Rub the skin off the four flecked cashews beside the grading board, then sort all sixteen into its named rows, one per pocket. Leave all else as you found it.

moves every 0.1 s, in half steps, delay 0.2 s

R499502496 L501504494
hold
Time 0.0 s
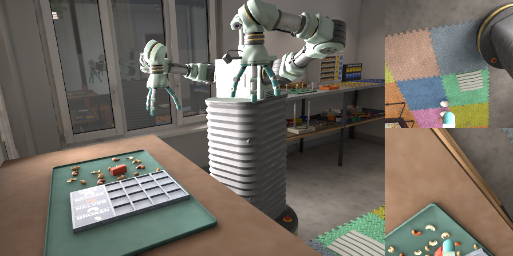C514 R461547527499600500572500431142t500418647i571541647m429541647e445499587 L546528455500600499428501569142t500582647i571459647m429459647e613491467

L497502495
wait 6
R498504497t500501500i499500500m501500500
R487512509500502500500t500509500i492496500m508496500
R472520526500506500500t500512500i490494500m510494500
R454532547502508499500t500511500i491494500m509494500
R442542565502510499500t500508499i491495499m509495499
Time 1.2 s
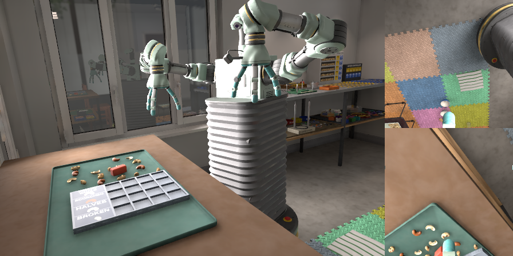C514 R460547527500600500572500431142t500421647i569540647m431540647e445500587 L546528455500600499428501569142t500582647i571459647m429459647e613491467

R431550577502508499500t500506500i491495500m509495500
R426554584500508500500t500505500i491495500m509495500
R428554583500508500500t500506500i490494500m510494500
R434548574500510500500t500507500i490494500m510494500
R447540561t500508500i490494500m510494500
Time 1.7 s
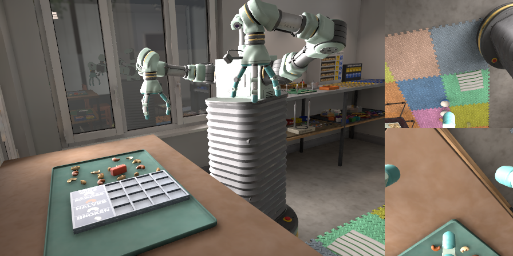C514 R449555540500600500568500427109t500435647i553531647m447531647e438505602 L546528455500600499428501569142t500582647i571459647m429459647e613491467

R459532546503506501500t500508500i490494499m510494499
R473520528503504501500t500508500i490494495m510494495
Rt500508500i490494491m510494491
R494506502t500508500i490494488m510494488
Rt500511495i496498494m504498494
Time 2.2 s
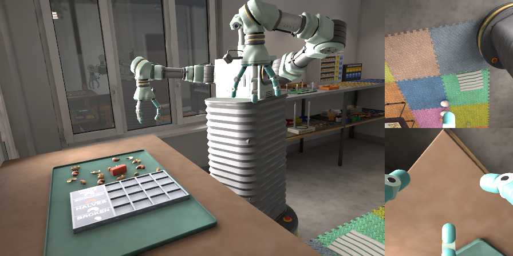C514 R439562553500600500565500424079t500446647i538522646m462522646e435509615 L546528455500600499428501569142t500582647i571459647m429459647e614491467

Rt500512492i497498495m503498495
Rt500512489
Rt500506494
Rt500503496
R497504492t500502498i499500500m501500500
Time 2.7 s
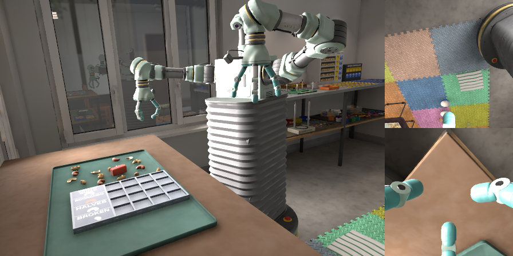C514 R439563554500600501564501423053t500463639i529517634m471517634e434510616 L546528455500600499428501569142t500582647i571459647m429459647e613491467

R496504491t500502501i495497498m505497498
Rt500499501i500501500m500501500
Rt500500499i500500499m500501500
Ri503502501m497502501
Rt500501498i502501501
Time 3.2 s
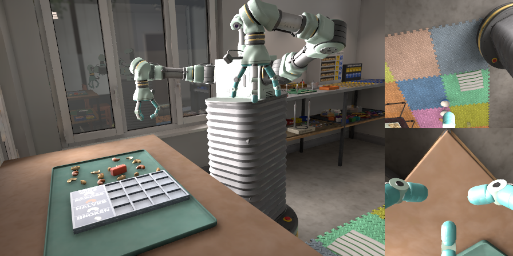C514 R438563553500600501564501423046t500467637i526515633m474515633e434510616 L546528455500600499428501569142t500582647i571459647m429459647e613491467

hold
hold
B504503501
B511508502
R498504494 B521515502
B531522502
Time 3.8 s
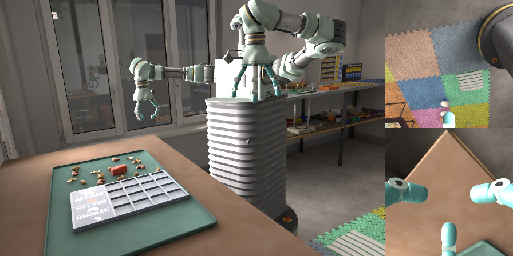C514 R438563553500600500564501423050t500467634i529517634m471517634e434510615 L547527455500600499427501569142t500582647i571459647m429459647e614491467

B539529503
B546534505
B549537510
B551539512
B553540512
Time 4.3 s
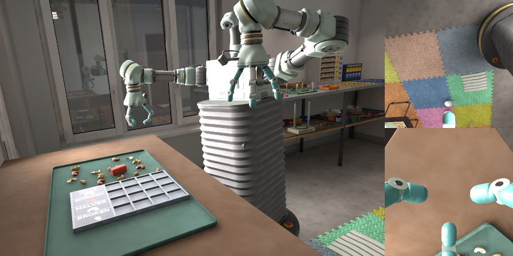C514 R433565532501600500565500424050t500467634i529517634m471517634e432509593 L542528435502600499427502568142t500582647i571459647m429459647e618493449

B557540511
B559540511
B558541511
B556542512
B553541512
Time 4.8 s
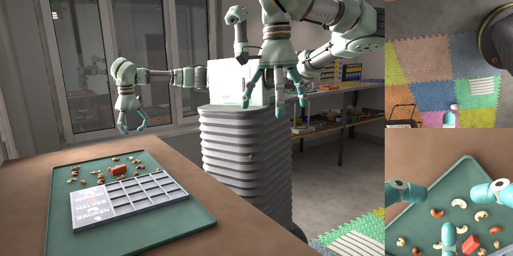C514 R434563496500600500568501426050t500467634i529517634m471517634e428508554 L547528404500600499424501565142t500582647i571459647m429459647e620492416

B548537508
B542532505
R500498533496500498500 B535526504
B529520505
B522515504
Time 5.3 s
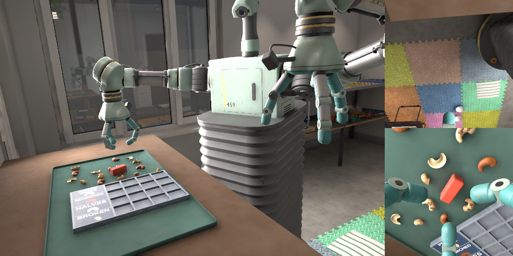C514 R433563453499600501570501428050t500467634i529517634m471517634e424509528 L551528364499600499421500561142t500582647i571459647m429459647e624489387

R527500511 L505504523 B514509503
R535498517500488500500 L506500534
R541500523500484500500 L502500547498514497500
R545504521500480500500 L496506548498516494500
R543506515 L496514541498518494500
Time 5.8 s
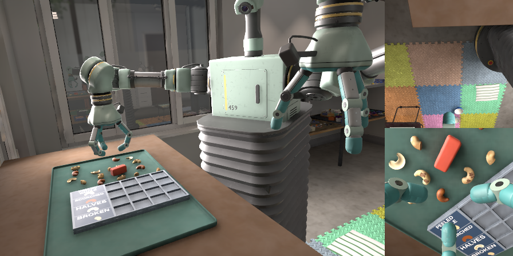C514 R431563439500600501568500426050t500467634i529517634m471517634e423509518 L552527350498600500418498558142t500582647i571459647m429459647e625488376

R540508507 L497516528500516493500
R533506507503486501500 L499514524
R529502507
L502504525
hold
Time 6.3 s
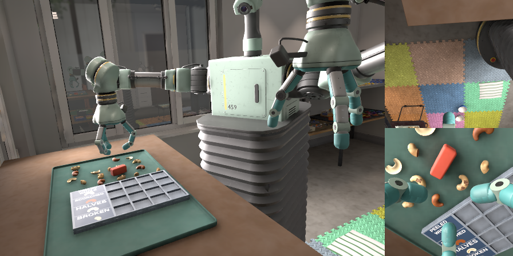C514 R434563442500600500571500429050t500467634i529517634m471517634e422509518 L551528354500600500421500561142t500582647i571459647m429459647e624488377

hold
R525504510
hold
hold
R526520521500492500500
R528538532
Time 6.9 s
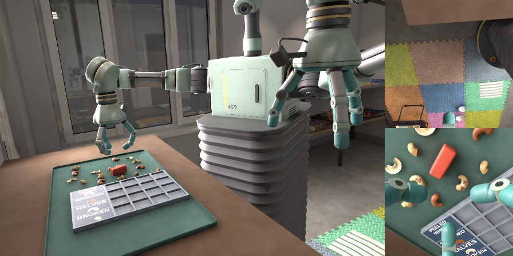C514 R434563442500600501571501430050t500467634i529517634m471517634e422509518 L551528355500600500421501561142t500582647i571459647m429459647e625488377

R528568539500494500500
R527588537
R526594528497494499500
R525584520
R523562513
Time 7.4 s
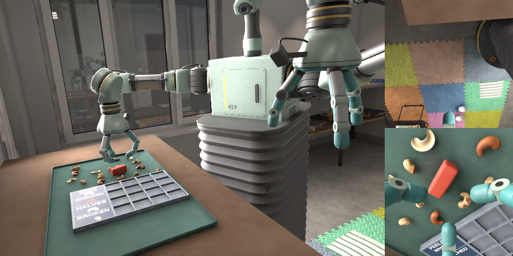C514 R435573446500600501571501429050t500467634i529517634m471517634e422514521 L551528355500600500421501561142t500582647i571459647m429459647e625488377

R523540509
hold
hold
R522502507
Rt500504499i496498499m504497499
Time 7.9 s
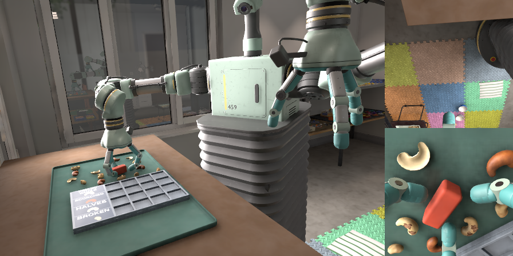C514 R435584447500600500571500429050t500467634i529517634m471517634e422521523 L551528355500600500421501561142t500582647i571459647m429459647e625488377

Rt500505499i496497499
Rt500504499m504497499
Rt500502499i496498499m505497499
Ri495497499m505497499
Rt500501500m504498500
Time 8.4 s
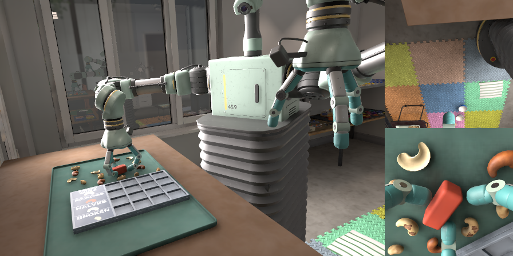C514 R435584447500600500571500429041t500472633i525514633m475514633e422522523 L551528355500600500421501562142t500582647i571459647m429459647e625488377

Rt500503499i498499499m502499499
Rt500509496i492495495m508496495
Rt500502499i498499499m502499499
Rt500505498i491495496m509495496
Rt500509495i487492492m513491492
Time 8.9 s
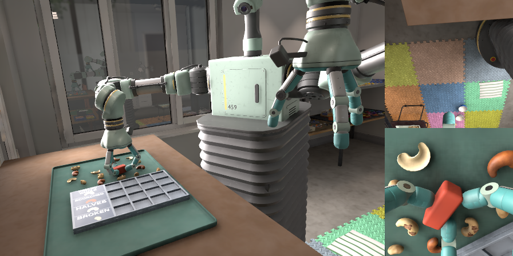C514 R435584447500600500571500429028t500476631i519511631m482511631e422522523 L551528355500600500421501562142t500582647i571459647m429459647e625488377

Rt500516491i481488485m519488485
Rt500516491i484489487m516489487
Rt500519490i485488488m516488487
Rt500520489i489489492m512488491
hold
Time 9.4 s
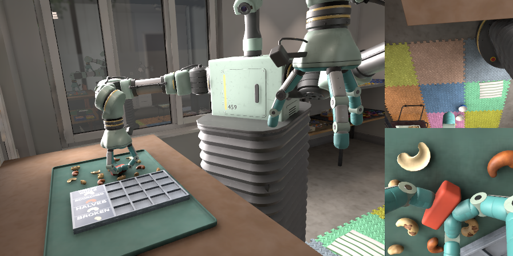C514 R435584447500600500571500429014t500476632i507509625m493509626e422522523 L551528355500600500421501562142t500582647i571459647m429459647e625488377

Ri489488490m512488489
Rt500519487i488488488m512487487
hold
R523494506
R524478508
R529458515500490500500
R536436526500482500500
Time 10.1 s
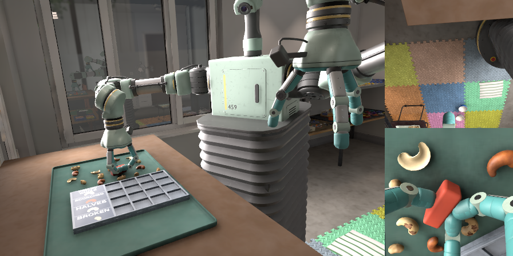C514 R435584447500600500570500429014t500477633i507509627m493509628e422521523 L551528355500600500421501562142t500582647i571459647m429459647e624488377

R552426547503476501500
R570426566503472501500
R582438580503472501500
R584456584502472499500i489488489m512487486
R576472575502474499500
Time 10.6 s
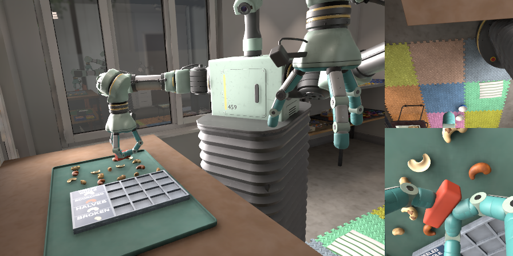C514 R440571453500600500576501435014t500477633i507509627m493509628e422515526 L551528355500600500421501561142t500582647i571459647m429459647e625488377

R562484562502476499500
R547492546502480499500
Ri488488488m512488487
R522498515
hold
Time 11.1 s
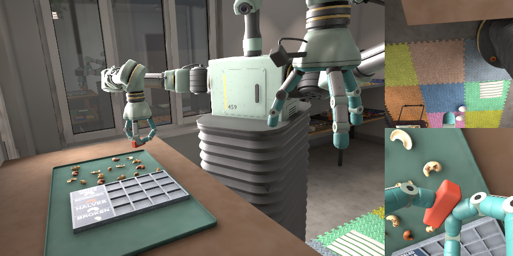C514 R450566465499600501584501446014t500477633i507509627m493509628e422513533 L551528355501600500421501562142t500582647i571459647m429459647e624488377

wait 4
R512500507
R514498510
hold
hold
hold
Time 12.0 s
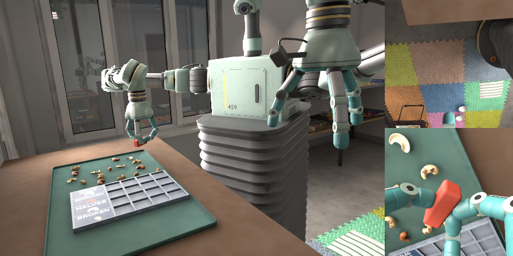C514 R451566466500600501585501447014t500478633i507509627m493509628e422513534 L551528355501600500421501562142t500582647i571459647m429459647e624488377

hold
R502510506496496505500
R490522507493494512500
R477540508489494517500
R472552509489492519500
R477558508489492519500
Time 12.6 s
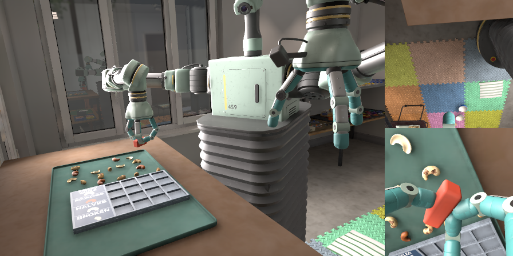C514 R451566467499600501585501448014t500478633i507509627m493509628e422513535 L551528355500600500421501562142t500582647i571459647m429459647e624488377

R487556506489492517500
R496544505491494515500
R503532505492496513500
R508524504
R509520503
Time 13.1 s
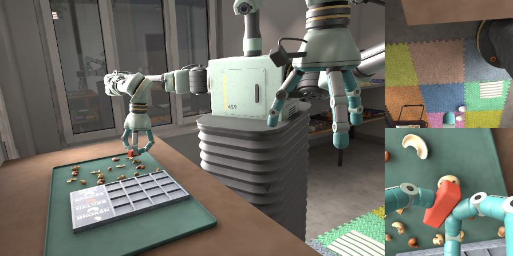C514 R445576467487599493587508451014t500478633i507509627m493509628e423518540 L551528355501600500421501562142t500582647i571459647m429459647e624488377

R513516508499498503500
R519512514
R523510516502498499500
R524510518504498495500e496506457
R522512519506500491500
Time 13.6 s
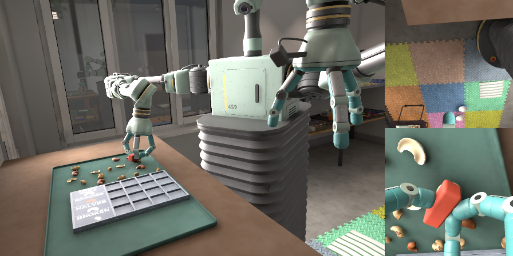C514 R445580468481598490586511451014t500478633i506509627m493509628e423520540 L551528355500600500421501562142t500582647i571459647m429459647e624488377

R521510517506500491500
R520504520509498492500
R514500517518498481500
R505496516529496471500
R499492510535498462500
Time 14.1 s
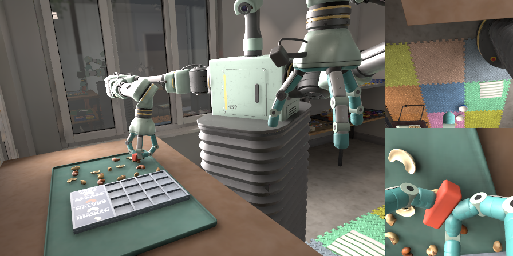C514 R447581470485599493586510451014t500478633i506509627m493509628e423519540 L551528355501600500421501562142t500582647i571459647m429459647e624488376

R498490508537498459500
R499490506534498461500
R503496505525496472500
R508504504
R510510501
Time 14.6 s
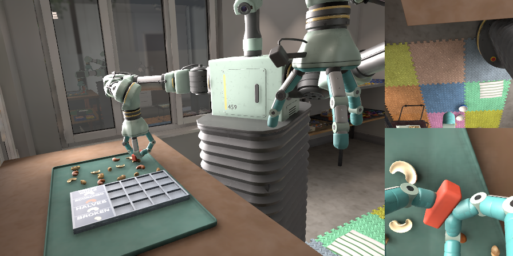C514 R446580472507599514588501452014t500478633i506509627m493509628e422518537 L551528355501600500421501562142t500582647i571459647m429459647e624488377

R506510494
R504510488502494499500
R502510484
R501512483
R503510486
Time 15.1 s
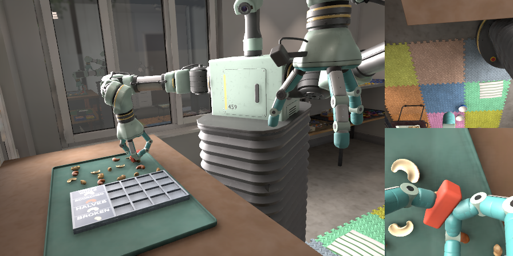C514 R445580471513597520587498452014t500478632i506510627m493510628e422518534 L551528355500600500421501562142t500582647i571459647m429459647e624488377

R514500510493496504500
R526490533488496508500
R530492538
R526500528493496504500
R515506509
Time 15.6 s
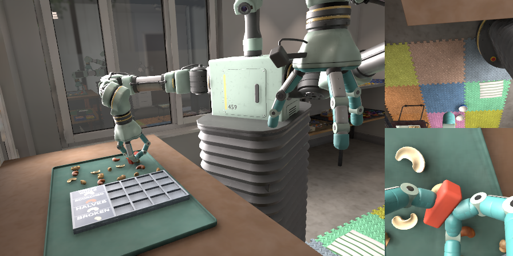C514 R444581469512598519588499452014t500478633i506510627m493510628e422518533 L551528354501600500421501562142t500582647i571459647m429459647e624488377

R509508496
R504508488
R502508484
R498508482
R499508484499494498500
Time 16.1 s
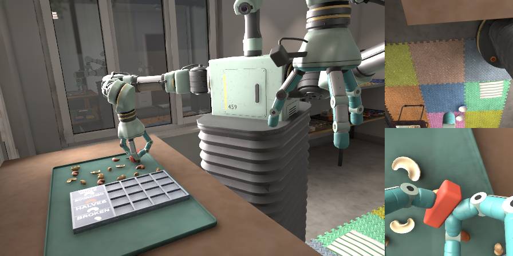C514 R445580471509598516588499452014t500478633i506510627m494510628e422518536 L551528355500600500421501562142t500582647i571459647m429459647e624488377

R503496491
R511482498
R518462502493496504500
R528444503488496510500
R540434500484496515500
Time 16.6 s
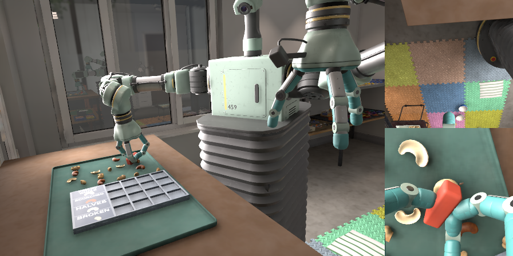C514 R443580467510598516588499452014t500478633i506510628m494510628e422518533 L551528355501600500421501562142t500582647i571459647m429459647e624488377

R551432498482496517500
R555442497483496514500
R551458498486496512500
R539474501490496507500
hold
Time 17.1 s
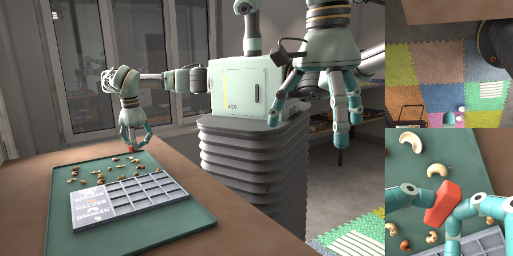C514 R447569465501600506587502451014t500478633i506510628m494510628e422513533 L551528355500600500421501562142t500582647i571459647m429459647e625488377

R518496505
hold
hold
R511502491500482500500e499496443
R509500470500468500500
R506500448500456500500
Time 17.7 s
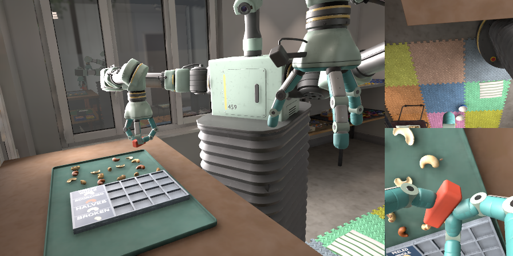C514 R450565464498600502587503451014t500478633i506510628m494510628e422512532 L551528355501600500421501562142t500582647i571459647m429459647e624488377

R504500430500452500500
R504502418500450500500
R504502411499450498500
R507500416497448499500
R509500427497450499500
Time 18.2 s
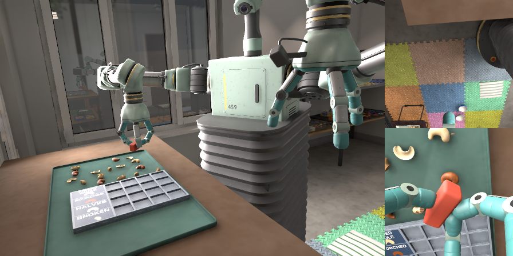C514 R449566453498600501596503473014t500478633i506510628m494510628e422509522 L551528355501600500421501562142t500582647i571459647m429459647e624488377

R511500445498454501500
R514502462500460500500
R517502482500472500500
hold
hold
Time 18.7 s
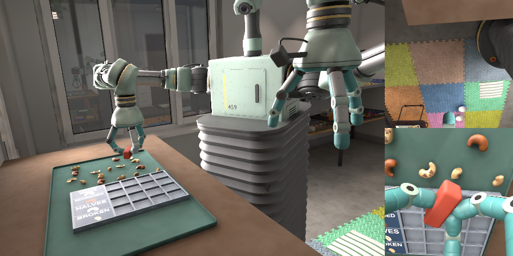C514 R447565438498600500600502502014t500478633i506510628m494510628e424506510 L551528354500600500421500561142t500582647i571459647m429459647e625488377

R519502511
hold
hold
R513512516506490498500
R504524521512488497500
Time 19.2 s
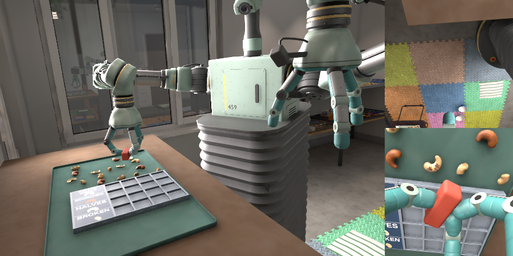C514 R447565436498600499600502506014t500478633i506510628m494510628e424506508 L551528355500600500421500561142t500582647i571459647m429459647e625488377

R496542527518486495500
R493554529520484494500
R496560527522484493500
R504556521519484492500
R514546517517486493500
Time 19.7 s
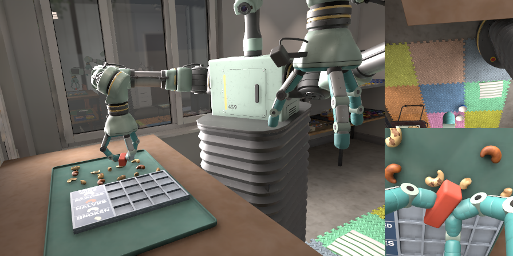C514 R443571438500600508600499509014t500478633i506510628m494510628e424508508 L551528354500600500421500561142t500582647i571459647m429459647e625488377

R524536515516486495500
R527526516
R530522513
R530516509
R530512502
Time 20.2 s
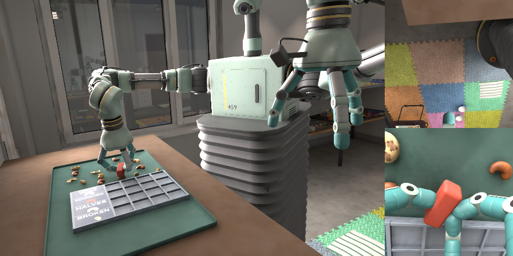C514 R440579439504598518599494511014t500478633i506510628m494510628e424511504 L551528354500600500421500561142t500582647i571459647m429459647e625488377

R529510500
R529510497
R529510497503486498500
R532510498501486497500
R533506502486488500500
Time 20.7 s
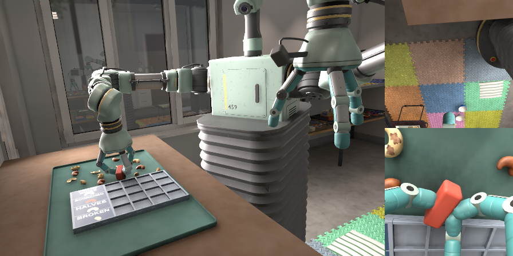C514 R440580436503598518599495511014t500478633i506510627m494510628e425511502 L551528355500600500421500561142t500582647i571459647m429459647e625488377

R536502507468490502500
R535496510454492504500
R535494510447492504500
R537492509446492502500
R534492509449492502500
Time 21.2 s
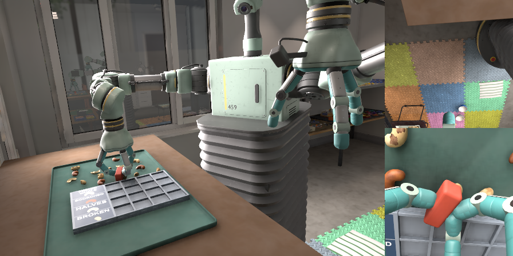C514 R440581434502600502599498511014t500478633i506510628m494510628e424514506 L551528355500600500421501561142t500582647i571459647m429459647e624488377

R532498508463492503500
R527506511479494502500
R523510516
R520510523497494499500
R517510530
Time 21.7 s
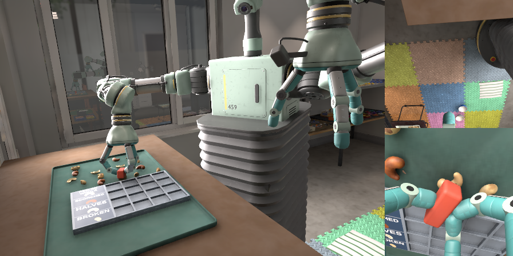C514 R442580433500597475599503511014t500478633i506510628m493510628e422520521 L551528355500600500421500561142t500582647i571459647m429459647e625488377

R516512535
R514512536
R514510532
R520500506508494497500
R527492480513494498500
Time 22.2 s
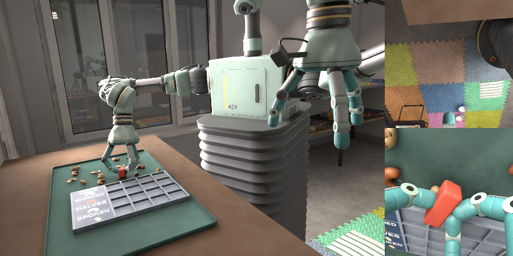C514 R442581437499596474599504511014t500478632i506510627m493510628e422521526 L551528355500600500421501562142t500582647i571459647m429459647e624488377

R529494471513494498500
R527500482
R522506505
R518506524
R516508532
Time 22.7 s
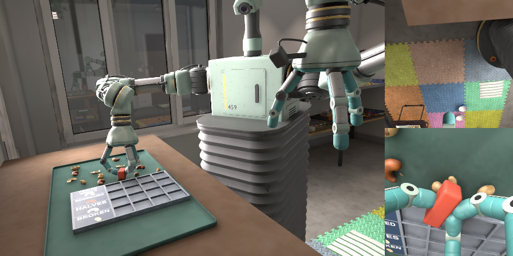C514 R442580434500598480599502512014t500478633i506510628m493510628e422520520 L551528354501600500421501562142t500582647i571459647m429459647e624488377

R514508536
R516508535
R515508533
R516500528
R519490521504494499500
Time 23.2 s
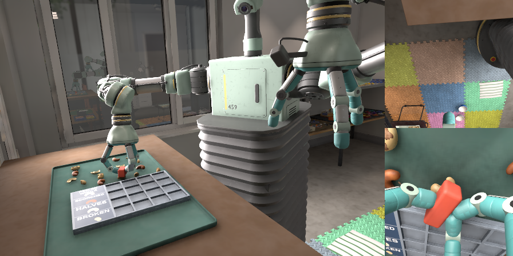C514 R441580437500598479599503512014t500478632i506510628m493510628e422520523 L551528355500600500421501562142t500582647i571459647m429459647e624488377

R523470513510494501500
R527450508517494501500
R535434503522494500500
R546430501524492501500
R549440501524492501500
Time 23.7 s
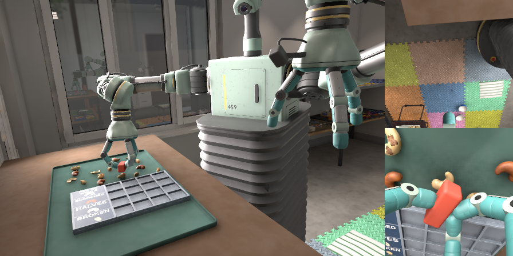C514 R441576440500599485599502511014t500478633i506510628m494510628e422518523 L551528355501600500421501562142t500582647i571459647m429459647e624488377

R547454503520492501500
R540474507
R532488508507492500500
R527498511
hold
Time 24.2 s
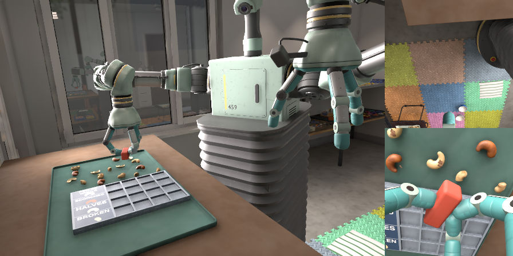C514 R446566438499600498599501511014t500478633i506510628m494510628e423508513 L551528354500600500421500561142t500582647i571459647m429459647e625488377

hold
hold
R509522513487486499500
R500542514474480498500
R493562519463474495500
R496568519459474496500
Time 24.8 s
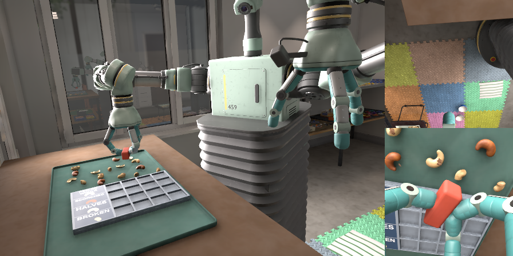C514 R445567438500600496599501513014t500478633i506510628m494510628e423508512 L551528354500600500421500561142t500582647i571459647m429459647e625488377

R501560516462476496500
R509548513468480499500
R514534507478486500500
R517524508
R513516513
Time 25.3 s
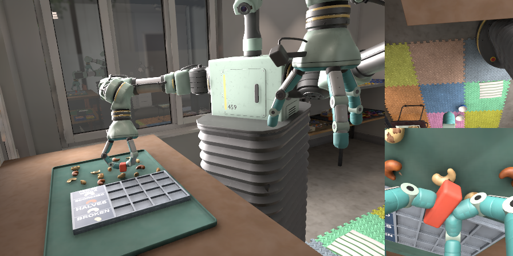C514 R442578439504596472597504525014t500478633i506510628m494510628e422520529 L551528355500600500421501562142t500582647i571459647m429459647e625488377

R512510521
R509510528
R508512531
R506512532
R509510528
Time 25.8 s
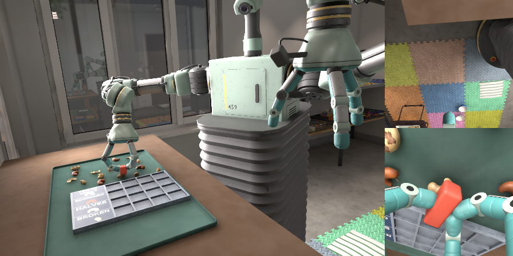C514 R441580441504595468596505526014t500478632i506510628m493510628e422523534 L551528355500600500421501562142t500582647i571459647m429459647e624488377

R520498506506496498500e495502431
R530488480510494501500e493490395
R533488471510494501500e493494385
R528498481e496504407
R519504504
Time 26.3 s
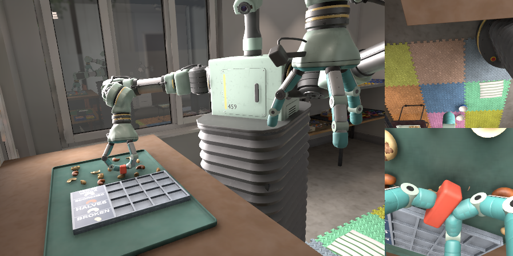C514 R441580442504596471596504526014t500478633i506510628m494510628e422522535 L551528355501600500421501562142t500582647i571459647m429459647e624488376

R513508520
R510508529
R509508532
R508508533
R508506531
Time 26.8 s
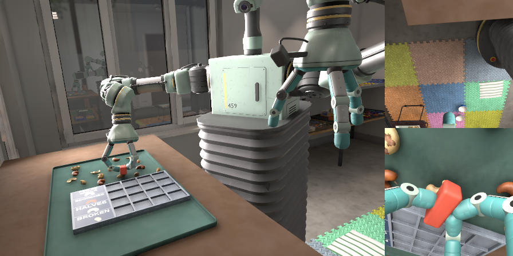C514 R441581442503596473596504526014t500478632i506510628m493510628e422521532 L551528355500600500421500561142t500582647i571459647m429459647e625488376

R511496524
R515484516503496501500
R520464508511496502500
R525446505521496503500
R535434503529494505500
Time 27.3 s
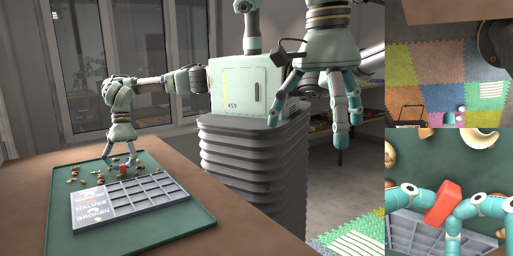C514 R440580445503596473596504526014t500478633i506510628m494510628e422521536 L551528355501600500421501562142t500582647i571459647m429459647e625488376

R544430502532494505500
R549440501530492506500
R547454503525492505500
R539474505517492503500
hold
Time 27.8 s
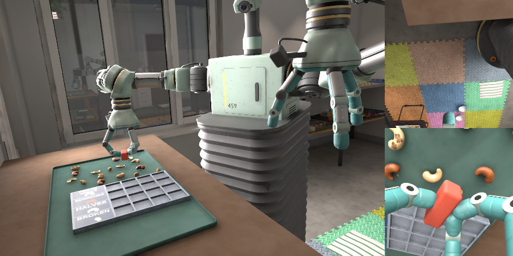C514 R442569445501599490596502526014t500478633i506510628m494510628e422512525 L551528355501600500421501562142t500582647i571459647m429459647e625488376

hold
hold
hold
hold
R510500512502478499500
R502500513502464499500
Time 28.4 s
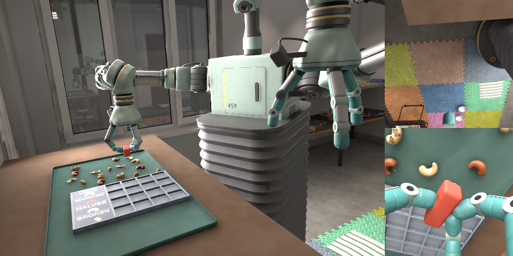C514 R445566445499600497596502527014t500478633i506510628m494510628e422508519 L551528355500600500421501561142t500582647i571459647m429459647e625488376

R488500518502450499500
R479502519501446502500
R471502521501444502500
R468502521501444502500
R465502520502444499500
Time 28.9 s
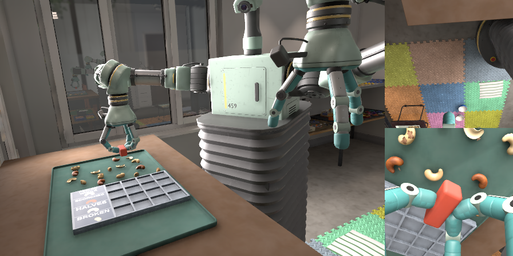C514 R440566446500600497588501547014t500478633i506510628m494510628e422507522 L551528355500600500421501561142t500582647i571459647m429459647e625488376

R465502520502444499500
R470502520503442501500
R479502519501444502500
R488502515501448502500
R499502513501456502500
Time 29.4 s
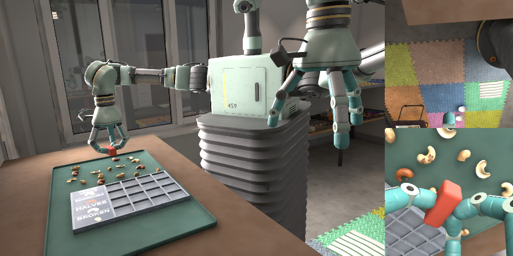C514 R430566448501600498570501571014t500478633i506510628m494510628e422506527 L551528355500600500421501561142t500582647i571459647m429459647e625488376

R509502511503468501500
hold
R523502509502486499500
hold
hold
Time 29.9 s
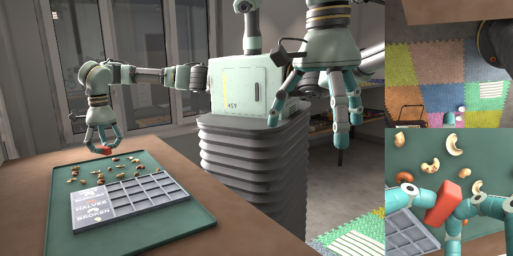C514 R424566449501600498552501585014t500478633i506510628m494510628e423505529 L551528355500600500421501561142t500582647i571459647m429459647e625488376

hold
R520512501507490503500
R514524496512490507500
R508542487515490509500
R506556484518492510500
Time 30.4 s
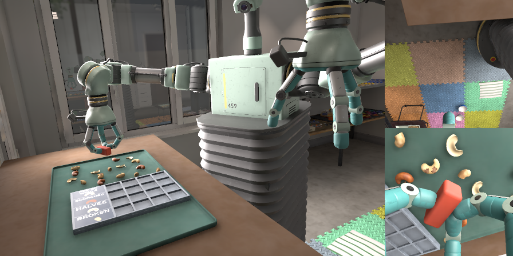C514 R424566449500600499552500585014t500478633i506510628m494510628e423505529 L551528355500600500421501561142t500582647i571459647m429459647e625488376

R508562487518492510500
R516558495518492510500
R524546501515490509500
R529534505512490507500
R533526507509488503500
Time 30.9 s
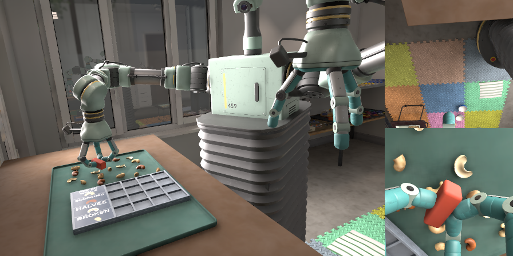C514 R420576445494599510553495584014t500478633i506510628m494510628e423506518 L551528354501600500421501561142t500582647i571459647m429459647e625488376

R533522507506488501500
R538518504
R543514500
R547512495
R549512494
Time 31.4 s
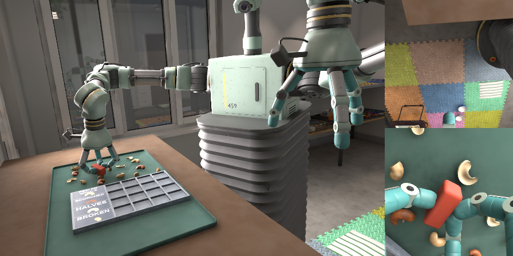C514 R419580444490598514554493584014t500478632i506510628m494510628e423507514 L551528354500600500421500561142t500582647i571459647m429459647e625488376

R551512493
R549512494501488494500
R547506503491488487500
R544502509477488477500
R542498516466488467500
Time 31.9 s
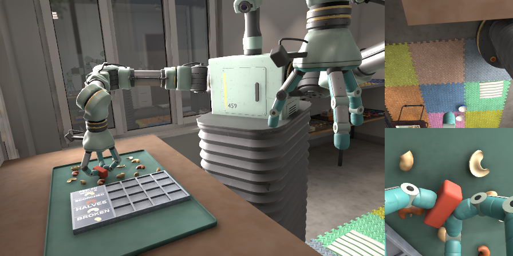C514 R422581441491599514554493584014t500478632i506510628m494510628e423508510 L551528354500600500421501562142t500582647i571459647m429459647e625488376

R539494520460490464500
R539492520460490464500
R540492517461490466500
R538500514472490475500
R535508510483490485500
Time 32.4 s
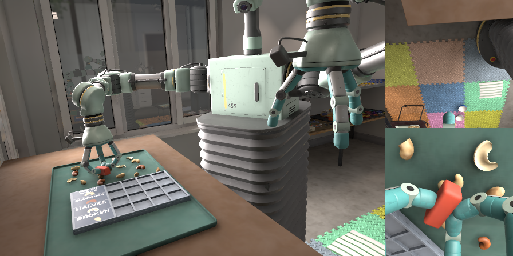C514 R424580442508599493554501584014t500478633i506510628m494510628e422514524 L551528355500600500421500561142t500582647i571459647m429459647e625488376

R528510510
R520510513
R514510517
R512512521
R510512522
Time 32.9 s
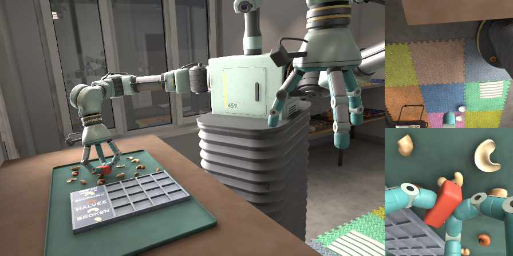C514 R424580442518596480554507584014t500478632i506510628m493510628e422518533 L551528355500600500421501562142t500582647i571459647m429459647e625488376

R515510519
R535500506507490503500
R557492491510490508500
R562494485510488508500
R553500489
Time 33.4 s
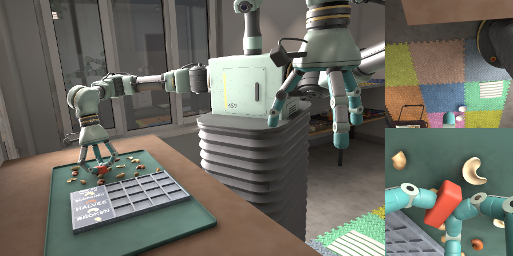C514 R421581445518597481555506584014t500478632i506510628m494510628e422519535 L551528355501600500421501562142t500582647i571459647m429459647e625488376

R535506503504490502500
R523506513
R516508521
R513508523
R512508521
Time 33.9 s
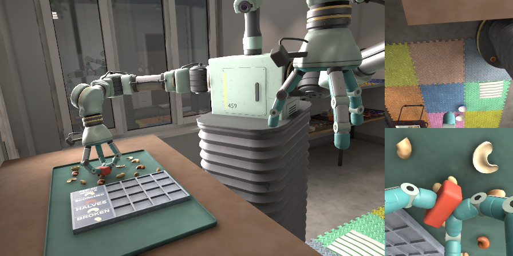C514 R424580443514598485554505584014t500478632i506510628m493510628e422517530 L551528355500600500421500561142t500582647i571459647m429459647e625488376

R512508521
R517500518
R523490513
R531470511506488506500
R535450510512488511500
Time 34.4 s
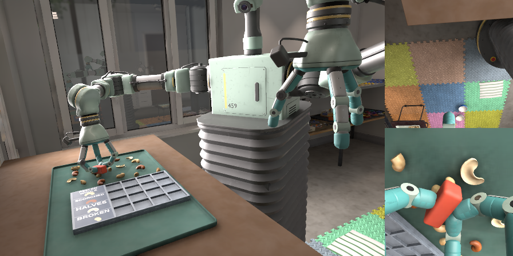C514 R420580445514598485554505584014t500478632i506510628m493510628e422517533 L551528355500600500421501562142t500582647i571459647m429459647e625488376

R542436513515490516500
R545432518518490517500
R549442520517490515500
R546456522514490515500
R541474519
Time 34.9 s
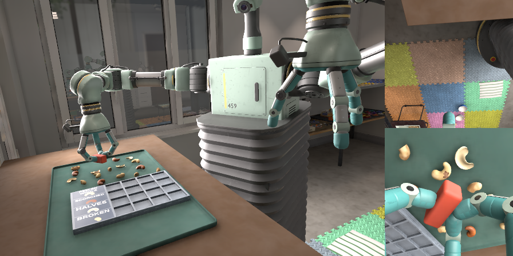C514 R421572447508599491554503584014t500478632i506510628m494510628e422511531 L551528355501600500421501561142t500582647i571459647m429459647e625488376

R536490515
hold
hold
hold
R523520499495482489500
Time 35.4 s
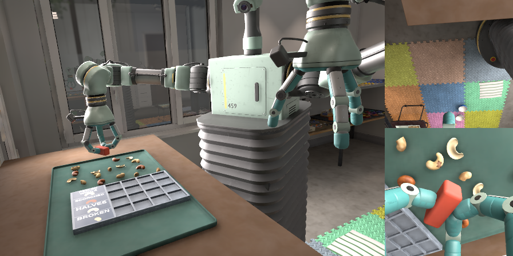C514 R423566449501600497554502584014t500478632i506510628m494510628e422506530 L551528355500600500421501561142t500582647i571459647m429459647e625488376

R519540492488474479500
R516562492482468469500
R517570493480466465500
R523562499482468469500
R527548501484472475500
R531532504489478483500
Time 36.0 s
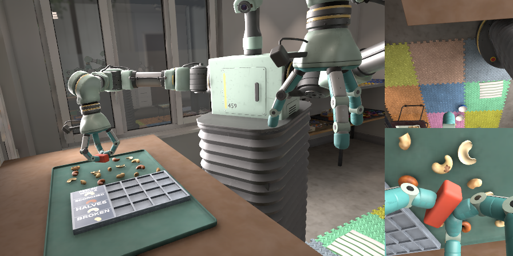C514 R422573446515598490545502589014t500478632i506510628m494510628e422513531 L551528355500600500421501561142t500582647i571459647m429459647e625488376

R535524506
R533516507
R529510507
R524508511
R522508512
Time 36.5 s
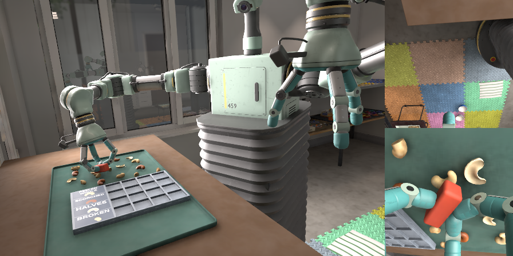C514 R421580446527595485539504592014t500478632i506510628m493510628e422518533 L551528355500600500421501561142t500582647i571459647m429459647e625488376

R522508512
R525506510500486500500
R539498505502488503500
R553492501504488507500
R557494499504488507500
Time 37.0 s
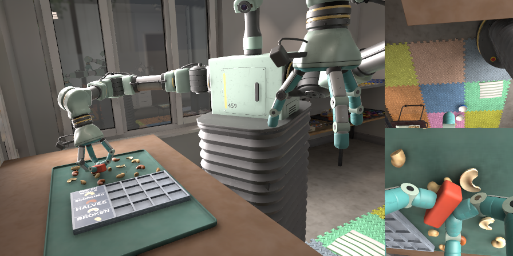C514 R419580446527595484539504592014t500478632i506510628m493510628e422518534 L551528355500600500421501562142t500582647i571459647m429459647e625488376

R550500500
R539506505
R532506508
R525506510
R523506509
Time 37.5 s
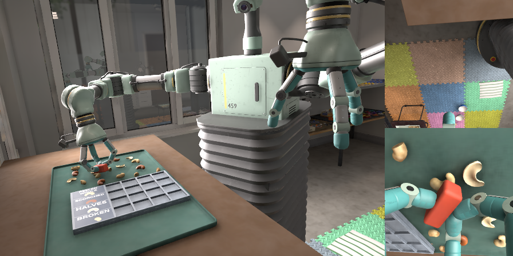C514 R420580446523596486539504592014t500478632i506510628m493510628e422517533 L551528355500600500421501561142t500582647i571459647m429459647e625488376

R521506510
R523504509
R527496508
R532484508503488501500
R534466509505488508500
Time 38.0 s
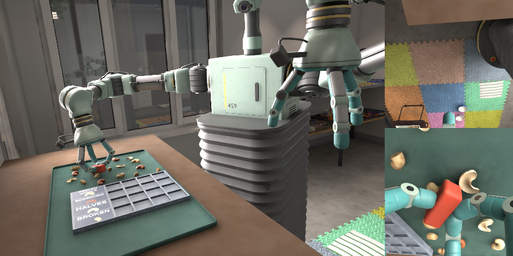C514 R418581447523596486539504592014t500478632i506510628m494510628e422518533 L551528355500600500421501561142t500582647i571459647m429459647e625488376

R538450511509488518500
R540438517515488526500
R540434521517488530500
R539444527515488526500
R538458525513488523500
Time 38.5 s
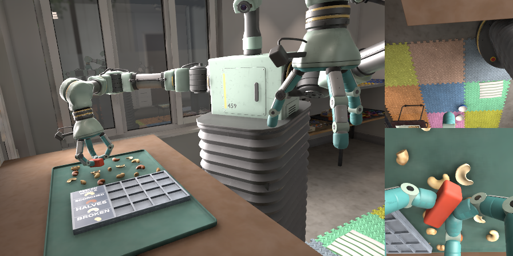C514 R417574448516598490539503592014t500478633i506510628m494510628e422513533 L551528355501600500421501561142t500582647i571459647m429459647e625488376

R536476522
R532490515
R530498509504490502500
hold
hold
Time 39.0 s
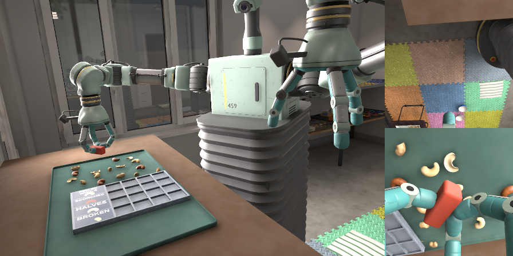C514 R418566451502600497538502592014t500478633i506510628m494510628e423506532 L551528355500600500421501561142t500582647i571459647m429459647e625488376

hold
R523504509502504499500
R518504512502520499500e498504435
R510504515502532499500
R505502518502538499500
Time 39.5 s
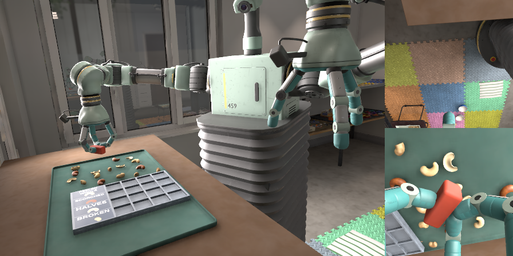C514 R418565451502600498539501592014t500478633i506510628m494510628e423506532 L551528355500600500421501561142t500582647i571459647m429459647e625488376

R500502519502538499500
R497502521502538499500
R497502521500538500500
R497502521500538500500
R497502521501540502500
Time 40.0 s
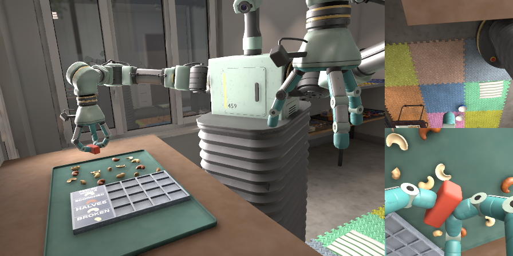C514 R414566454502600498565501576014t500478633i506510628m494510628e423507534 L551528355500600500421501561142t500582647i571459647m429459647e625488376

R497502521503538501500
R496502519503538501500
R496502519502538499500
R498502518500538500500
R498502518500538500500
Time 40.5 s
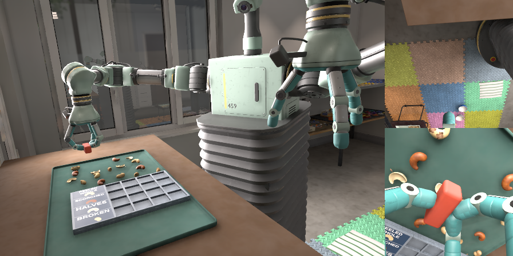C514 R407566457500600498587501550014t500478633i506510628m494510628e423508538 L551528355500600500421501561142t500582647i571459647m429459647e625488376

R501502516500538500500
R506502513502536499500
R511502509503532501500
R516502506503524501500
R521502503
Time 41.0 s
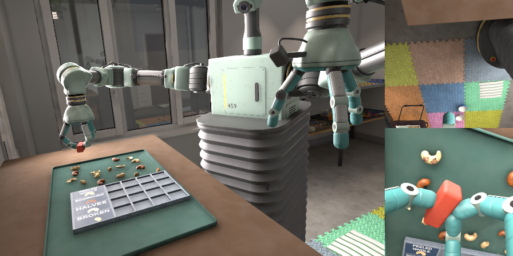C514 R401566461500600497598501518014t500478633i506510628m494510628e423509540 L551528355500600500421501561142t500582647i571459647m429459647e625488376

R524502501500500500500
hold
hold
hold
hold
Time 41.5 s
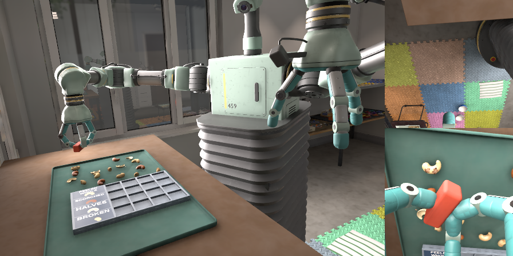C514 R399566462499600498600501502014t500478633i506510628m494510628e423510540 L551528355501600500421501561142t500582647i571459647m429459647e625488376

hold
R532500498
hold
hold
hold
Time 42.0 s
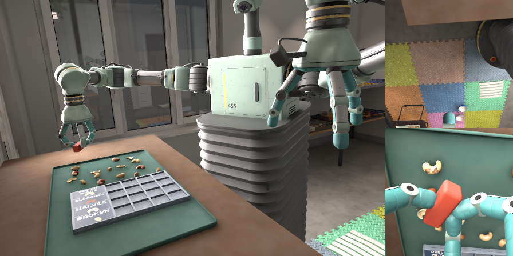C514 R399566462499600497600501502014t500478633i506510628m494510628e423510541 L551528355501600500421501561142t500582647i571459647m429459647e625488376

R521520498509492496500
R512540500518496491500
R507562500524500486500
R513572498526500485500
R524564496523498485500
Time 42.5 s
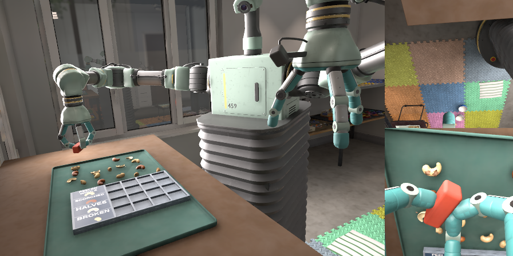C514 R398567462501600501600499500014t500478633i506510628m494510628e423510538 L551528355500600500421501561142t500582647i571459647m429459647e625488376

R536552496520494487500
R543536493
R548528493
R548520485
R545516478
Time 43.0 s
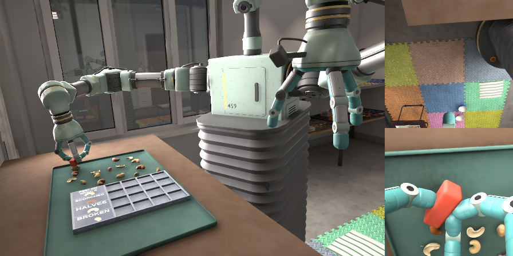C514 R394578463511598514599491489014t500478633i506510628m494510628e422512528 L551528354500600500421501561142t500582647i571459647m429459647e625488376

R543514471502478496500
R544514469502476496500
R546516465504474495500t500518488
R547516466501474497500
R550510474486478504500
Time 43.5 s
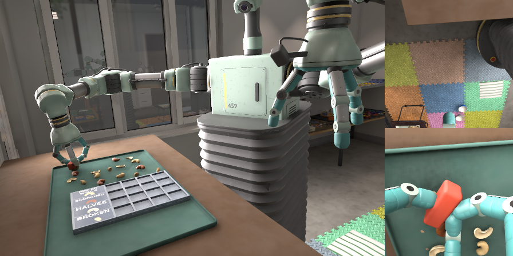C514 R393580460511598515599491488014t500478632i506510628m494510628e422513525 L551528355500600500421501561142t500582647i571459647m429459647e625488376

R551502486471482514500
R552498495459484522500
R551494498454486525500
R548492497452488525500
R544490497453490524500
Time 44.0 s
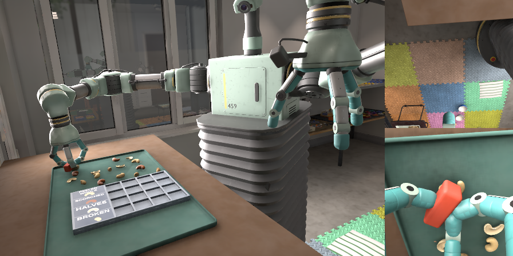C514 R391581458504600504599496488014t500478632i506510628m494510628e422515530 L551528354500600500421500561142t500582647i571459647m429459647e625488376

R539496498465492516500
R535504499
R531508504
R528508510
R528508517
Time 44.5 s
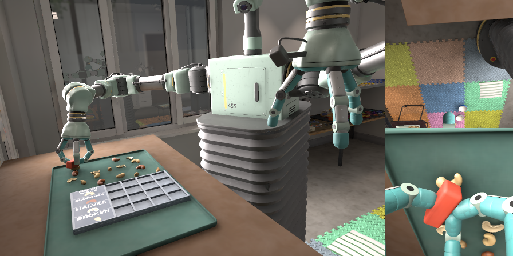C514 R393580458489597478599508488014t500478632i506510628m494510628e424520547 L551528355501600500421501562142t500582647i571459647m429459647e625488376

R528510525
R528510525500494500500
R526508521
R523498492507492496500
R520488465513490494500
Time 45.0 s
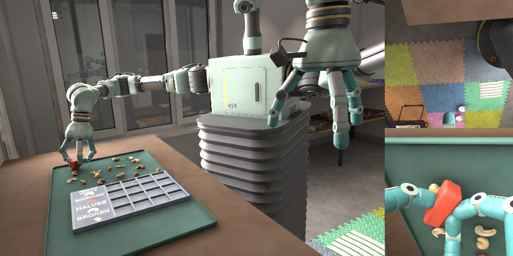C514 R394581461489597477599509488014t500478632i506510628m494510628e425520552 L551528355501600500421501562142t500582647i571459647m429459647e625488376

R520492458
R521498470
R524506493
R528506510500492500500
R530506521
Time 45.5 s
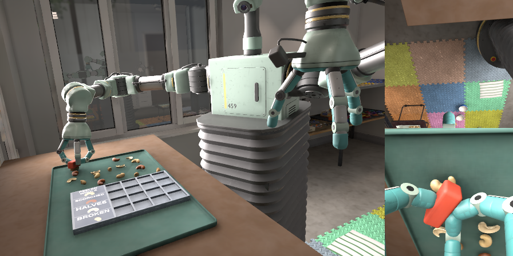C514 R394580458491598482599507489014t500478632i506510628m494510628e424520545 L551528354501600500421501562142t500582647i571459647m429459647e624488376

R531506522
R531506522499492498500
R529504522
R527496516
R526484507502494499500
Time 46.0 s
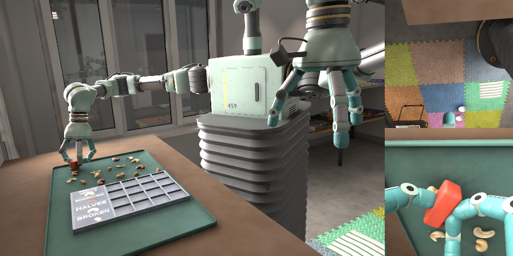C514 R395581461491598482599507489014t500478632i506510628m494510628e425520549 L551528355500600500421501562142t500582647i571459647m429459647e625488376

R528464499508492497500
R532446491516492495500
R539434486521490491500e476464372
R547430484522490490500
R550440481521488491500
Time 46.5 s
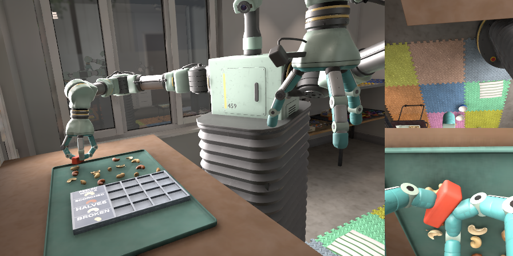C514 R395577464492599485599506489014t500478632i506510628m494510628e425518549 L551528355501600500421501562142t500582647i571459647m429459647e625488376

R549454484519488492500
R546474489
hold
hold
hold
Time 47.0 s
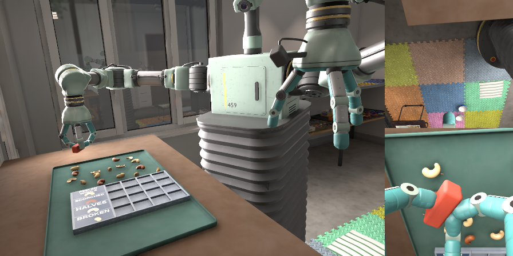C514 R398567462498600497599502489014t500478632i506510628m494510628e423510540 L551528355501600500421501561142t500582647i571459647m429459647e625488376

hold
hold
hold
hold
hold
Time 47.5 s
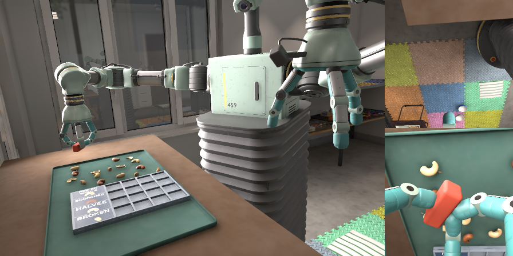C514 R399565462499600499599501489014t500478632i506510628m494510628e423510540 L551528355501600500421501561142t500582647i571459647m429459647e625488376

hold
hold
R543502493501502502500
R560504489501516502500
R582506482500530500500
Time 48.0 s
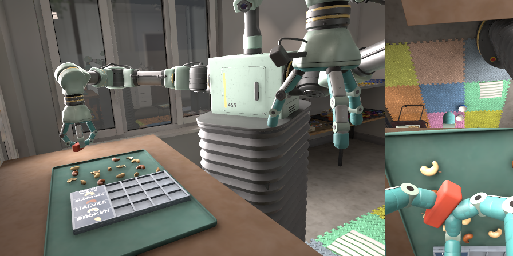C514 R399566462499600499599501489014t500478632i506510628m494510628e423510540 L551528355501600500421501561142t500582647i571459647m429459647e625488376

R598508478500534500500
R611512475500536500500
R618514472500536500500
R620520471500538500500
R618524472500538500500
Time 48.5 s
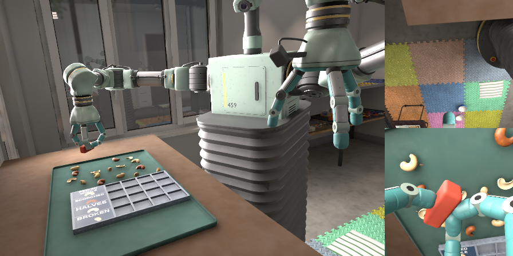C514 R409566458498600499594502466014t500478632i506510628m494510628e423512538 L551528355501600500421501561142t500582647i571459647m429459647e625488376

R615534475499538498500
R610542478499538498500
R599550483499540498500
R585556487499538498500
R565554493500526500500
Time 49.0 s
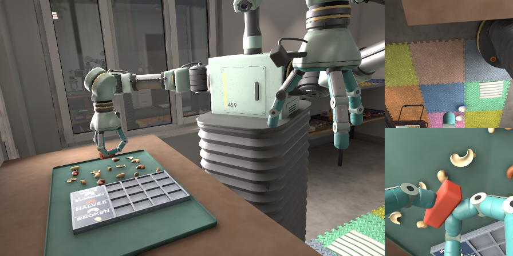C514 R427572452498600500578502438014t500478632i506510628m494510628e422516530 L551528355501600500421501561142t500582647i571459647m429459647e625488376

R547550498
R533536502
R525524505t500514492i491491492m510491491
Rt500505497i497496497m503496497
Rt500499500i501500500m499500500
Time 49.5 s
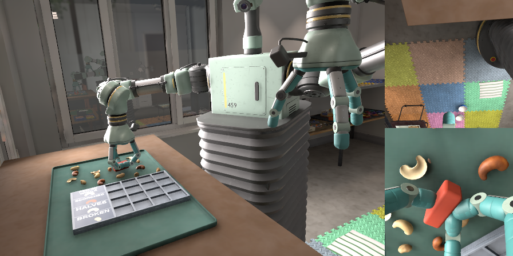C514 R436581450498600501564502423014t500478632i506510628m494510628e422524524 L551528354500600500421501561142t500582647i571459647m429459647e625488376

Rt500498500i502501500m498501500
Rt500497499i503502500m497502500
Rt500497499i504502500m496502500
Rt500490500i517506503m483506502
Rt500492501i517505504m484505503
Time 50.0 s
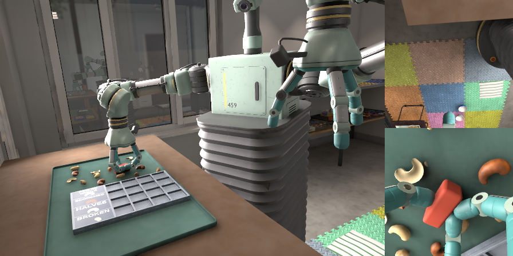C514 R437583450498600501564502423018t500475633i508511628m492511628e422525524 L551528355500600500421501561142t500582647i571459647m429459647e625488376

Rt500496500m486503503
Rt500501499i507501502m493501502
Rt500502499
hold
Ri501500501m499500501
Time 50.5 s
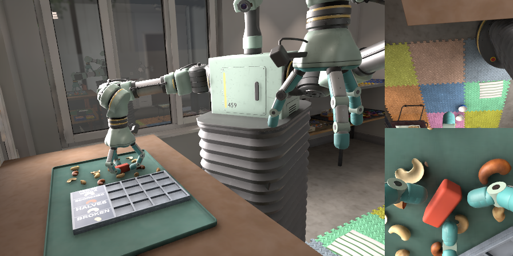C514 R436583450498600501564502423045t500467633i525516632m475515632e422525524 L551528355500600500421501561142t500582647i571459647m429459647e625488376

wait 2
R520488506
R520478506
R520464506
R520456506499490498500t500503501i496497500m504498500
R524454508499478498500t500510501m504497500
R529452512499464498500i496497500m504497500
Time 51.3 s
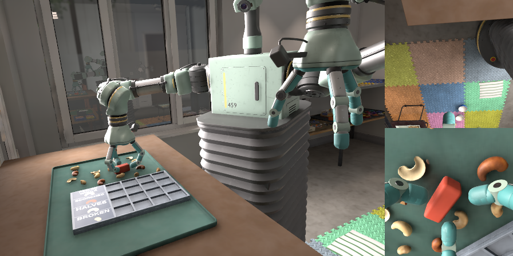C514 R436582450498600501564502423046t500468632i526516633m473516633e422523524 L551528355500600500421501561142t500582647i571459647m429459647e625488376

R545450521499452498500t500506500i495497500m504497500
R559450528499448498500t500502500m505498500
R572458536501446497500t500502498i494496497m506497497
R576468539501446497500t500501500i498499500m502499500
R569480536502450499500t500504497i493496496m507496496
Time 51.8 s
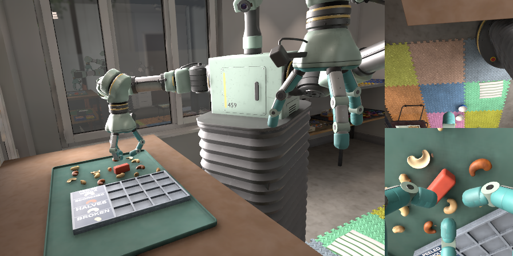C514 R439571451499600500577501436031t500478633i521512633m479512633e422518525 L551528354500600500421501561142t500582647i571459647m429459647e625488376

R558488529502458499500t500499500i501501501m499500501
R542494520t500499501
R529498515499482498500
R521500510t500499501
hold
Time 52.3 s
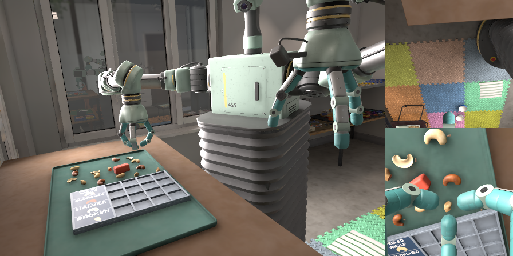C514 R449567456499600500591501459024t500479632i517510632m483510631e422515525 L551528355500600500421501561142t500582647i571459647m429459647e625488376

hold
R514500507500496500500
R514510507
R514530507500494500500
R515556505
R515578505500492500500
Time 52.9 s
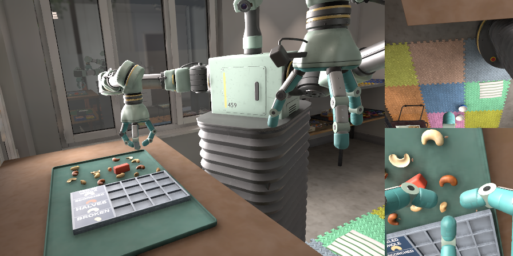C514 R450567457500600500592500462027t500478633i519511632m481511632e422515526 L551528355500600500421501561142t500582647i571459647m429459647e625488376

R513586506500492500500
R514580507500492500500
R514562507
R513542506500494500500
R513524506
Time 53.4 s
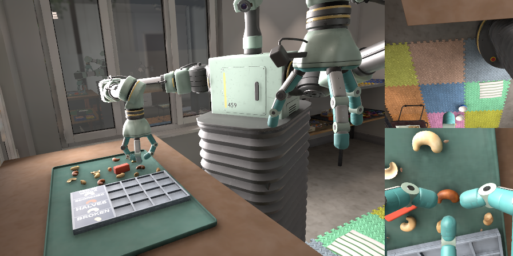C514 R450580456500600500593500464027t500478633i519511632m481511632e422522526 L551528355500600500421501561142t500582647i571459647m429459647e625488376

hold
hold
hold
Rt500506500i496498500m504498500
hold
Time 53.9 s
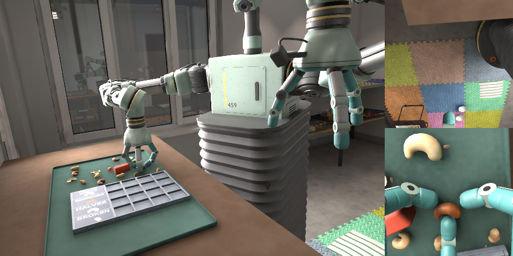C514 R450586456500600500593500464027t500478633i519511632m481511632e422525526 L551528355500600500421501561142t500582647i571459647m429459647e625488376

Ri496498500
Rt500504500i496497500m504498500
Rt500504500i496497500m504498500
Rt500504500i496497500m504498500
Rt500500499i498499499m501499499
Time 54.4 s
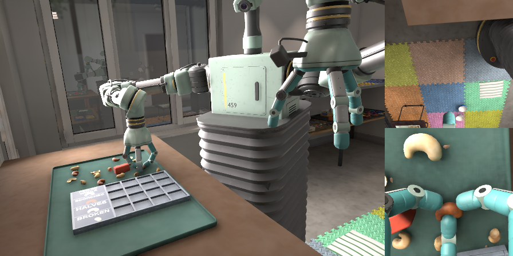C514 R450586456500600500593500464017t500484633i515509632m485509632e422525526 L551528355500600500421501561142t500582647i571459647m429459647e625488376

Rt500500498i497499498m502498498
Ri497499497
Ri498499498m503499498
hold
hold
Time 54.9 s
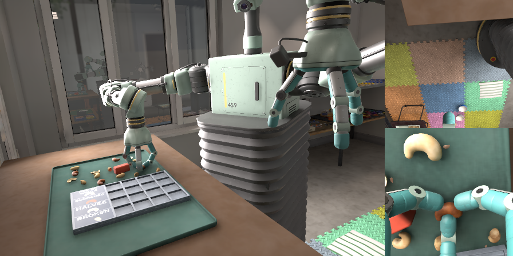C514 R450586456500600500593500464015t500485632i513507633m486507633e422525526 L551528355500600500421501561142t500582647i571459647m429459647e625488376

R514490507m502499499
R515478505
R513456498
R513438487
R510424460500494500500
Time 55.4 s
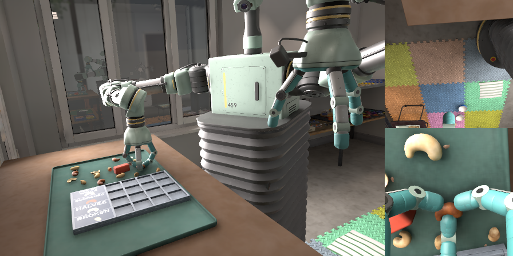C514 R450585456500600500593500464014t500485632i513507632m486508632e422525526 L551528355501600500421501561142t500582647i571459647m429459647e625488376

R509420434
R509434405500492500500
R508452385500490500500
R509480372
R510502369500488500500t500501500
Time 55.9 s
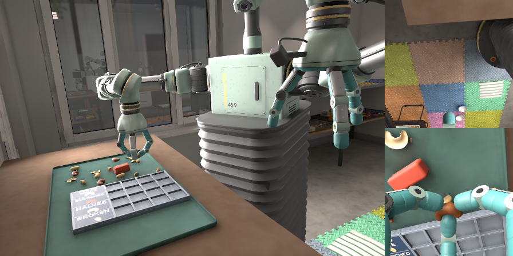C514 R448571447500600501593500464014t500485632i513507632m486507632e422517516 L551528355501600500421501561142t500582647i571459647m429459647e625488376

R512524377
R518538390498486501500
R524550413
R529554438
R533548466m502499498
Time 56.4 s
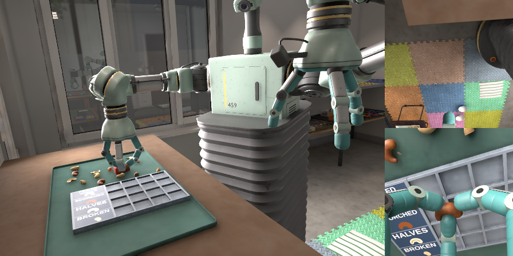C514 R445571420501600501594500465014t500485632i513507632m486507632e427515494 L551528354500600500421500561142t500582647i571459647m429459647e625488376

R538536489497484499500
R540520502
Rm502499499
hold
hold
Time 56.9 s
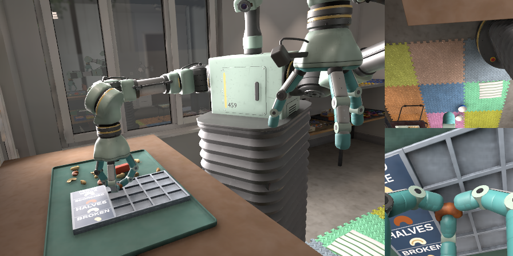C514 R444580409500600501593500464014t500485632i513507632m486507632e431519485 L551528354500600500421500561142t500582647i571459647m429459647e625488376

hold
R548498514
hold
R549498516
hold
R549498516500482500500
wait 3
R546504515
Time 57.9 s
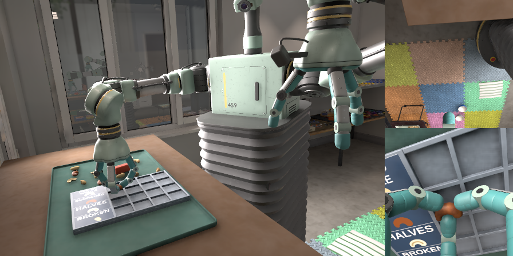C514 R443580409500600501593500464015t500485632i513507632m486508632e431520485 L551528354500600500421500561142t500582647i571459647m429459647e625488376

R545510518
Rt500501500i499500500m501500500
Rt500499500i501500500m499500500
Rt500497500i502501500m498501500
Rt500496500i503502500m497502500
hold
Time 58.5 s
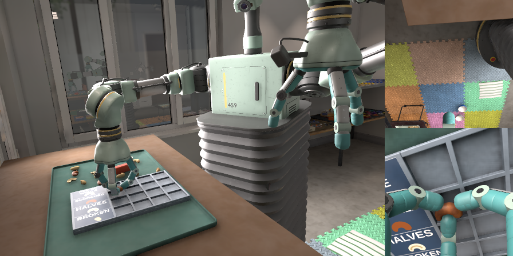C514 R443582410500600501593500464015t500485633i514507633m486508632e431521486 L551528354500600500421500561142t500582647i571459647m429459647e625488376

Rm499501500
hold
hold
hold
R546488515
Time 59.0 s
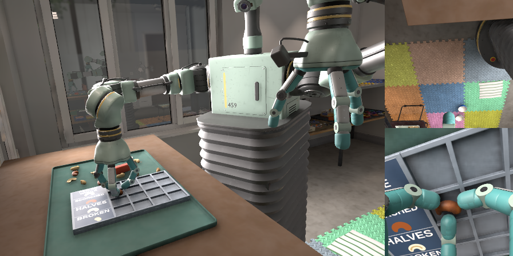C514 R443582410500600501593500464022t500481633i517509633m483509632e431521486 L551528354500600500421500561142t500582647i571459647m429459647e625488376

R544478516500480500500
R539462520500468500500
R531450525500454500500t500498500i501501500m499501500
R514444536500442500500
R499442546500436500500
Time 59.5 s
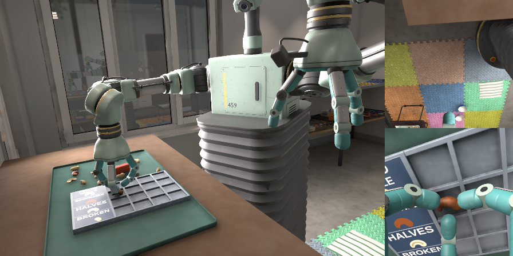C514 R443579410500600501594500465022t500481633i517509633m483509632e430519486 L551528354500600500421500561142t500582647i571459647m429459647e625488376

R484452556500432500500
R474462563502432499500
R469476566502432499500
R466486565502434499500e503502493
R466496565502432499500
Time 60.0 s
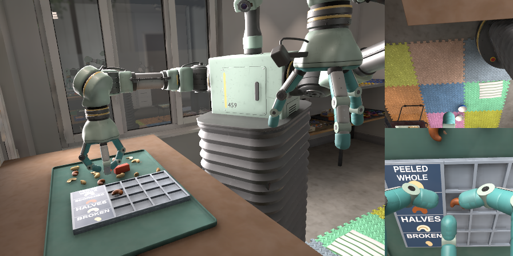C514 R434569416500600500600500495025t500479633i518510633m482510632e427510494 L551528354500600500421500561142t500582647i571459647m429459647e625488376

R468502564503432501500
R476504559503432501500
R487506549503434501500
R501510538503438501500
R516510528502446499500
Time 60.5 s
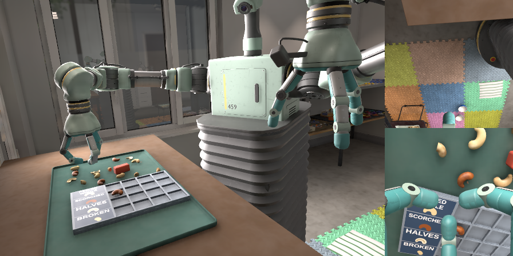C514 R418566427500600500596500527025t500479633i518510633m482510632e424507506 L551528355500600500421500561142t500582647i571459647m429459647e625488377

R529508519502458499500
hold
hold
R552506506503478501500
hold
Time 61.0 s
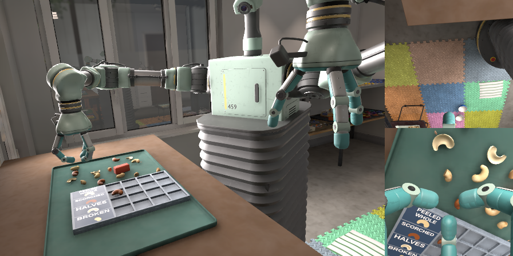C514 R411566432500600500588500547025t500479633i518510633m482510632e424507511 L551528354500600500421500561142t500582647i571459647m429459647e625488376

hold
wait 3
R550508503
hold
hold
hold
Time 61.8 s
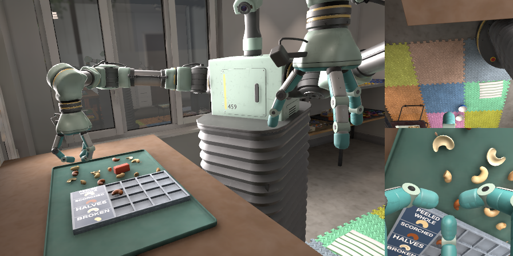C514 R411566432500600500588500548025t500479633i518510633m482510632e424506511 L551528354500600500421500561142t500582647i571459647m429459647e625488377

hold
R553526504
R554546503502482499500
R556574501502484499500
R556588501
R554588503501486497500
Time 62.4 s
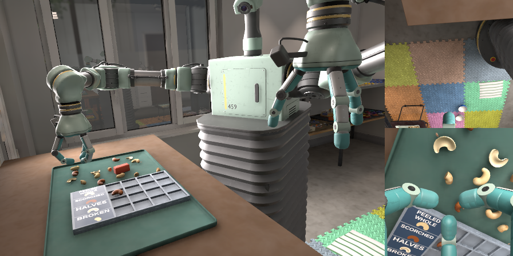C514 R410568432500600500588500548025t500479633i518510633m482510632e423508511 L551528355500600500421500561142t500582647i571459647m429459647e625488377

R554576503
R553554501501484497500
R554534503
hold
R556508501
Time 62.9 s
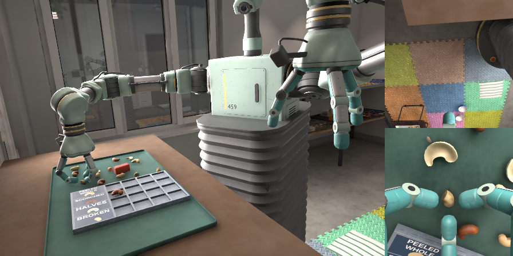C514 R411584432500600500589499546025t500479633i518510633m482510632e423516510 L551528354500600500421500561142t500582647i571459647m429459647e625488377

hold
Rt500505500i496498500m503498500
Rt500506500m504498500
Ri496497500
Rt500504500i495497500m504498500
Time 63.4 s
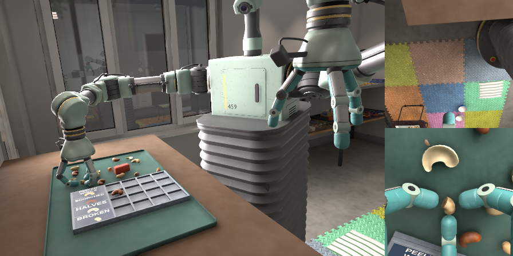C514 R410586431500600500589500545024t500480633i517510633m483510632e423518510 L551528354500600500421500561142t500582647i571459647m429459647e625488377

Rt500504500m504498500
Rt500504500i495497500m504498500
Rt500500499i498499499m501499499
Rt500500498i497498497m502498497
hold
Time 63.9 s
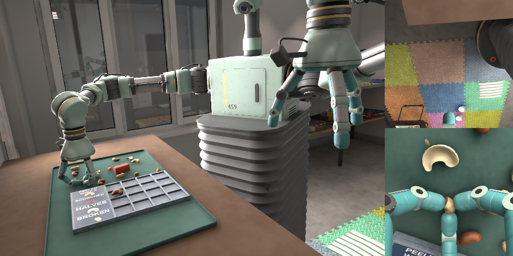C514 R410586431500600500589500545012t500487633i512507633m487508633e423517510 L551528355500600500421500561142t500582647i571459647m429459647e625488377

Ri498499498m502499498
hold
hold
R556492501
R559482499
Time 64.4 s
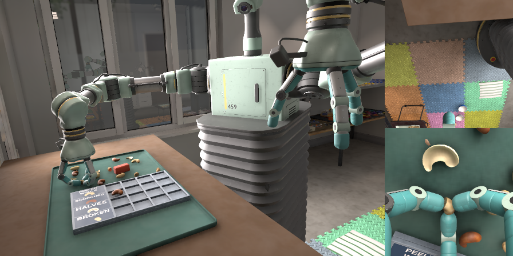C514 R410586431500600500589500545012t500486632i512506632m487507632e423518510 L551528354500600500421501561142t500582647i571459647m429459647e625488376

R568466491
R582456479502480499500
R602450459
R622450441
R636458427
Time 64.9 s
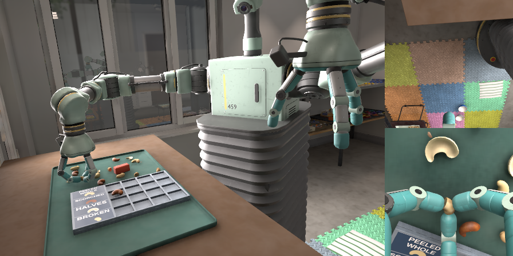C514 R411583431500600500589499545012t500486632i512506632m487507632e423515509 L551528355500600500421501561142t500582647i571459647m429459647e625488377

R648468419502478499500
R654480418
R657490418
R658500420
R659510422
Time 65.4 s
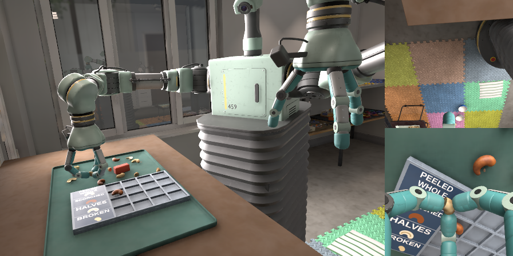C514 R427573414500600500589500545012t500486632i512506632m487507632e428510493 L551528354500600500421500561142t500582647i571459647m429459647e625488376

R658520427
R653528435
R640536451
R623542469
R603542490
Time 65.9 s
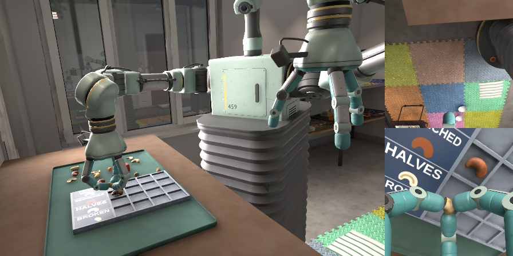C514 R446573395500600500589499546012t500486632i512506632m487507632e439510473 L551528354500600500421500561142t500582647i571459647m429459647e625488377

R588534507
R577524519
R573514524
hold
hold
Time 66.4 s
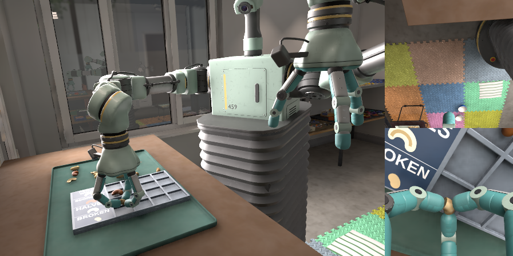C514 R454580387500600500589500545012t500486632i512506632m487507632e445514465 L551528354500600500421500561142t500582647i571459647m429459647e625488377

hold
hold
hold
R570504530
hold
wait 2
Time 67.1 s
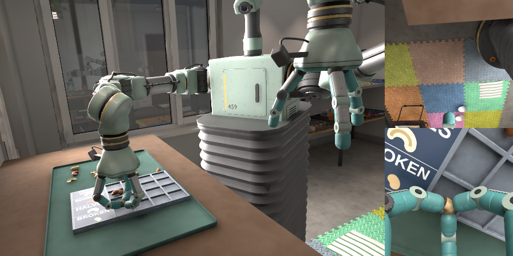C514 R454580387500600500589500545012t500486632i512506632m487507632e445515465 L551528354500600500421500561142t500582647i571459647m429459647e625488377

hold
R571510528
R571514528t500501500
Rt500501500i499500500m501500500
R571510528t500499500i501500500m499500500
Rt500498500i502501500m498501500
Rt500496500i503502500m497502500
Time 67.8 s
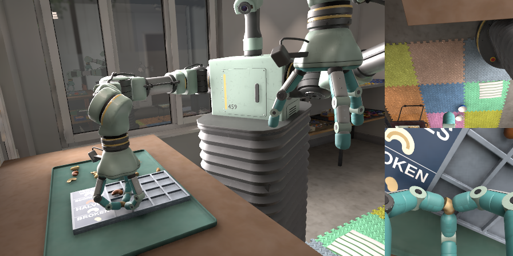C514 R454581388500600500589500545012t500486632i512506632m487507632e444515465 L551528354500600500421500561142t500582647i571459647m429459647e625488377

hold
Rt500498500i503502500m499501500
hold
hold
hold
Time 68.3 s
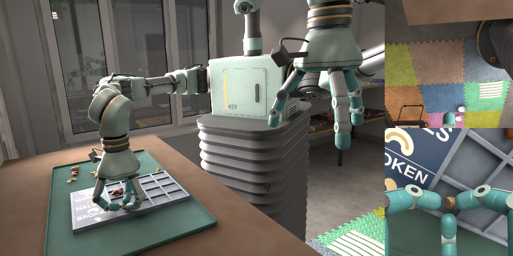C514 R454581388500600500589500545019t500482632i515508633m484509632e444516465 L551528354500600500421500561142t500582647i571459647m429459647e625488377

Rm499500500
R571498528
R569486529
R566470538502476499500
R561454553503468501500
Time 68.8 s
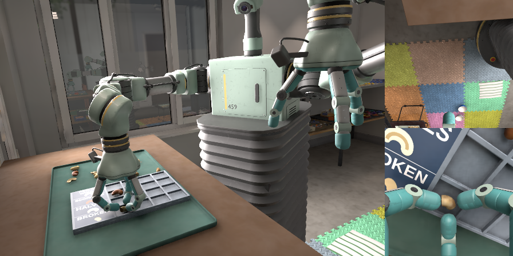C514 R454581388500600500589500545021t500482632i516509632m484509632e444515465 L551528354500600500421500561142t500582647i571459647m429459647e625488377

R553446577503462501500t500498500i502501500m498502500
R544446603503458501500
R538454626503460498500
R532466639503460498500e464502555
R529478646503462498500e463510560
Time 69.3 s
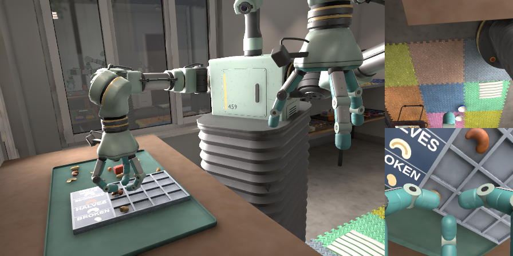C514 R452571396499600500584501553024t500480632i518510632m482510632e440509471 L551528354500600500421500561142t500582647i571459647m429459647e625488377

R524488649503462501500
R521494649503462501500
R517500647503464501500
R516504638503466501500
R515504624502466499500
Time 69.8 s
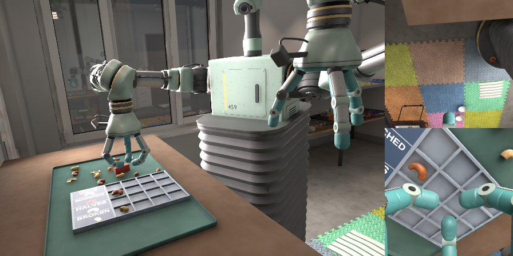C514 R450566418500600499576501565025t500480632i518510633m482511632e429506492 L551528354500600500421500561142t500582647i571459647m429459647e625488377

R516504604502468499500
R518504582502470499500
R519506557503476501500 L501506523
R520504537
hold
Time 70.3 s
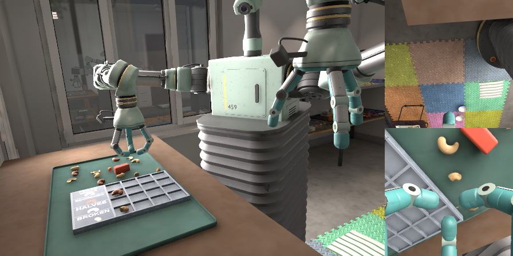C514 R449566440500600499563501578025t500480632i518510633m482511632e424507511 L551528355500600500421500561142t500582647i571459647m429459647e625488377

hold
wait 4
R519502507
hold
hold
hold
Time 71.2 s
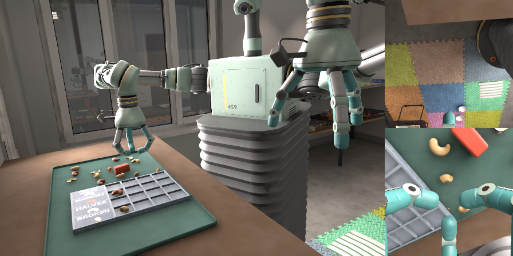C514 R449567442500600500561500579025t500480632i518510633m482511632e423507513 L551528355500600500421501562142t500582647i571459647m429459647e625488377

hold
R519522511502494499500
R518544510502496499500
R518572510502498499500
R517588508
R518588510499498498500
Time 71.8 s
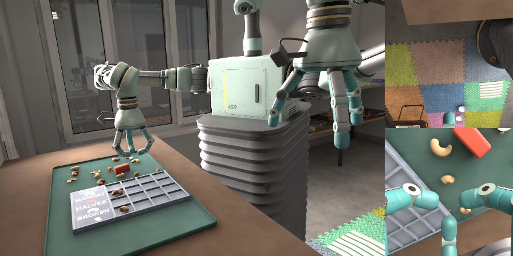C514 R449569442500600500561500579025t500480632i518510633m482511632e423508513 L551528355500600500421500561142t500582647i571459647m429459647e625488377

R518576510499498498500
R519552511
R521532510
R521516510
R520508508500494500500
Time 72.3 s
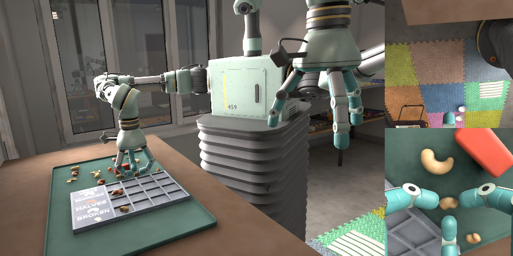C514 R448584441501600500563499577025t500480632i518510633m482511632e423517512 L551528355500600500421501561142t500582647i571459647m429459647e625488377

hold
Rt500504500i497498500m503498500
Rt500505501i496498501
Rm504498501
Rt500504500i496498500m504498500
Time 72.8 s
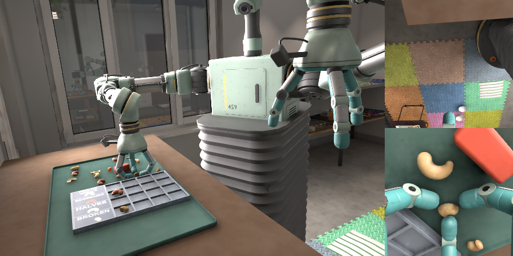C514 R448586441500600500564500577025t500480632i518510632m482511632e423518512 L551528355500600500421501562142t500582647i571459647m429459647e625488377

Rt500504500i496497500m504498500
Rt500504500i496497500m504497500
Rt500504500i496498500m501499500
Rt500500499i498499498m502498498
Ri498499498
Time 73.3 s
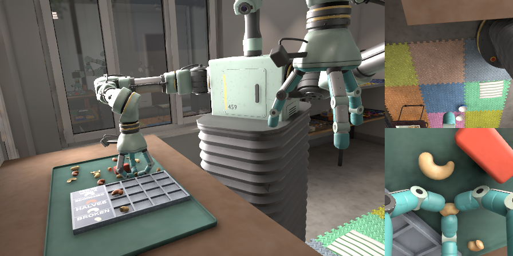C514 R448586441500600500564500577013t500487633i513507633m487508633e423518512 L551528355500600500421501562142t500582647i571459647m429459647e625488377

hold
Rm502499499
hold
hold
R521492510
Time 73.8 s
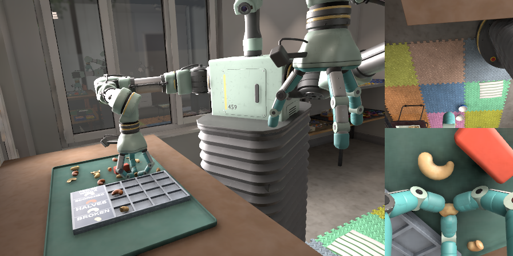C514 R448586441500600500564500577012t500486632i513507632m487507632e423518512 L551528355500600500421501562142t500582647i571459647m429459647e625488377

R521480510
R522462505
R526444495
R534432475
R542426455
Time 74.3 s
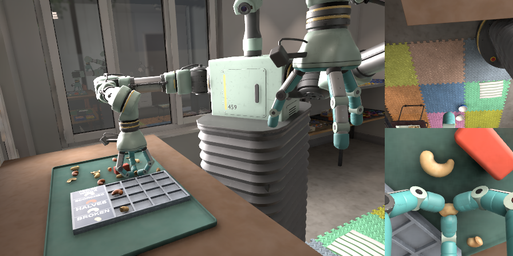C514 R448584441500600500564500577013t500486632i512507632m487508632e423517512 L551528355501600500421501562142t500582647i571459647m429459647e625488377

R550434431503490501500
R558448414
R564470401
R569488397
R571506396500488500500
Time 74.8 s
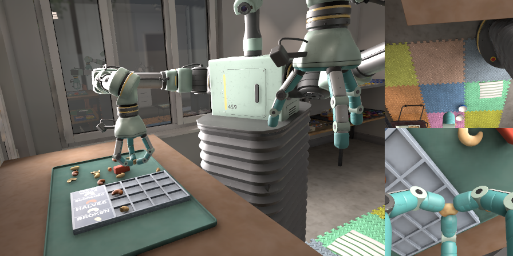C514 R451571432500600500564500577013t500486632i513507632m487508632e426509500 L551528355500600500421501561142t500582647i571459647m429459647e625488377

R571520401500486500500
R571534408
R571544419
R567550439500486500500
R563554461
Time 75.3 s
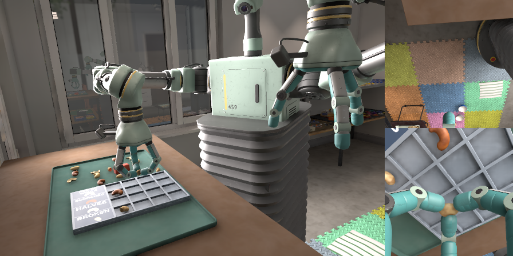C514 R460570406500600501564499577013t500486632i512507632m487508632e436508478 L551528354500600500421500561142t500582647i571459647m429459647e625488377

R555546485
R551538505
hold
R549514523502482499500
hold
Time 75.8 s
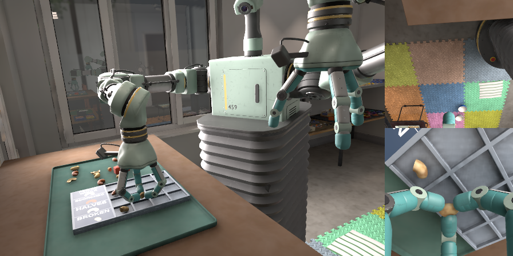C514 R463579393500600501564499576013t500486632i513507632m487508632e443513467 L551528354500600500421500561142t500582647i571459647m429459647e625488377

hold
hold
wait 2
R551502531
hold
hold
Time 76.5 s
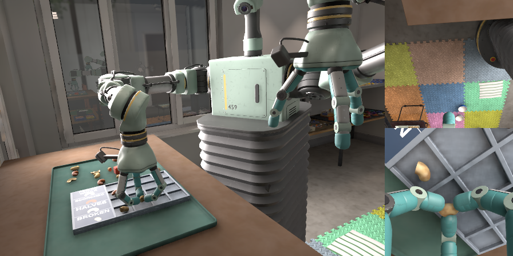C514 R463580392500600501564500577013t500486632i513507632m487508632e443514466 L551528354500600500421500561142t500582647i571459647m429459647e625488377

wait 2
R548510529
R548514529i499500500
R548516529m501500500
Rt500499500i501500500m499500500
Rt500497500i502501500m498501500
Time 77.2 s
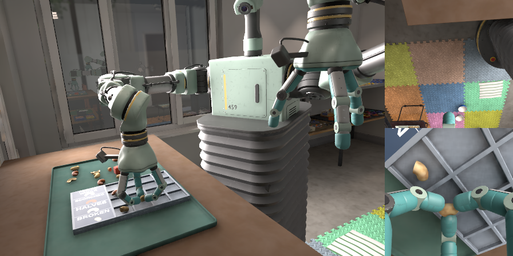C514 R463580393500600500564500577013t500486632i513507632m487508632e443514466 L551528354500600500421500561142t500582647i571459647m429459647e625488377

Rt500496500i503502500m497502500
hold
Rm499501500
hold
hold
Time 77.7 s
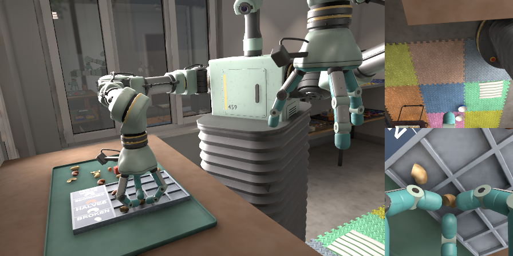C514 R463582393500600501564500577019t500482632i515508632m484509632e443515466 L551528354500600500421500561142t500582647i571459647m429459647e625488377

hold
R548490529
R543476532502486499500
R531458544502490499500t500499500
R517450558502498499500t500496500i503502500m497502500
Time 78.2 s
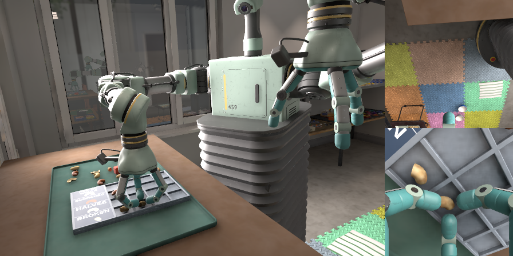C514 R463582393500600501564500577020t500482632i516509632m484509632e443515467 L551528354500600500421500561142t500582647i571459647m429459647e625488377

R498448580502502499500t500496501
R478452598503506501500
R465462611503506501500
R457472617503508501500
R454482619503508501500
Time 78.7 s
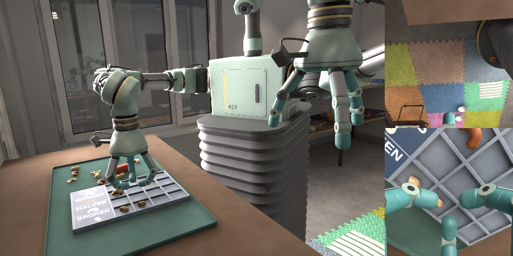C514 R456572400500600500571500571027t500478633i518511632m481511632e438508475 L551528354500600500421500561142t500582647i571459647m429459647e625488377

R453490617502506499500
R451496618502506499500
R450500617502508499500
R449504615503508501500
R448506611504508499500
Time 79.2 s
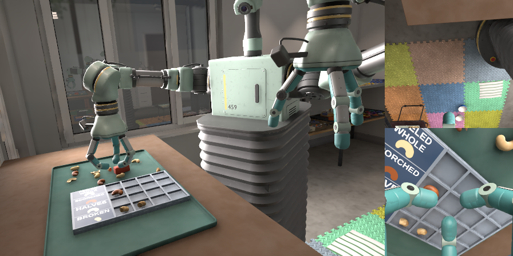C514 R439567419500600499581500558027t500478633i519511632m481511632e427506497 L551528355500600500421500561142t500582647i571459647m429459647e625488377

R456506601504508499500
R466506587503510501500
R482506567503508501500
R495506551503504501500
R509506532
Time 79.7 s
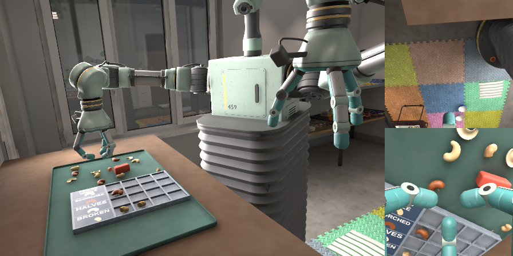C514 R423567438501600500589499545027t500478633i519511632m481511632e423507517 L551528355500600500421500561142t500582647i571459647m429459647e625488377

hold
hold
hold
R533502507500488500500
hold
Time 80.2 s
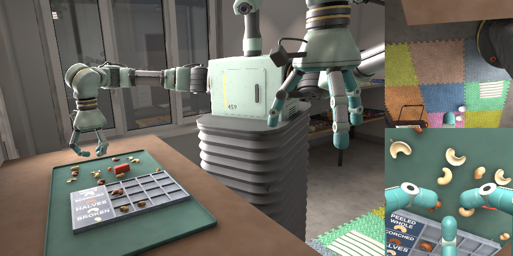C514 R418567444500600500592499539027t500478633i519511632m481511632e422508523 L551528355500600500421501562142t500582647i571459647m429459647e625488377

hold
hold
hold
hold
R534504504
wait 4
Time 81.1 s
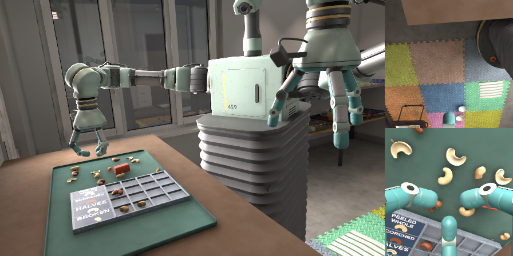C514 R418567444500600500592500539027t500478633i519511632m481511632e422508523 L551528355500600500421501561142t500582647i571459647m429459647e625488377

R535524506
R535544506502490499500
R537572505
R537588505
R537588505502490499500
R534576504
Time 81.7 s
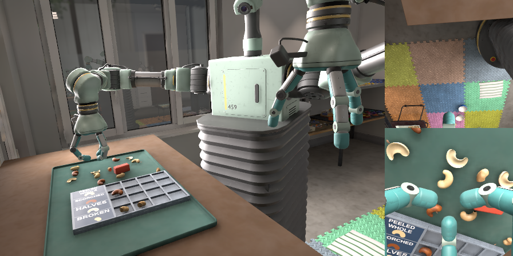C514 R418570444500600500592500538027t500478633i519511632m481511632e422510523 L551528355500600500421501561142t500582647i571459647m429459647e625488377

R534552504500490500500
R534532504
R535516506
hold
hold
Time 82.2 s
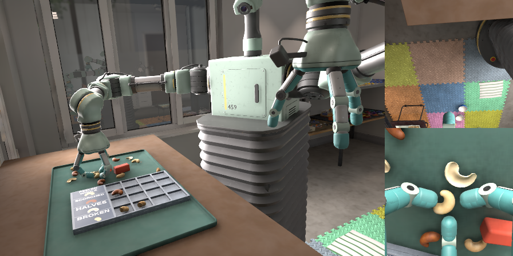C514 R418585443500600501593500537027t500478633i519511632m481511632e422517522 L551528355500600500421501561142t500582647i571459647m429459647e625488377

Rt500505500i497498500m503498500
Rt500506500i496498500m504498500
hold
Rt500504500i496498500m504498500
Rt500503500i496498500m504498500
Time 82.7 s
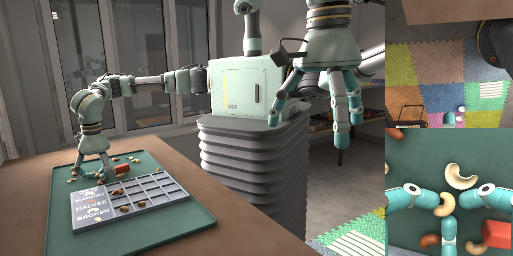C514 R418586443500600500593500537022t500482633i517510632m483510632e422518522 L551528355500600500421501561142t500582647i571459647m429459647e625488377

Rt500503500i496498500m504497500
Rt500499500i500499500m500499500
Rt500501498i498499498m502498498
hold
Rt500501499m502499499
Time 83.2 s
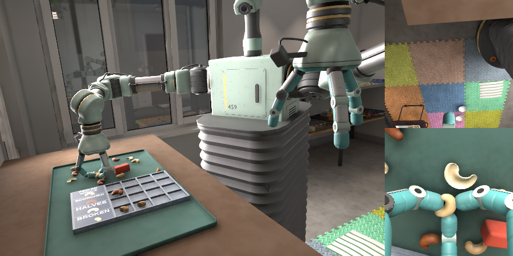C514 R418586443500600500593500537015t500485633i514508633m486508633e422518522 L551528355500600500421501562142t500582647i571459647m429459647e625488377

hold
hold
R534492504
R534480504
R539458501
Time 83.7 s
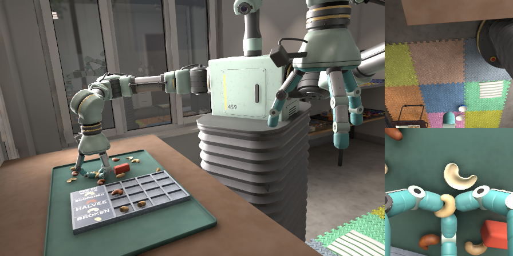C514 R418586444500600500593500537015t500485632i513508632m486508632e422518522 L551528355500600500421501562142t500582647i571459647m429459647e625488377

R544440495
R561422479
R579418460
R601434436502486499500 L502506521
R618462420
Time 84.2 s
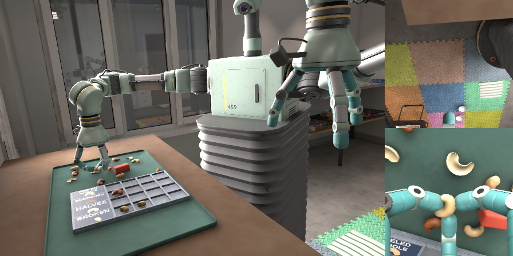C514 R419578442500600500593500537015t500484632i513508632m486508632e422514521 L551528355500600500421501561142t500582647i571459647m429459647e625488377

R623502417
R620532424
R603552442
R585558461
R564554484
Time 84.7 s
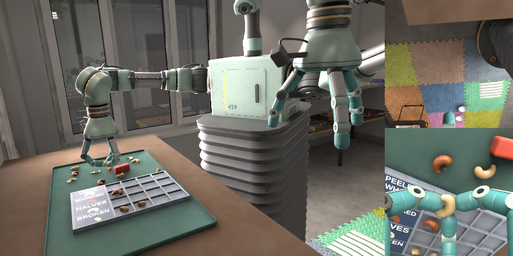C514 R433571426500600501593500537015t500484632i513508632m486508632e425510503 L551528354500600500421501561142t500582647i571459647m429459647e625488377

R552542499
hold
hold
R539506512
hold
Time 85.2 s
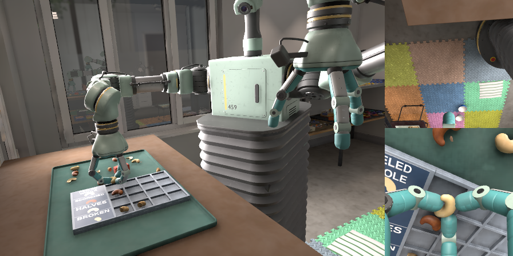C514 R439580419500600501593500536015t500484632i513508632m486508632e427515495 L551528354500600500421500561142t500582647i571459647m429459647e625488377

Ri499499500m502498498
hold
R537502516
R534502519
R532504520
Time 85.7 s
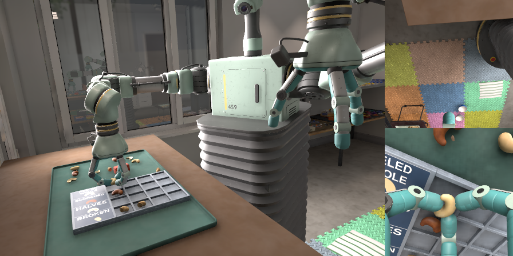C514 R439580419500600500593500536015t500484632i514508632m486508632e427515495 L551528354500600500421500561142t500582647i571459647m429459647e625488377

R534510519
R537512516i499499500m501499500
Rt500501500i499500500m501500500
Rt500498500i501501500m499501500
Rt500497500i503502500m497501500
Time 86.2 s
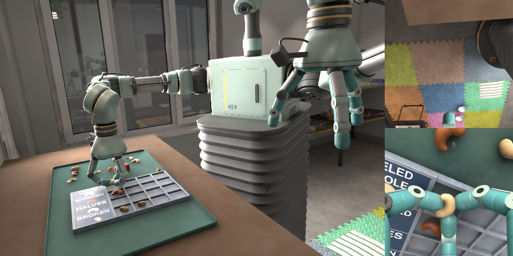C514 R438581419500600500593500536015t500484632i514507632m486508632e427516496 L551528354500600500421500561142t500582647i571459647m429459647e625488377

Rt500497500
Rt500498500m498501500
Rt500498500i502501500
Ri501501500m499501500
hold
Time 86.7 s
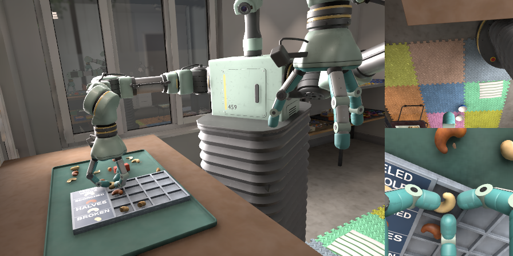C514 R438582419500600500593500536021t500481632i516509633m483509632e427516496 L551528354500600500421500561142t500582647i571459647m429459647e625488377

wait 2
R540492514
R540482514500482500500
R538466518500468500500
R535454520502452499500t500498501i501501500m499501501
R526444528502440499500
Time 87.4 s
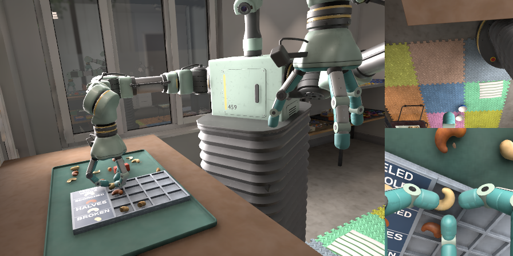C514 R438581419500600500593500536024t500480632i517510633m483510632e427516496 L551528354500600500421500561142t500582647i571459647m429459647e625488377

R513438534502434499500
R499446546502434499500
R489460555502432499500
R487480557503432498500
R489494553503434498500
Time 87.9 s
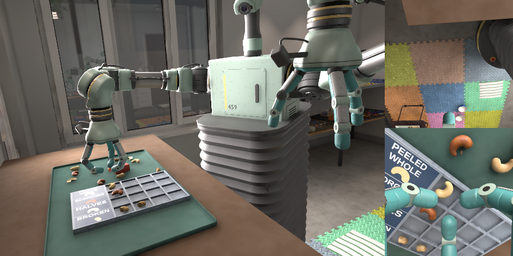C514 R434570422500600500580500560026t500478633i518511633m482511633e426507500 L551528354500600500421500561142t500582647i571459647m429459647e625488377

R498504544504440499500
R510508537503446501500
hold
R534508519502470499500
hold
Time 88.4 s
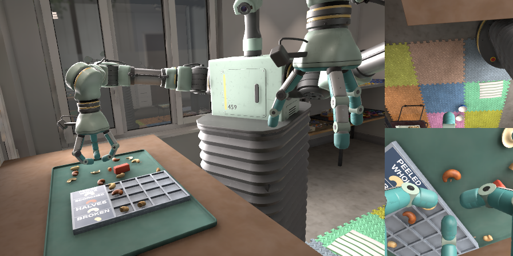C514 R425566429501600500558499581027t500478633i518511633m482511633e425504508 L551528355500600500421500561142t500582647i571459647m429459647e625488377

hold
hold
hold
R541526511503484501500
R541548511503482501500
R541576511502480499500
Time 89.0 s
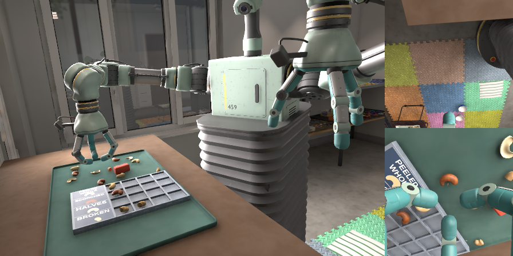C514 R424567430501600500551500586027t500478633i518511633m482511633e424504509 L551528354500600500421500561142t500582647i571459647m429459647e625488377

R543590510502478499500
R543590510502478499500
R543576510502478499500
R543554510
R543534510
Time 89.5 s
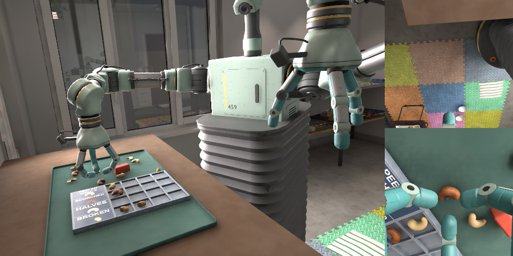C514 R424579430500600500548500588027t500478633i518511633m482511633e424511508 L551528354500600500421500561142t500582647i571459647m429459647e625488377

R543518510
hold
hold
Rt500506500i496497500m504497500
hold
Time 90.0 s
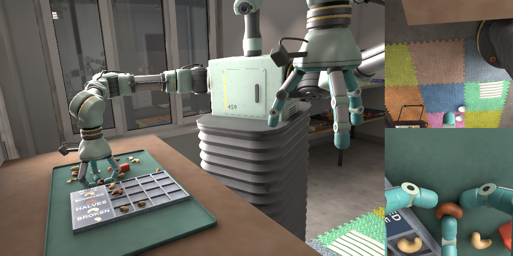C514 R424586430500600500546500589026t500478633i518511633m482511633e423514508 L551528355500600500421500561142t500582647i571459647m429459647e625488377

Ri496497500m504497500
Rt500504500i496497500m504498500
Rt500504500i496498500m504498500
Ri499500500m502499500
Rt500500499i498499499m502499499
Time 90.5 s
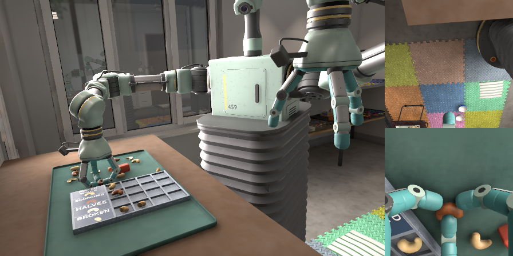C514 R424586430500600500546500589017t500484633i515508633m485508633e423514508 L551528355500600500421500561142t500582647i571459647m429459647e625488377

Rt500500498i497499497m503499497
Rm503498498
Ri497499498
Ri498499499m502499499
hold
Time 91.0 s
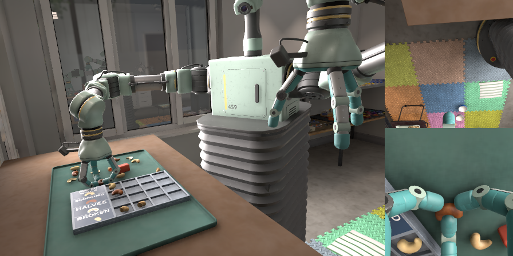C514 R424586430500600500546500589014t500485632i514507632m486508632e423515508 L551528355500600500421501562142t500582647i571459647m429459647e625488377

hold
R543496510
R544484509
R552466506
R562450500
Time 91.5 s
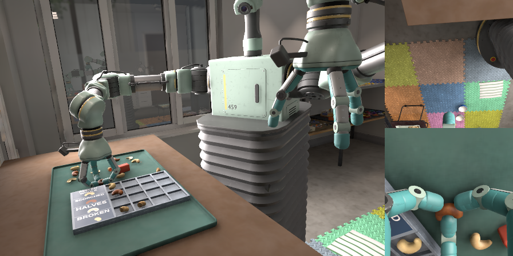C514 R424586430500600500546500589014t500485632i514507632m486508632e423515508 L551528355500600500421500561142t500582647i571459647m429459647e625488377

R584442490
R604440477
R626454465
R637470458
R642494457504486499500
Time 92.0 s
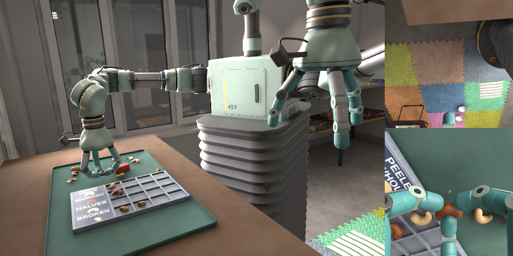C514 R428577427500600500547500588014t500485632i514507632m486507632e424509505 L551528355500600500421501561142t500582647i571459647m429459647e625488377

R637514460
R617534474502488499500
R596546485
R569546500
R552536509e525550440
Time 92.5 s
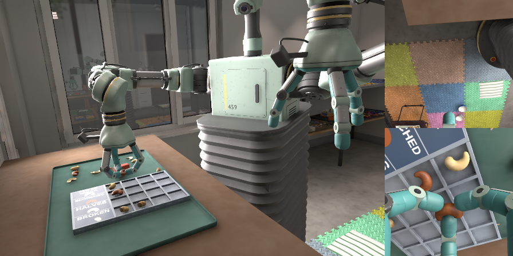C514 R447574415500600501546499589014t500485632i514507632m486507632e429508490 L551528354500600500421500561142t500582647i571459647m429459647e625488377

R542524516
hold
hold
hold
hold
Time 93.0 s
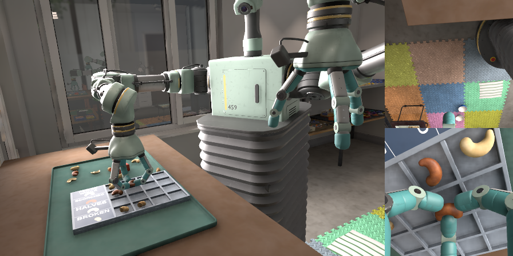C514 R452580413500600500547500588014t500485632i514507632m486507632e431513486 L551528354500600500421500561142t500582647i571459647m429459647e625488377

hold
hold
R533502521
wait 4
R535508520
R535512520
Ri499500500m501500500
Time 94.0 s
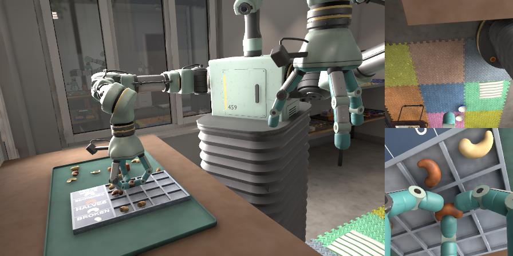C514 R452580413500600500547500588014t500485632i514507632m486507632e430513487 L551528354500600500421500561142t500582647i571459647m429459647e625488377

R535510520t500499500i501500500m499500500
Rt500497500i502501500m498501500
Rt500496500i503502500m497502500
hold
hold
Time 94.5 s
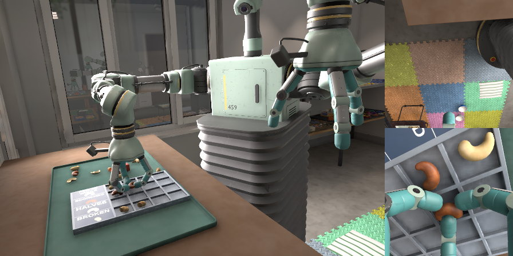C514 R451582413500600500547500588017t500483632i515508632m485508632e430514487 L551528354500600500421500561142t500582647i571459647m429459647e625488377

hold
hold
Rt500499501i500501500
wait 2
R533486521
R530470523
R516450535502490499500
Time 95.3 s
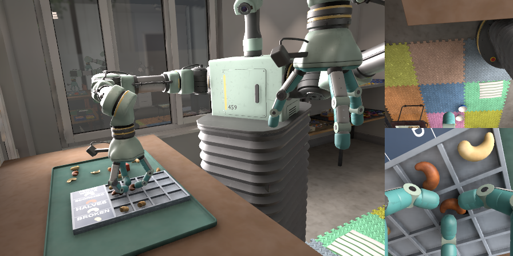C514 R451582413500600500547500588023t500480633i517510632m483510632e430514487 L551528354500600500421500561142t500582647i571459647m429459647e625488377

R502440551502494499500t500498500i503501500m498502500
R477440575503496501500
R454446595503498501500t500498500
R437462608503498501500
R428476617502498499500
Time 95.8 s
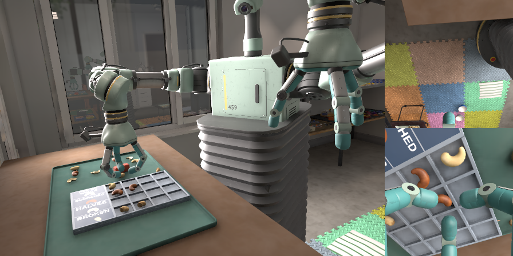C514 R445571419500600500550500587027t500478633i519511632m482511632e428508492 L551528354500600500421500561142t500582647i571459647m429459647e625488377

R424488617502498499500
R424496614502498499500
R434502603503500501500
R448506589503500501500
R469506569503498501500
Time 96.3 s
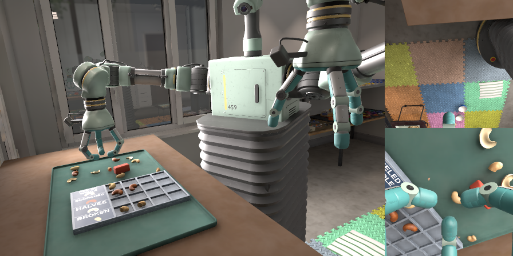C514 R424566439500600499556500583028t500478633i520511632m481511632e423505516 L551528355500600500421500561142t500582647i571459647m429459647e625488377

R484506551503496501500
R502506532
hold
R527504508502490499500
hold
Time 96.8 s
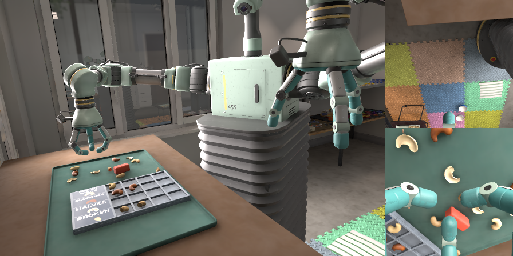C514 R413567450500600500561500579028t500478633i520511632m481511632e423506529 L551528355500600500421501562142t500582647i571459647m429459647e625488377

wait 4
R534504504
hold
hold
R534522504
R534544504
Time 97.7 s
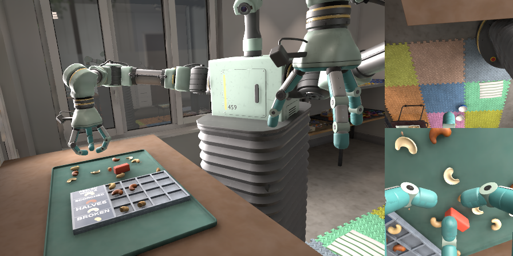C514 R413567450500600500562500579028t500478633i520511632m481511632e423506530 L551528355500600500421501562142t500582647i571459647m429459647e625488377

R535572506
R535590506
R535588506
R534576504
R533554502
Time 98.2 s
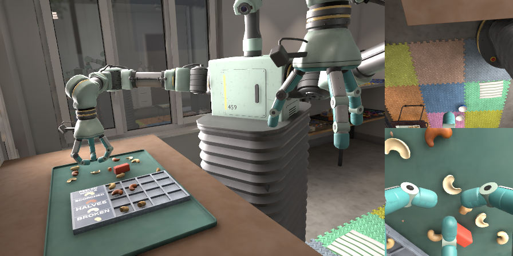C514 R413577450500600500561500579028t500478633i520511632m481511632e422511529 L551528355500600500421501562142t500582647i571459647m429459647e625488377

R533534502
hold
R532508505
hold
Rt500506500i496498500m504497500
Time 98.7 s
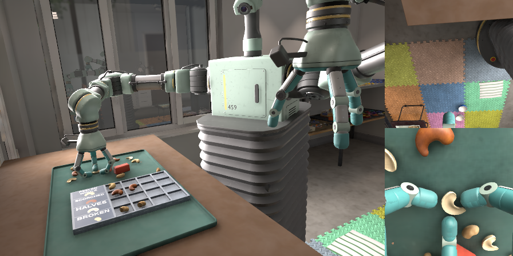C514 R413586450500600500561500579028t500478632i520511632m481512632e422516528 L551528355500600500421501561142t500582647i571459647m429459647e625488377

hold
hold
Rt500504500i496498500m504498500
Ri496498500m504498500
R534502504501490497500t500503500
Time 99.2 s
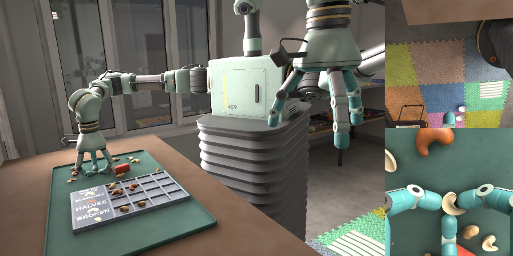C514 R413586450500600500561500579019t500483632i516509632m484509632e422516528 L551528355500600500421501562142t500582647i571459647m429459647e625488377

Rt500501500i499499500m504498500
Rt500500499i499499499m501499499
R532504505t500500499i498499499m501499499
Rt500502499i497498498m502499498
Rm502499499
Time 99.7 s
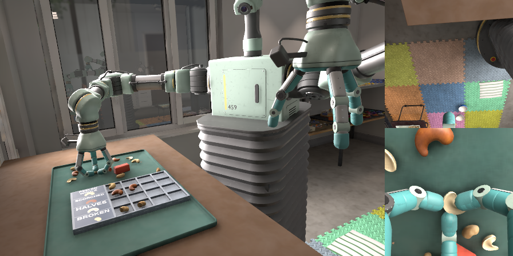C514 R413586450500600500562500579014t500485632i514508632m488508632e422516528 L551528355500600500421501562142t500582647i571459647m429459647e625488377

hold
Ri498499499
hold
hold
R534492504
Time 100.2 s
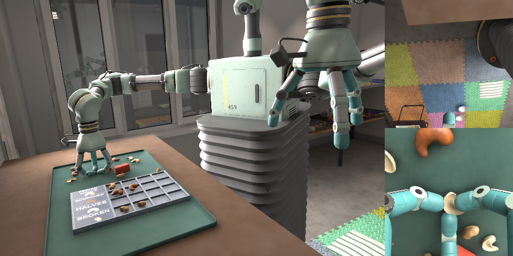C514 R413586450500600500562500579013t500486632i513508632m488507632e422516528 L551528355500600500421501562142t500582647i571459647m429459647e625488377

R534480501
R540458495502488499500
R548440483
R567428460i498498499
R585428437502486499500
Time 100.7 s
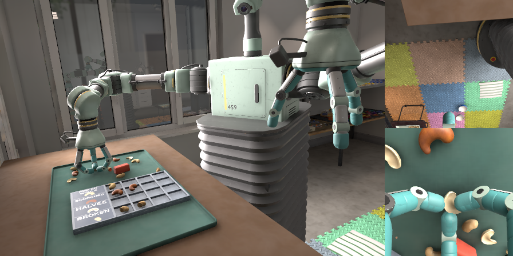C514 R414582449500600500562500579012t500487632i513508632m488507632e422515528 L551528355501600500421501562142t500582647i571459647m429459647e625488377

R603440413
R615456398
R622476391503484501500
R625492389
R629510391
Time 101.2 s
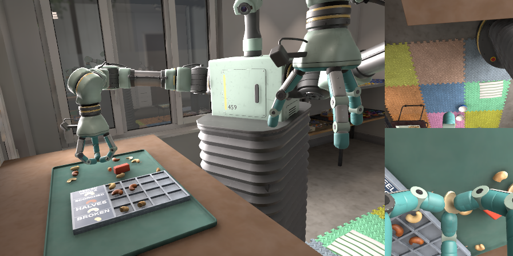C514 R423570436500600500562500579012t500487632i513507632m488507632e423507515 L551528355500600500421501562142t500582647i571459647m429459647e625488377

R630522393502482499500
R629534401
R625544410
R614550432
R601554453502482499500
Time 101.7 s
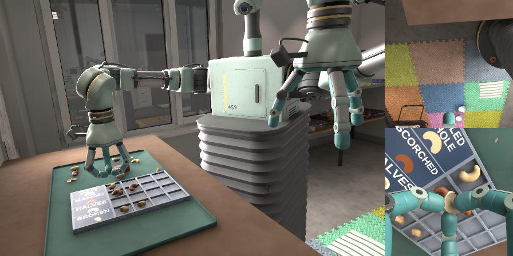C514 R441571409500600501561499579012t500487632i513507632m488507632e430507488 L551528354500600500421500561142t500582647i571459647m429459647e625488377

R584548478
R571542499
hold
R559518521
hold
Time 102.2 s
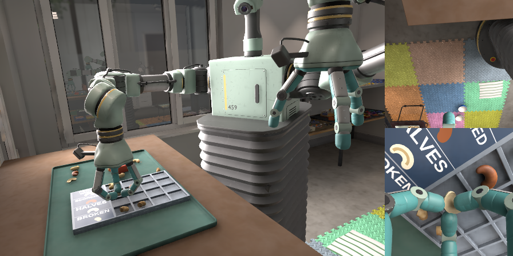C514 R448579397500600501562500579012t500487632i513507632m488507632e438512474 L551528354500600500421500561142t500582647i571459647m429459647e625488377

hold
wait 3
R558504526
R559504528
hold
hold
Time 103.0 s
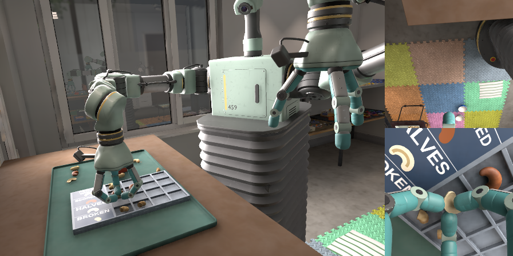C514 R448580397500600500562500579012t500487632i513507632m488507632e438513473 L551528354500600500421500561142t500582647i571459647m429459647e625488377

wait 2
R560512525
R561516524m501499500
R561516524i499499500
Rt500499500i501500500m499500500
Rt500497500i502501500m498502500
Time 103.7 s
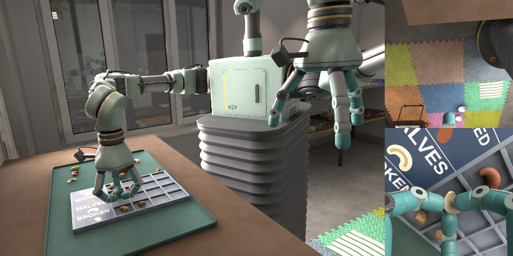C514 R448580397500600500562500579012t500487632i513507632m488507632e438513474 L551528354500600500421500561142t500582647i571459647m429459647e625488377

Rt500496500i503502500m497502500
Rm497502500
Rt500498500
Rm498501501
Rt500499501
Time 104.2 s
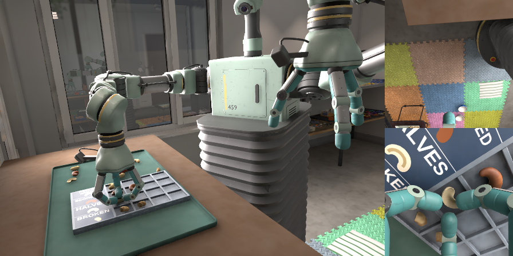C514 R449582397500600500562500579018t500483632i516509632m486508632e438514474 L551528354500600500421500561142t500582647i571459647m429459647e625488377

Rt500499501
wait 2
R556492528
R551478531
R536460543503476498500
R520450559503470498500t500497500i503502500m497502500
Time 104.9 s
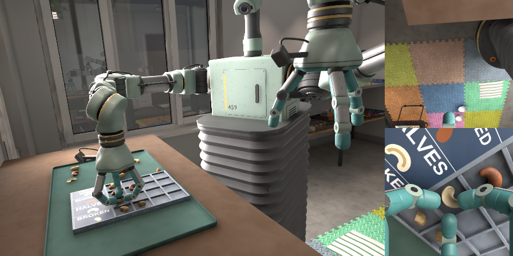C514 R449581397500600501562500579021t500481633i516509633m484509633e438514474 L551528354500600500421500561142t500582647i571459647m429459647e625488377

R496448582503466498500
R477454599503464498500t500497500
R461466612504464499500i501501500
R454478616504464499500
R450488617504464499500
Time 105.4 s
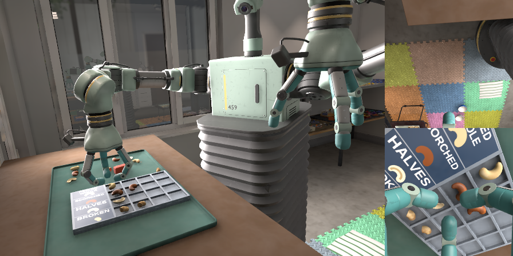C514 R439570406500600500556500583027t500478633i519511633m482511633e433507483 L551528354500600500421500561142t500582647i571459647m429459647e625488377

R450496617504464499500
R448498613504464499500
R448504613503464498500
R447506609503464498500
R448508606503464498500
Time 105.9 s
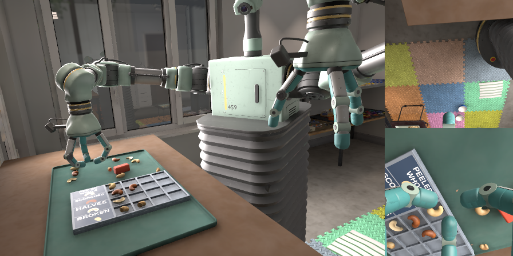C514 R419566426500600500546500589027t500478633i519511633m481511633e426503504 L551528354500600500421500561142t500582647i571459647m429459647e625488377

R457510595504464499500
R469510580504466499500
R487510561504468499500
R504510543503470498500
R524508525
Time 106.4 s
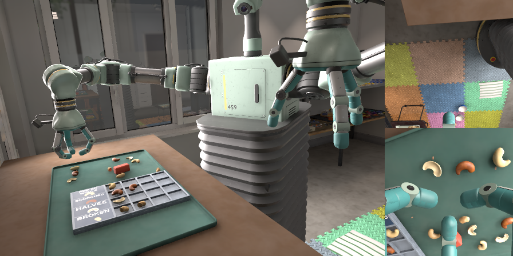C514 R400567445500600500535500594027t500478633i519511633m481511633e423504522 L551528355500600500421501561142t500582647i571459647m429459647e625488377

R537508512
R545508504504480499500
hold
hold
hold
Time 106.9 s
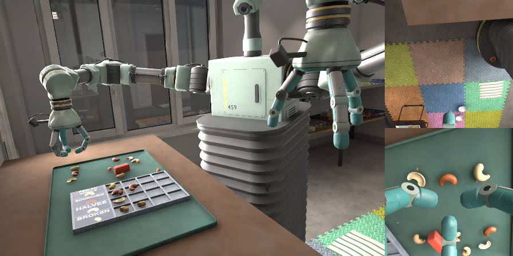C514 R395567449500600500531500595027t500478633i519511633m481511633e423504526 L551528355500600500421501561142t500582647i571459647m429459647e625488377

hold
hold
R550508496
hold
hold
R551508498
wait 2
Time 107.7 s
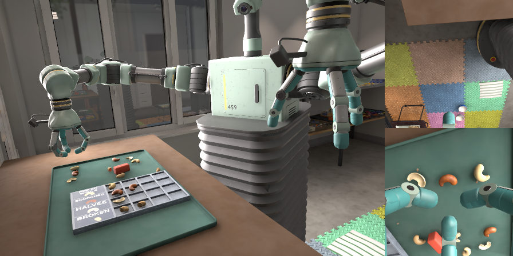C514 R395567449500600500531500595027t500478633i519511633m481511633e423504526 L551528355500600500421501561142t500582647i571459647m429459647e625488377

R551526498503478498500
R551548498503476498500
R553574496502474496500
R553590496502474496500
R553590496502474496500
R551578498502474496500
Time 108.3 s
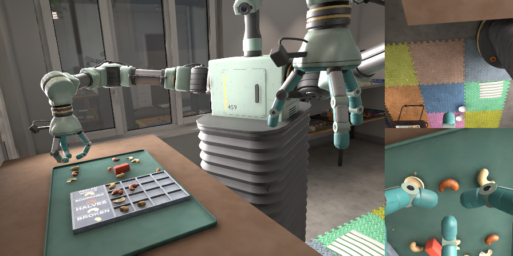C514 R395573449500600500529500596027t500478633i519511633m481511633e423506525 L551528355500600500421501561142t500582647i571459647m429459647e625488377

R551556498501476497500
R553536496
R553520496
hold
hold
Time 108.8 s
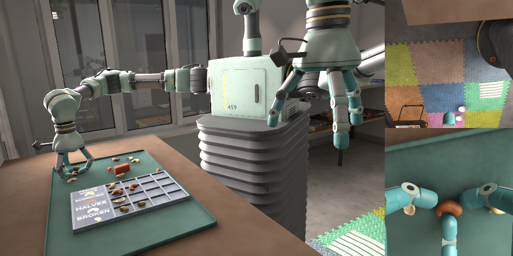C514 R395585449500600500524500597027t500478633i519511633m481511633e422513524 L551528355500600500421501561142t500582647i571459647m429459647e625488377

Rt500505500i496498500m504498500
Rm504497500
Rt500505500i496497500m504497500
Rt500504500i496497500m504497500
Rt500504500i496497500m504497500
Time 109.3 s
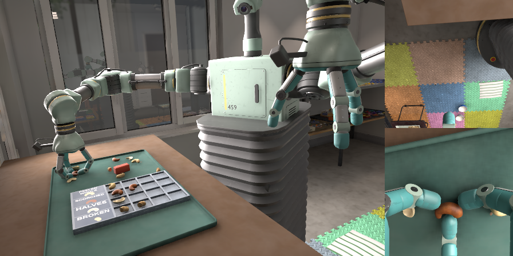C514 R395586449500600500524500597022t500482633i517510633m484510633e422513524 L551528355500600500421501561142t500582647i571459647m429459647e625488377

Rt500504500i495498500m505498500
Rt500500499i498499498m502499498
Rt500500498i497499497m503499497
hold
hold
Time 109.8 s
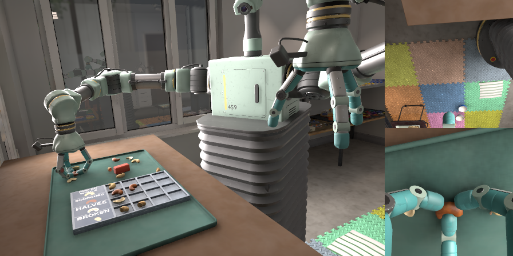C514 R395586449500600500524500597015t500485633i514508633m487508633e422513524 L551528355500600500421501561142t500582647i571459647m429459647e625488377

Ri498499499m502499499
hold
hold
R555496497
R559486495
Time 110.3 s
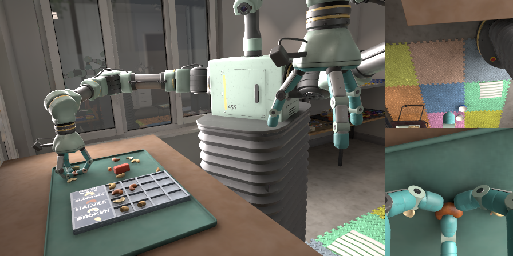C514 R395586449500600500524500597014t500484632i514507632m487507632e422513524 L551528355500600500421501561142t500582647i571459647m429459647e625488377

R570470490
R586458484503482498500t500501500
R609452473503484498500
R630454465
R650462459
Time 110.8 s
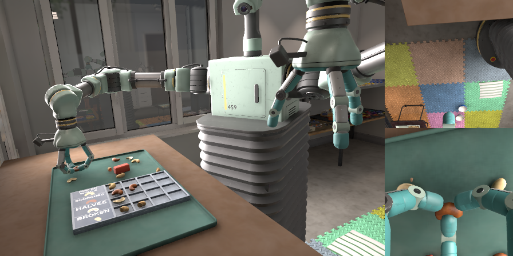C514 R398580447500600500524500597015t500484632i514507632m487507632e422511525 L551528355500600500421501561142t500582647i571459647m429459647e625488377

R659470455503486498500
R666480453
R667486455
R667494455502486499500
R663500457
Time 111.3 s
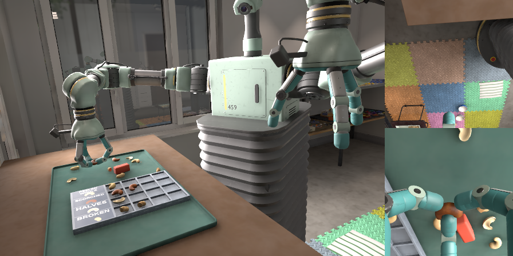C514 R419573438500600500525500597014t500485632i514507632m487507632e423507518 L551528355500600500421501561142t500582647i571459647m429459647e625488377

R662506458502488499500
R657512459
R652518462502490499500
R643526466
R624534474
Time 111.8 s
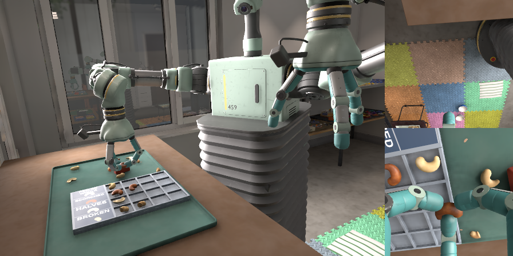C514 R443572427500600500524500597014t500485632i514507632m487507632e426506502 L551528354500600500421501561142t500582647i571459647m429459647e625488377

R602538483
R574536497m502498499
R551530505
R535522513
hold
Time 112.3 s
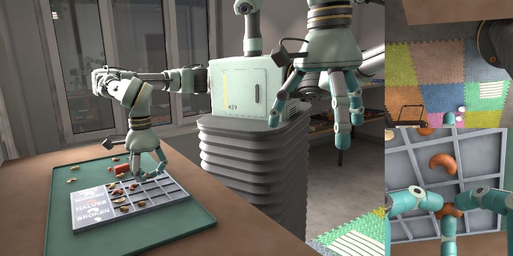C514 R462578418500600501524500597014t500485632i514507632m487507632e431510486 L551528354500600500421500561142t500582647i571459647m429459647e625488377

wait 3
R524502518502492499500
hold
R523508516
R523512516m502499499
R523512516t500501500i499500500m501500500
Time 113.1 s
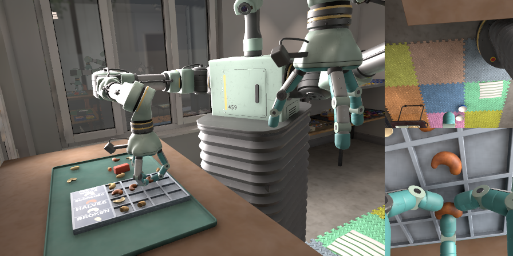C514 R463580418500600500524500597014t500484632i514507632m487507632e431512485 L551528354500600500421500561142t500582647i571459647m429459647e625488377

Rt500499500i501500500m499500500
R524504518t500498500i502501500m498501500
Rt500496500i503502500m497501500
Rt500497500
Rm498501500
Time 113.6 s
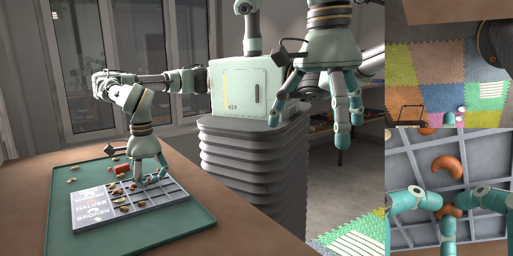C514 R462582418500600501525499597016t500484632i514507632m486507633e431512485 L551528354500600500421500561142t500582647i571459647m429459647e625488377

Rm499501500
hold
Rm500501500
hold
hold
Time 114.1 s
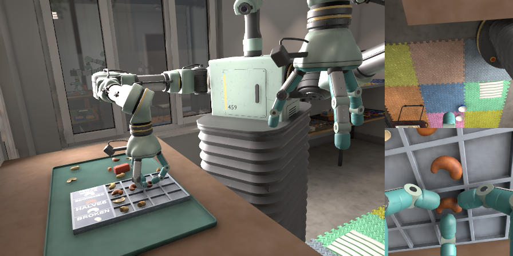C514 R462582418500600500525500597022t500481632i517509633m483509633e431512485 L551528354500600500421500561142t500582647i571459647m429459647e625488377

hold
hold
R525502520
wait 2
R525496520
R525486520502492499500
R523474523500506500500
R520464530500522500500t500497500i502502500m497502500
R516458542500536500500
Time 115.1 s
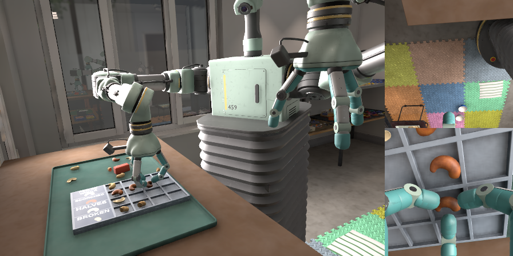C514 R462581418500600500525500597022t500480632i517509633m483509633e431512485 L551528354500600500421500561142t500582647i571459647m429459647e625488377

R509456554502542499500
R505460566502544499500m499501500
R502466573502544499500
R500472579502544499500
R498478580502544499500
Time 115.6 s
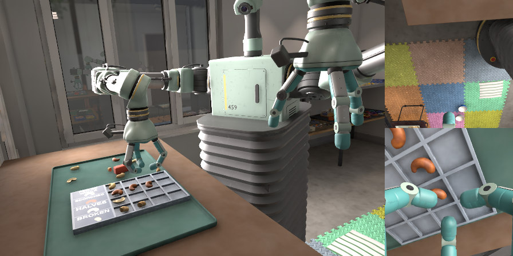C514 R460572424500600500553500585028t500478632i519511633m481511633e429509491 L551528354500600500421500561142t500582647i571459647m429459647e625488377

R496484582503546501500
R495488580503546501500
R495490580501546502500
R495492580500546500500
R493496581500546500500
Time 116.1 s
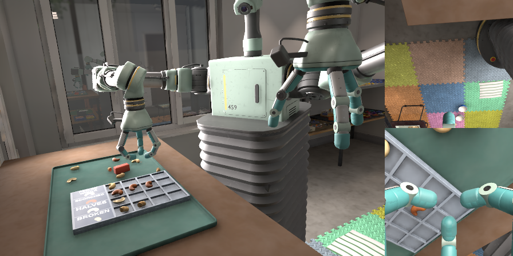C514 R455568436500600500578500563028t500477632i519511633m481511633e425508504 L551528354500600500421500561142t500582647i571459647m429459647e625488377

R492496579502546499500
R492498579502546499500
R491498578502546499500
R490500576500546500500
R490502576500548500500
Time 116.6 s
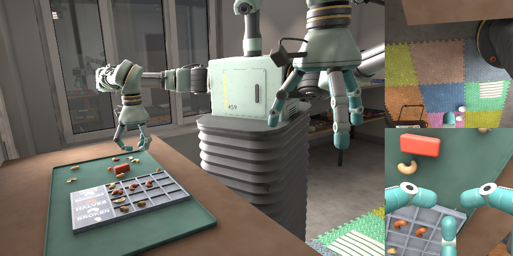C514 R450566451500600500596500528028t500477632i519511633m481511633e422510519 L551528355500600500421500562142t500582647i571459647m429459647e625488377

R487502575500548500500
R488502573500548500500
R489502567500550500500
R491502559502548499500
R495502547502544499500
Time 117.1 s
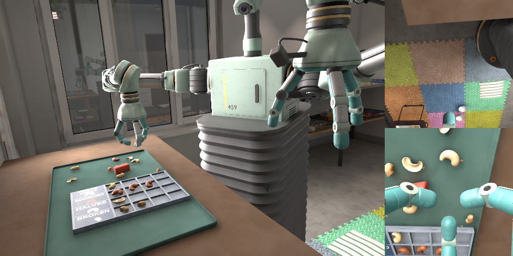C514 R445566464500600499600500492028t500477632i519511633m481511633e422513535 L551528355500600500421501562142t500582647i571459647m429459647e625488377

R499502534500534500500
R504502521500522500500
hold
R509500506
hold
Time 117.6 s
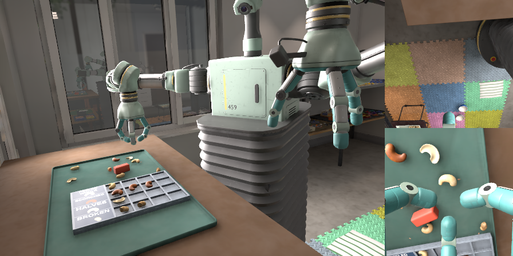C514 R442567472500600500594500466028t500477632i519511633m481511633e424515545 L551528355501600500421501562142t500582647i571459647m429459647e624488377

hold
hold
hold
R508498502
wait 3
R509520503500500500500
R508542502500502500500
R508570502500504500500
R508586502
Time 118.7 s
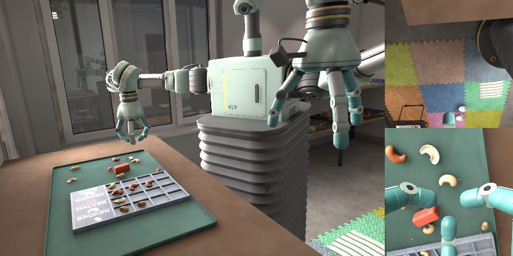C514 R442567472500600500594500465028t500477632i519511633m481511633e424515545 L551528355501600500421501562142t500582647i571459647m429459647e624488377

R508586502499504498500
R509574503499504498500
R507554503
R508534504
hold
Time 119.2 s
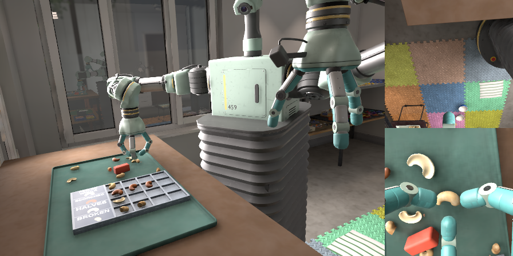C514 R442582471500600500592500461028t500477632i519511633m481511633e424522545 L551528355501600500421501562142t500582647i571459647m429459647e624488377

hold
hold
Rt500505500i496498500m504498500
hold
Rt500505500i496498500m504497500
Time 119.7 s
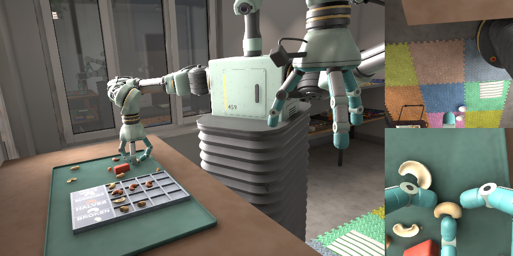C514 R442586471501600500592500460028t500477632i519511633m481511633e424524545 L551528355501600500421501562142t500582647i571459647m429459647e624488377

Rt500504500i496497500m504497500
Rt500503500i496497500m504497500
Rt500503500i496497500m504498500
R507502503t500504500i500501500m501500500
Rt500500499i498499498m502499498
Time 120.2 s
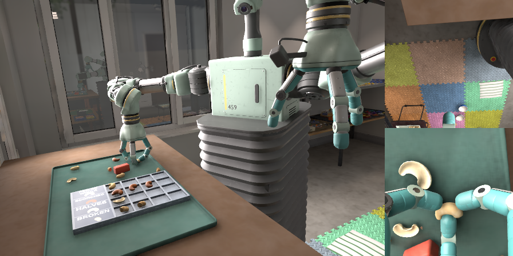C514 R442586471501600500592499460017t500484632i515508633m485508633e424524545 L551528355501600500421501562142t500582647i571459647m429459647e624488377

Rt500500498i496499497m503498497
hold
Rt500501499
Ri497499499m503499499
Rm503500499
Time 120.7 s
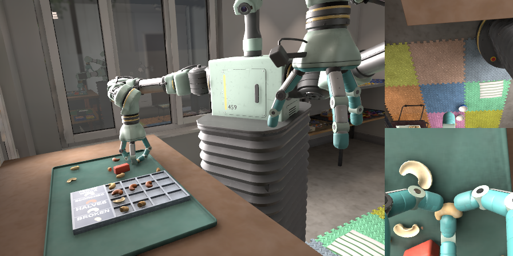C514 R442586471501600500592499460014t500484632i513507632m486507632e424524545 L551528355501600500421501562142t500582647i571459647m429459647e624488377

Ri498499499
hold
Rm503499499
R509494503
R509484503i497499499
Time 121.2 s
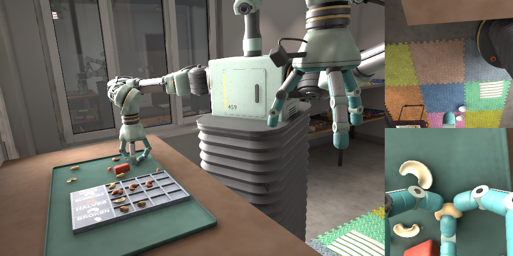C514 R442586471501600500592500460014t500485632i513507632m486507632e424524545 L551528355501600500421501562142t500582647i571459647m429459647e624488377

R511464498
R512444490
R517428467
R521420441500496500500
R528428412
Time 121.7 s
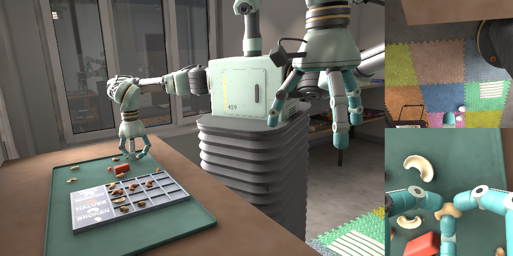C514 R442582471501600500592500460014t500485632i513507633m486507633e424522545 L551528355501600500421501562142t500582647i571459647m429459647e624488377

R532446388500494500500
R536470376500494500500
R537494368500492500500
R539516374
R539534381498492501500
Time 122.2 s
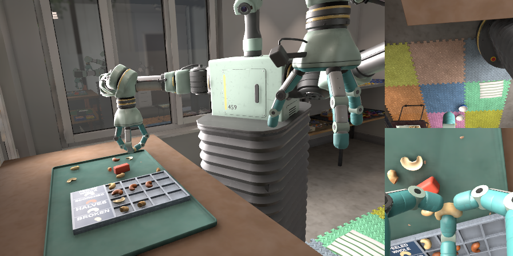C514 R445569453501600500592500460014t500485632i513507633m486507633e422516525 L551528355501600500421501562142t500582647i571459647m429459647e624488377

R537548404498492501500
R535554429
R530550459
R528540481
R527526497
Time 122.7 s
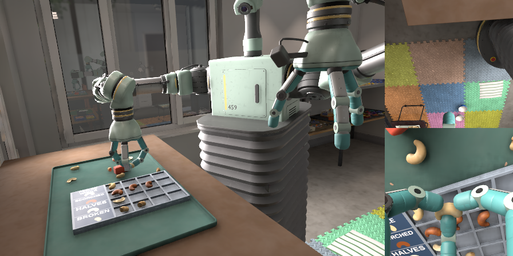C514 R448575429500600501592500460014t500485632i513507633m486507633e425519501 L551528354500600500421500561142t500582647i571459647m429459647e625488377

hold
Ri497499498
hold
hold
R529504512t500500501m503498498
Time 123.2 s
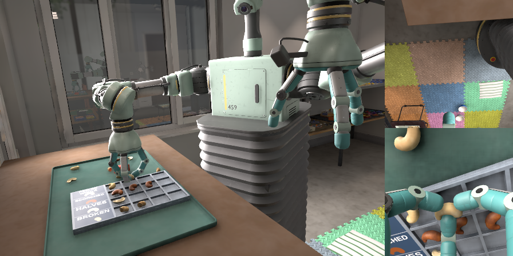C514 R448580425500600500591500459014t500485632i513507633m486507633e426522497 L551528354500600500421500561142t500582647i571459647m429459647e625488377

R532510512i498500499m502499499
Rt500501500i499500500m501500500
Rt500500499i501500500m500501500
Rt500498499i502501500m498502500
Rt500497500i503502500m497502500
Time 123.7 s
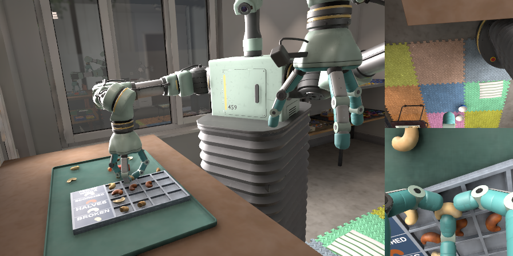C514 R448581425500600500591500459014t500484633i513507632m486507633e426523497 L551528354500600500421500561142t500582647i571459647m429459647e625488377

Rt500497500
hold
hold
hold
Ri500501500
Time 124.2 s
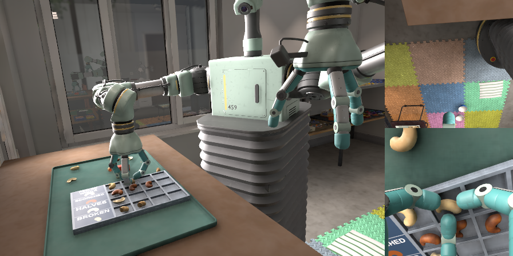C514 R448582425500600500591500459021t500482632i516509633m483509633e426523497 L551528354500600500421500561142t500582647i571459647m429459647e625488377

hold
Rt500499501
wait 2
R528490513
R525478512500486500500
R515460516500472500500
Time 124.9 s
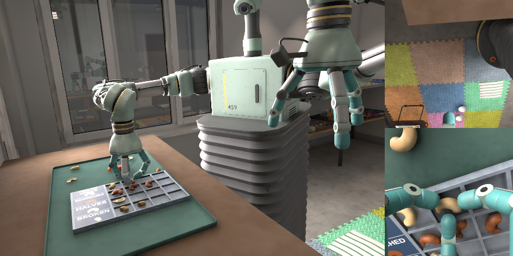C514 R448582425500600500591500459022t500480633i516510633m483509633e426523497 L551528354500600500421500561142t500582647i571459647m429459647e625488377

R505448518500456500500t500498500i503501500m498502500
R483444525500444500500
R465446530500438500500t500498500
R448454534500436500500i501501500
R440466537500434500500
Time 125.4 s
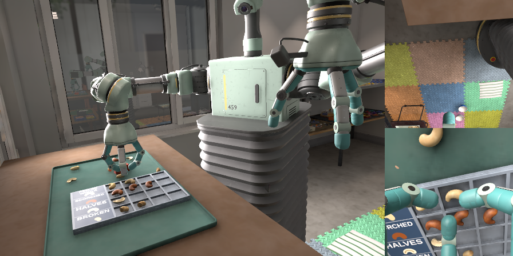C514 R444573426500600500597500475026t500479633i519510633m482511633e425517499 L551528354500600500421500561142t500582647i571459647m429459647e625488377

R438478536502434499500
R438486536502432499500
R438492533501432502500
R441498534501430502500
R443502533503430501500
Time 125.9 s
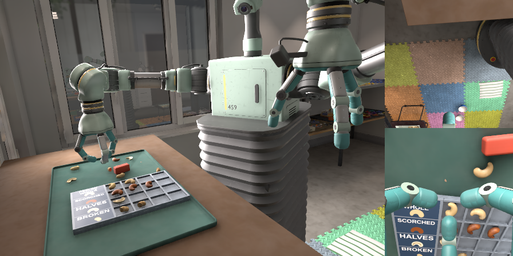C514 R425567431501600500599499510028t500478633i519511633m481511633e424510509 L551528354500600500421500561142t500582647i571459647m429459647e625488377

R448506530502428499500
R459508525502428499500
R474510519502426499500
R493510514503432501500
R514510510504440499500
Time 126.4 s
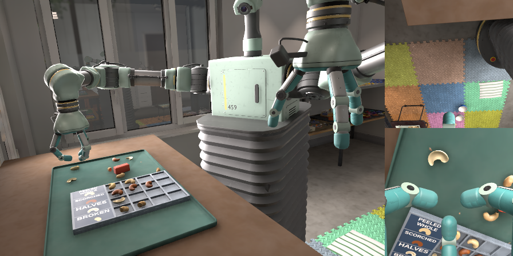C514 R406567436501600500589499545028t500478633i519511633m481511633e423507514 L551528355500600500421500561142t500582647i571459647m429459647e625488377

R532510505504452499500
hold
hold
hold
hold
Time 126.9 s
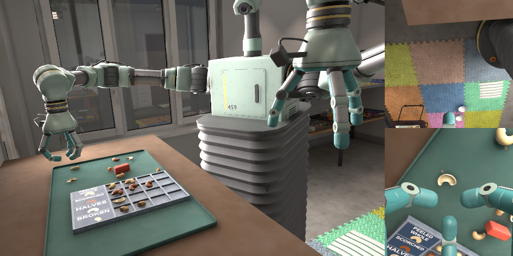C514 R398567438501600500578499562028t500478633i519511633m481511633e423506515 L551528355500600500421500561142t500582647i571459647m429459647e625488377

hold
hold
hold
R565510498
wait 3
R561508498
hold
R561512498
R562528495
R562550495
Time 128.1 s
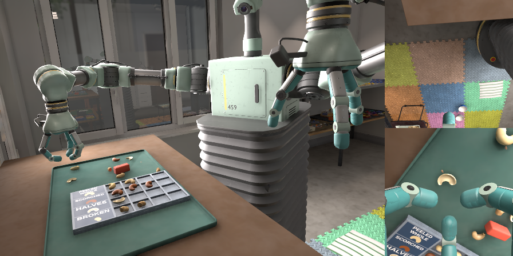C514 R398567438500600500578499562028t500478633i519511633m481511633e423506515 L551528355500600500421501561142t500582647i571459647m429459647e625488377

R562574493502476499500
R562592493501478497500
R562590493
R563580494
R563556494
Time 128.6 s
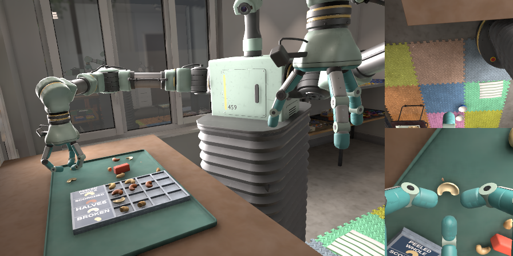C514 R398575437500600500578500563028t500478633i519511633m481511633e423510514 L551528355500600500421500561142t500582647i571459647m429459647e625488377

R566536495
R566520495
hold
hold
Rt500505500i496498500m504498500
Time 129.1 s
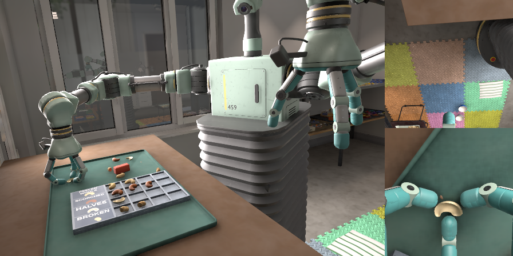C514 R398586437500600500578500562028t500478633i519511633m481511633e422516514 L551528355500600500421500561142t500582647i571459647m429459647e625488377

Rm504497500
Rt500505500i496498500m504497500
Rt500504500i496497500m504497500
Rt500504500i496497500m504498500
Rt500504500i496497500m504498500
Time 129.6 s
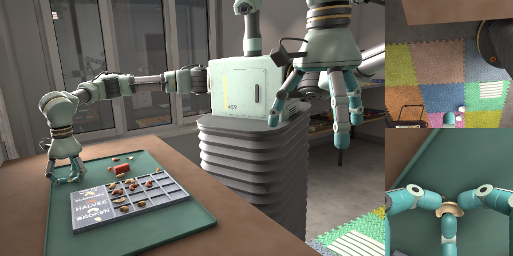C514 R398586437500600500578500562019t500483633i516509633m485509633e422516514 L551528355500600500421500561142t500582647i571459647m429459647e625488377

Rt500499500i500501500m502499500
Rt500500499i497499498m503499498
hold
R563506494
Rt500501499m502499499
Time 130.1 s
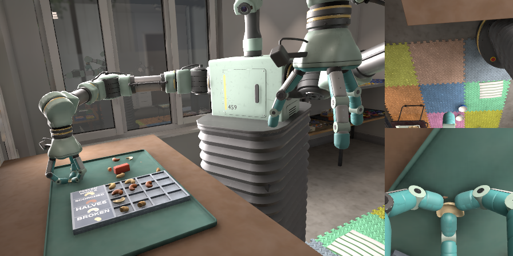C514 R398586437500600500578500562015t500485633i514508633m487507633e422516514 L551528355500600500421501561142t500582647i571459647m429459647e625488377

Ri498499499
hold
hold
R568496494
R571484492
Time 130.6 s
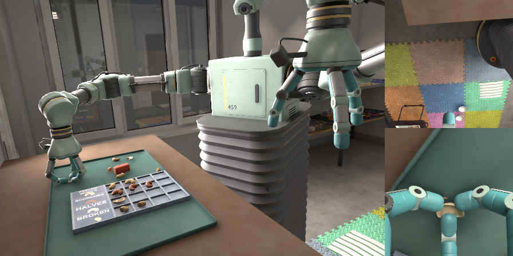C514 R398586437500600500578500562014t500485632i513507632m487507632e422516514 L551528355500600500421501561142t500582647i571459647m429459647e625488377

R582468487
R598454478t500501500i498499499m502499499
R623450465503482498500
R647452454503486498500
R666460443503490498500
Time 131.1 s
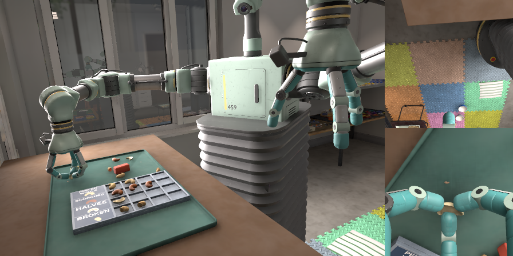C514 R401580435500600500578500562012t500485632i513507632m488507632e423514514 L551528355500600500421501561142t500582647i571459647m429459647e625488377

R678470440502492499500m502498498
R682480438502492499500
R683490440502494499500
R681500441502494499500
R678508443502496499500
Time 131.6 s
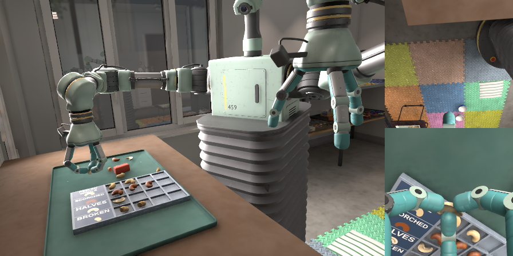C514 R423572423500600500583500556012t500486632i512507632m488507632e425509504 L551528354500600500421501561142t500582647i571459647m429459647e625488377

R671516447502496499500
R661524454502496499500
R642534464502496499500
R619538477502496499500
R591538493
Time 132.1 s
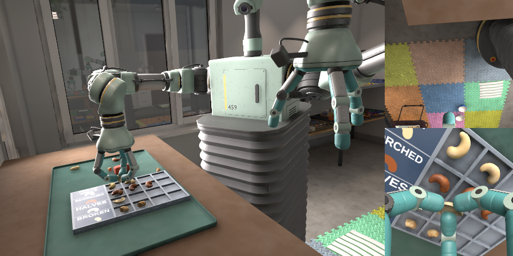C514 R449574408500600500587500550012t500486632i512507632m487507632e431510485 L551528354500600500421500561142t500582647i571459647m429459647e625488377

R568534505
hold
hold
R539506520
hold
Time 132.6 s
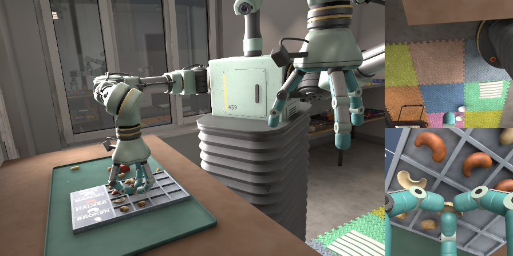C514 R458580403500600501589499546012t500486632i512507632m487507632e436515476 L551528354500600500421500561142t500582647i571459647m429459647e625488377

R540502521500484500500
hold
hold
Ri499500500
R539504522
R539510522
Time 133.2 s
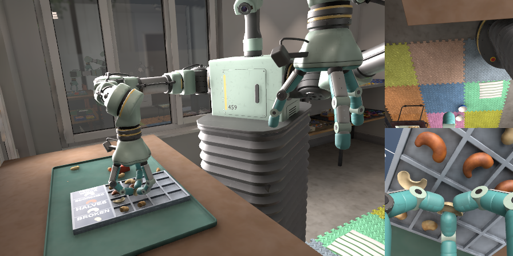C514 R458580403500600500589500546012t500486632i512507632m487507632e436515476 L551528354500600500421500561142t500582647i571459647m429459647e625488377

R539514522m501499499
R539512522i500500499m501500500
Rt500498500i501501500m499501500
Rt500497500i503502500m497502500
hold
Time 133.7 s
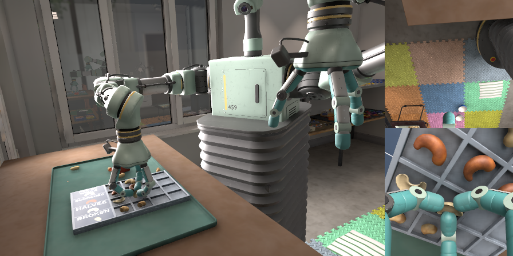C514 R457581403500600500589500546012t500486632i512507632m487507632e436516477 L551528354500600500421500561142t500582647i571459647m429459647e625488377

Rt500498500
Rt500498500m498501500
hold
hold
Ri501501500
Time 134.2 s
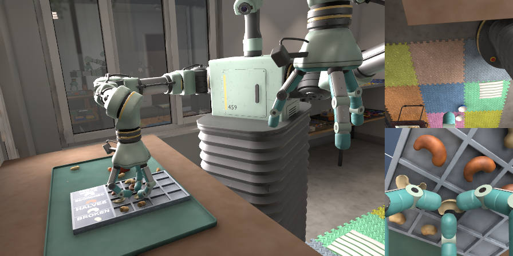C514 R457582404500600500589500546020t500482632i515509632m484509632e436516477 L551528354500600500421500561142t500582647i571459647m429459647e625488377

Rt500500501i501501501
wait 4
R539502522
hold
hold
R538488525
R537474531
R530458545502480499500
R524448566500474500500t500497500i503502500m497502500
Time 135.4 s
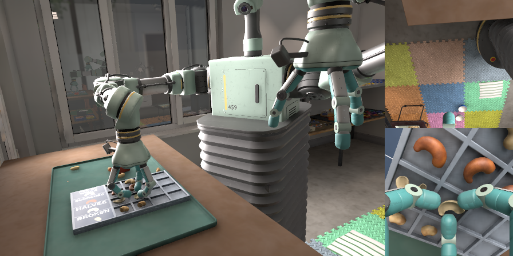C514 R457582404500600500589500546021t500481633i516510633m484509632e435516477 L551528354500600500421500561142t500582647i571459647m429459647e625488377

R511448593500470500500
R503452618502468499500t500497500
R497462634502468499500
R492472641502468499500
R490480645503468501500
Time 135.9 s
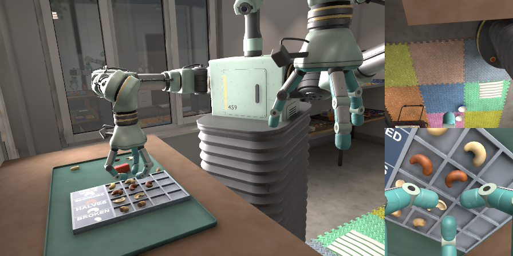C514 R454572413500600500586500552027t500479633i519511633m481511632e431510487 L551528354500600500421500561142t500582647i571459647m429459647e625488377

R489486646503470501500
R487492645503470501500
R486496643502472499500
R484498642502472499500
R480500640502474499500
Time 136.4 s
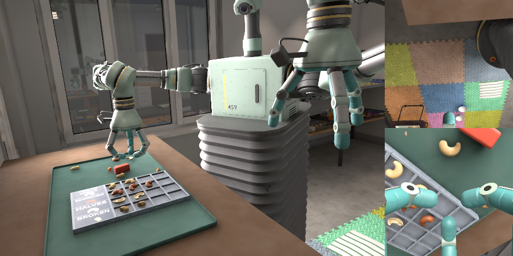C514 R447567439500600499577501564028t500478633i519511633m481511632e423507512 L551528354500600500421500561142t500582647i571459647m429459647e625488377

R477500640502474499500
R476502635502476499500
R479502624502476499500
R481502606500478500500
R486502584501480502500
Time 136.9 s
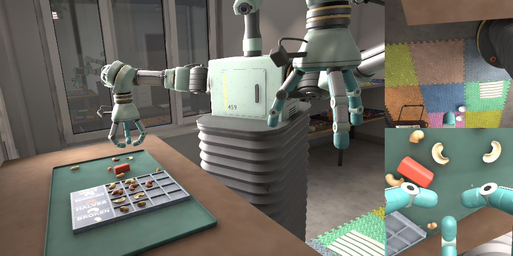C514 R440566465500600499567500574028t500478633i519511633m481511632e424509541 L551528355500600500421501562142t500582647i571459647m429459647e625488377

R490502562501482502500
R496500538
hold
hold
hold
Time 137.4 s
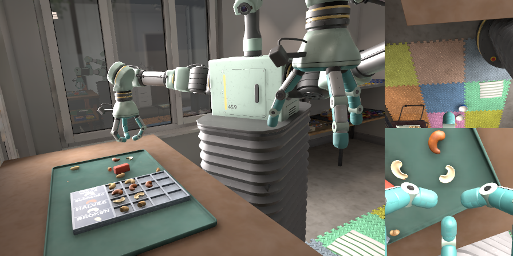C514 R436567480500600499558501581028t500478633i519511633m481511632e428512559 L551528355501600500421501562142t500582647i571459647m429459647e624488377

R504500502
hold
hold
hold
R503498501
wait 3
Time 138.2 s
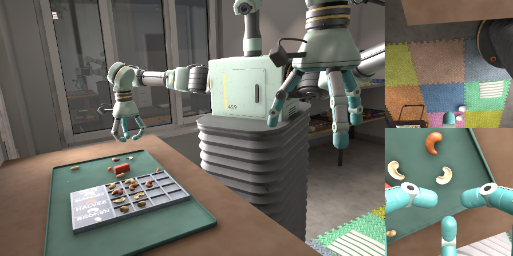C514 R435567481500600500557500582028t500478633i519511633m481511632e428512559 L551528355501600500421501562142t500582647i571459647m429459647e624488377

hold
R504518502
R506542501501502497500
R506570501
R503586501
R501586502500502500500
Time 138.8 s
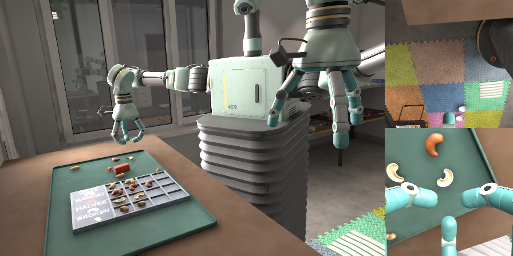C514 R435570481500600500557500582028t500478633i519511633m481511632e428513559 L551528355501600500421501562142t500582647i571459647m429459647e624488377

R502574503
R503552505
R503532505500502500500
R502516503
hold
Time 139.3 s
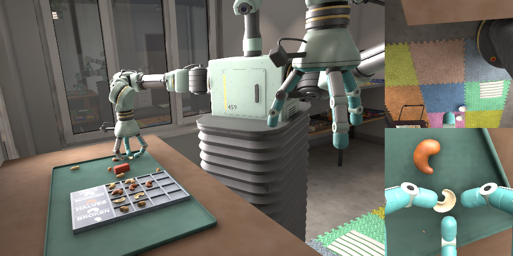C514 R435584481501600500558499581028t500478633i519511633m481511632e428518558 L551528355501600500421501562142t500582647i571459647m429459647e624488377

hold
Rt500505500i497498500m503498500
Ri496497500m504498500
Rt500505500
Rt500504500i496497500m504498500
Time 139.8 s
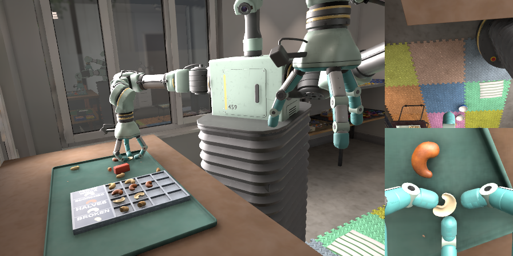C514 R435586481500600500559500581025t500480632i518511632m482511632e428518558 L551528355501600500421501562142t500582647i571459647m429459647e624488377

Ri496498500m504498500
Rt500503500i496498500m504498500
Rt500503500i496498500m504498500
Rt500499500i500499500m500499500
Rt500500499i498499498m502498498
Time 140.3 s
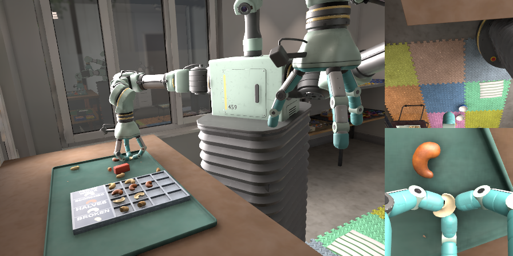C514 R435586481500600500559500581015t500485632i514508632m486508632e428518558 L551528355501600500421501562142t500582647i571459647m429459647e624488377

hold
Ri498499499m502499499
hold
hold
R504492502
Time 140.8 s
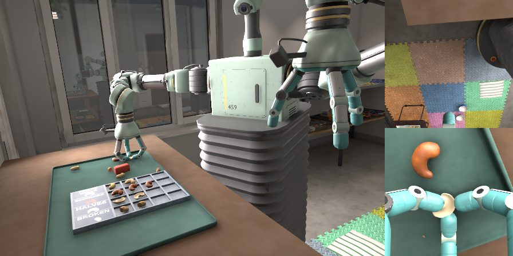C514 R435586481501600500559500581014t500485631i513508631m487507631e428518558 L551528355501600500421501562142t500582647i571459647m429459647e624488377

R508480497
R515464483
R527452465500498500500t500501500
R543448438
R557450412500496500500i499499500m501499500
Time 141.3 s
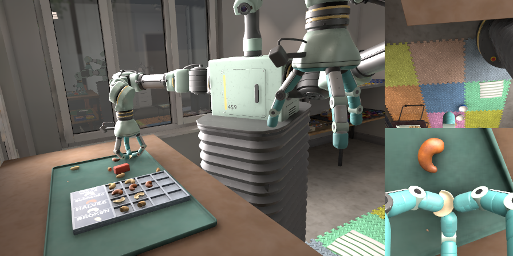C514 R436583479501600500559500580012t500485632i512507631m488507631e427518557 L551528355501600500421501562142t500582647i571459647m429459647e624488377

R568456393e469474307
R575464381t500502499e480474295
R580474378500494500500i498499499m502499499
R583484376
R586490376
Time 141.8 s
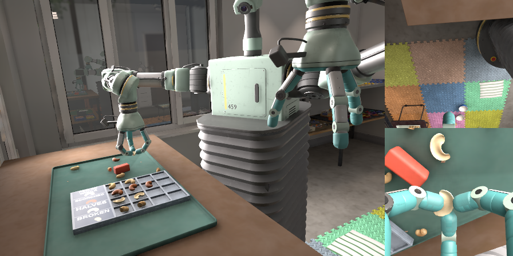C514 R445574460500600500559500580012t500485632i512507632m488507632e422512535 L551528355501600500421501562142t500582647i571459647m429459647e624488376

R586496376
R585502377
R584510380502492499500
R583516386
R582524396
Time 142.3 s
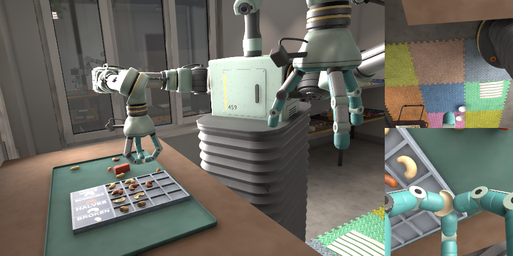C514 R458572433500600500559500581011t500485632i512507632m489507631e425509503 L551528354500600500421501561142t500582647i571459647m429459647e624488377

R574532416
R562536438
R547536466
R537530487
R530522506
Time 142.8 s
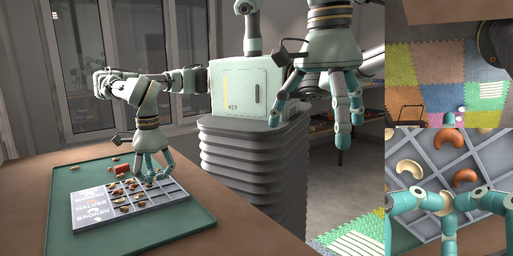C514 R469577412500600501559499581011t500485632i512507632m489507631e435511479 L551528354500600500421500561142t500582647i571459647m429459647e625488377

R526512514
R527506518500488500500
hold
hold
hold
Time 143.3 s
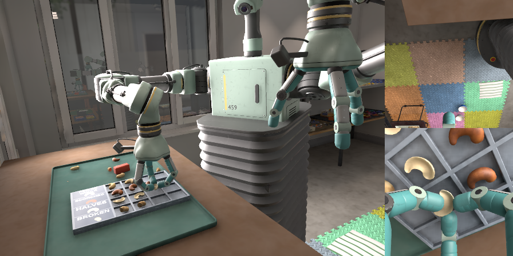C514 R469580409500600500560500580011t500485632i512507632m489507631e437514476 L551528354500600500421500561142t500582647i571459647m429459647e625488377

hold
hold
R527500523
hold
hold
R527502523
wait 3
R527508518
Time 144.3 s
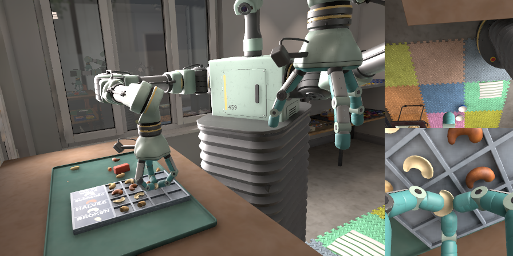C514 R470580410500600500559500581011t500485632i512507632m489507631e436513476 L551528354500600500421500561142t500582647i571459647m429459647e625488377

R525512520i499499499m501499500
R525514520t500501500m500499500
Rt500499500i501500500m499500500
Rt500498500i502501500m498501500
R528502520t500496500i503502500m497502500
Rt500497500
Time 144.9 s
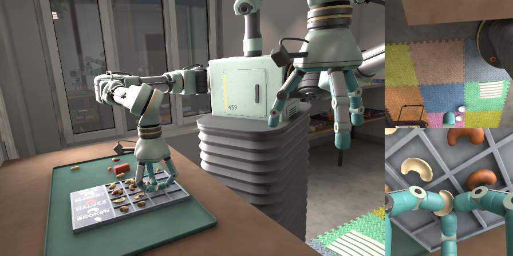C514 R469582410500600500559500581012t500485632i512507632m488507632e436514476 L551528354500600500421500561142t500582647i571459647m429459647e625488377

Rm498502500
Ri502501501m498501501
hold
hold
R524488522
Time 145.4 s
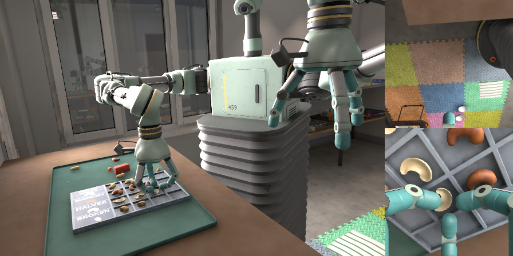C514 R469582410500600500559500581019t500482632i515508632m485509632e436514476 L551528354500600500421500561142t500582647i571459647m429459647e625488377

R520474527502492499500
R510456541500500500500
R498448559500510500500t500497500i503502500m497502500
R478448584500518500500
R463452604502522499500
R451462618502524499500
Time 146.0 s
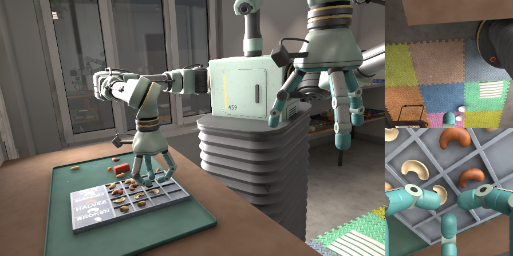C514 R468576412500600500563500578021t500481632i516509632m484509633e435511479 L551528354500600500421500561142t500582647i571459647m429459647e625488377

R448472625502524499500
R445480627502524499500
R444486626502524499500
R441490625503524501500
R440494623503526501500
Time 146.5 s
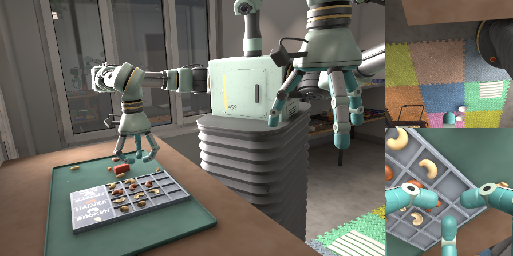C514 R455568429500600499577500564027t500479632i519511632m481511633e426508501 L551528354500600500421500561142t500582647i571459647m429459647e625488377

R438498624503526501500
R437500623502526499500
R436502621500526500500
R435502617500528500500
R441502606501528502500
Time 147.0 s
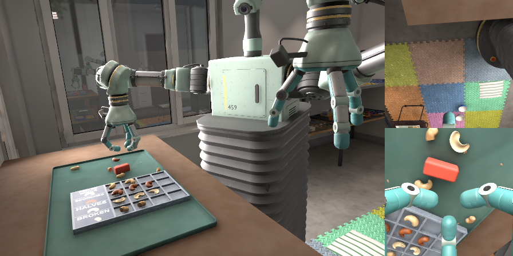C514 R438566454501600500590500543027t500479632i519511632m481511633e422509529 L551528355500600500421500562142t500582647i571459647m429459647e625488377

R451502592503530501500
R464502572503526501500
R475502553500522500500
R488502532
hold
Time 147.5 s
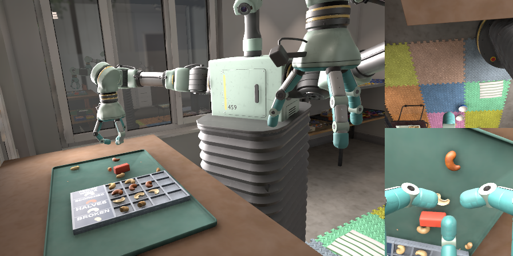C514 R425567473500600500598500522027t500479632i519511632m481511633e426512552 L551528355501600500421501562142t500582647i571459647m429459647e624488377

R505500508
hold
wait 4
R509500499
hold
hold
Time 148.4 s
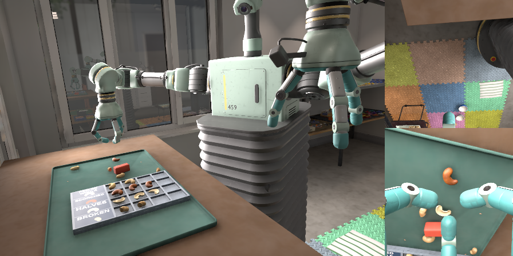C514 R422567477500600500599500515027t500479632i519511632m481511633e427513556 L551528355501600500421501562142t500582647i571459647m429459647e624488377

hold
hold
R509520503
R509542503502498499500
R509570503
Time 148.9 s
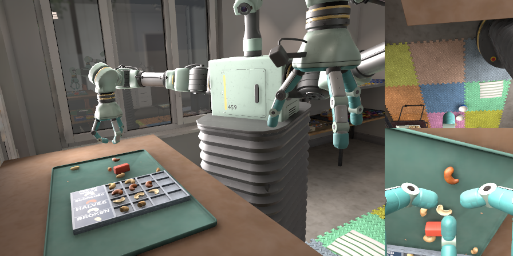C514 R422567476500600499599500515027t500479632i519511632m481511633e427513555 L551528355501600500421501562142t500582647i571459647m429459647e624488377

R509586503
R509586503500498500500
R509574503
R509552503
R509532503
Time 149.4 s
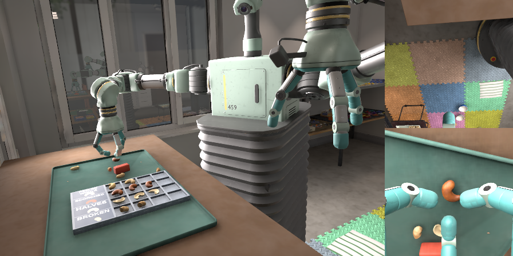C514 R422581476501600500599499515027t500479632i519511632m481511633e427517555 L551528355501600500421501562142t500582647i571459647m429459647e624488377

R508516502
hold
hold
R508502504500498500500t500505500i497498500m503498500
Ri496498500m504498500
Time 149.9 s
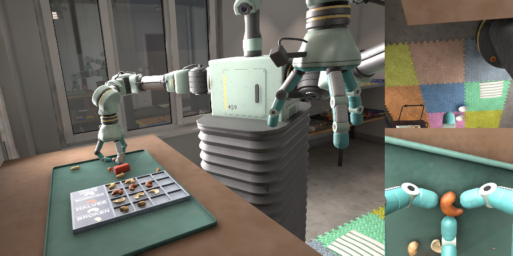C514 R422586476500600500599500515027t500479632i519511632m482511632e426519555 L551528355500600500421501562142t500582647i571459647m429459647e624488377

Rt500505500
Rt500504500i496498500m504498500
R509502503i496498501m504498501
Rt500498500i500500501m504497500
Rm504497500
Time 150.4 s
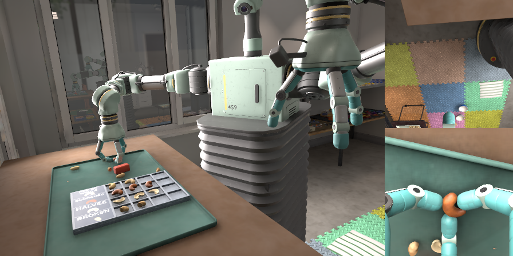C514 R422586476500600500599500515017t500484632i516509632m486509632e426519555 L551528355501600500421501562142t500582647i571459647m429459647e624488377

Ri501501500m504497500
Rt500501500i498499499m501499499
Rt500503499i496498498m502499498
hold
hold
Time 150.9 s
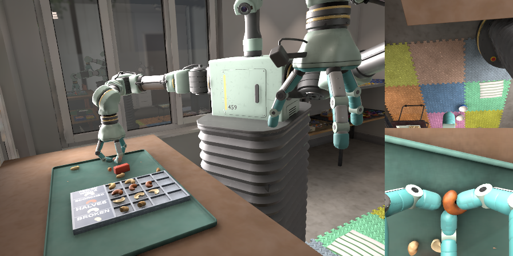C514 R422586476500600500599500515016t500482632i516508632m489506632e426519555 L551528355501600500421501562142t500582647i571459647m429459647e624488377

Ri497499499
hold
hold
R509492503
R513480498
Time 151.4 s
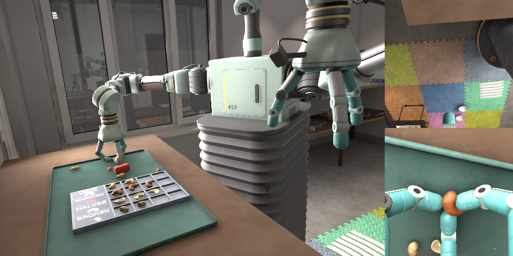C514 R422586476500600500599500515014t500484632i515508632m489506631e426520555 L551528355501600500421501562142t500582647i571459647m429459647e624488377

R523464487
R537452473
R560448453500494500500e471478380
R580450436500492500500
R598456419500490500500
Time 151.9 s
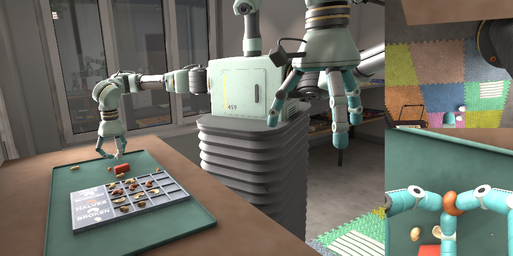C514 R424581474500600500599500514014t500484632i515508632m489506631e426518553 L551528355501600500421501562142t500582647i571459647m429459647e624488377

R606464411502490499500
R613474406502488499500
R615482405
R618490406499488498500
R618496406499488498500
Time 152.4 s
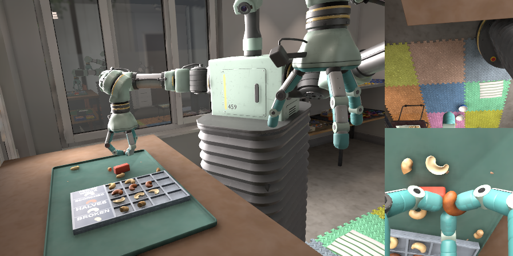C514 R440573456500600501598500517014t500484632i515508632m489506631e422513533 L551528355501600500421501562142t500582647i571459647m429459647e624488376

R619502408
R617508409500488500500
R612516412500488500500
R605524419500488500500
R591532435
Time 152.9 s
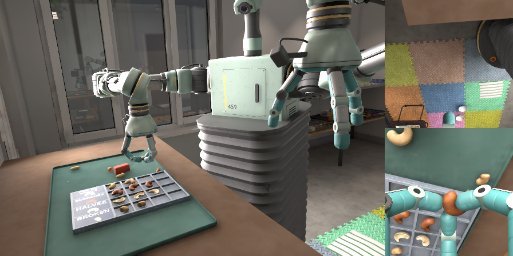C514 R458572438500600501598500520014t500484632i515508632m489506631e424513504 L551528355500600500421501561142t500582647i571459647m429459647e625488377

R576536452499490498500m501500500
R555534474
R538530492 L499504524
R524520503m502500499
hold
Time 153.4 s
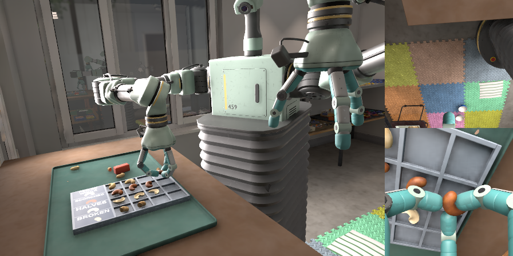C514 R473578422500600501597500524014t500484632i514508632m489506632e432517483 L551528354500600500421500561142t500582647i571459647m429459647e625488377

hold
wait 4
R518500517
hold
hold
hold
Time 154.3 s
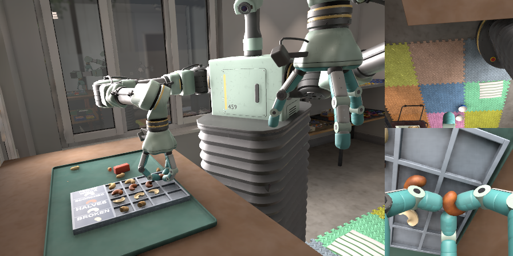C514 R473580421501600500597499524014t500484632i514508632m489506632e432519482 L551528354500600500421500561142t500582647i571459647m429459647e625488377

R520506516
R522512515i498499499
Rt500501500i499500500m501500500
Rt500499500i501500500m499500500
Rt500497500i502501500m498501500
Rt500496500i503502500m497502500
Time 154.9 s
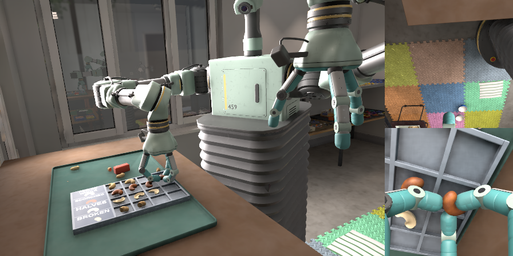C514 R473581422501600500597499524014t500484632i515508632m489506632e432519482 L551528354500600500421500561142t500582647i571459647m429459647e625488377

hold
Rt500499500i501501500m496503500
hold
hold
Rt500500501m498501501
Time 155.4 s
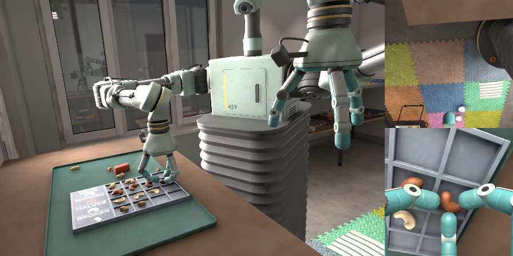C514 R473582422500600500597499524021t500481632i518510632m486508632e432520482 L551528354500600500421500561142t500582647i571459647m429459647e625488377

hold
hold
R514486517
R508472519501494502500
R490454528501504502500
R470446539500516500500t500498500i501501500m498501500
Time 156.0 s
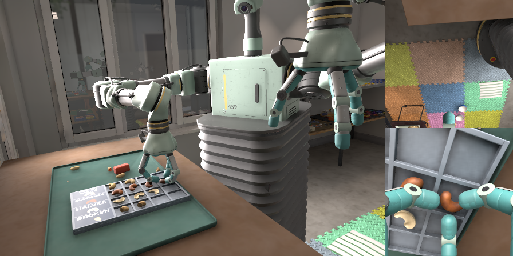C514 R473581422500600500597500524023t500481633i518510632m483510633e432519482 L551528354500600500421500561142t500582647i571459647m429459647e625488377

R440446554500528500500
R415452568500532500500t500498500
R398460574500532500500
R390470577500532500500
R390480577502530499500
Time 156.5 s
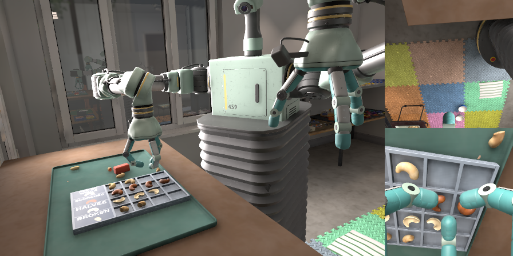C514 R460571428500600500600500506027t500479633i518511632m481511633e428513492 L551528354500600500421500561142t500582647i571459647m429459647e625488377

R390486577503530501500
R389492575503530501500
R391494574501532502500
R390498573501530502500
R393500570501530502500
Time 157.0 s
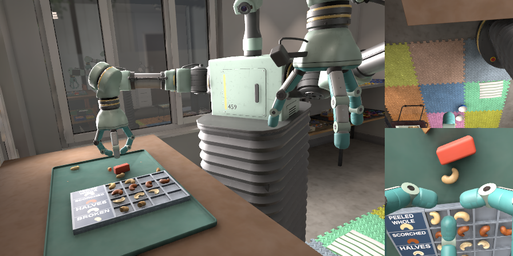C514 R433567441501600500598499478027t500478633i518511632m481511633e422511515 L551528354500600500421500561142t500582647i571459647m429459647e625488377

R394502568501528502500
R399502564501528502500
R410504557501528502500
R428504547501526502500
R453504534501522502500
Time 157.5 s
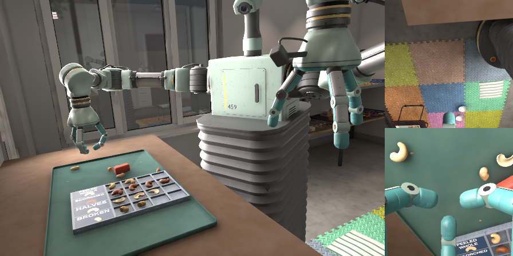C514 R407566454501600500588500452027t500478633i518511632m481511633e422511531 L551528355500600500421501561142t500582647i571459647m429459647e625488377

R474504522501516502500
R499502510
R520502501501496502500
R533502495
hold
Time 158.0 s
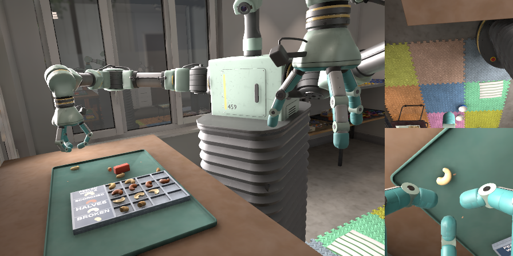C514 R392567461501600500575500434027t500478633i518511632m481511633e423512536 L551528355500600500421501561142t500582647i571459647m429459647e625488377

hold
hold
hold
R538502489
R540502488
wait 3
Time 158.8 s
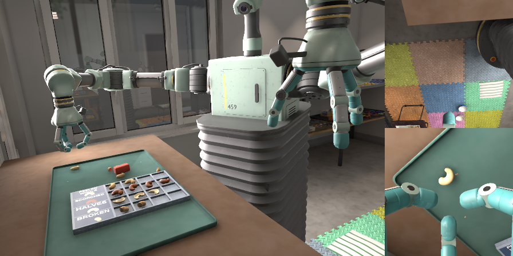C514 R392567461500600501575500433027t500478633i518511632m481511633e422512536 L551528355500600500421501561142t500582647i571459647m429459647e625488377

hold
R538522492
R539544491500486500500
R539572491499488498500
R541588490
R539588491499488498500
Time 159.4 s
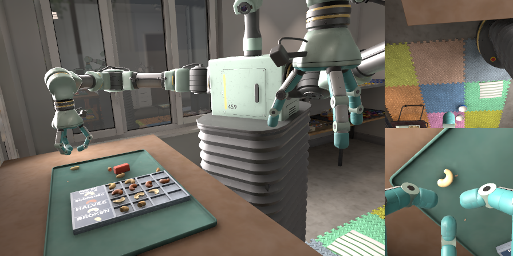C514 R392570460500600501574500433027t500478633i518511632m481511633e422513535 L551528355500600500421501561142t500582647i571459647m429459647e625488377

R539576491500488500500
R539552491
R539532491
hold
R541506490
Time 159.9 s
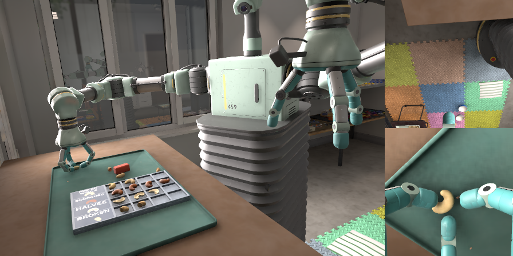C514 R392584460500600501573500432027t500478633i518511632m481511633e422520535 L551528355501600500421501561142t500582647i571459647m429459647e625488377

hold
Rt500505500i497498500m504498500
Ri496497500
Rt500505500m504498500
Rt500504500i496498500m504498500
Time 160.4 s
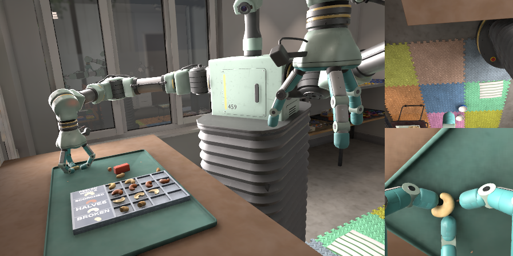C514 R392586460500600500573500431024t500480633i517510632m482510632e422521535 L551528355500600500421501562142t500582647i571459647m429459647e625488377

Rt500503500i496498500m504498500
Rt500499500i496498500m502499500
Rt500499500i499500500m500499500
Rt500501498i498499498m502498498
hold
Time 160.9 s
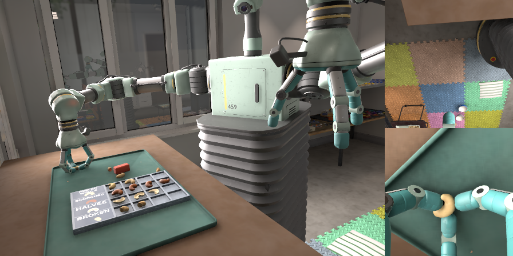C514 R392586460500600500573500431016t500484633i513508633m486509633e422521535 L551528355500600500421501562142t500582647i571459647m429459647e625488377

Rt500503499
hold
Rt500502500i499499500
hold
hold
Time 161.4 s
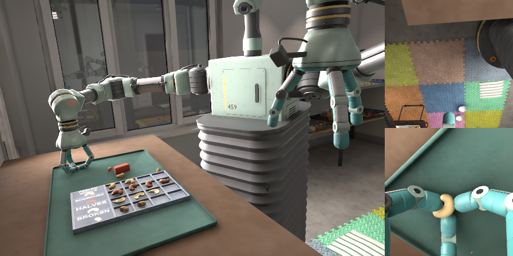C514 R392586460500600501573500431015t500484632i513507632m486508632e422521535 L551528355501600500421501562142t500582647i571459647m429459647e625488377

R541492490
R544482488
R557466481499486498500
R573454476
R600448466499484498500
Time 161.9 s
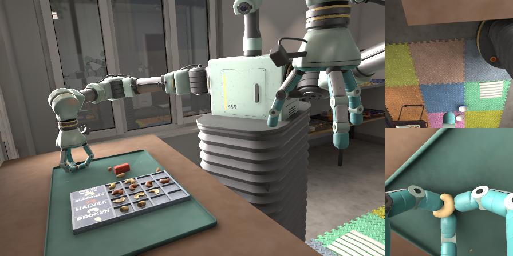C514 R392585460500600501573500431015t500484632i513507632m486508632e422521535 L551528355501600500421501562142t500582647i571459647m429459647e625488377

R622448456500480500500
R642456447500478500500
R653464445500476500500
R659474443500478500500e501496377
R660482445500478500500e504498371
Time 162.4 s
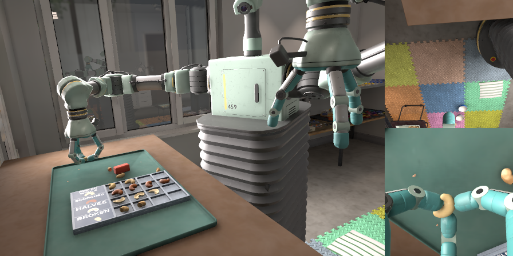C514 R407575453500600500574500433015t500484632i513507632m486508632e422517532 L551528355500600500421501561142t500582647i571459647m429459647e625488377

R660490445500478500500
R658496446500478500500
R657502447499480498500
R655508448499480498500
R648516453499480498500
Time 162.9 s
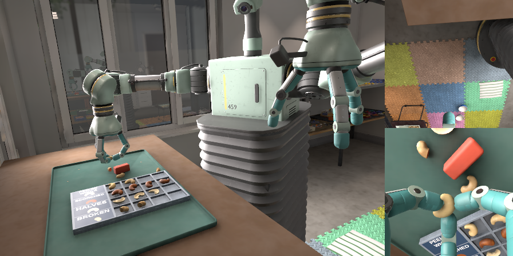C514 R432572441499600500579501439015t500484632i513507632m486508632e422515519 L551528355500600500421501561142t500582647i571459647m429459647e625488377

R639522456500480500500
R621530466502482499500
R599534476502482499500
R572534489
R550530500499488498500
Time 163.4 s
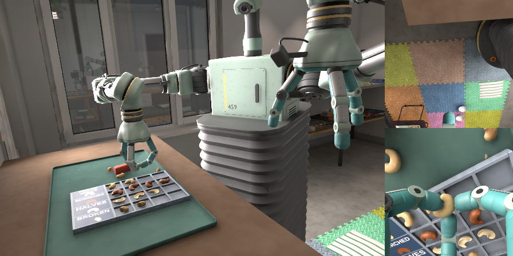C514 R455575430499600500583501445015t500484632i513507632m486508632e425518500 L551528354500600500421500561142t500582647i571459647m429459647e625488377

hold
R525510512
hold
hold
hold
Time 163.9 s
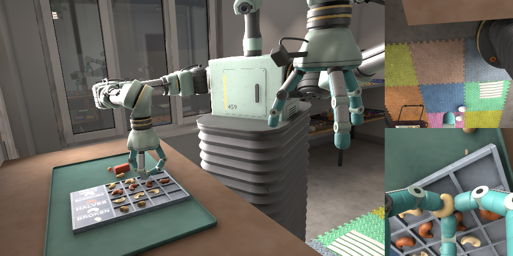C514 R461580428500600500585500447015t500484632i513507632m486508632e427522493 L551528354500600500421500561142t500582647i571459647m429459647e625488377

hold
hold
R519500514
hold
R519500514
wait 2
R520506513
R520510513t500501499m502499500
Ri499500500m501500500
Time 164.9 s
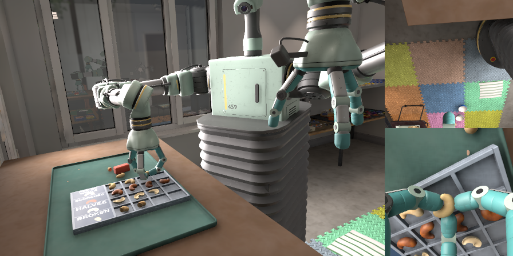C514 R460580428500600500585500447015t500484632i513507632m486508632e427522494 L551528354500600500421500561142t500582647i571459647m429459647e625488377

R520506513t500499500i501500500m499500500
Rt500498500i502501500m498501499
Rt500497500i503502499m497501499
Ri502502500
Rt500498500i502501500
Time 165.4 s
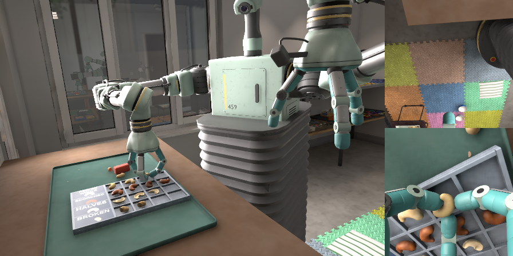C514 R460582428500600500585500447017t500483632i514508632m485509632e427523494 L551528354500600500421500561142t500582647i571459647m429459647e625488377

Ri502501501m500500501
Rm500500501
hold
hold
R522484515
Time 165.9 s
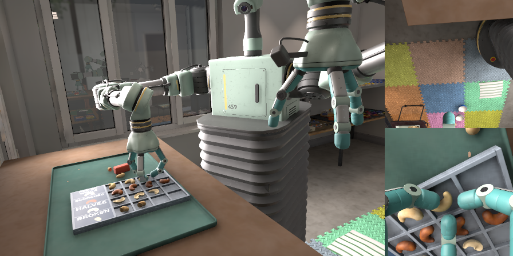C514 R460582428500600500585500447022t500481632i517510633m483509632e427523494 L551528354500600500421500561142t500582647i571459647m429459647e625488377

R517468515500490500500
R507444522500478500500
R493430529500466500500t500496500i504502500m496502500
R464428547500456500500t500495500m496503500
R441438563500452500500
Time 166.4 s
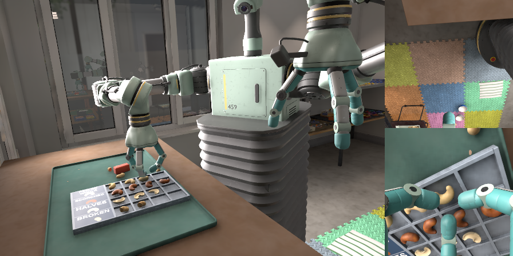C514 R459576428500600500586500450023t500481632i517510633m483510632e427520495 L551528354500600500421500561142t500582647i571459647m429459647e625488377

R426460570500450500500i502501500
R431480567500450500500
R448494556500454500500
R468502545501460502500
R491504530501470502500
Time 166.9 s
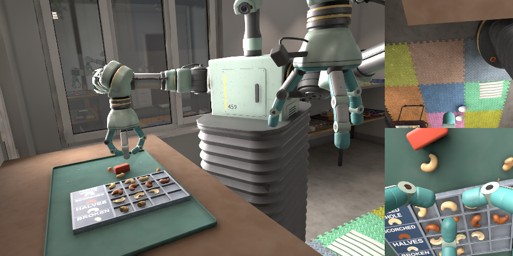C514 R443567438500600500597500474032t500476632i521512633m479512632e423511510 L551528355500600500421500561142t500582647i571459647m429459647e625488377

hold
hold
hold
R524502511
hold
R524512511
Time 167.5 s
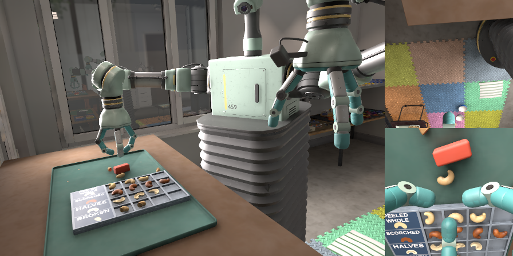C514 R438567441500600500599500486032t500476632i521512633m479512632e422510517 L551528354500600500421501561142t500582647i571459647m429459647e625488377

R524532508502494499500
R524558508502498499500 L501506523
R524582508502500499500
R524588508500500500500
R524582508499500498500
R524564508
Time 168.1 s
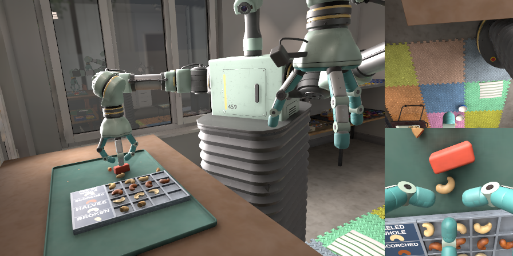C514 R438573441500600500599500483032t500476632i521512633m479512632e422514516 L551528355500600500421501561142t500582647i571459647m429459647e625488377

R524542508
R525524510
hold
R525504510500492500500
hold
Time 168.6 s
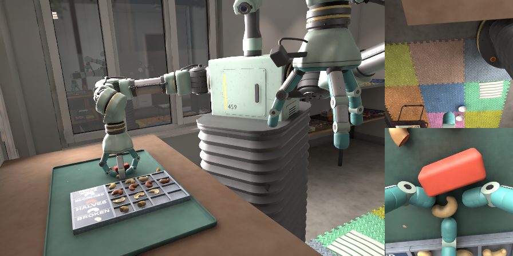C514 R438586441500600500598500480032t500476632i521512632m479512632e422521516 L551528355500600500421501561142t500582647i571459647m429459647e625488377

Rt500506500i496498500m504497500
hold
hold
Rt500503500i496498500m504498500
Rt500503501i496498501m504498501
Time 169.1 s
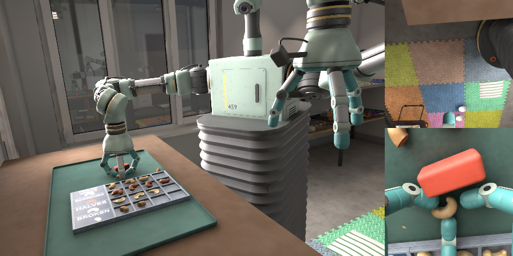C514 R438586441500600500598500480025t500480632i518511632m482510632e422521516 L551528355500600500421501562142t500582647i571459647m429459647e625488377

hold
Rt500503500i496498500m500500501
Rt500500499i499499499m501499499
Rt500500498i498499498m503498497
Rt500500499m503498498
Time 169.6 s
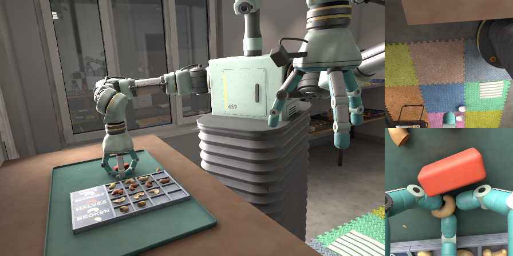C514 R438586441500600500598500479018t500483633i515509633m485509633e422521516 L551528355500600500421501562142t500582647i571459647m429459647e625488377

Rt500502500m504498499
Ri499499500m502498500
Rt500501500i498499500
hold
hold
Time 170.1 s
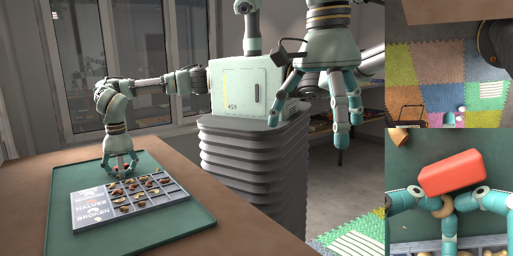C514 R438586441500600500598500479015t500484632i513508631m487508632e422521516 L551528355500600500421501562142t500582647i571459647m429459647e625488377

R525490510
R527478508
R532456508
R539438505
R562420500
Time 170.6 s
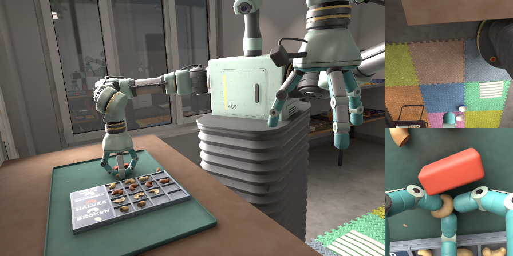C514 R438584441500600500598500479014t500483632i512507631m487508632e422521516 L551528355500600500421501561142t500582647i571459647m429459647e625488377

R588416495500492500500
R619432489
R640462484
R648500484
R640528484502494499500
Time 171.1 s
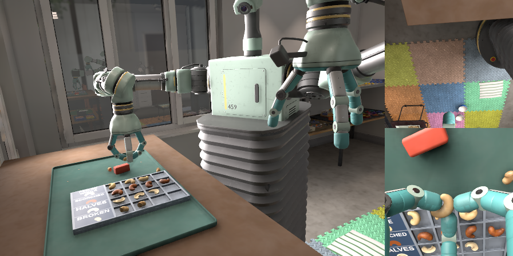C514 R448570438500600500598500479014t500483632i512507631m487508632e423513511 L551528355500600500421501561142t500582647i571459647m429459647e625488377

R616550491
R588558495i500499499m500498499
R557552503
R536540507
hold
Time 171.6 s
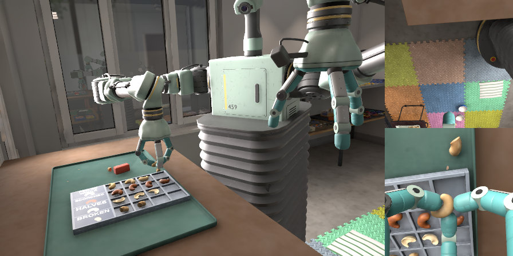C514 R469576434500600500598500479014t500483632i512507631m487508632e427517494 L551528354500600500421500561142t500582647i571459647m429459647e625488377

R517512511
hold
hold
hold
hold
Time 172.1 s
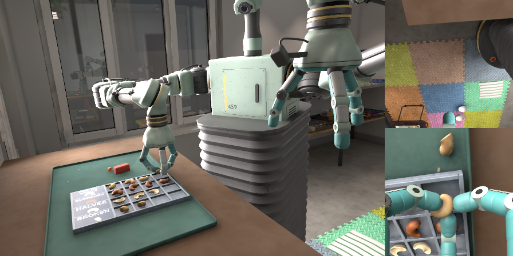C514 R471580433500600500598500479015t500483632i512507631m486507632e428521492 L551528354500600500421500561142t500582647i571459647m429459647e625488377

R515506512
R513510513i500499500m501499500
R514510515t500501500
Rt500499500i501500500m499500500
R515502512t500498500i502501500m498501500
Rt500497500i503502500m497502500
hold
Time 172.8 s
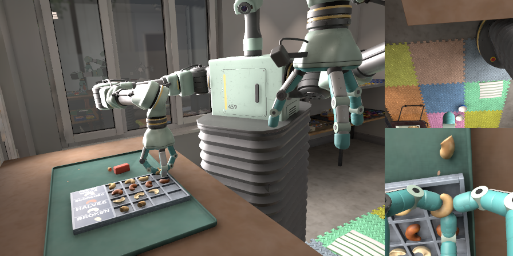C514 R471582434500600500598500479015t500483632i513507631m486508632e428522492 L551528354500600500421500561142t500582647i571459647m429459647e625488377

Ri502502500m498501500
Ri502502501
Rm499501500
Ri502501501
hold
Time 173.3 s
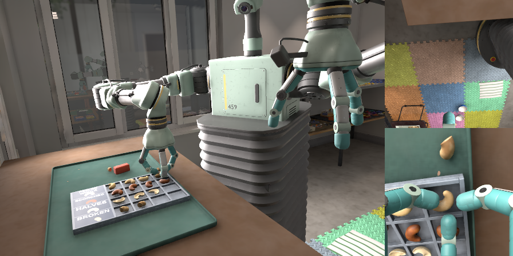C514 R471582434500600500598500479022t500480632i516509631m483509632e428522492 L551528354500600500421500561142t500582647i571459647m429459647e625488377

hold
R512486511
R509470513500496500500
R494450520500506500500
R475438531500518500500t500499500m499500500
R446436545500528500500
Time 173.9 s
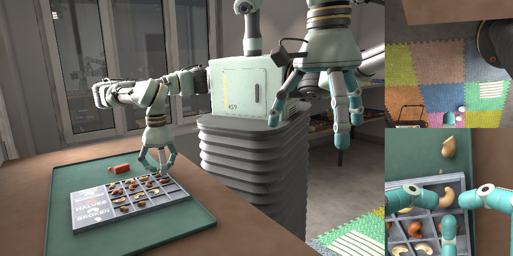C514 R470580434500600500598500479024t500480632i517510632m483510632e428521492 L551528354500600500421500561142t500582647i571459647m429459647e625488377

R418442557500532500500
R397456565500534500500
R387470572500532500500
R383484573500532500500
R386494570500532500500
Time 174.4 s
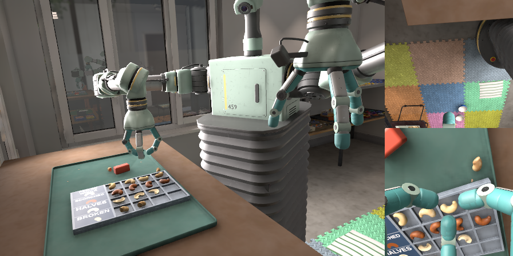C514 R454568441500600500590500457025t500479632i517510632m482510632e424514507 L551528355500600500421500561142t500582647i571459647m429459647e625488377

R398498563501532502500
R414502554501532502500
R437502542501528502500
R459504532501522502500
R484504520500512500500
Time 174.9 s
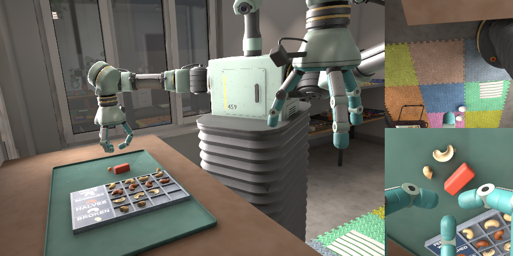C514 R429566453501600500576500435025t500479632i517510632m482510632e422513529 L551528355500600500421501562142t500582647i571459647m429459647e625488377

hold
R516502506
hold
hold
hold
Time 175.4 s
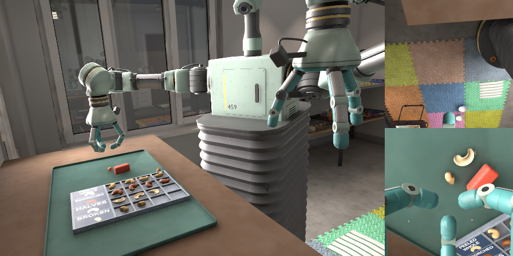C514 R423567455501600500568500427025t500479632i517510632m482510632e422514534 L551528355500600500421501562142t500582647i571459647m429459647e625488377

hold
R524500503
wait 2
R523520502
R523542502
R524570501500494500500
R523586502
R523586502e497546437
R522574505498494501500
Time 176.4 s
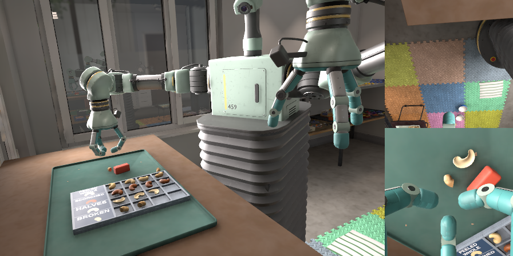C514 R423571455501600500568500427025t500479632i517510632m482510632e422516533 L551528355500600500421501562142t500582647i571459647m429459647e625488377

R522552505
R522530505
R521516503
hold
hold
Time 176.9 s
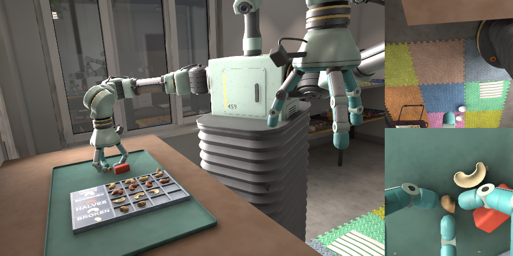C514 R423585455500600500567500426025t500479632i517510632m482510632e422522533 L551528355500600500421501561142t500582647i571459647m429459647e625488376

R524500503t500504500i497498500m503498500
Rt500505500m504498500
Rt500505500i496498500m504498500
Rt500504500i496498500m504498500
Rt500504500i496498500m504498500
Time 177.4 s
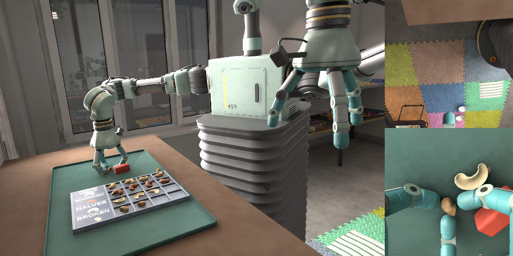C514 R423586455500600500567500426022t500481632i516509632m483510632e422523533 L551528355500600500421501562142t500582647i571459647m429459647e625488376

Rt500504500i496498500m504498500
Rt500499500i499500500m501500500
Rt500500499i498499498m502499498
hold
hold
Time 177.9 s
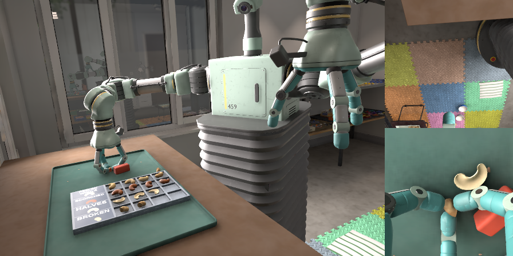C514 R423586455500600500567500426012t500486633i512507633m487507633e422523533 L551528355500600500421501562142t500582647i571459647m429459647e625488376

Rt500501499
hold
hold
R523488502
R524476501
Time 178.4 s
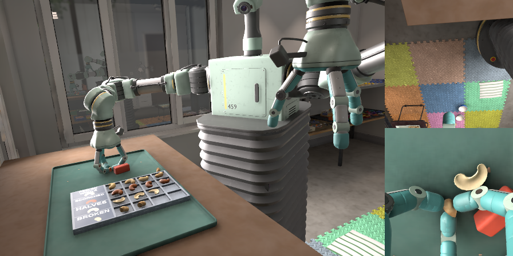C514 R423586455500600500567500426012t500486632i512507632m487507632e422523533 L551528355501600500421501562142t500582647i571459647m429459647e625488376

R532456494
R544440483500490500500
R563430461500476500500
R585430440500460500500
R604440422500446500500i498499499
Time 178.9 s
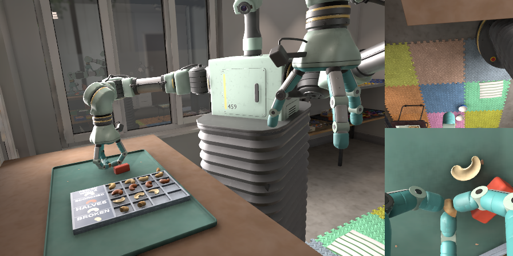C514 R424582454500600500567500426012t500486632i512507632m487507632e422520532 L551528355501600500421501562142t500582647i571459647m429459647e625488376

R617454409502440499500
R624470401503438501500
R628482399503438501500
R630496400500438500500
R629504401500438500500
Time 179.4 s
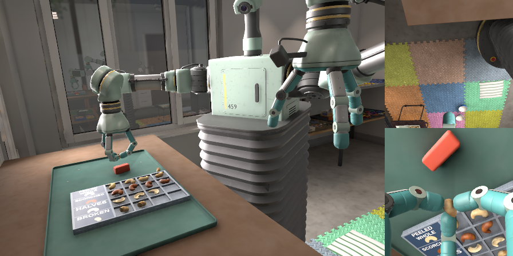C514 R438569437500600500584500446012t500486632i512507632m487507632e423513512 L551528355501600500421501562142t500582647i571459647m429459647e625488376

R628516404500436500500
R628524406500436500500
R625532413500436500500
R618538420499436498500
R604544439499436498500
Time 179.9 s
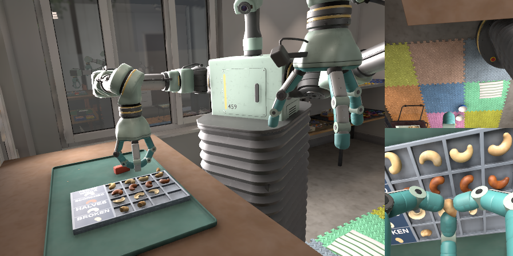C514 R457569417500600501597501476012t500486632i512507632m487507632e432511484 L551528354500600500421501561142t500582647i571459647m429459647e625488377

R587546457499440498500
R568542479500452500500
R551536498
R541522511
hold
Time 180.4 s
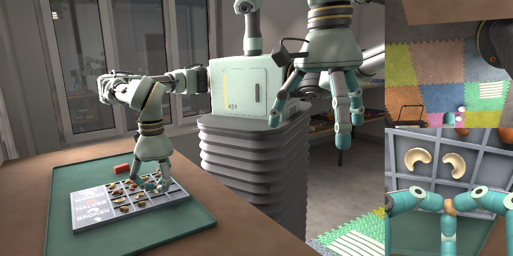C514 R473577399500600501599500513012t500486632i512507632m487507632e443514467 L551528354500600500421500561142t500582647i571459647m429459647e625488377

hold
Ri498498499
hold
hold
hold
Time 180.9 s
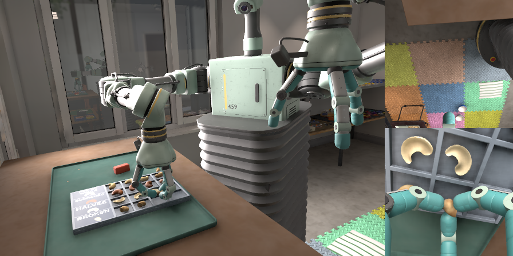C514 R474580397499600500599501516012t500486632i512507632m487507632e444515466 L551528354500600500421500561142t500582647i571459647m429459647e625488377

hold
R534502526
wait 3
R535508525
R535512525i498499499m501499500
Ri499500500
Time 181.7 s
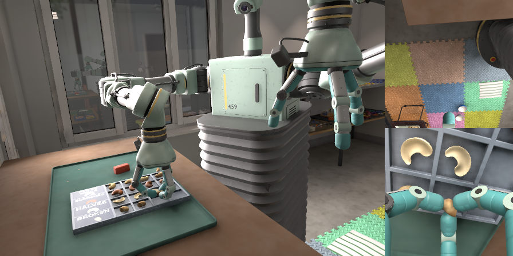C514 R474580397499600500599501516012t500485632i513506632m487507632e444516466 L551528354500600500421500561142t500582647i571459647m429459647e625488377

R534508523t500499500i501500500m499500500
Rt500497500i502501500m498501500
Rt500496500i503501500m497502500
hold
Ri502502500
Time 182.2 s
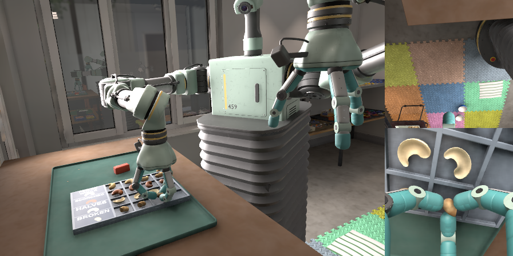C514 R474582398499600500599501516015t500484632i513507632m486507632e444517466 L551528354500600500421500561142t500582647i571459647m429459647e625488377

Rm499501500
hold
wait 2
R532486527
R528472532500484500500
R516454547500476500500
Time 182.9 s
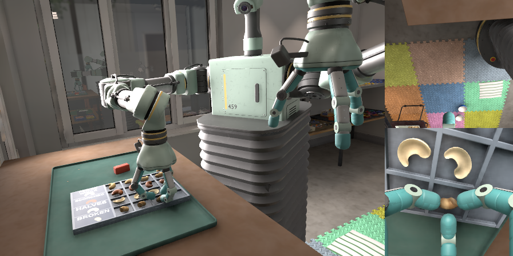C514 R474582397499600500599501516021t500481632i516509632m484509633e444517466 L551528354500600500421500561142t500582647i571459647m429459647e625488377

R502446565502466499500t500496500i504502500m496503500
R482444593502458499500i504503500
R466450616502454499500
R455462632502454499500t500498500
R448472639502454499500
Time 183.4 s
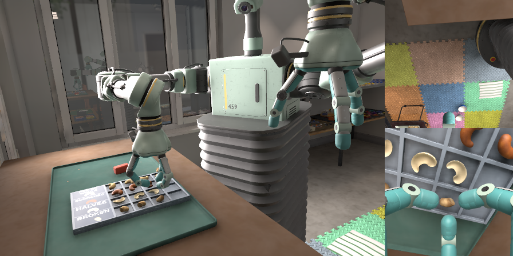C514 R471575401499600500598501522024t500479632i517510632m482510633e440511471 L551528354500600500421500561142t500582647i571459647m429459647e625488377

R446482641502454499500
R444488640503454501500
R444496640503456501500
R443498638503456501500
R441502637503456501500
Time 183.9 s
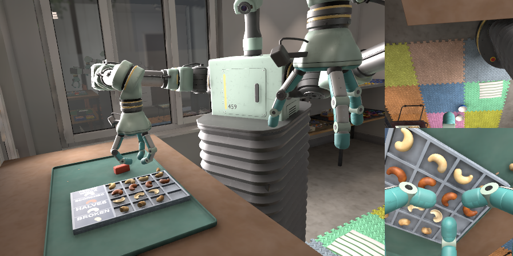C514 R455567426500600499589500546030t500477632i520512632m480512633e427505497 L551528354500600500421500561142t500582647i571459647m429459647e625488377

R441502632503456501500
R448504621502458499500
R457504605502460499500
R468504583502464499500
R481504563503468501500
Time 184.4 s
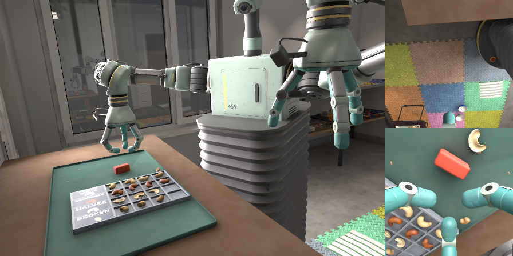C514 R439566450500600499575501567030t500477632i520512632m480512633e423505526 L551528355500600500421500561142t500582647i571459647m429459647e625488376

R495504539503476501500
hold
hold
hold
R516500506
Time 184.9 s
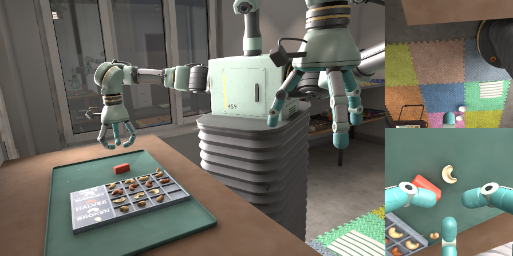C514 R432567461500600500563500578030t500477632i520512632m480512633e423506539 L551528355501600500421501562142t500582647i571459647m429459647e625488376

hold
hold
hold
R517500503
hold
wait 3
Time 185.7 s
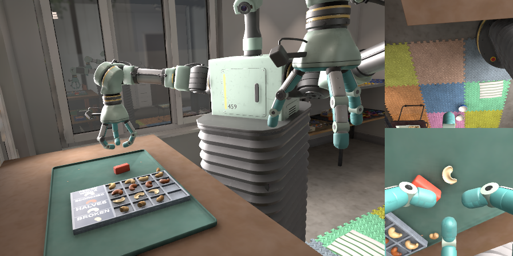C514 R432567461500600500562500578030t500477632i520512632m480512633e423506539 L551528355501600500421501562142t500582647i571459647m429459647e625488376

R516522506500492500500
R516544506500490500500
R518572505502488499500
R518586505502488499500
R518586505502486499500
R516574506500486500500
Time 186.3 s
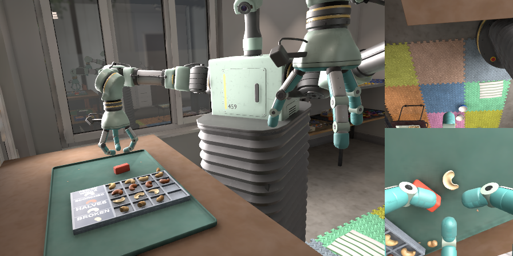C514 R432573460500600500561500580030t500477632i520512632m480512633e423508538 L551528355500600500421501562142t500582647i571459647m429459647e625488376

R516552506
R514532507
R516516506
hold
hold
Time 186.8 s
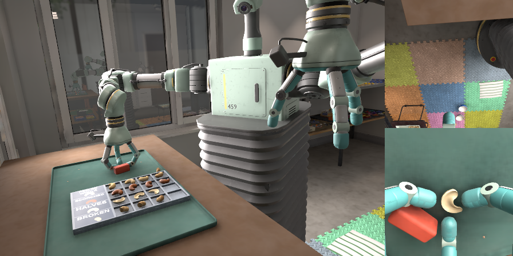C514 R432585460500600500557500582030t500477632i520512632m480512633e422515537 L551528355501600500421501562142t500582647i571459647m429459647e625488376

Rt500505500i497498500m503498500
Ri496497500m504498500
Rt500505500
Rt500503500i496497500m504498500
Rt500503500i496498500m504497500
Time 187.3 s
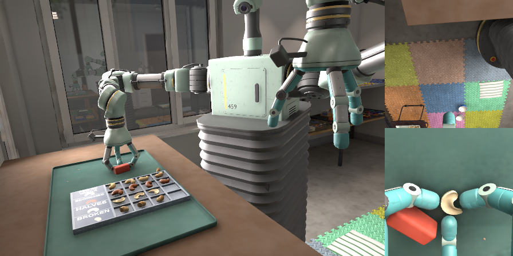C514 R432586460500600500557500582024t500481632i518510632m482510632e422515537 L551528355500600500421501562142t500582647i571459647m429459647e625488376

Ri496498500
Rt500503500i496498500m504497500
Rt500498500i501500500m504498500
R516502506t500499500i499499500m501500500
Rt500501499i497498498m502499498
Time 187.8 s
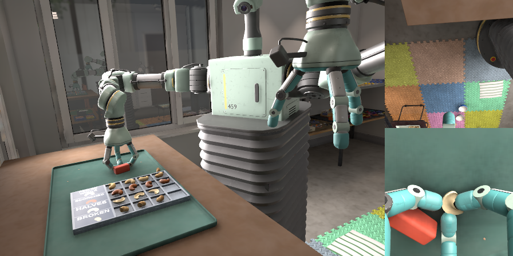C514 R432586460500600500557500582015t500484632i514508633m487507633e422515537 L551528355501600500421501562142t500582647i571459647m429459647e625488376

hold
Rt500503499
hold
hold
hold
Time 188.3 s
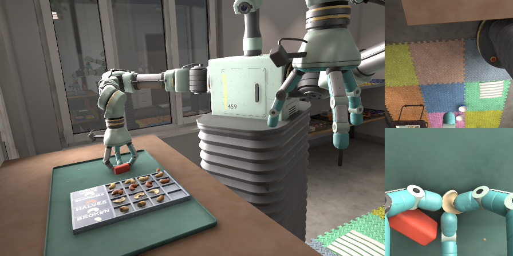C514 R432586460500600500557500582014t500484632i513508632m488507632e422515537 L551528355501600500421501562142t500582647i571459647m429459647e625488376

R516492506
R518480505
R523460499
R535444491m502499500
R555432474
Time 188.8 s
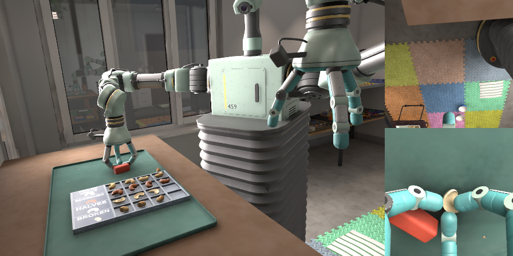C514 R431584460500600500557500582013t500485632i512507632m488507631e422514537 L551528355501600500421501562142t500582647i571459647m429459647e625488376

R574430456
R592438437
R606452425m501500499
R614468418502492499500
R619482415
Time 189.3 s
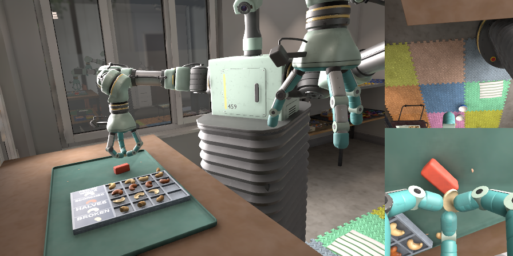C514 R440572452500600500557500582012t500485632i513507632m489506632e422509529 L551528355501600500421501562142t500582647i571459647m429459647e625488376

R619494415
R619504415
R618514418
R616524419m501500500
R610534423
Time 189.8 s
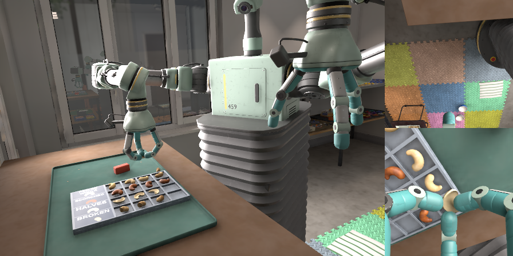C514 R459568432500600500557500582012t500485632i512507632m489507631e426505502 L551528354500600500421501561142t500582647i571459647m429459647e625488376

R602540430
R589546446i498499499
R571546463
R551542483
R536534496
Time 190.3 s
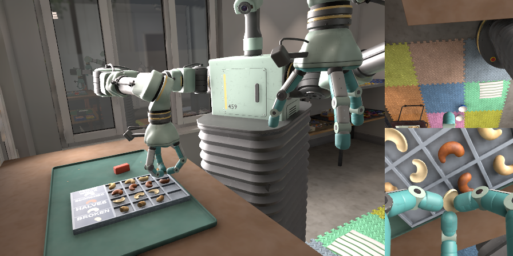C514 R477575416500600500557500582012t500485632i512508632m489507632e436509478 L551528354500600500421500561142t500582647i571459647m429459647e625488377

hold
hold
hold
hold
R519502518
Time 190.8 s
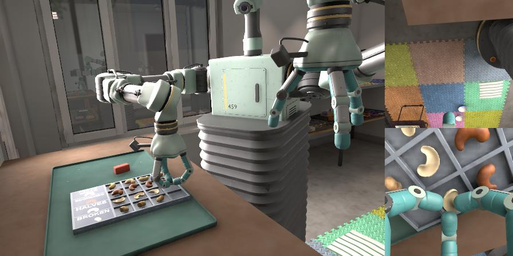C514 R480580412500600500557500582012t500485632i512508632m489507632e439513472 L551528354500600500421500561142t500582647i571459647m429459647e625488377

hold
R519502521i497499498
hold
hold
R519502518
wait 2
R519508518
R518512517i498499499m501500500
R518514517t500501500i499500500
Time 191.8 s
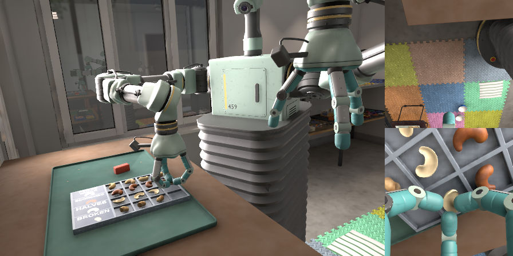C514 R480580412500600500557500582012t500485632i512508632m489507632e439513472 L551528354500600500421500561142t500582647i571459647m429459647e625488377

Rt500499500i501500500m499500500
Rt500497500i502501500m498501500
Rt500496500i503502500m497502500
Rt500498500m496502500
Rt500499500i502501500
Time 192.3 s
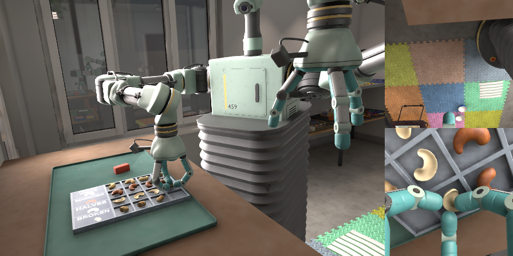C514 R479582412500600500557500582015t500483632i513508632m488507632e439514472 L551528354500600500421500561142t500582647i571459647m429459647e625488377

Ri502500500
hold
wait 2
R518486520
R517470522
R511448536502490499500
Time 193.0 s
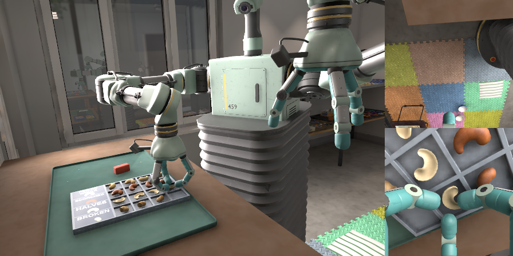C514 R479582412500600500557500582021t500481632i516509632m484509632e439514472 L551528354500600500421500561142t500582647i571459647m429459647e625488377

R504436553502488499500t500496500i504502500m496503500
R489434581503486501500t500493500i506504500m493504500
R478440608500486500500
R469456631501486502500
R464474641502486499500
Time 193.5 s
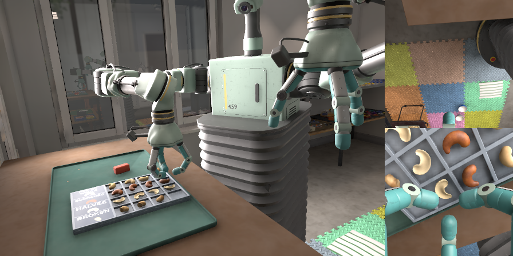C514 R477573416500600500556500583027t500478632i519511632m481511632e436508477 L551528354500600500421500561142t500582647i571459647m429459647e625488377

R466490635503484501500
R472498617502484499500t500500501m500500501
R482504593503486501500
R491506570503488501500
R502504547
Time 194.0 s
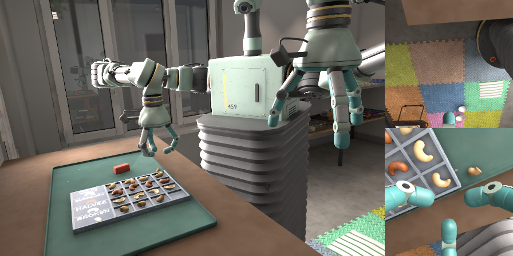C514 R467566439500600499551501586036t500474632i522513633m477513632e426504500 L551528355500600500421500561142t500582647i571459647m429459647e625488376

hold
hold
hold
hold
hold
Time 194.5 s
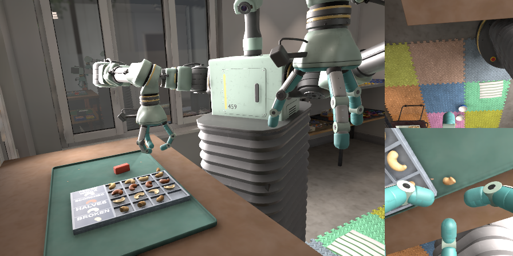C514 R464567447500600500548500588036t500474633i522513633m477513633e424505508 L551528355500600500421501562142t500582647i571459647m429459647e625488376

hold
R514502507
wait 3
R514518510
R512536511
R512558511
R511572509
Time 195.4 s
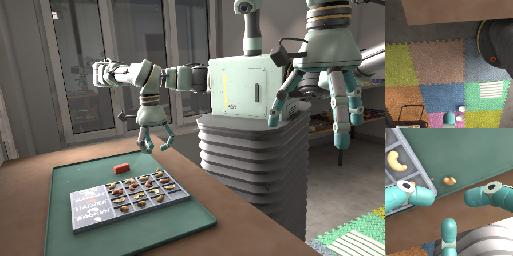C514 R464567447500600500548500588036t500474633i522513633m477513633e424505508 L551528355500600500421501562142t500582647i571459647m429459647e625488376

R512572511
R512564511
R513546508499496498500
R513530508
R508518509
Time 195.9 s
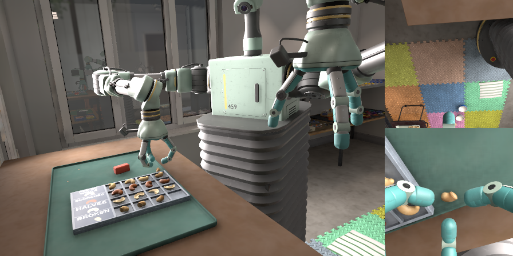C514 R464579447500600500548500588036t500474633i522513633m477513633e424512507 L551528355500600500421501562142t500582647i571459647m429459647e625488376

R501510509
R497508509
R494506509
R495506511
R495506511
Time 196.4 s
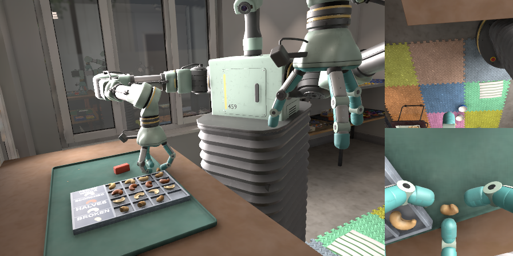C514 R463583447500600500548500588036t500474633i522513633m477513633e423515508 L551528355500600500421500561142t500582647i571459647m429459647e625488376

R497506509
R497506509
R497506509
R497504509
R501504509
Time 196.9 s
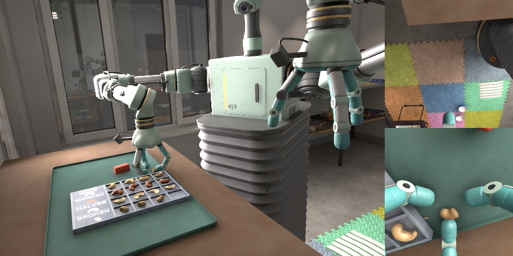C514 R459585447500600500548500588036t500474633i522513633m477513633e423516511 L551528355500600500421501561142t500582647i571459647m429459647e625488376

hold
hold
hold
hold
R521500510502490499500t500503500i498499500m503499500
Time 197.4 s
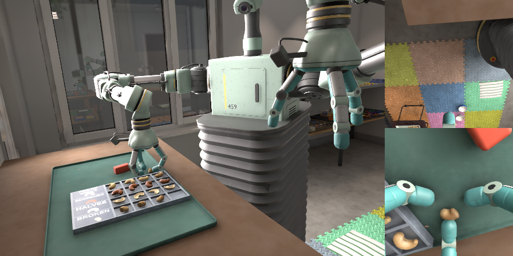C514 R456585447500600500548500588036t500474633i522513633m477513633e423516513 L551528355500600500421501561142t500582647i571459647m429459647e625488376

R525500510502488499500t500505500i496497500m504497500
R529502512t500500499i500499500m501499500
R529506512500490500500t500502499i497498499m503498498
R527506511t500502500i497499500m503498500
R521506510t500504500i496498500m504498500
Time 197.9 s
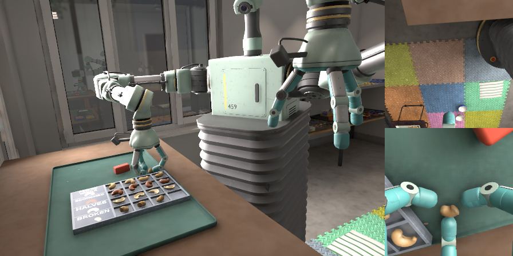C514 R458585447501600500546500589030t500477633i520511633m480511633e423516512 L551528355500600500421501561142t500582647i571459647m429459647e625488376

Rt500504500i496498500m504498500
Rt500504500i496498500m504498500
Rt500504500i496498500m504498500
Ri496498500m504498500
Rt500504500i496498500m504498500
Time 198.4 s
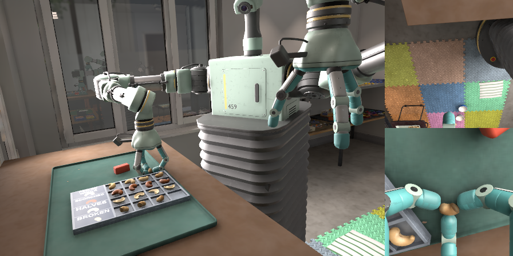C514 R459586447500600500545500590019t500482632i515509632m485509632e423516511 L551528355500600500421501561142t500582647i571459647m429459647e625488376

Rt500504500i496497500m504498500
R515496509t500502500i500500501m500500501e508500461
R517488508t500500499i498498498m503498498
R522474500t500500498
R528458489t500502498i496498497m505497497
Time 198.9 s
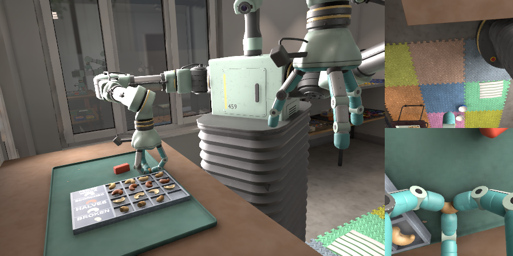C514 R459585447500600500545500590013t500486633i512507633m488507633e423516511 L551528355500600500421501562142t500582647i571459647m429459647e625488376

R541446468i496499499m504498498
R555442445
R569448423503494501500
R580458407
R588474397i497498498
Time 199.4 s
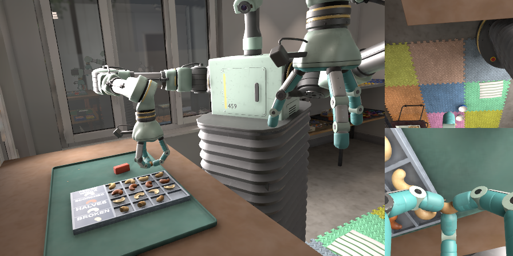C514 R461578442500600500545500589011t500485632i512507633m489506633e424510505 L551528355500600500421501561142t500582647i571459647m429459647e625488376

R590488393
R589502396
R585516401500492500500
R577528416
R565538435
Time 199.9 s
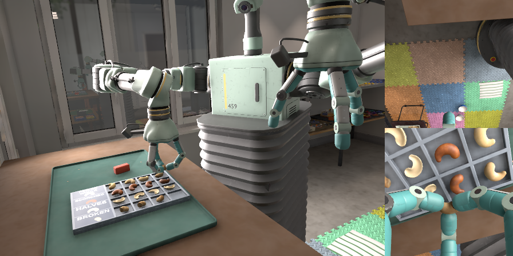C514 R476572417500600501545499589011t500485632i512506633m489506633e435506480 L551528354500600500421500561142t500582647i571459647m429459647e625488376

R551542461
R539538486
R528530503
hold
R522510519t500502500i496499498
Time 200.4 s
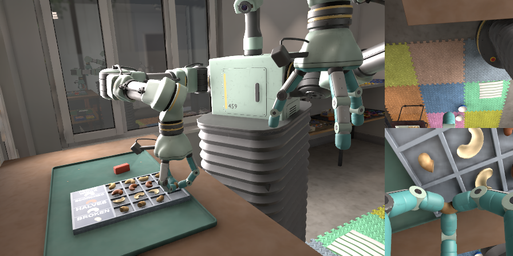C514 R484579403500600501545500589011t500485632i512506633m489506633e445510465 L551528354500600500421500561142t500582647i571459647m429459647e625488376

hold
hold
hold
hold
hold
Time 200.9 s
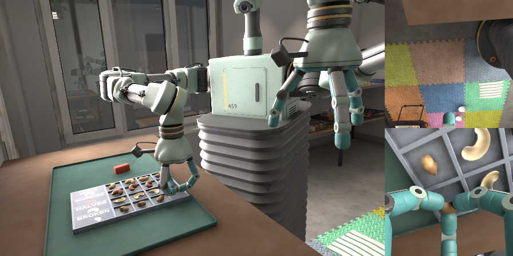C514 R484580402500600500545500589011t500485633i512507633m489506633e445511464 L551528354500600500421500561142t500582647i571459647m429459647e625488376

R524502525
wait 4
R523508521
R523512521i497499498m503498498
Rt500501500i499500500m501499500
R523508521t500499500i501500500m499500500
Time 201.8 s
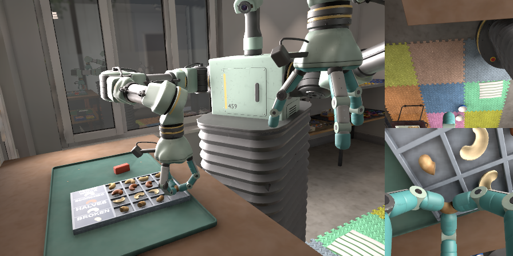C514 R484580403500600500545500589011t500485633i512507633m489506633e445511465 L551528354500600500421500561142t500582647i571459647m429459647e625488376

Rt500498500i502501500m498501500
Rt500496500i503502500m497502500
hold
Rt500499500m498502500
hold
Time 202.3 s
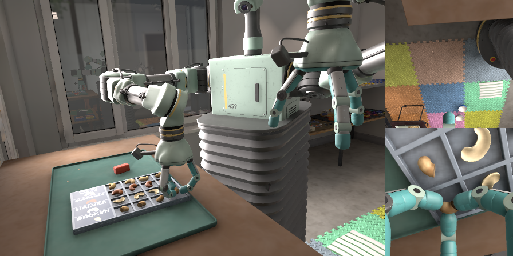C514 R484582403500600500545500589015t500483633i513508633m487507633e445512464 L551528354500600500421500561142t500582647i571459647m429459647e625488376

Rt500501499
hold
Ri500500499
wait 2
R520488520
R516470521502488499500
R506446520502482499500
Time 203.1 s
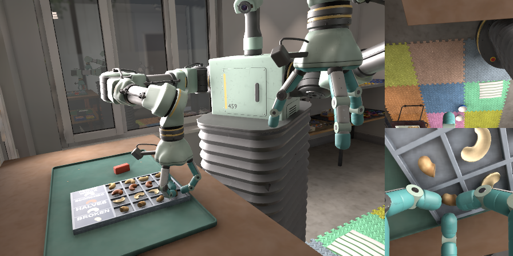C514 R484582403500600500545500589019t500482632i515509632m485509633e445512464 L551528354500600500421500561142t500582647i571459647m429459647e625488376

R494428520502472499500t500496500i504502500m496502499
R476414518503466501500t500487501i511506500m489506499
R461406516503462501500t500484504i518510508m482510507
R447408514504460499500t500481512i521512514m479512514
R439412513504458499500t500473513i524514513m477513513
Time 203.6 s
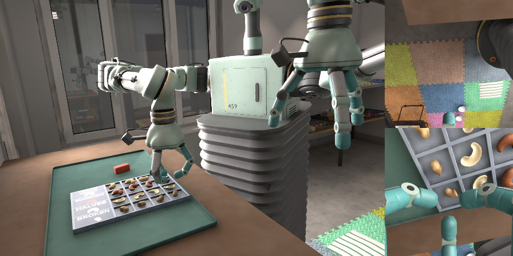C514 R478569402500600500536500593032t500475633i521512632m479512632e444504467 L551528354500600500421500561142t500582647i571459647m429459647e625488376

R437420513506456501500t500470509i524514507m476514507
R439428516506456501500t500478503
R447440518508454502500
R460454519508456502500
R481470522510458501500
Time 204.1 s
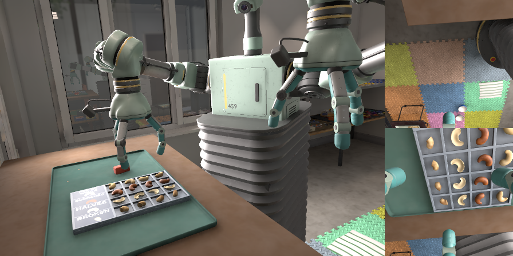C514 R459550399500600500517500598106t500439647i552530647m447530647e443490474 L551528354500600500421500561142t500582647i571459647m429459647e625488376

R499486524511462502500
R523502528511468502500
hold
R552524532
hold
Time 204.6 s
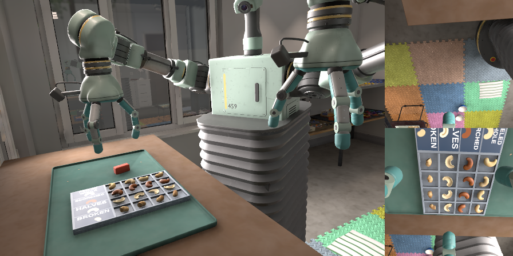C514 R447541397501600501503499600110t500437646i554531647m445532646e444483476 L551528354500600500421500561142t500582647i571459647m429459647e625488376

hold
hold
hold
hold
R559532535
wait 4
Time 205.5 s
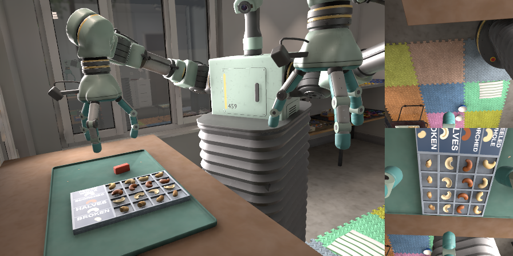C514 R446540397500600501501499600110t500437646i554531647m445532646e444483476 L551528354500600500421500561142t500582647i571459647m429459647e625488376

hold
hold
hold
hold
hold
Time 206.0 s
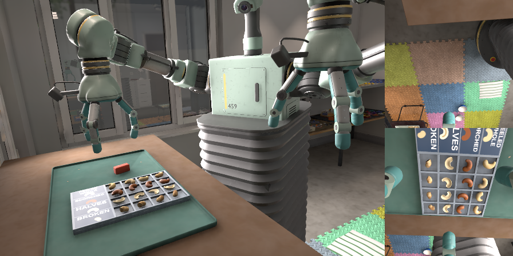C514 R446540397500600501501499600110t500437646i554531647m445532646e444483476 L551528354500600500421500561142t500582647i571459647m429459647e625488376

hold
hold
hold
hold
hold
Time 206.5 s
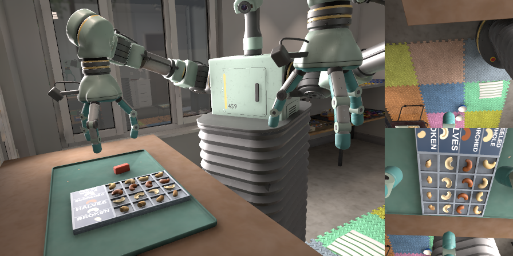C514 R446540397500600501501499600110t500437646i554531647m445532646e444483476 L551528354500600500421500561142t500582647i571459647m429459647e625488376

done
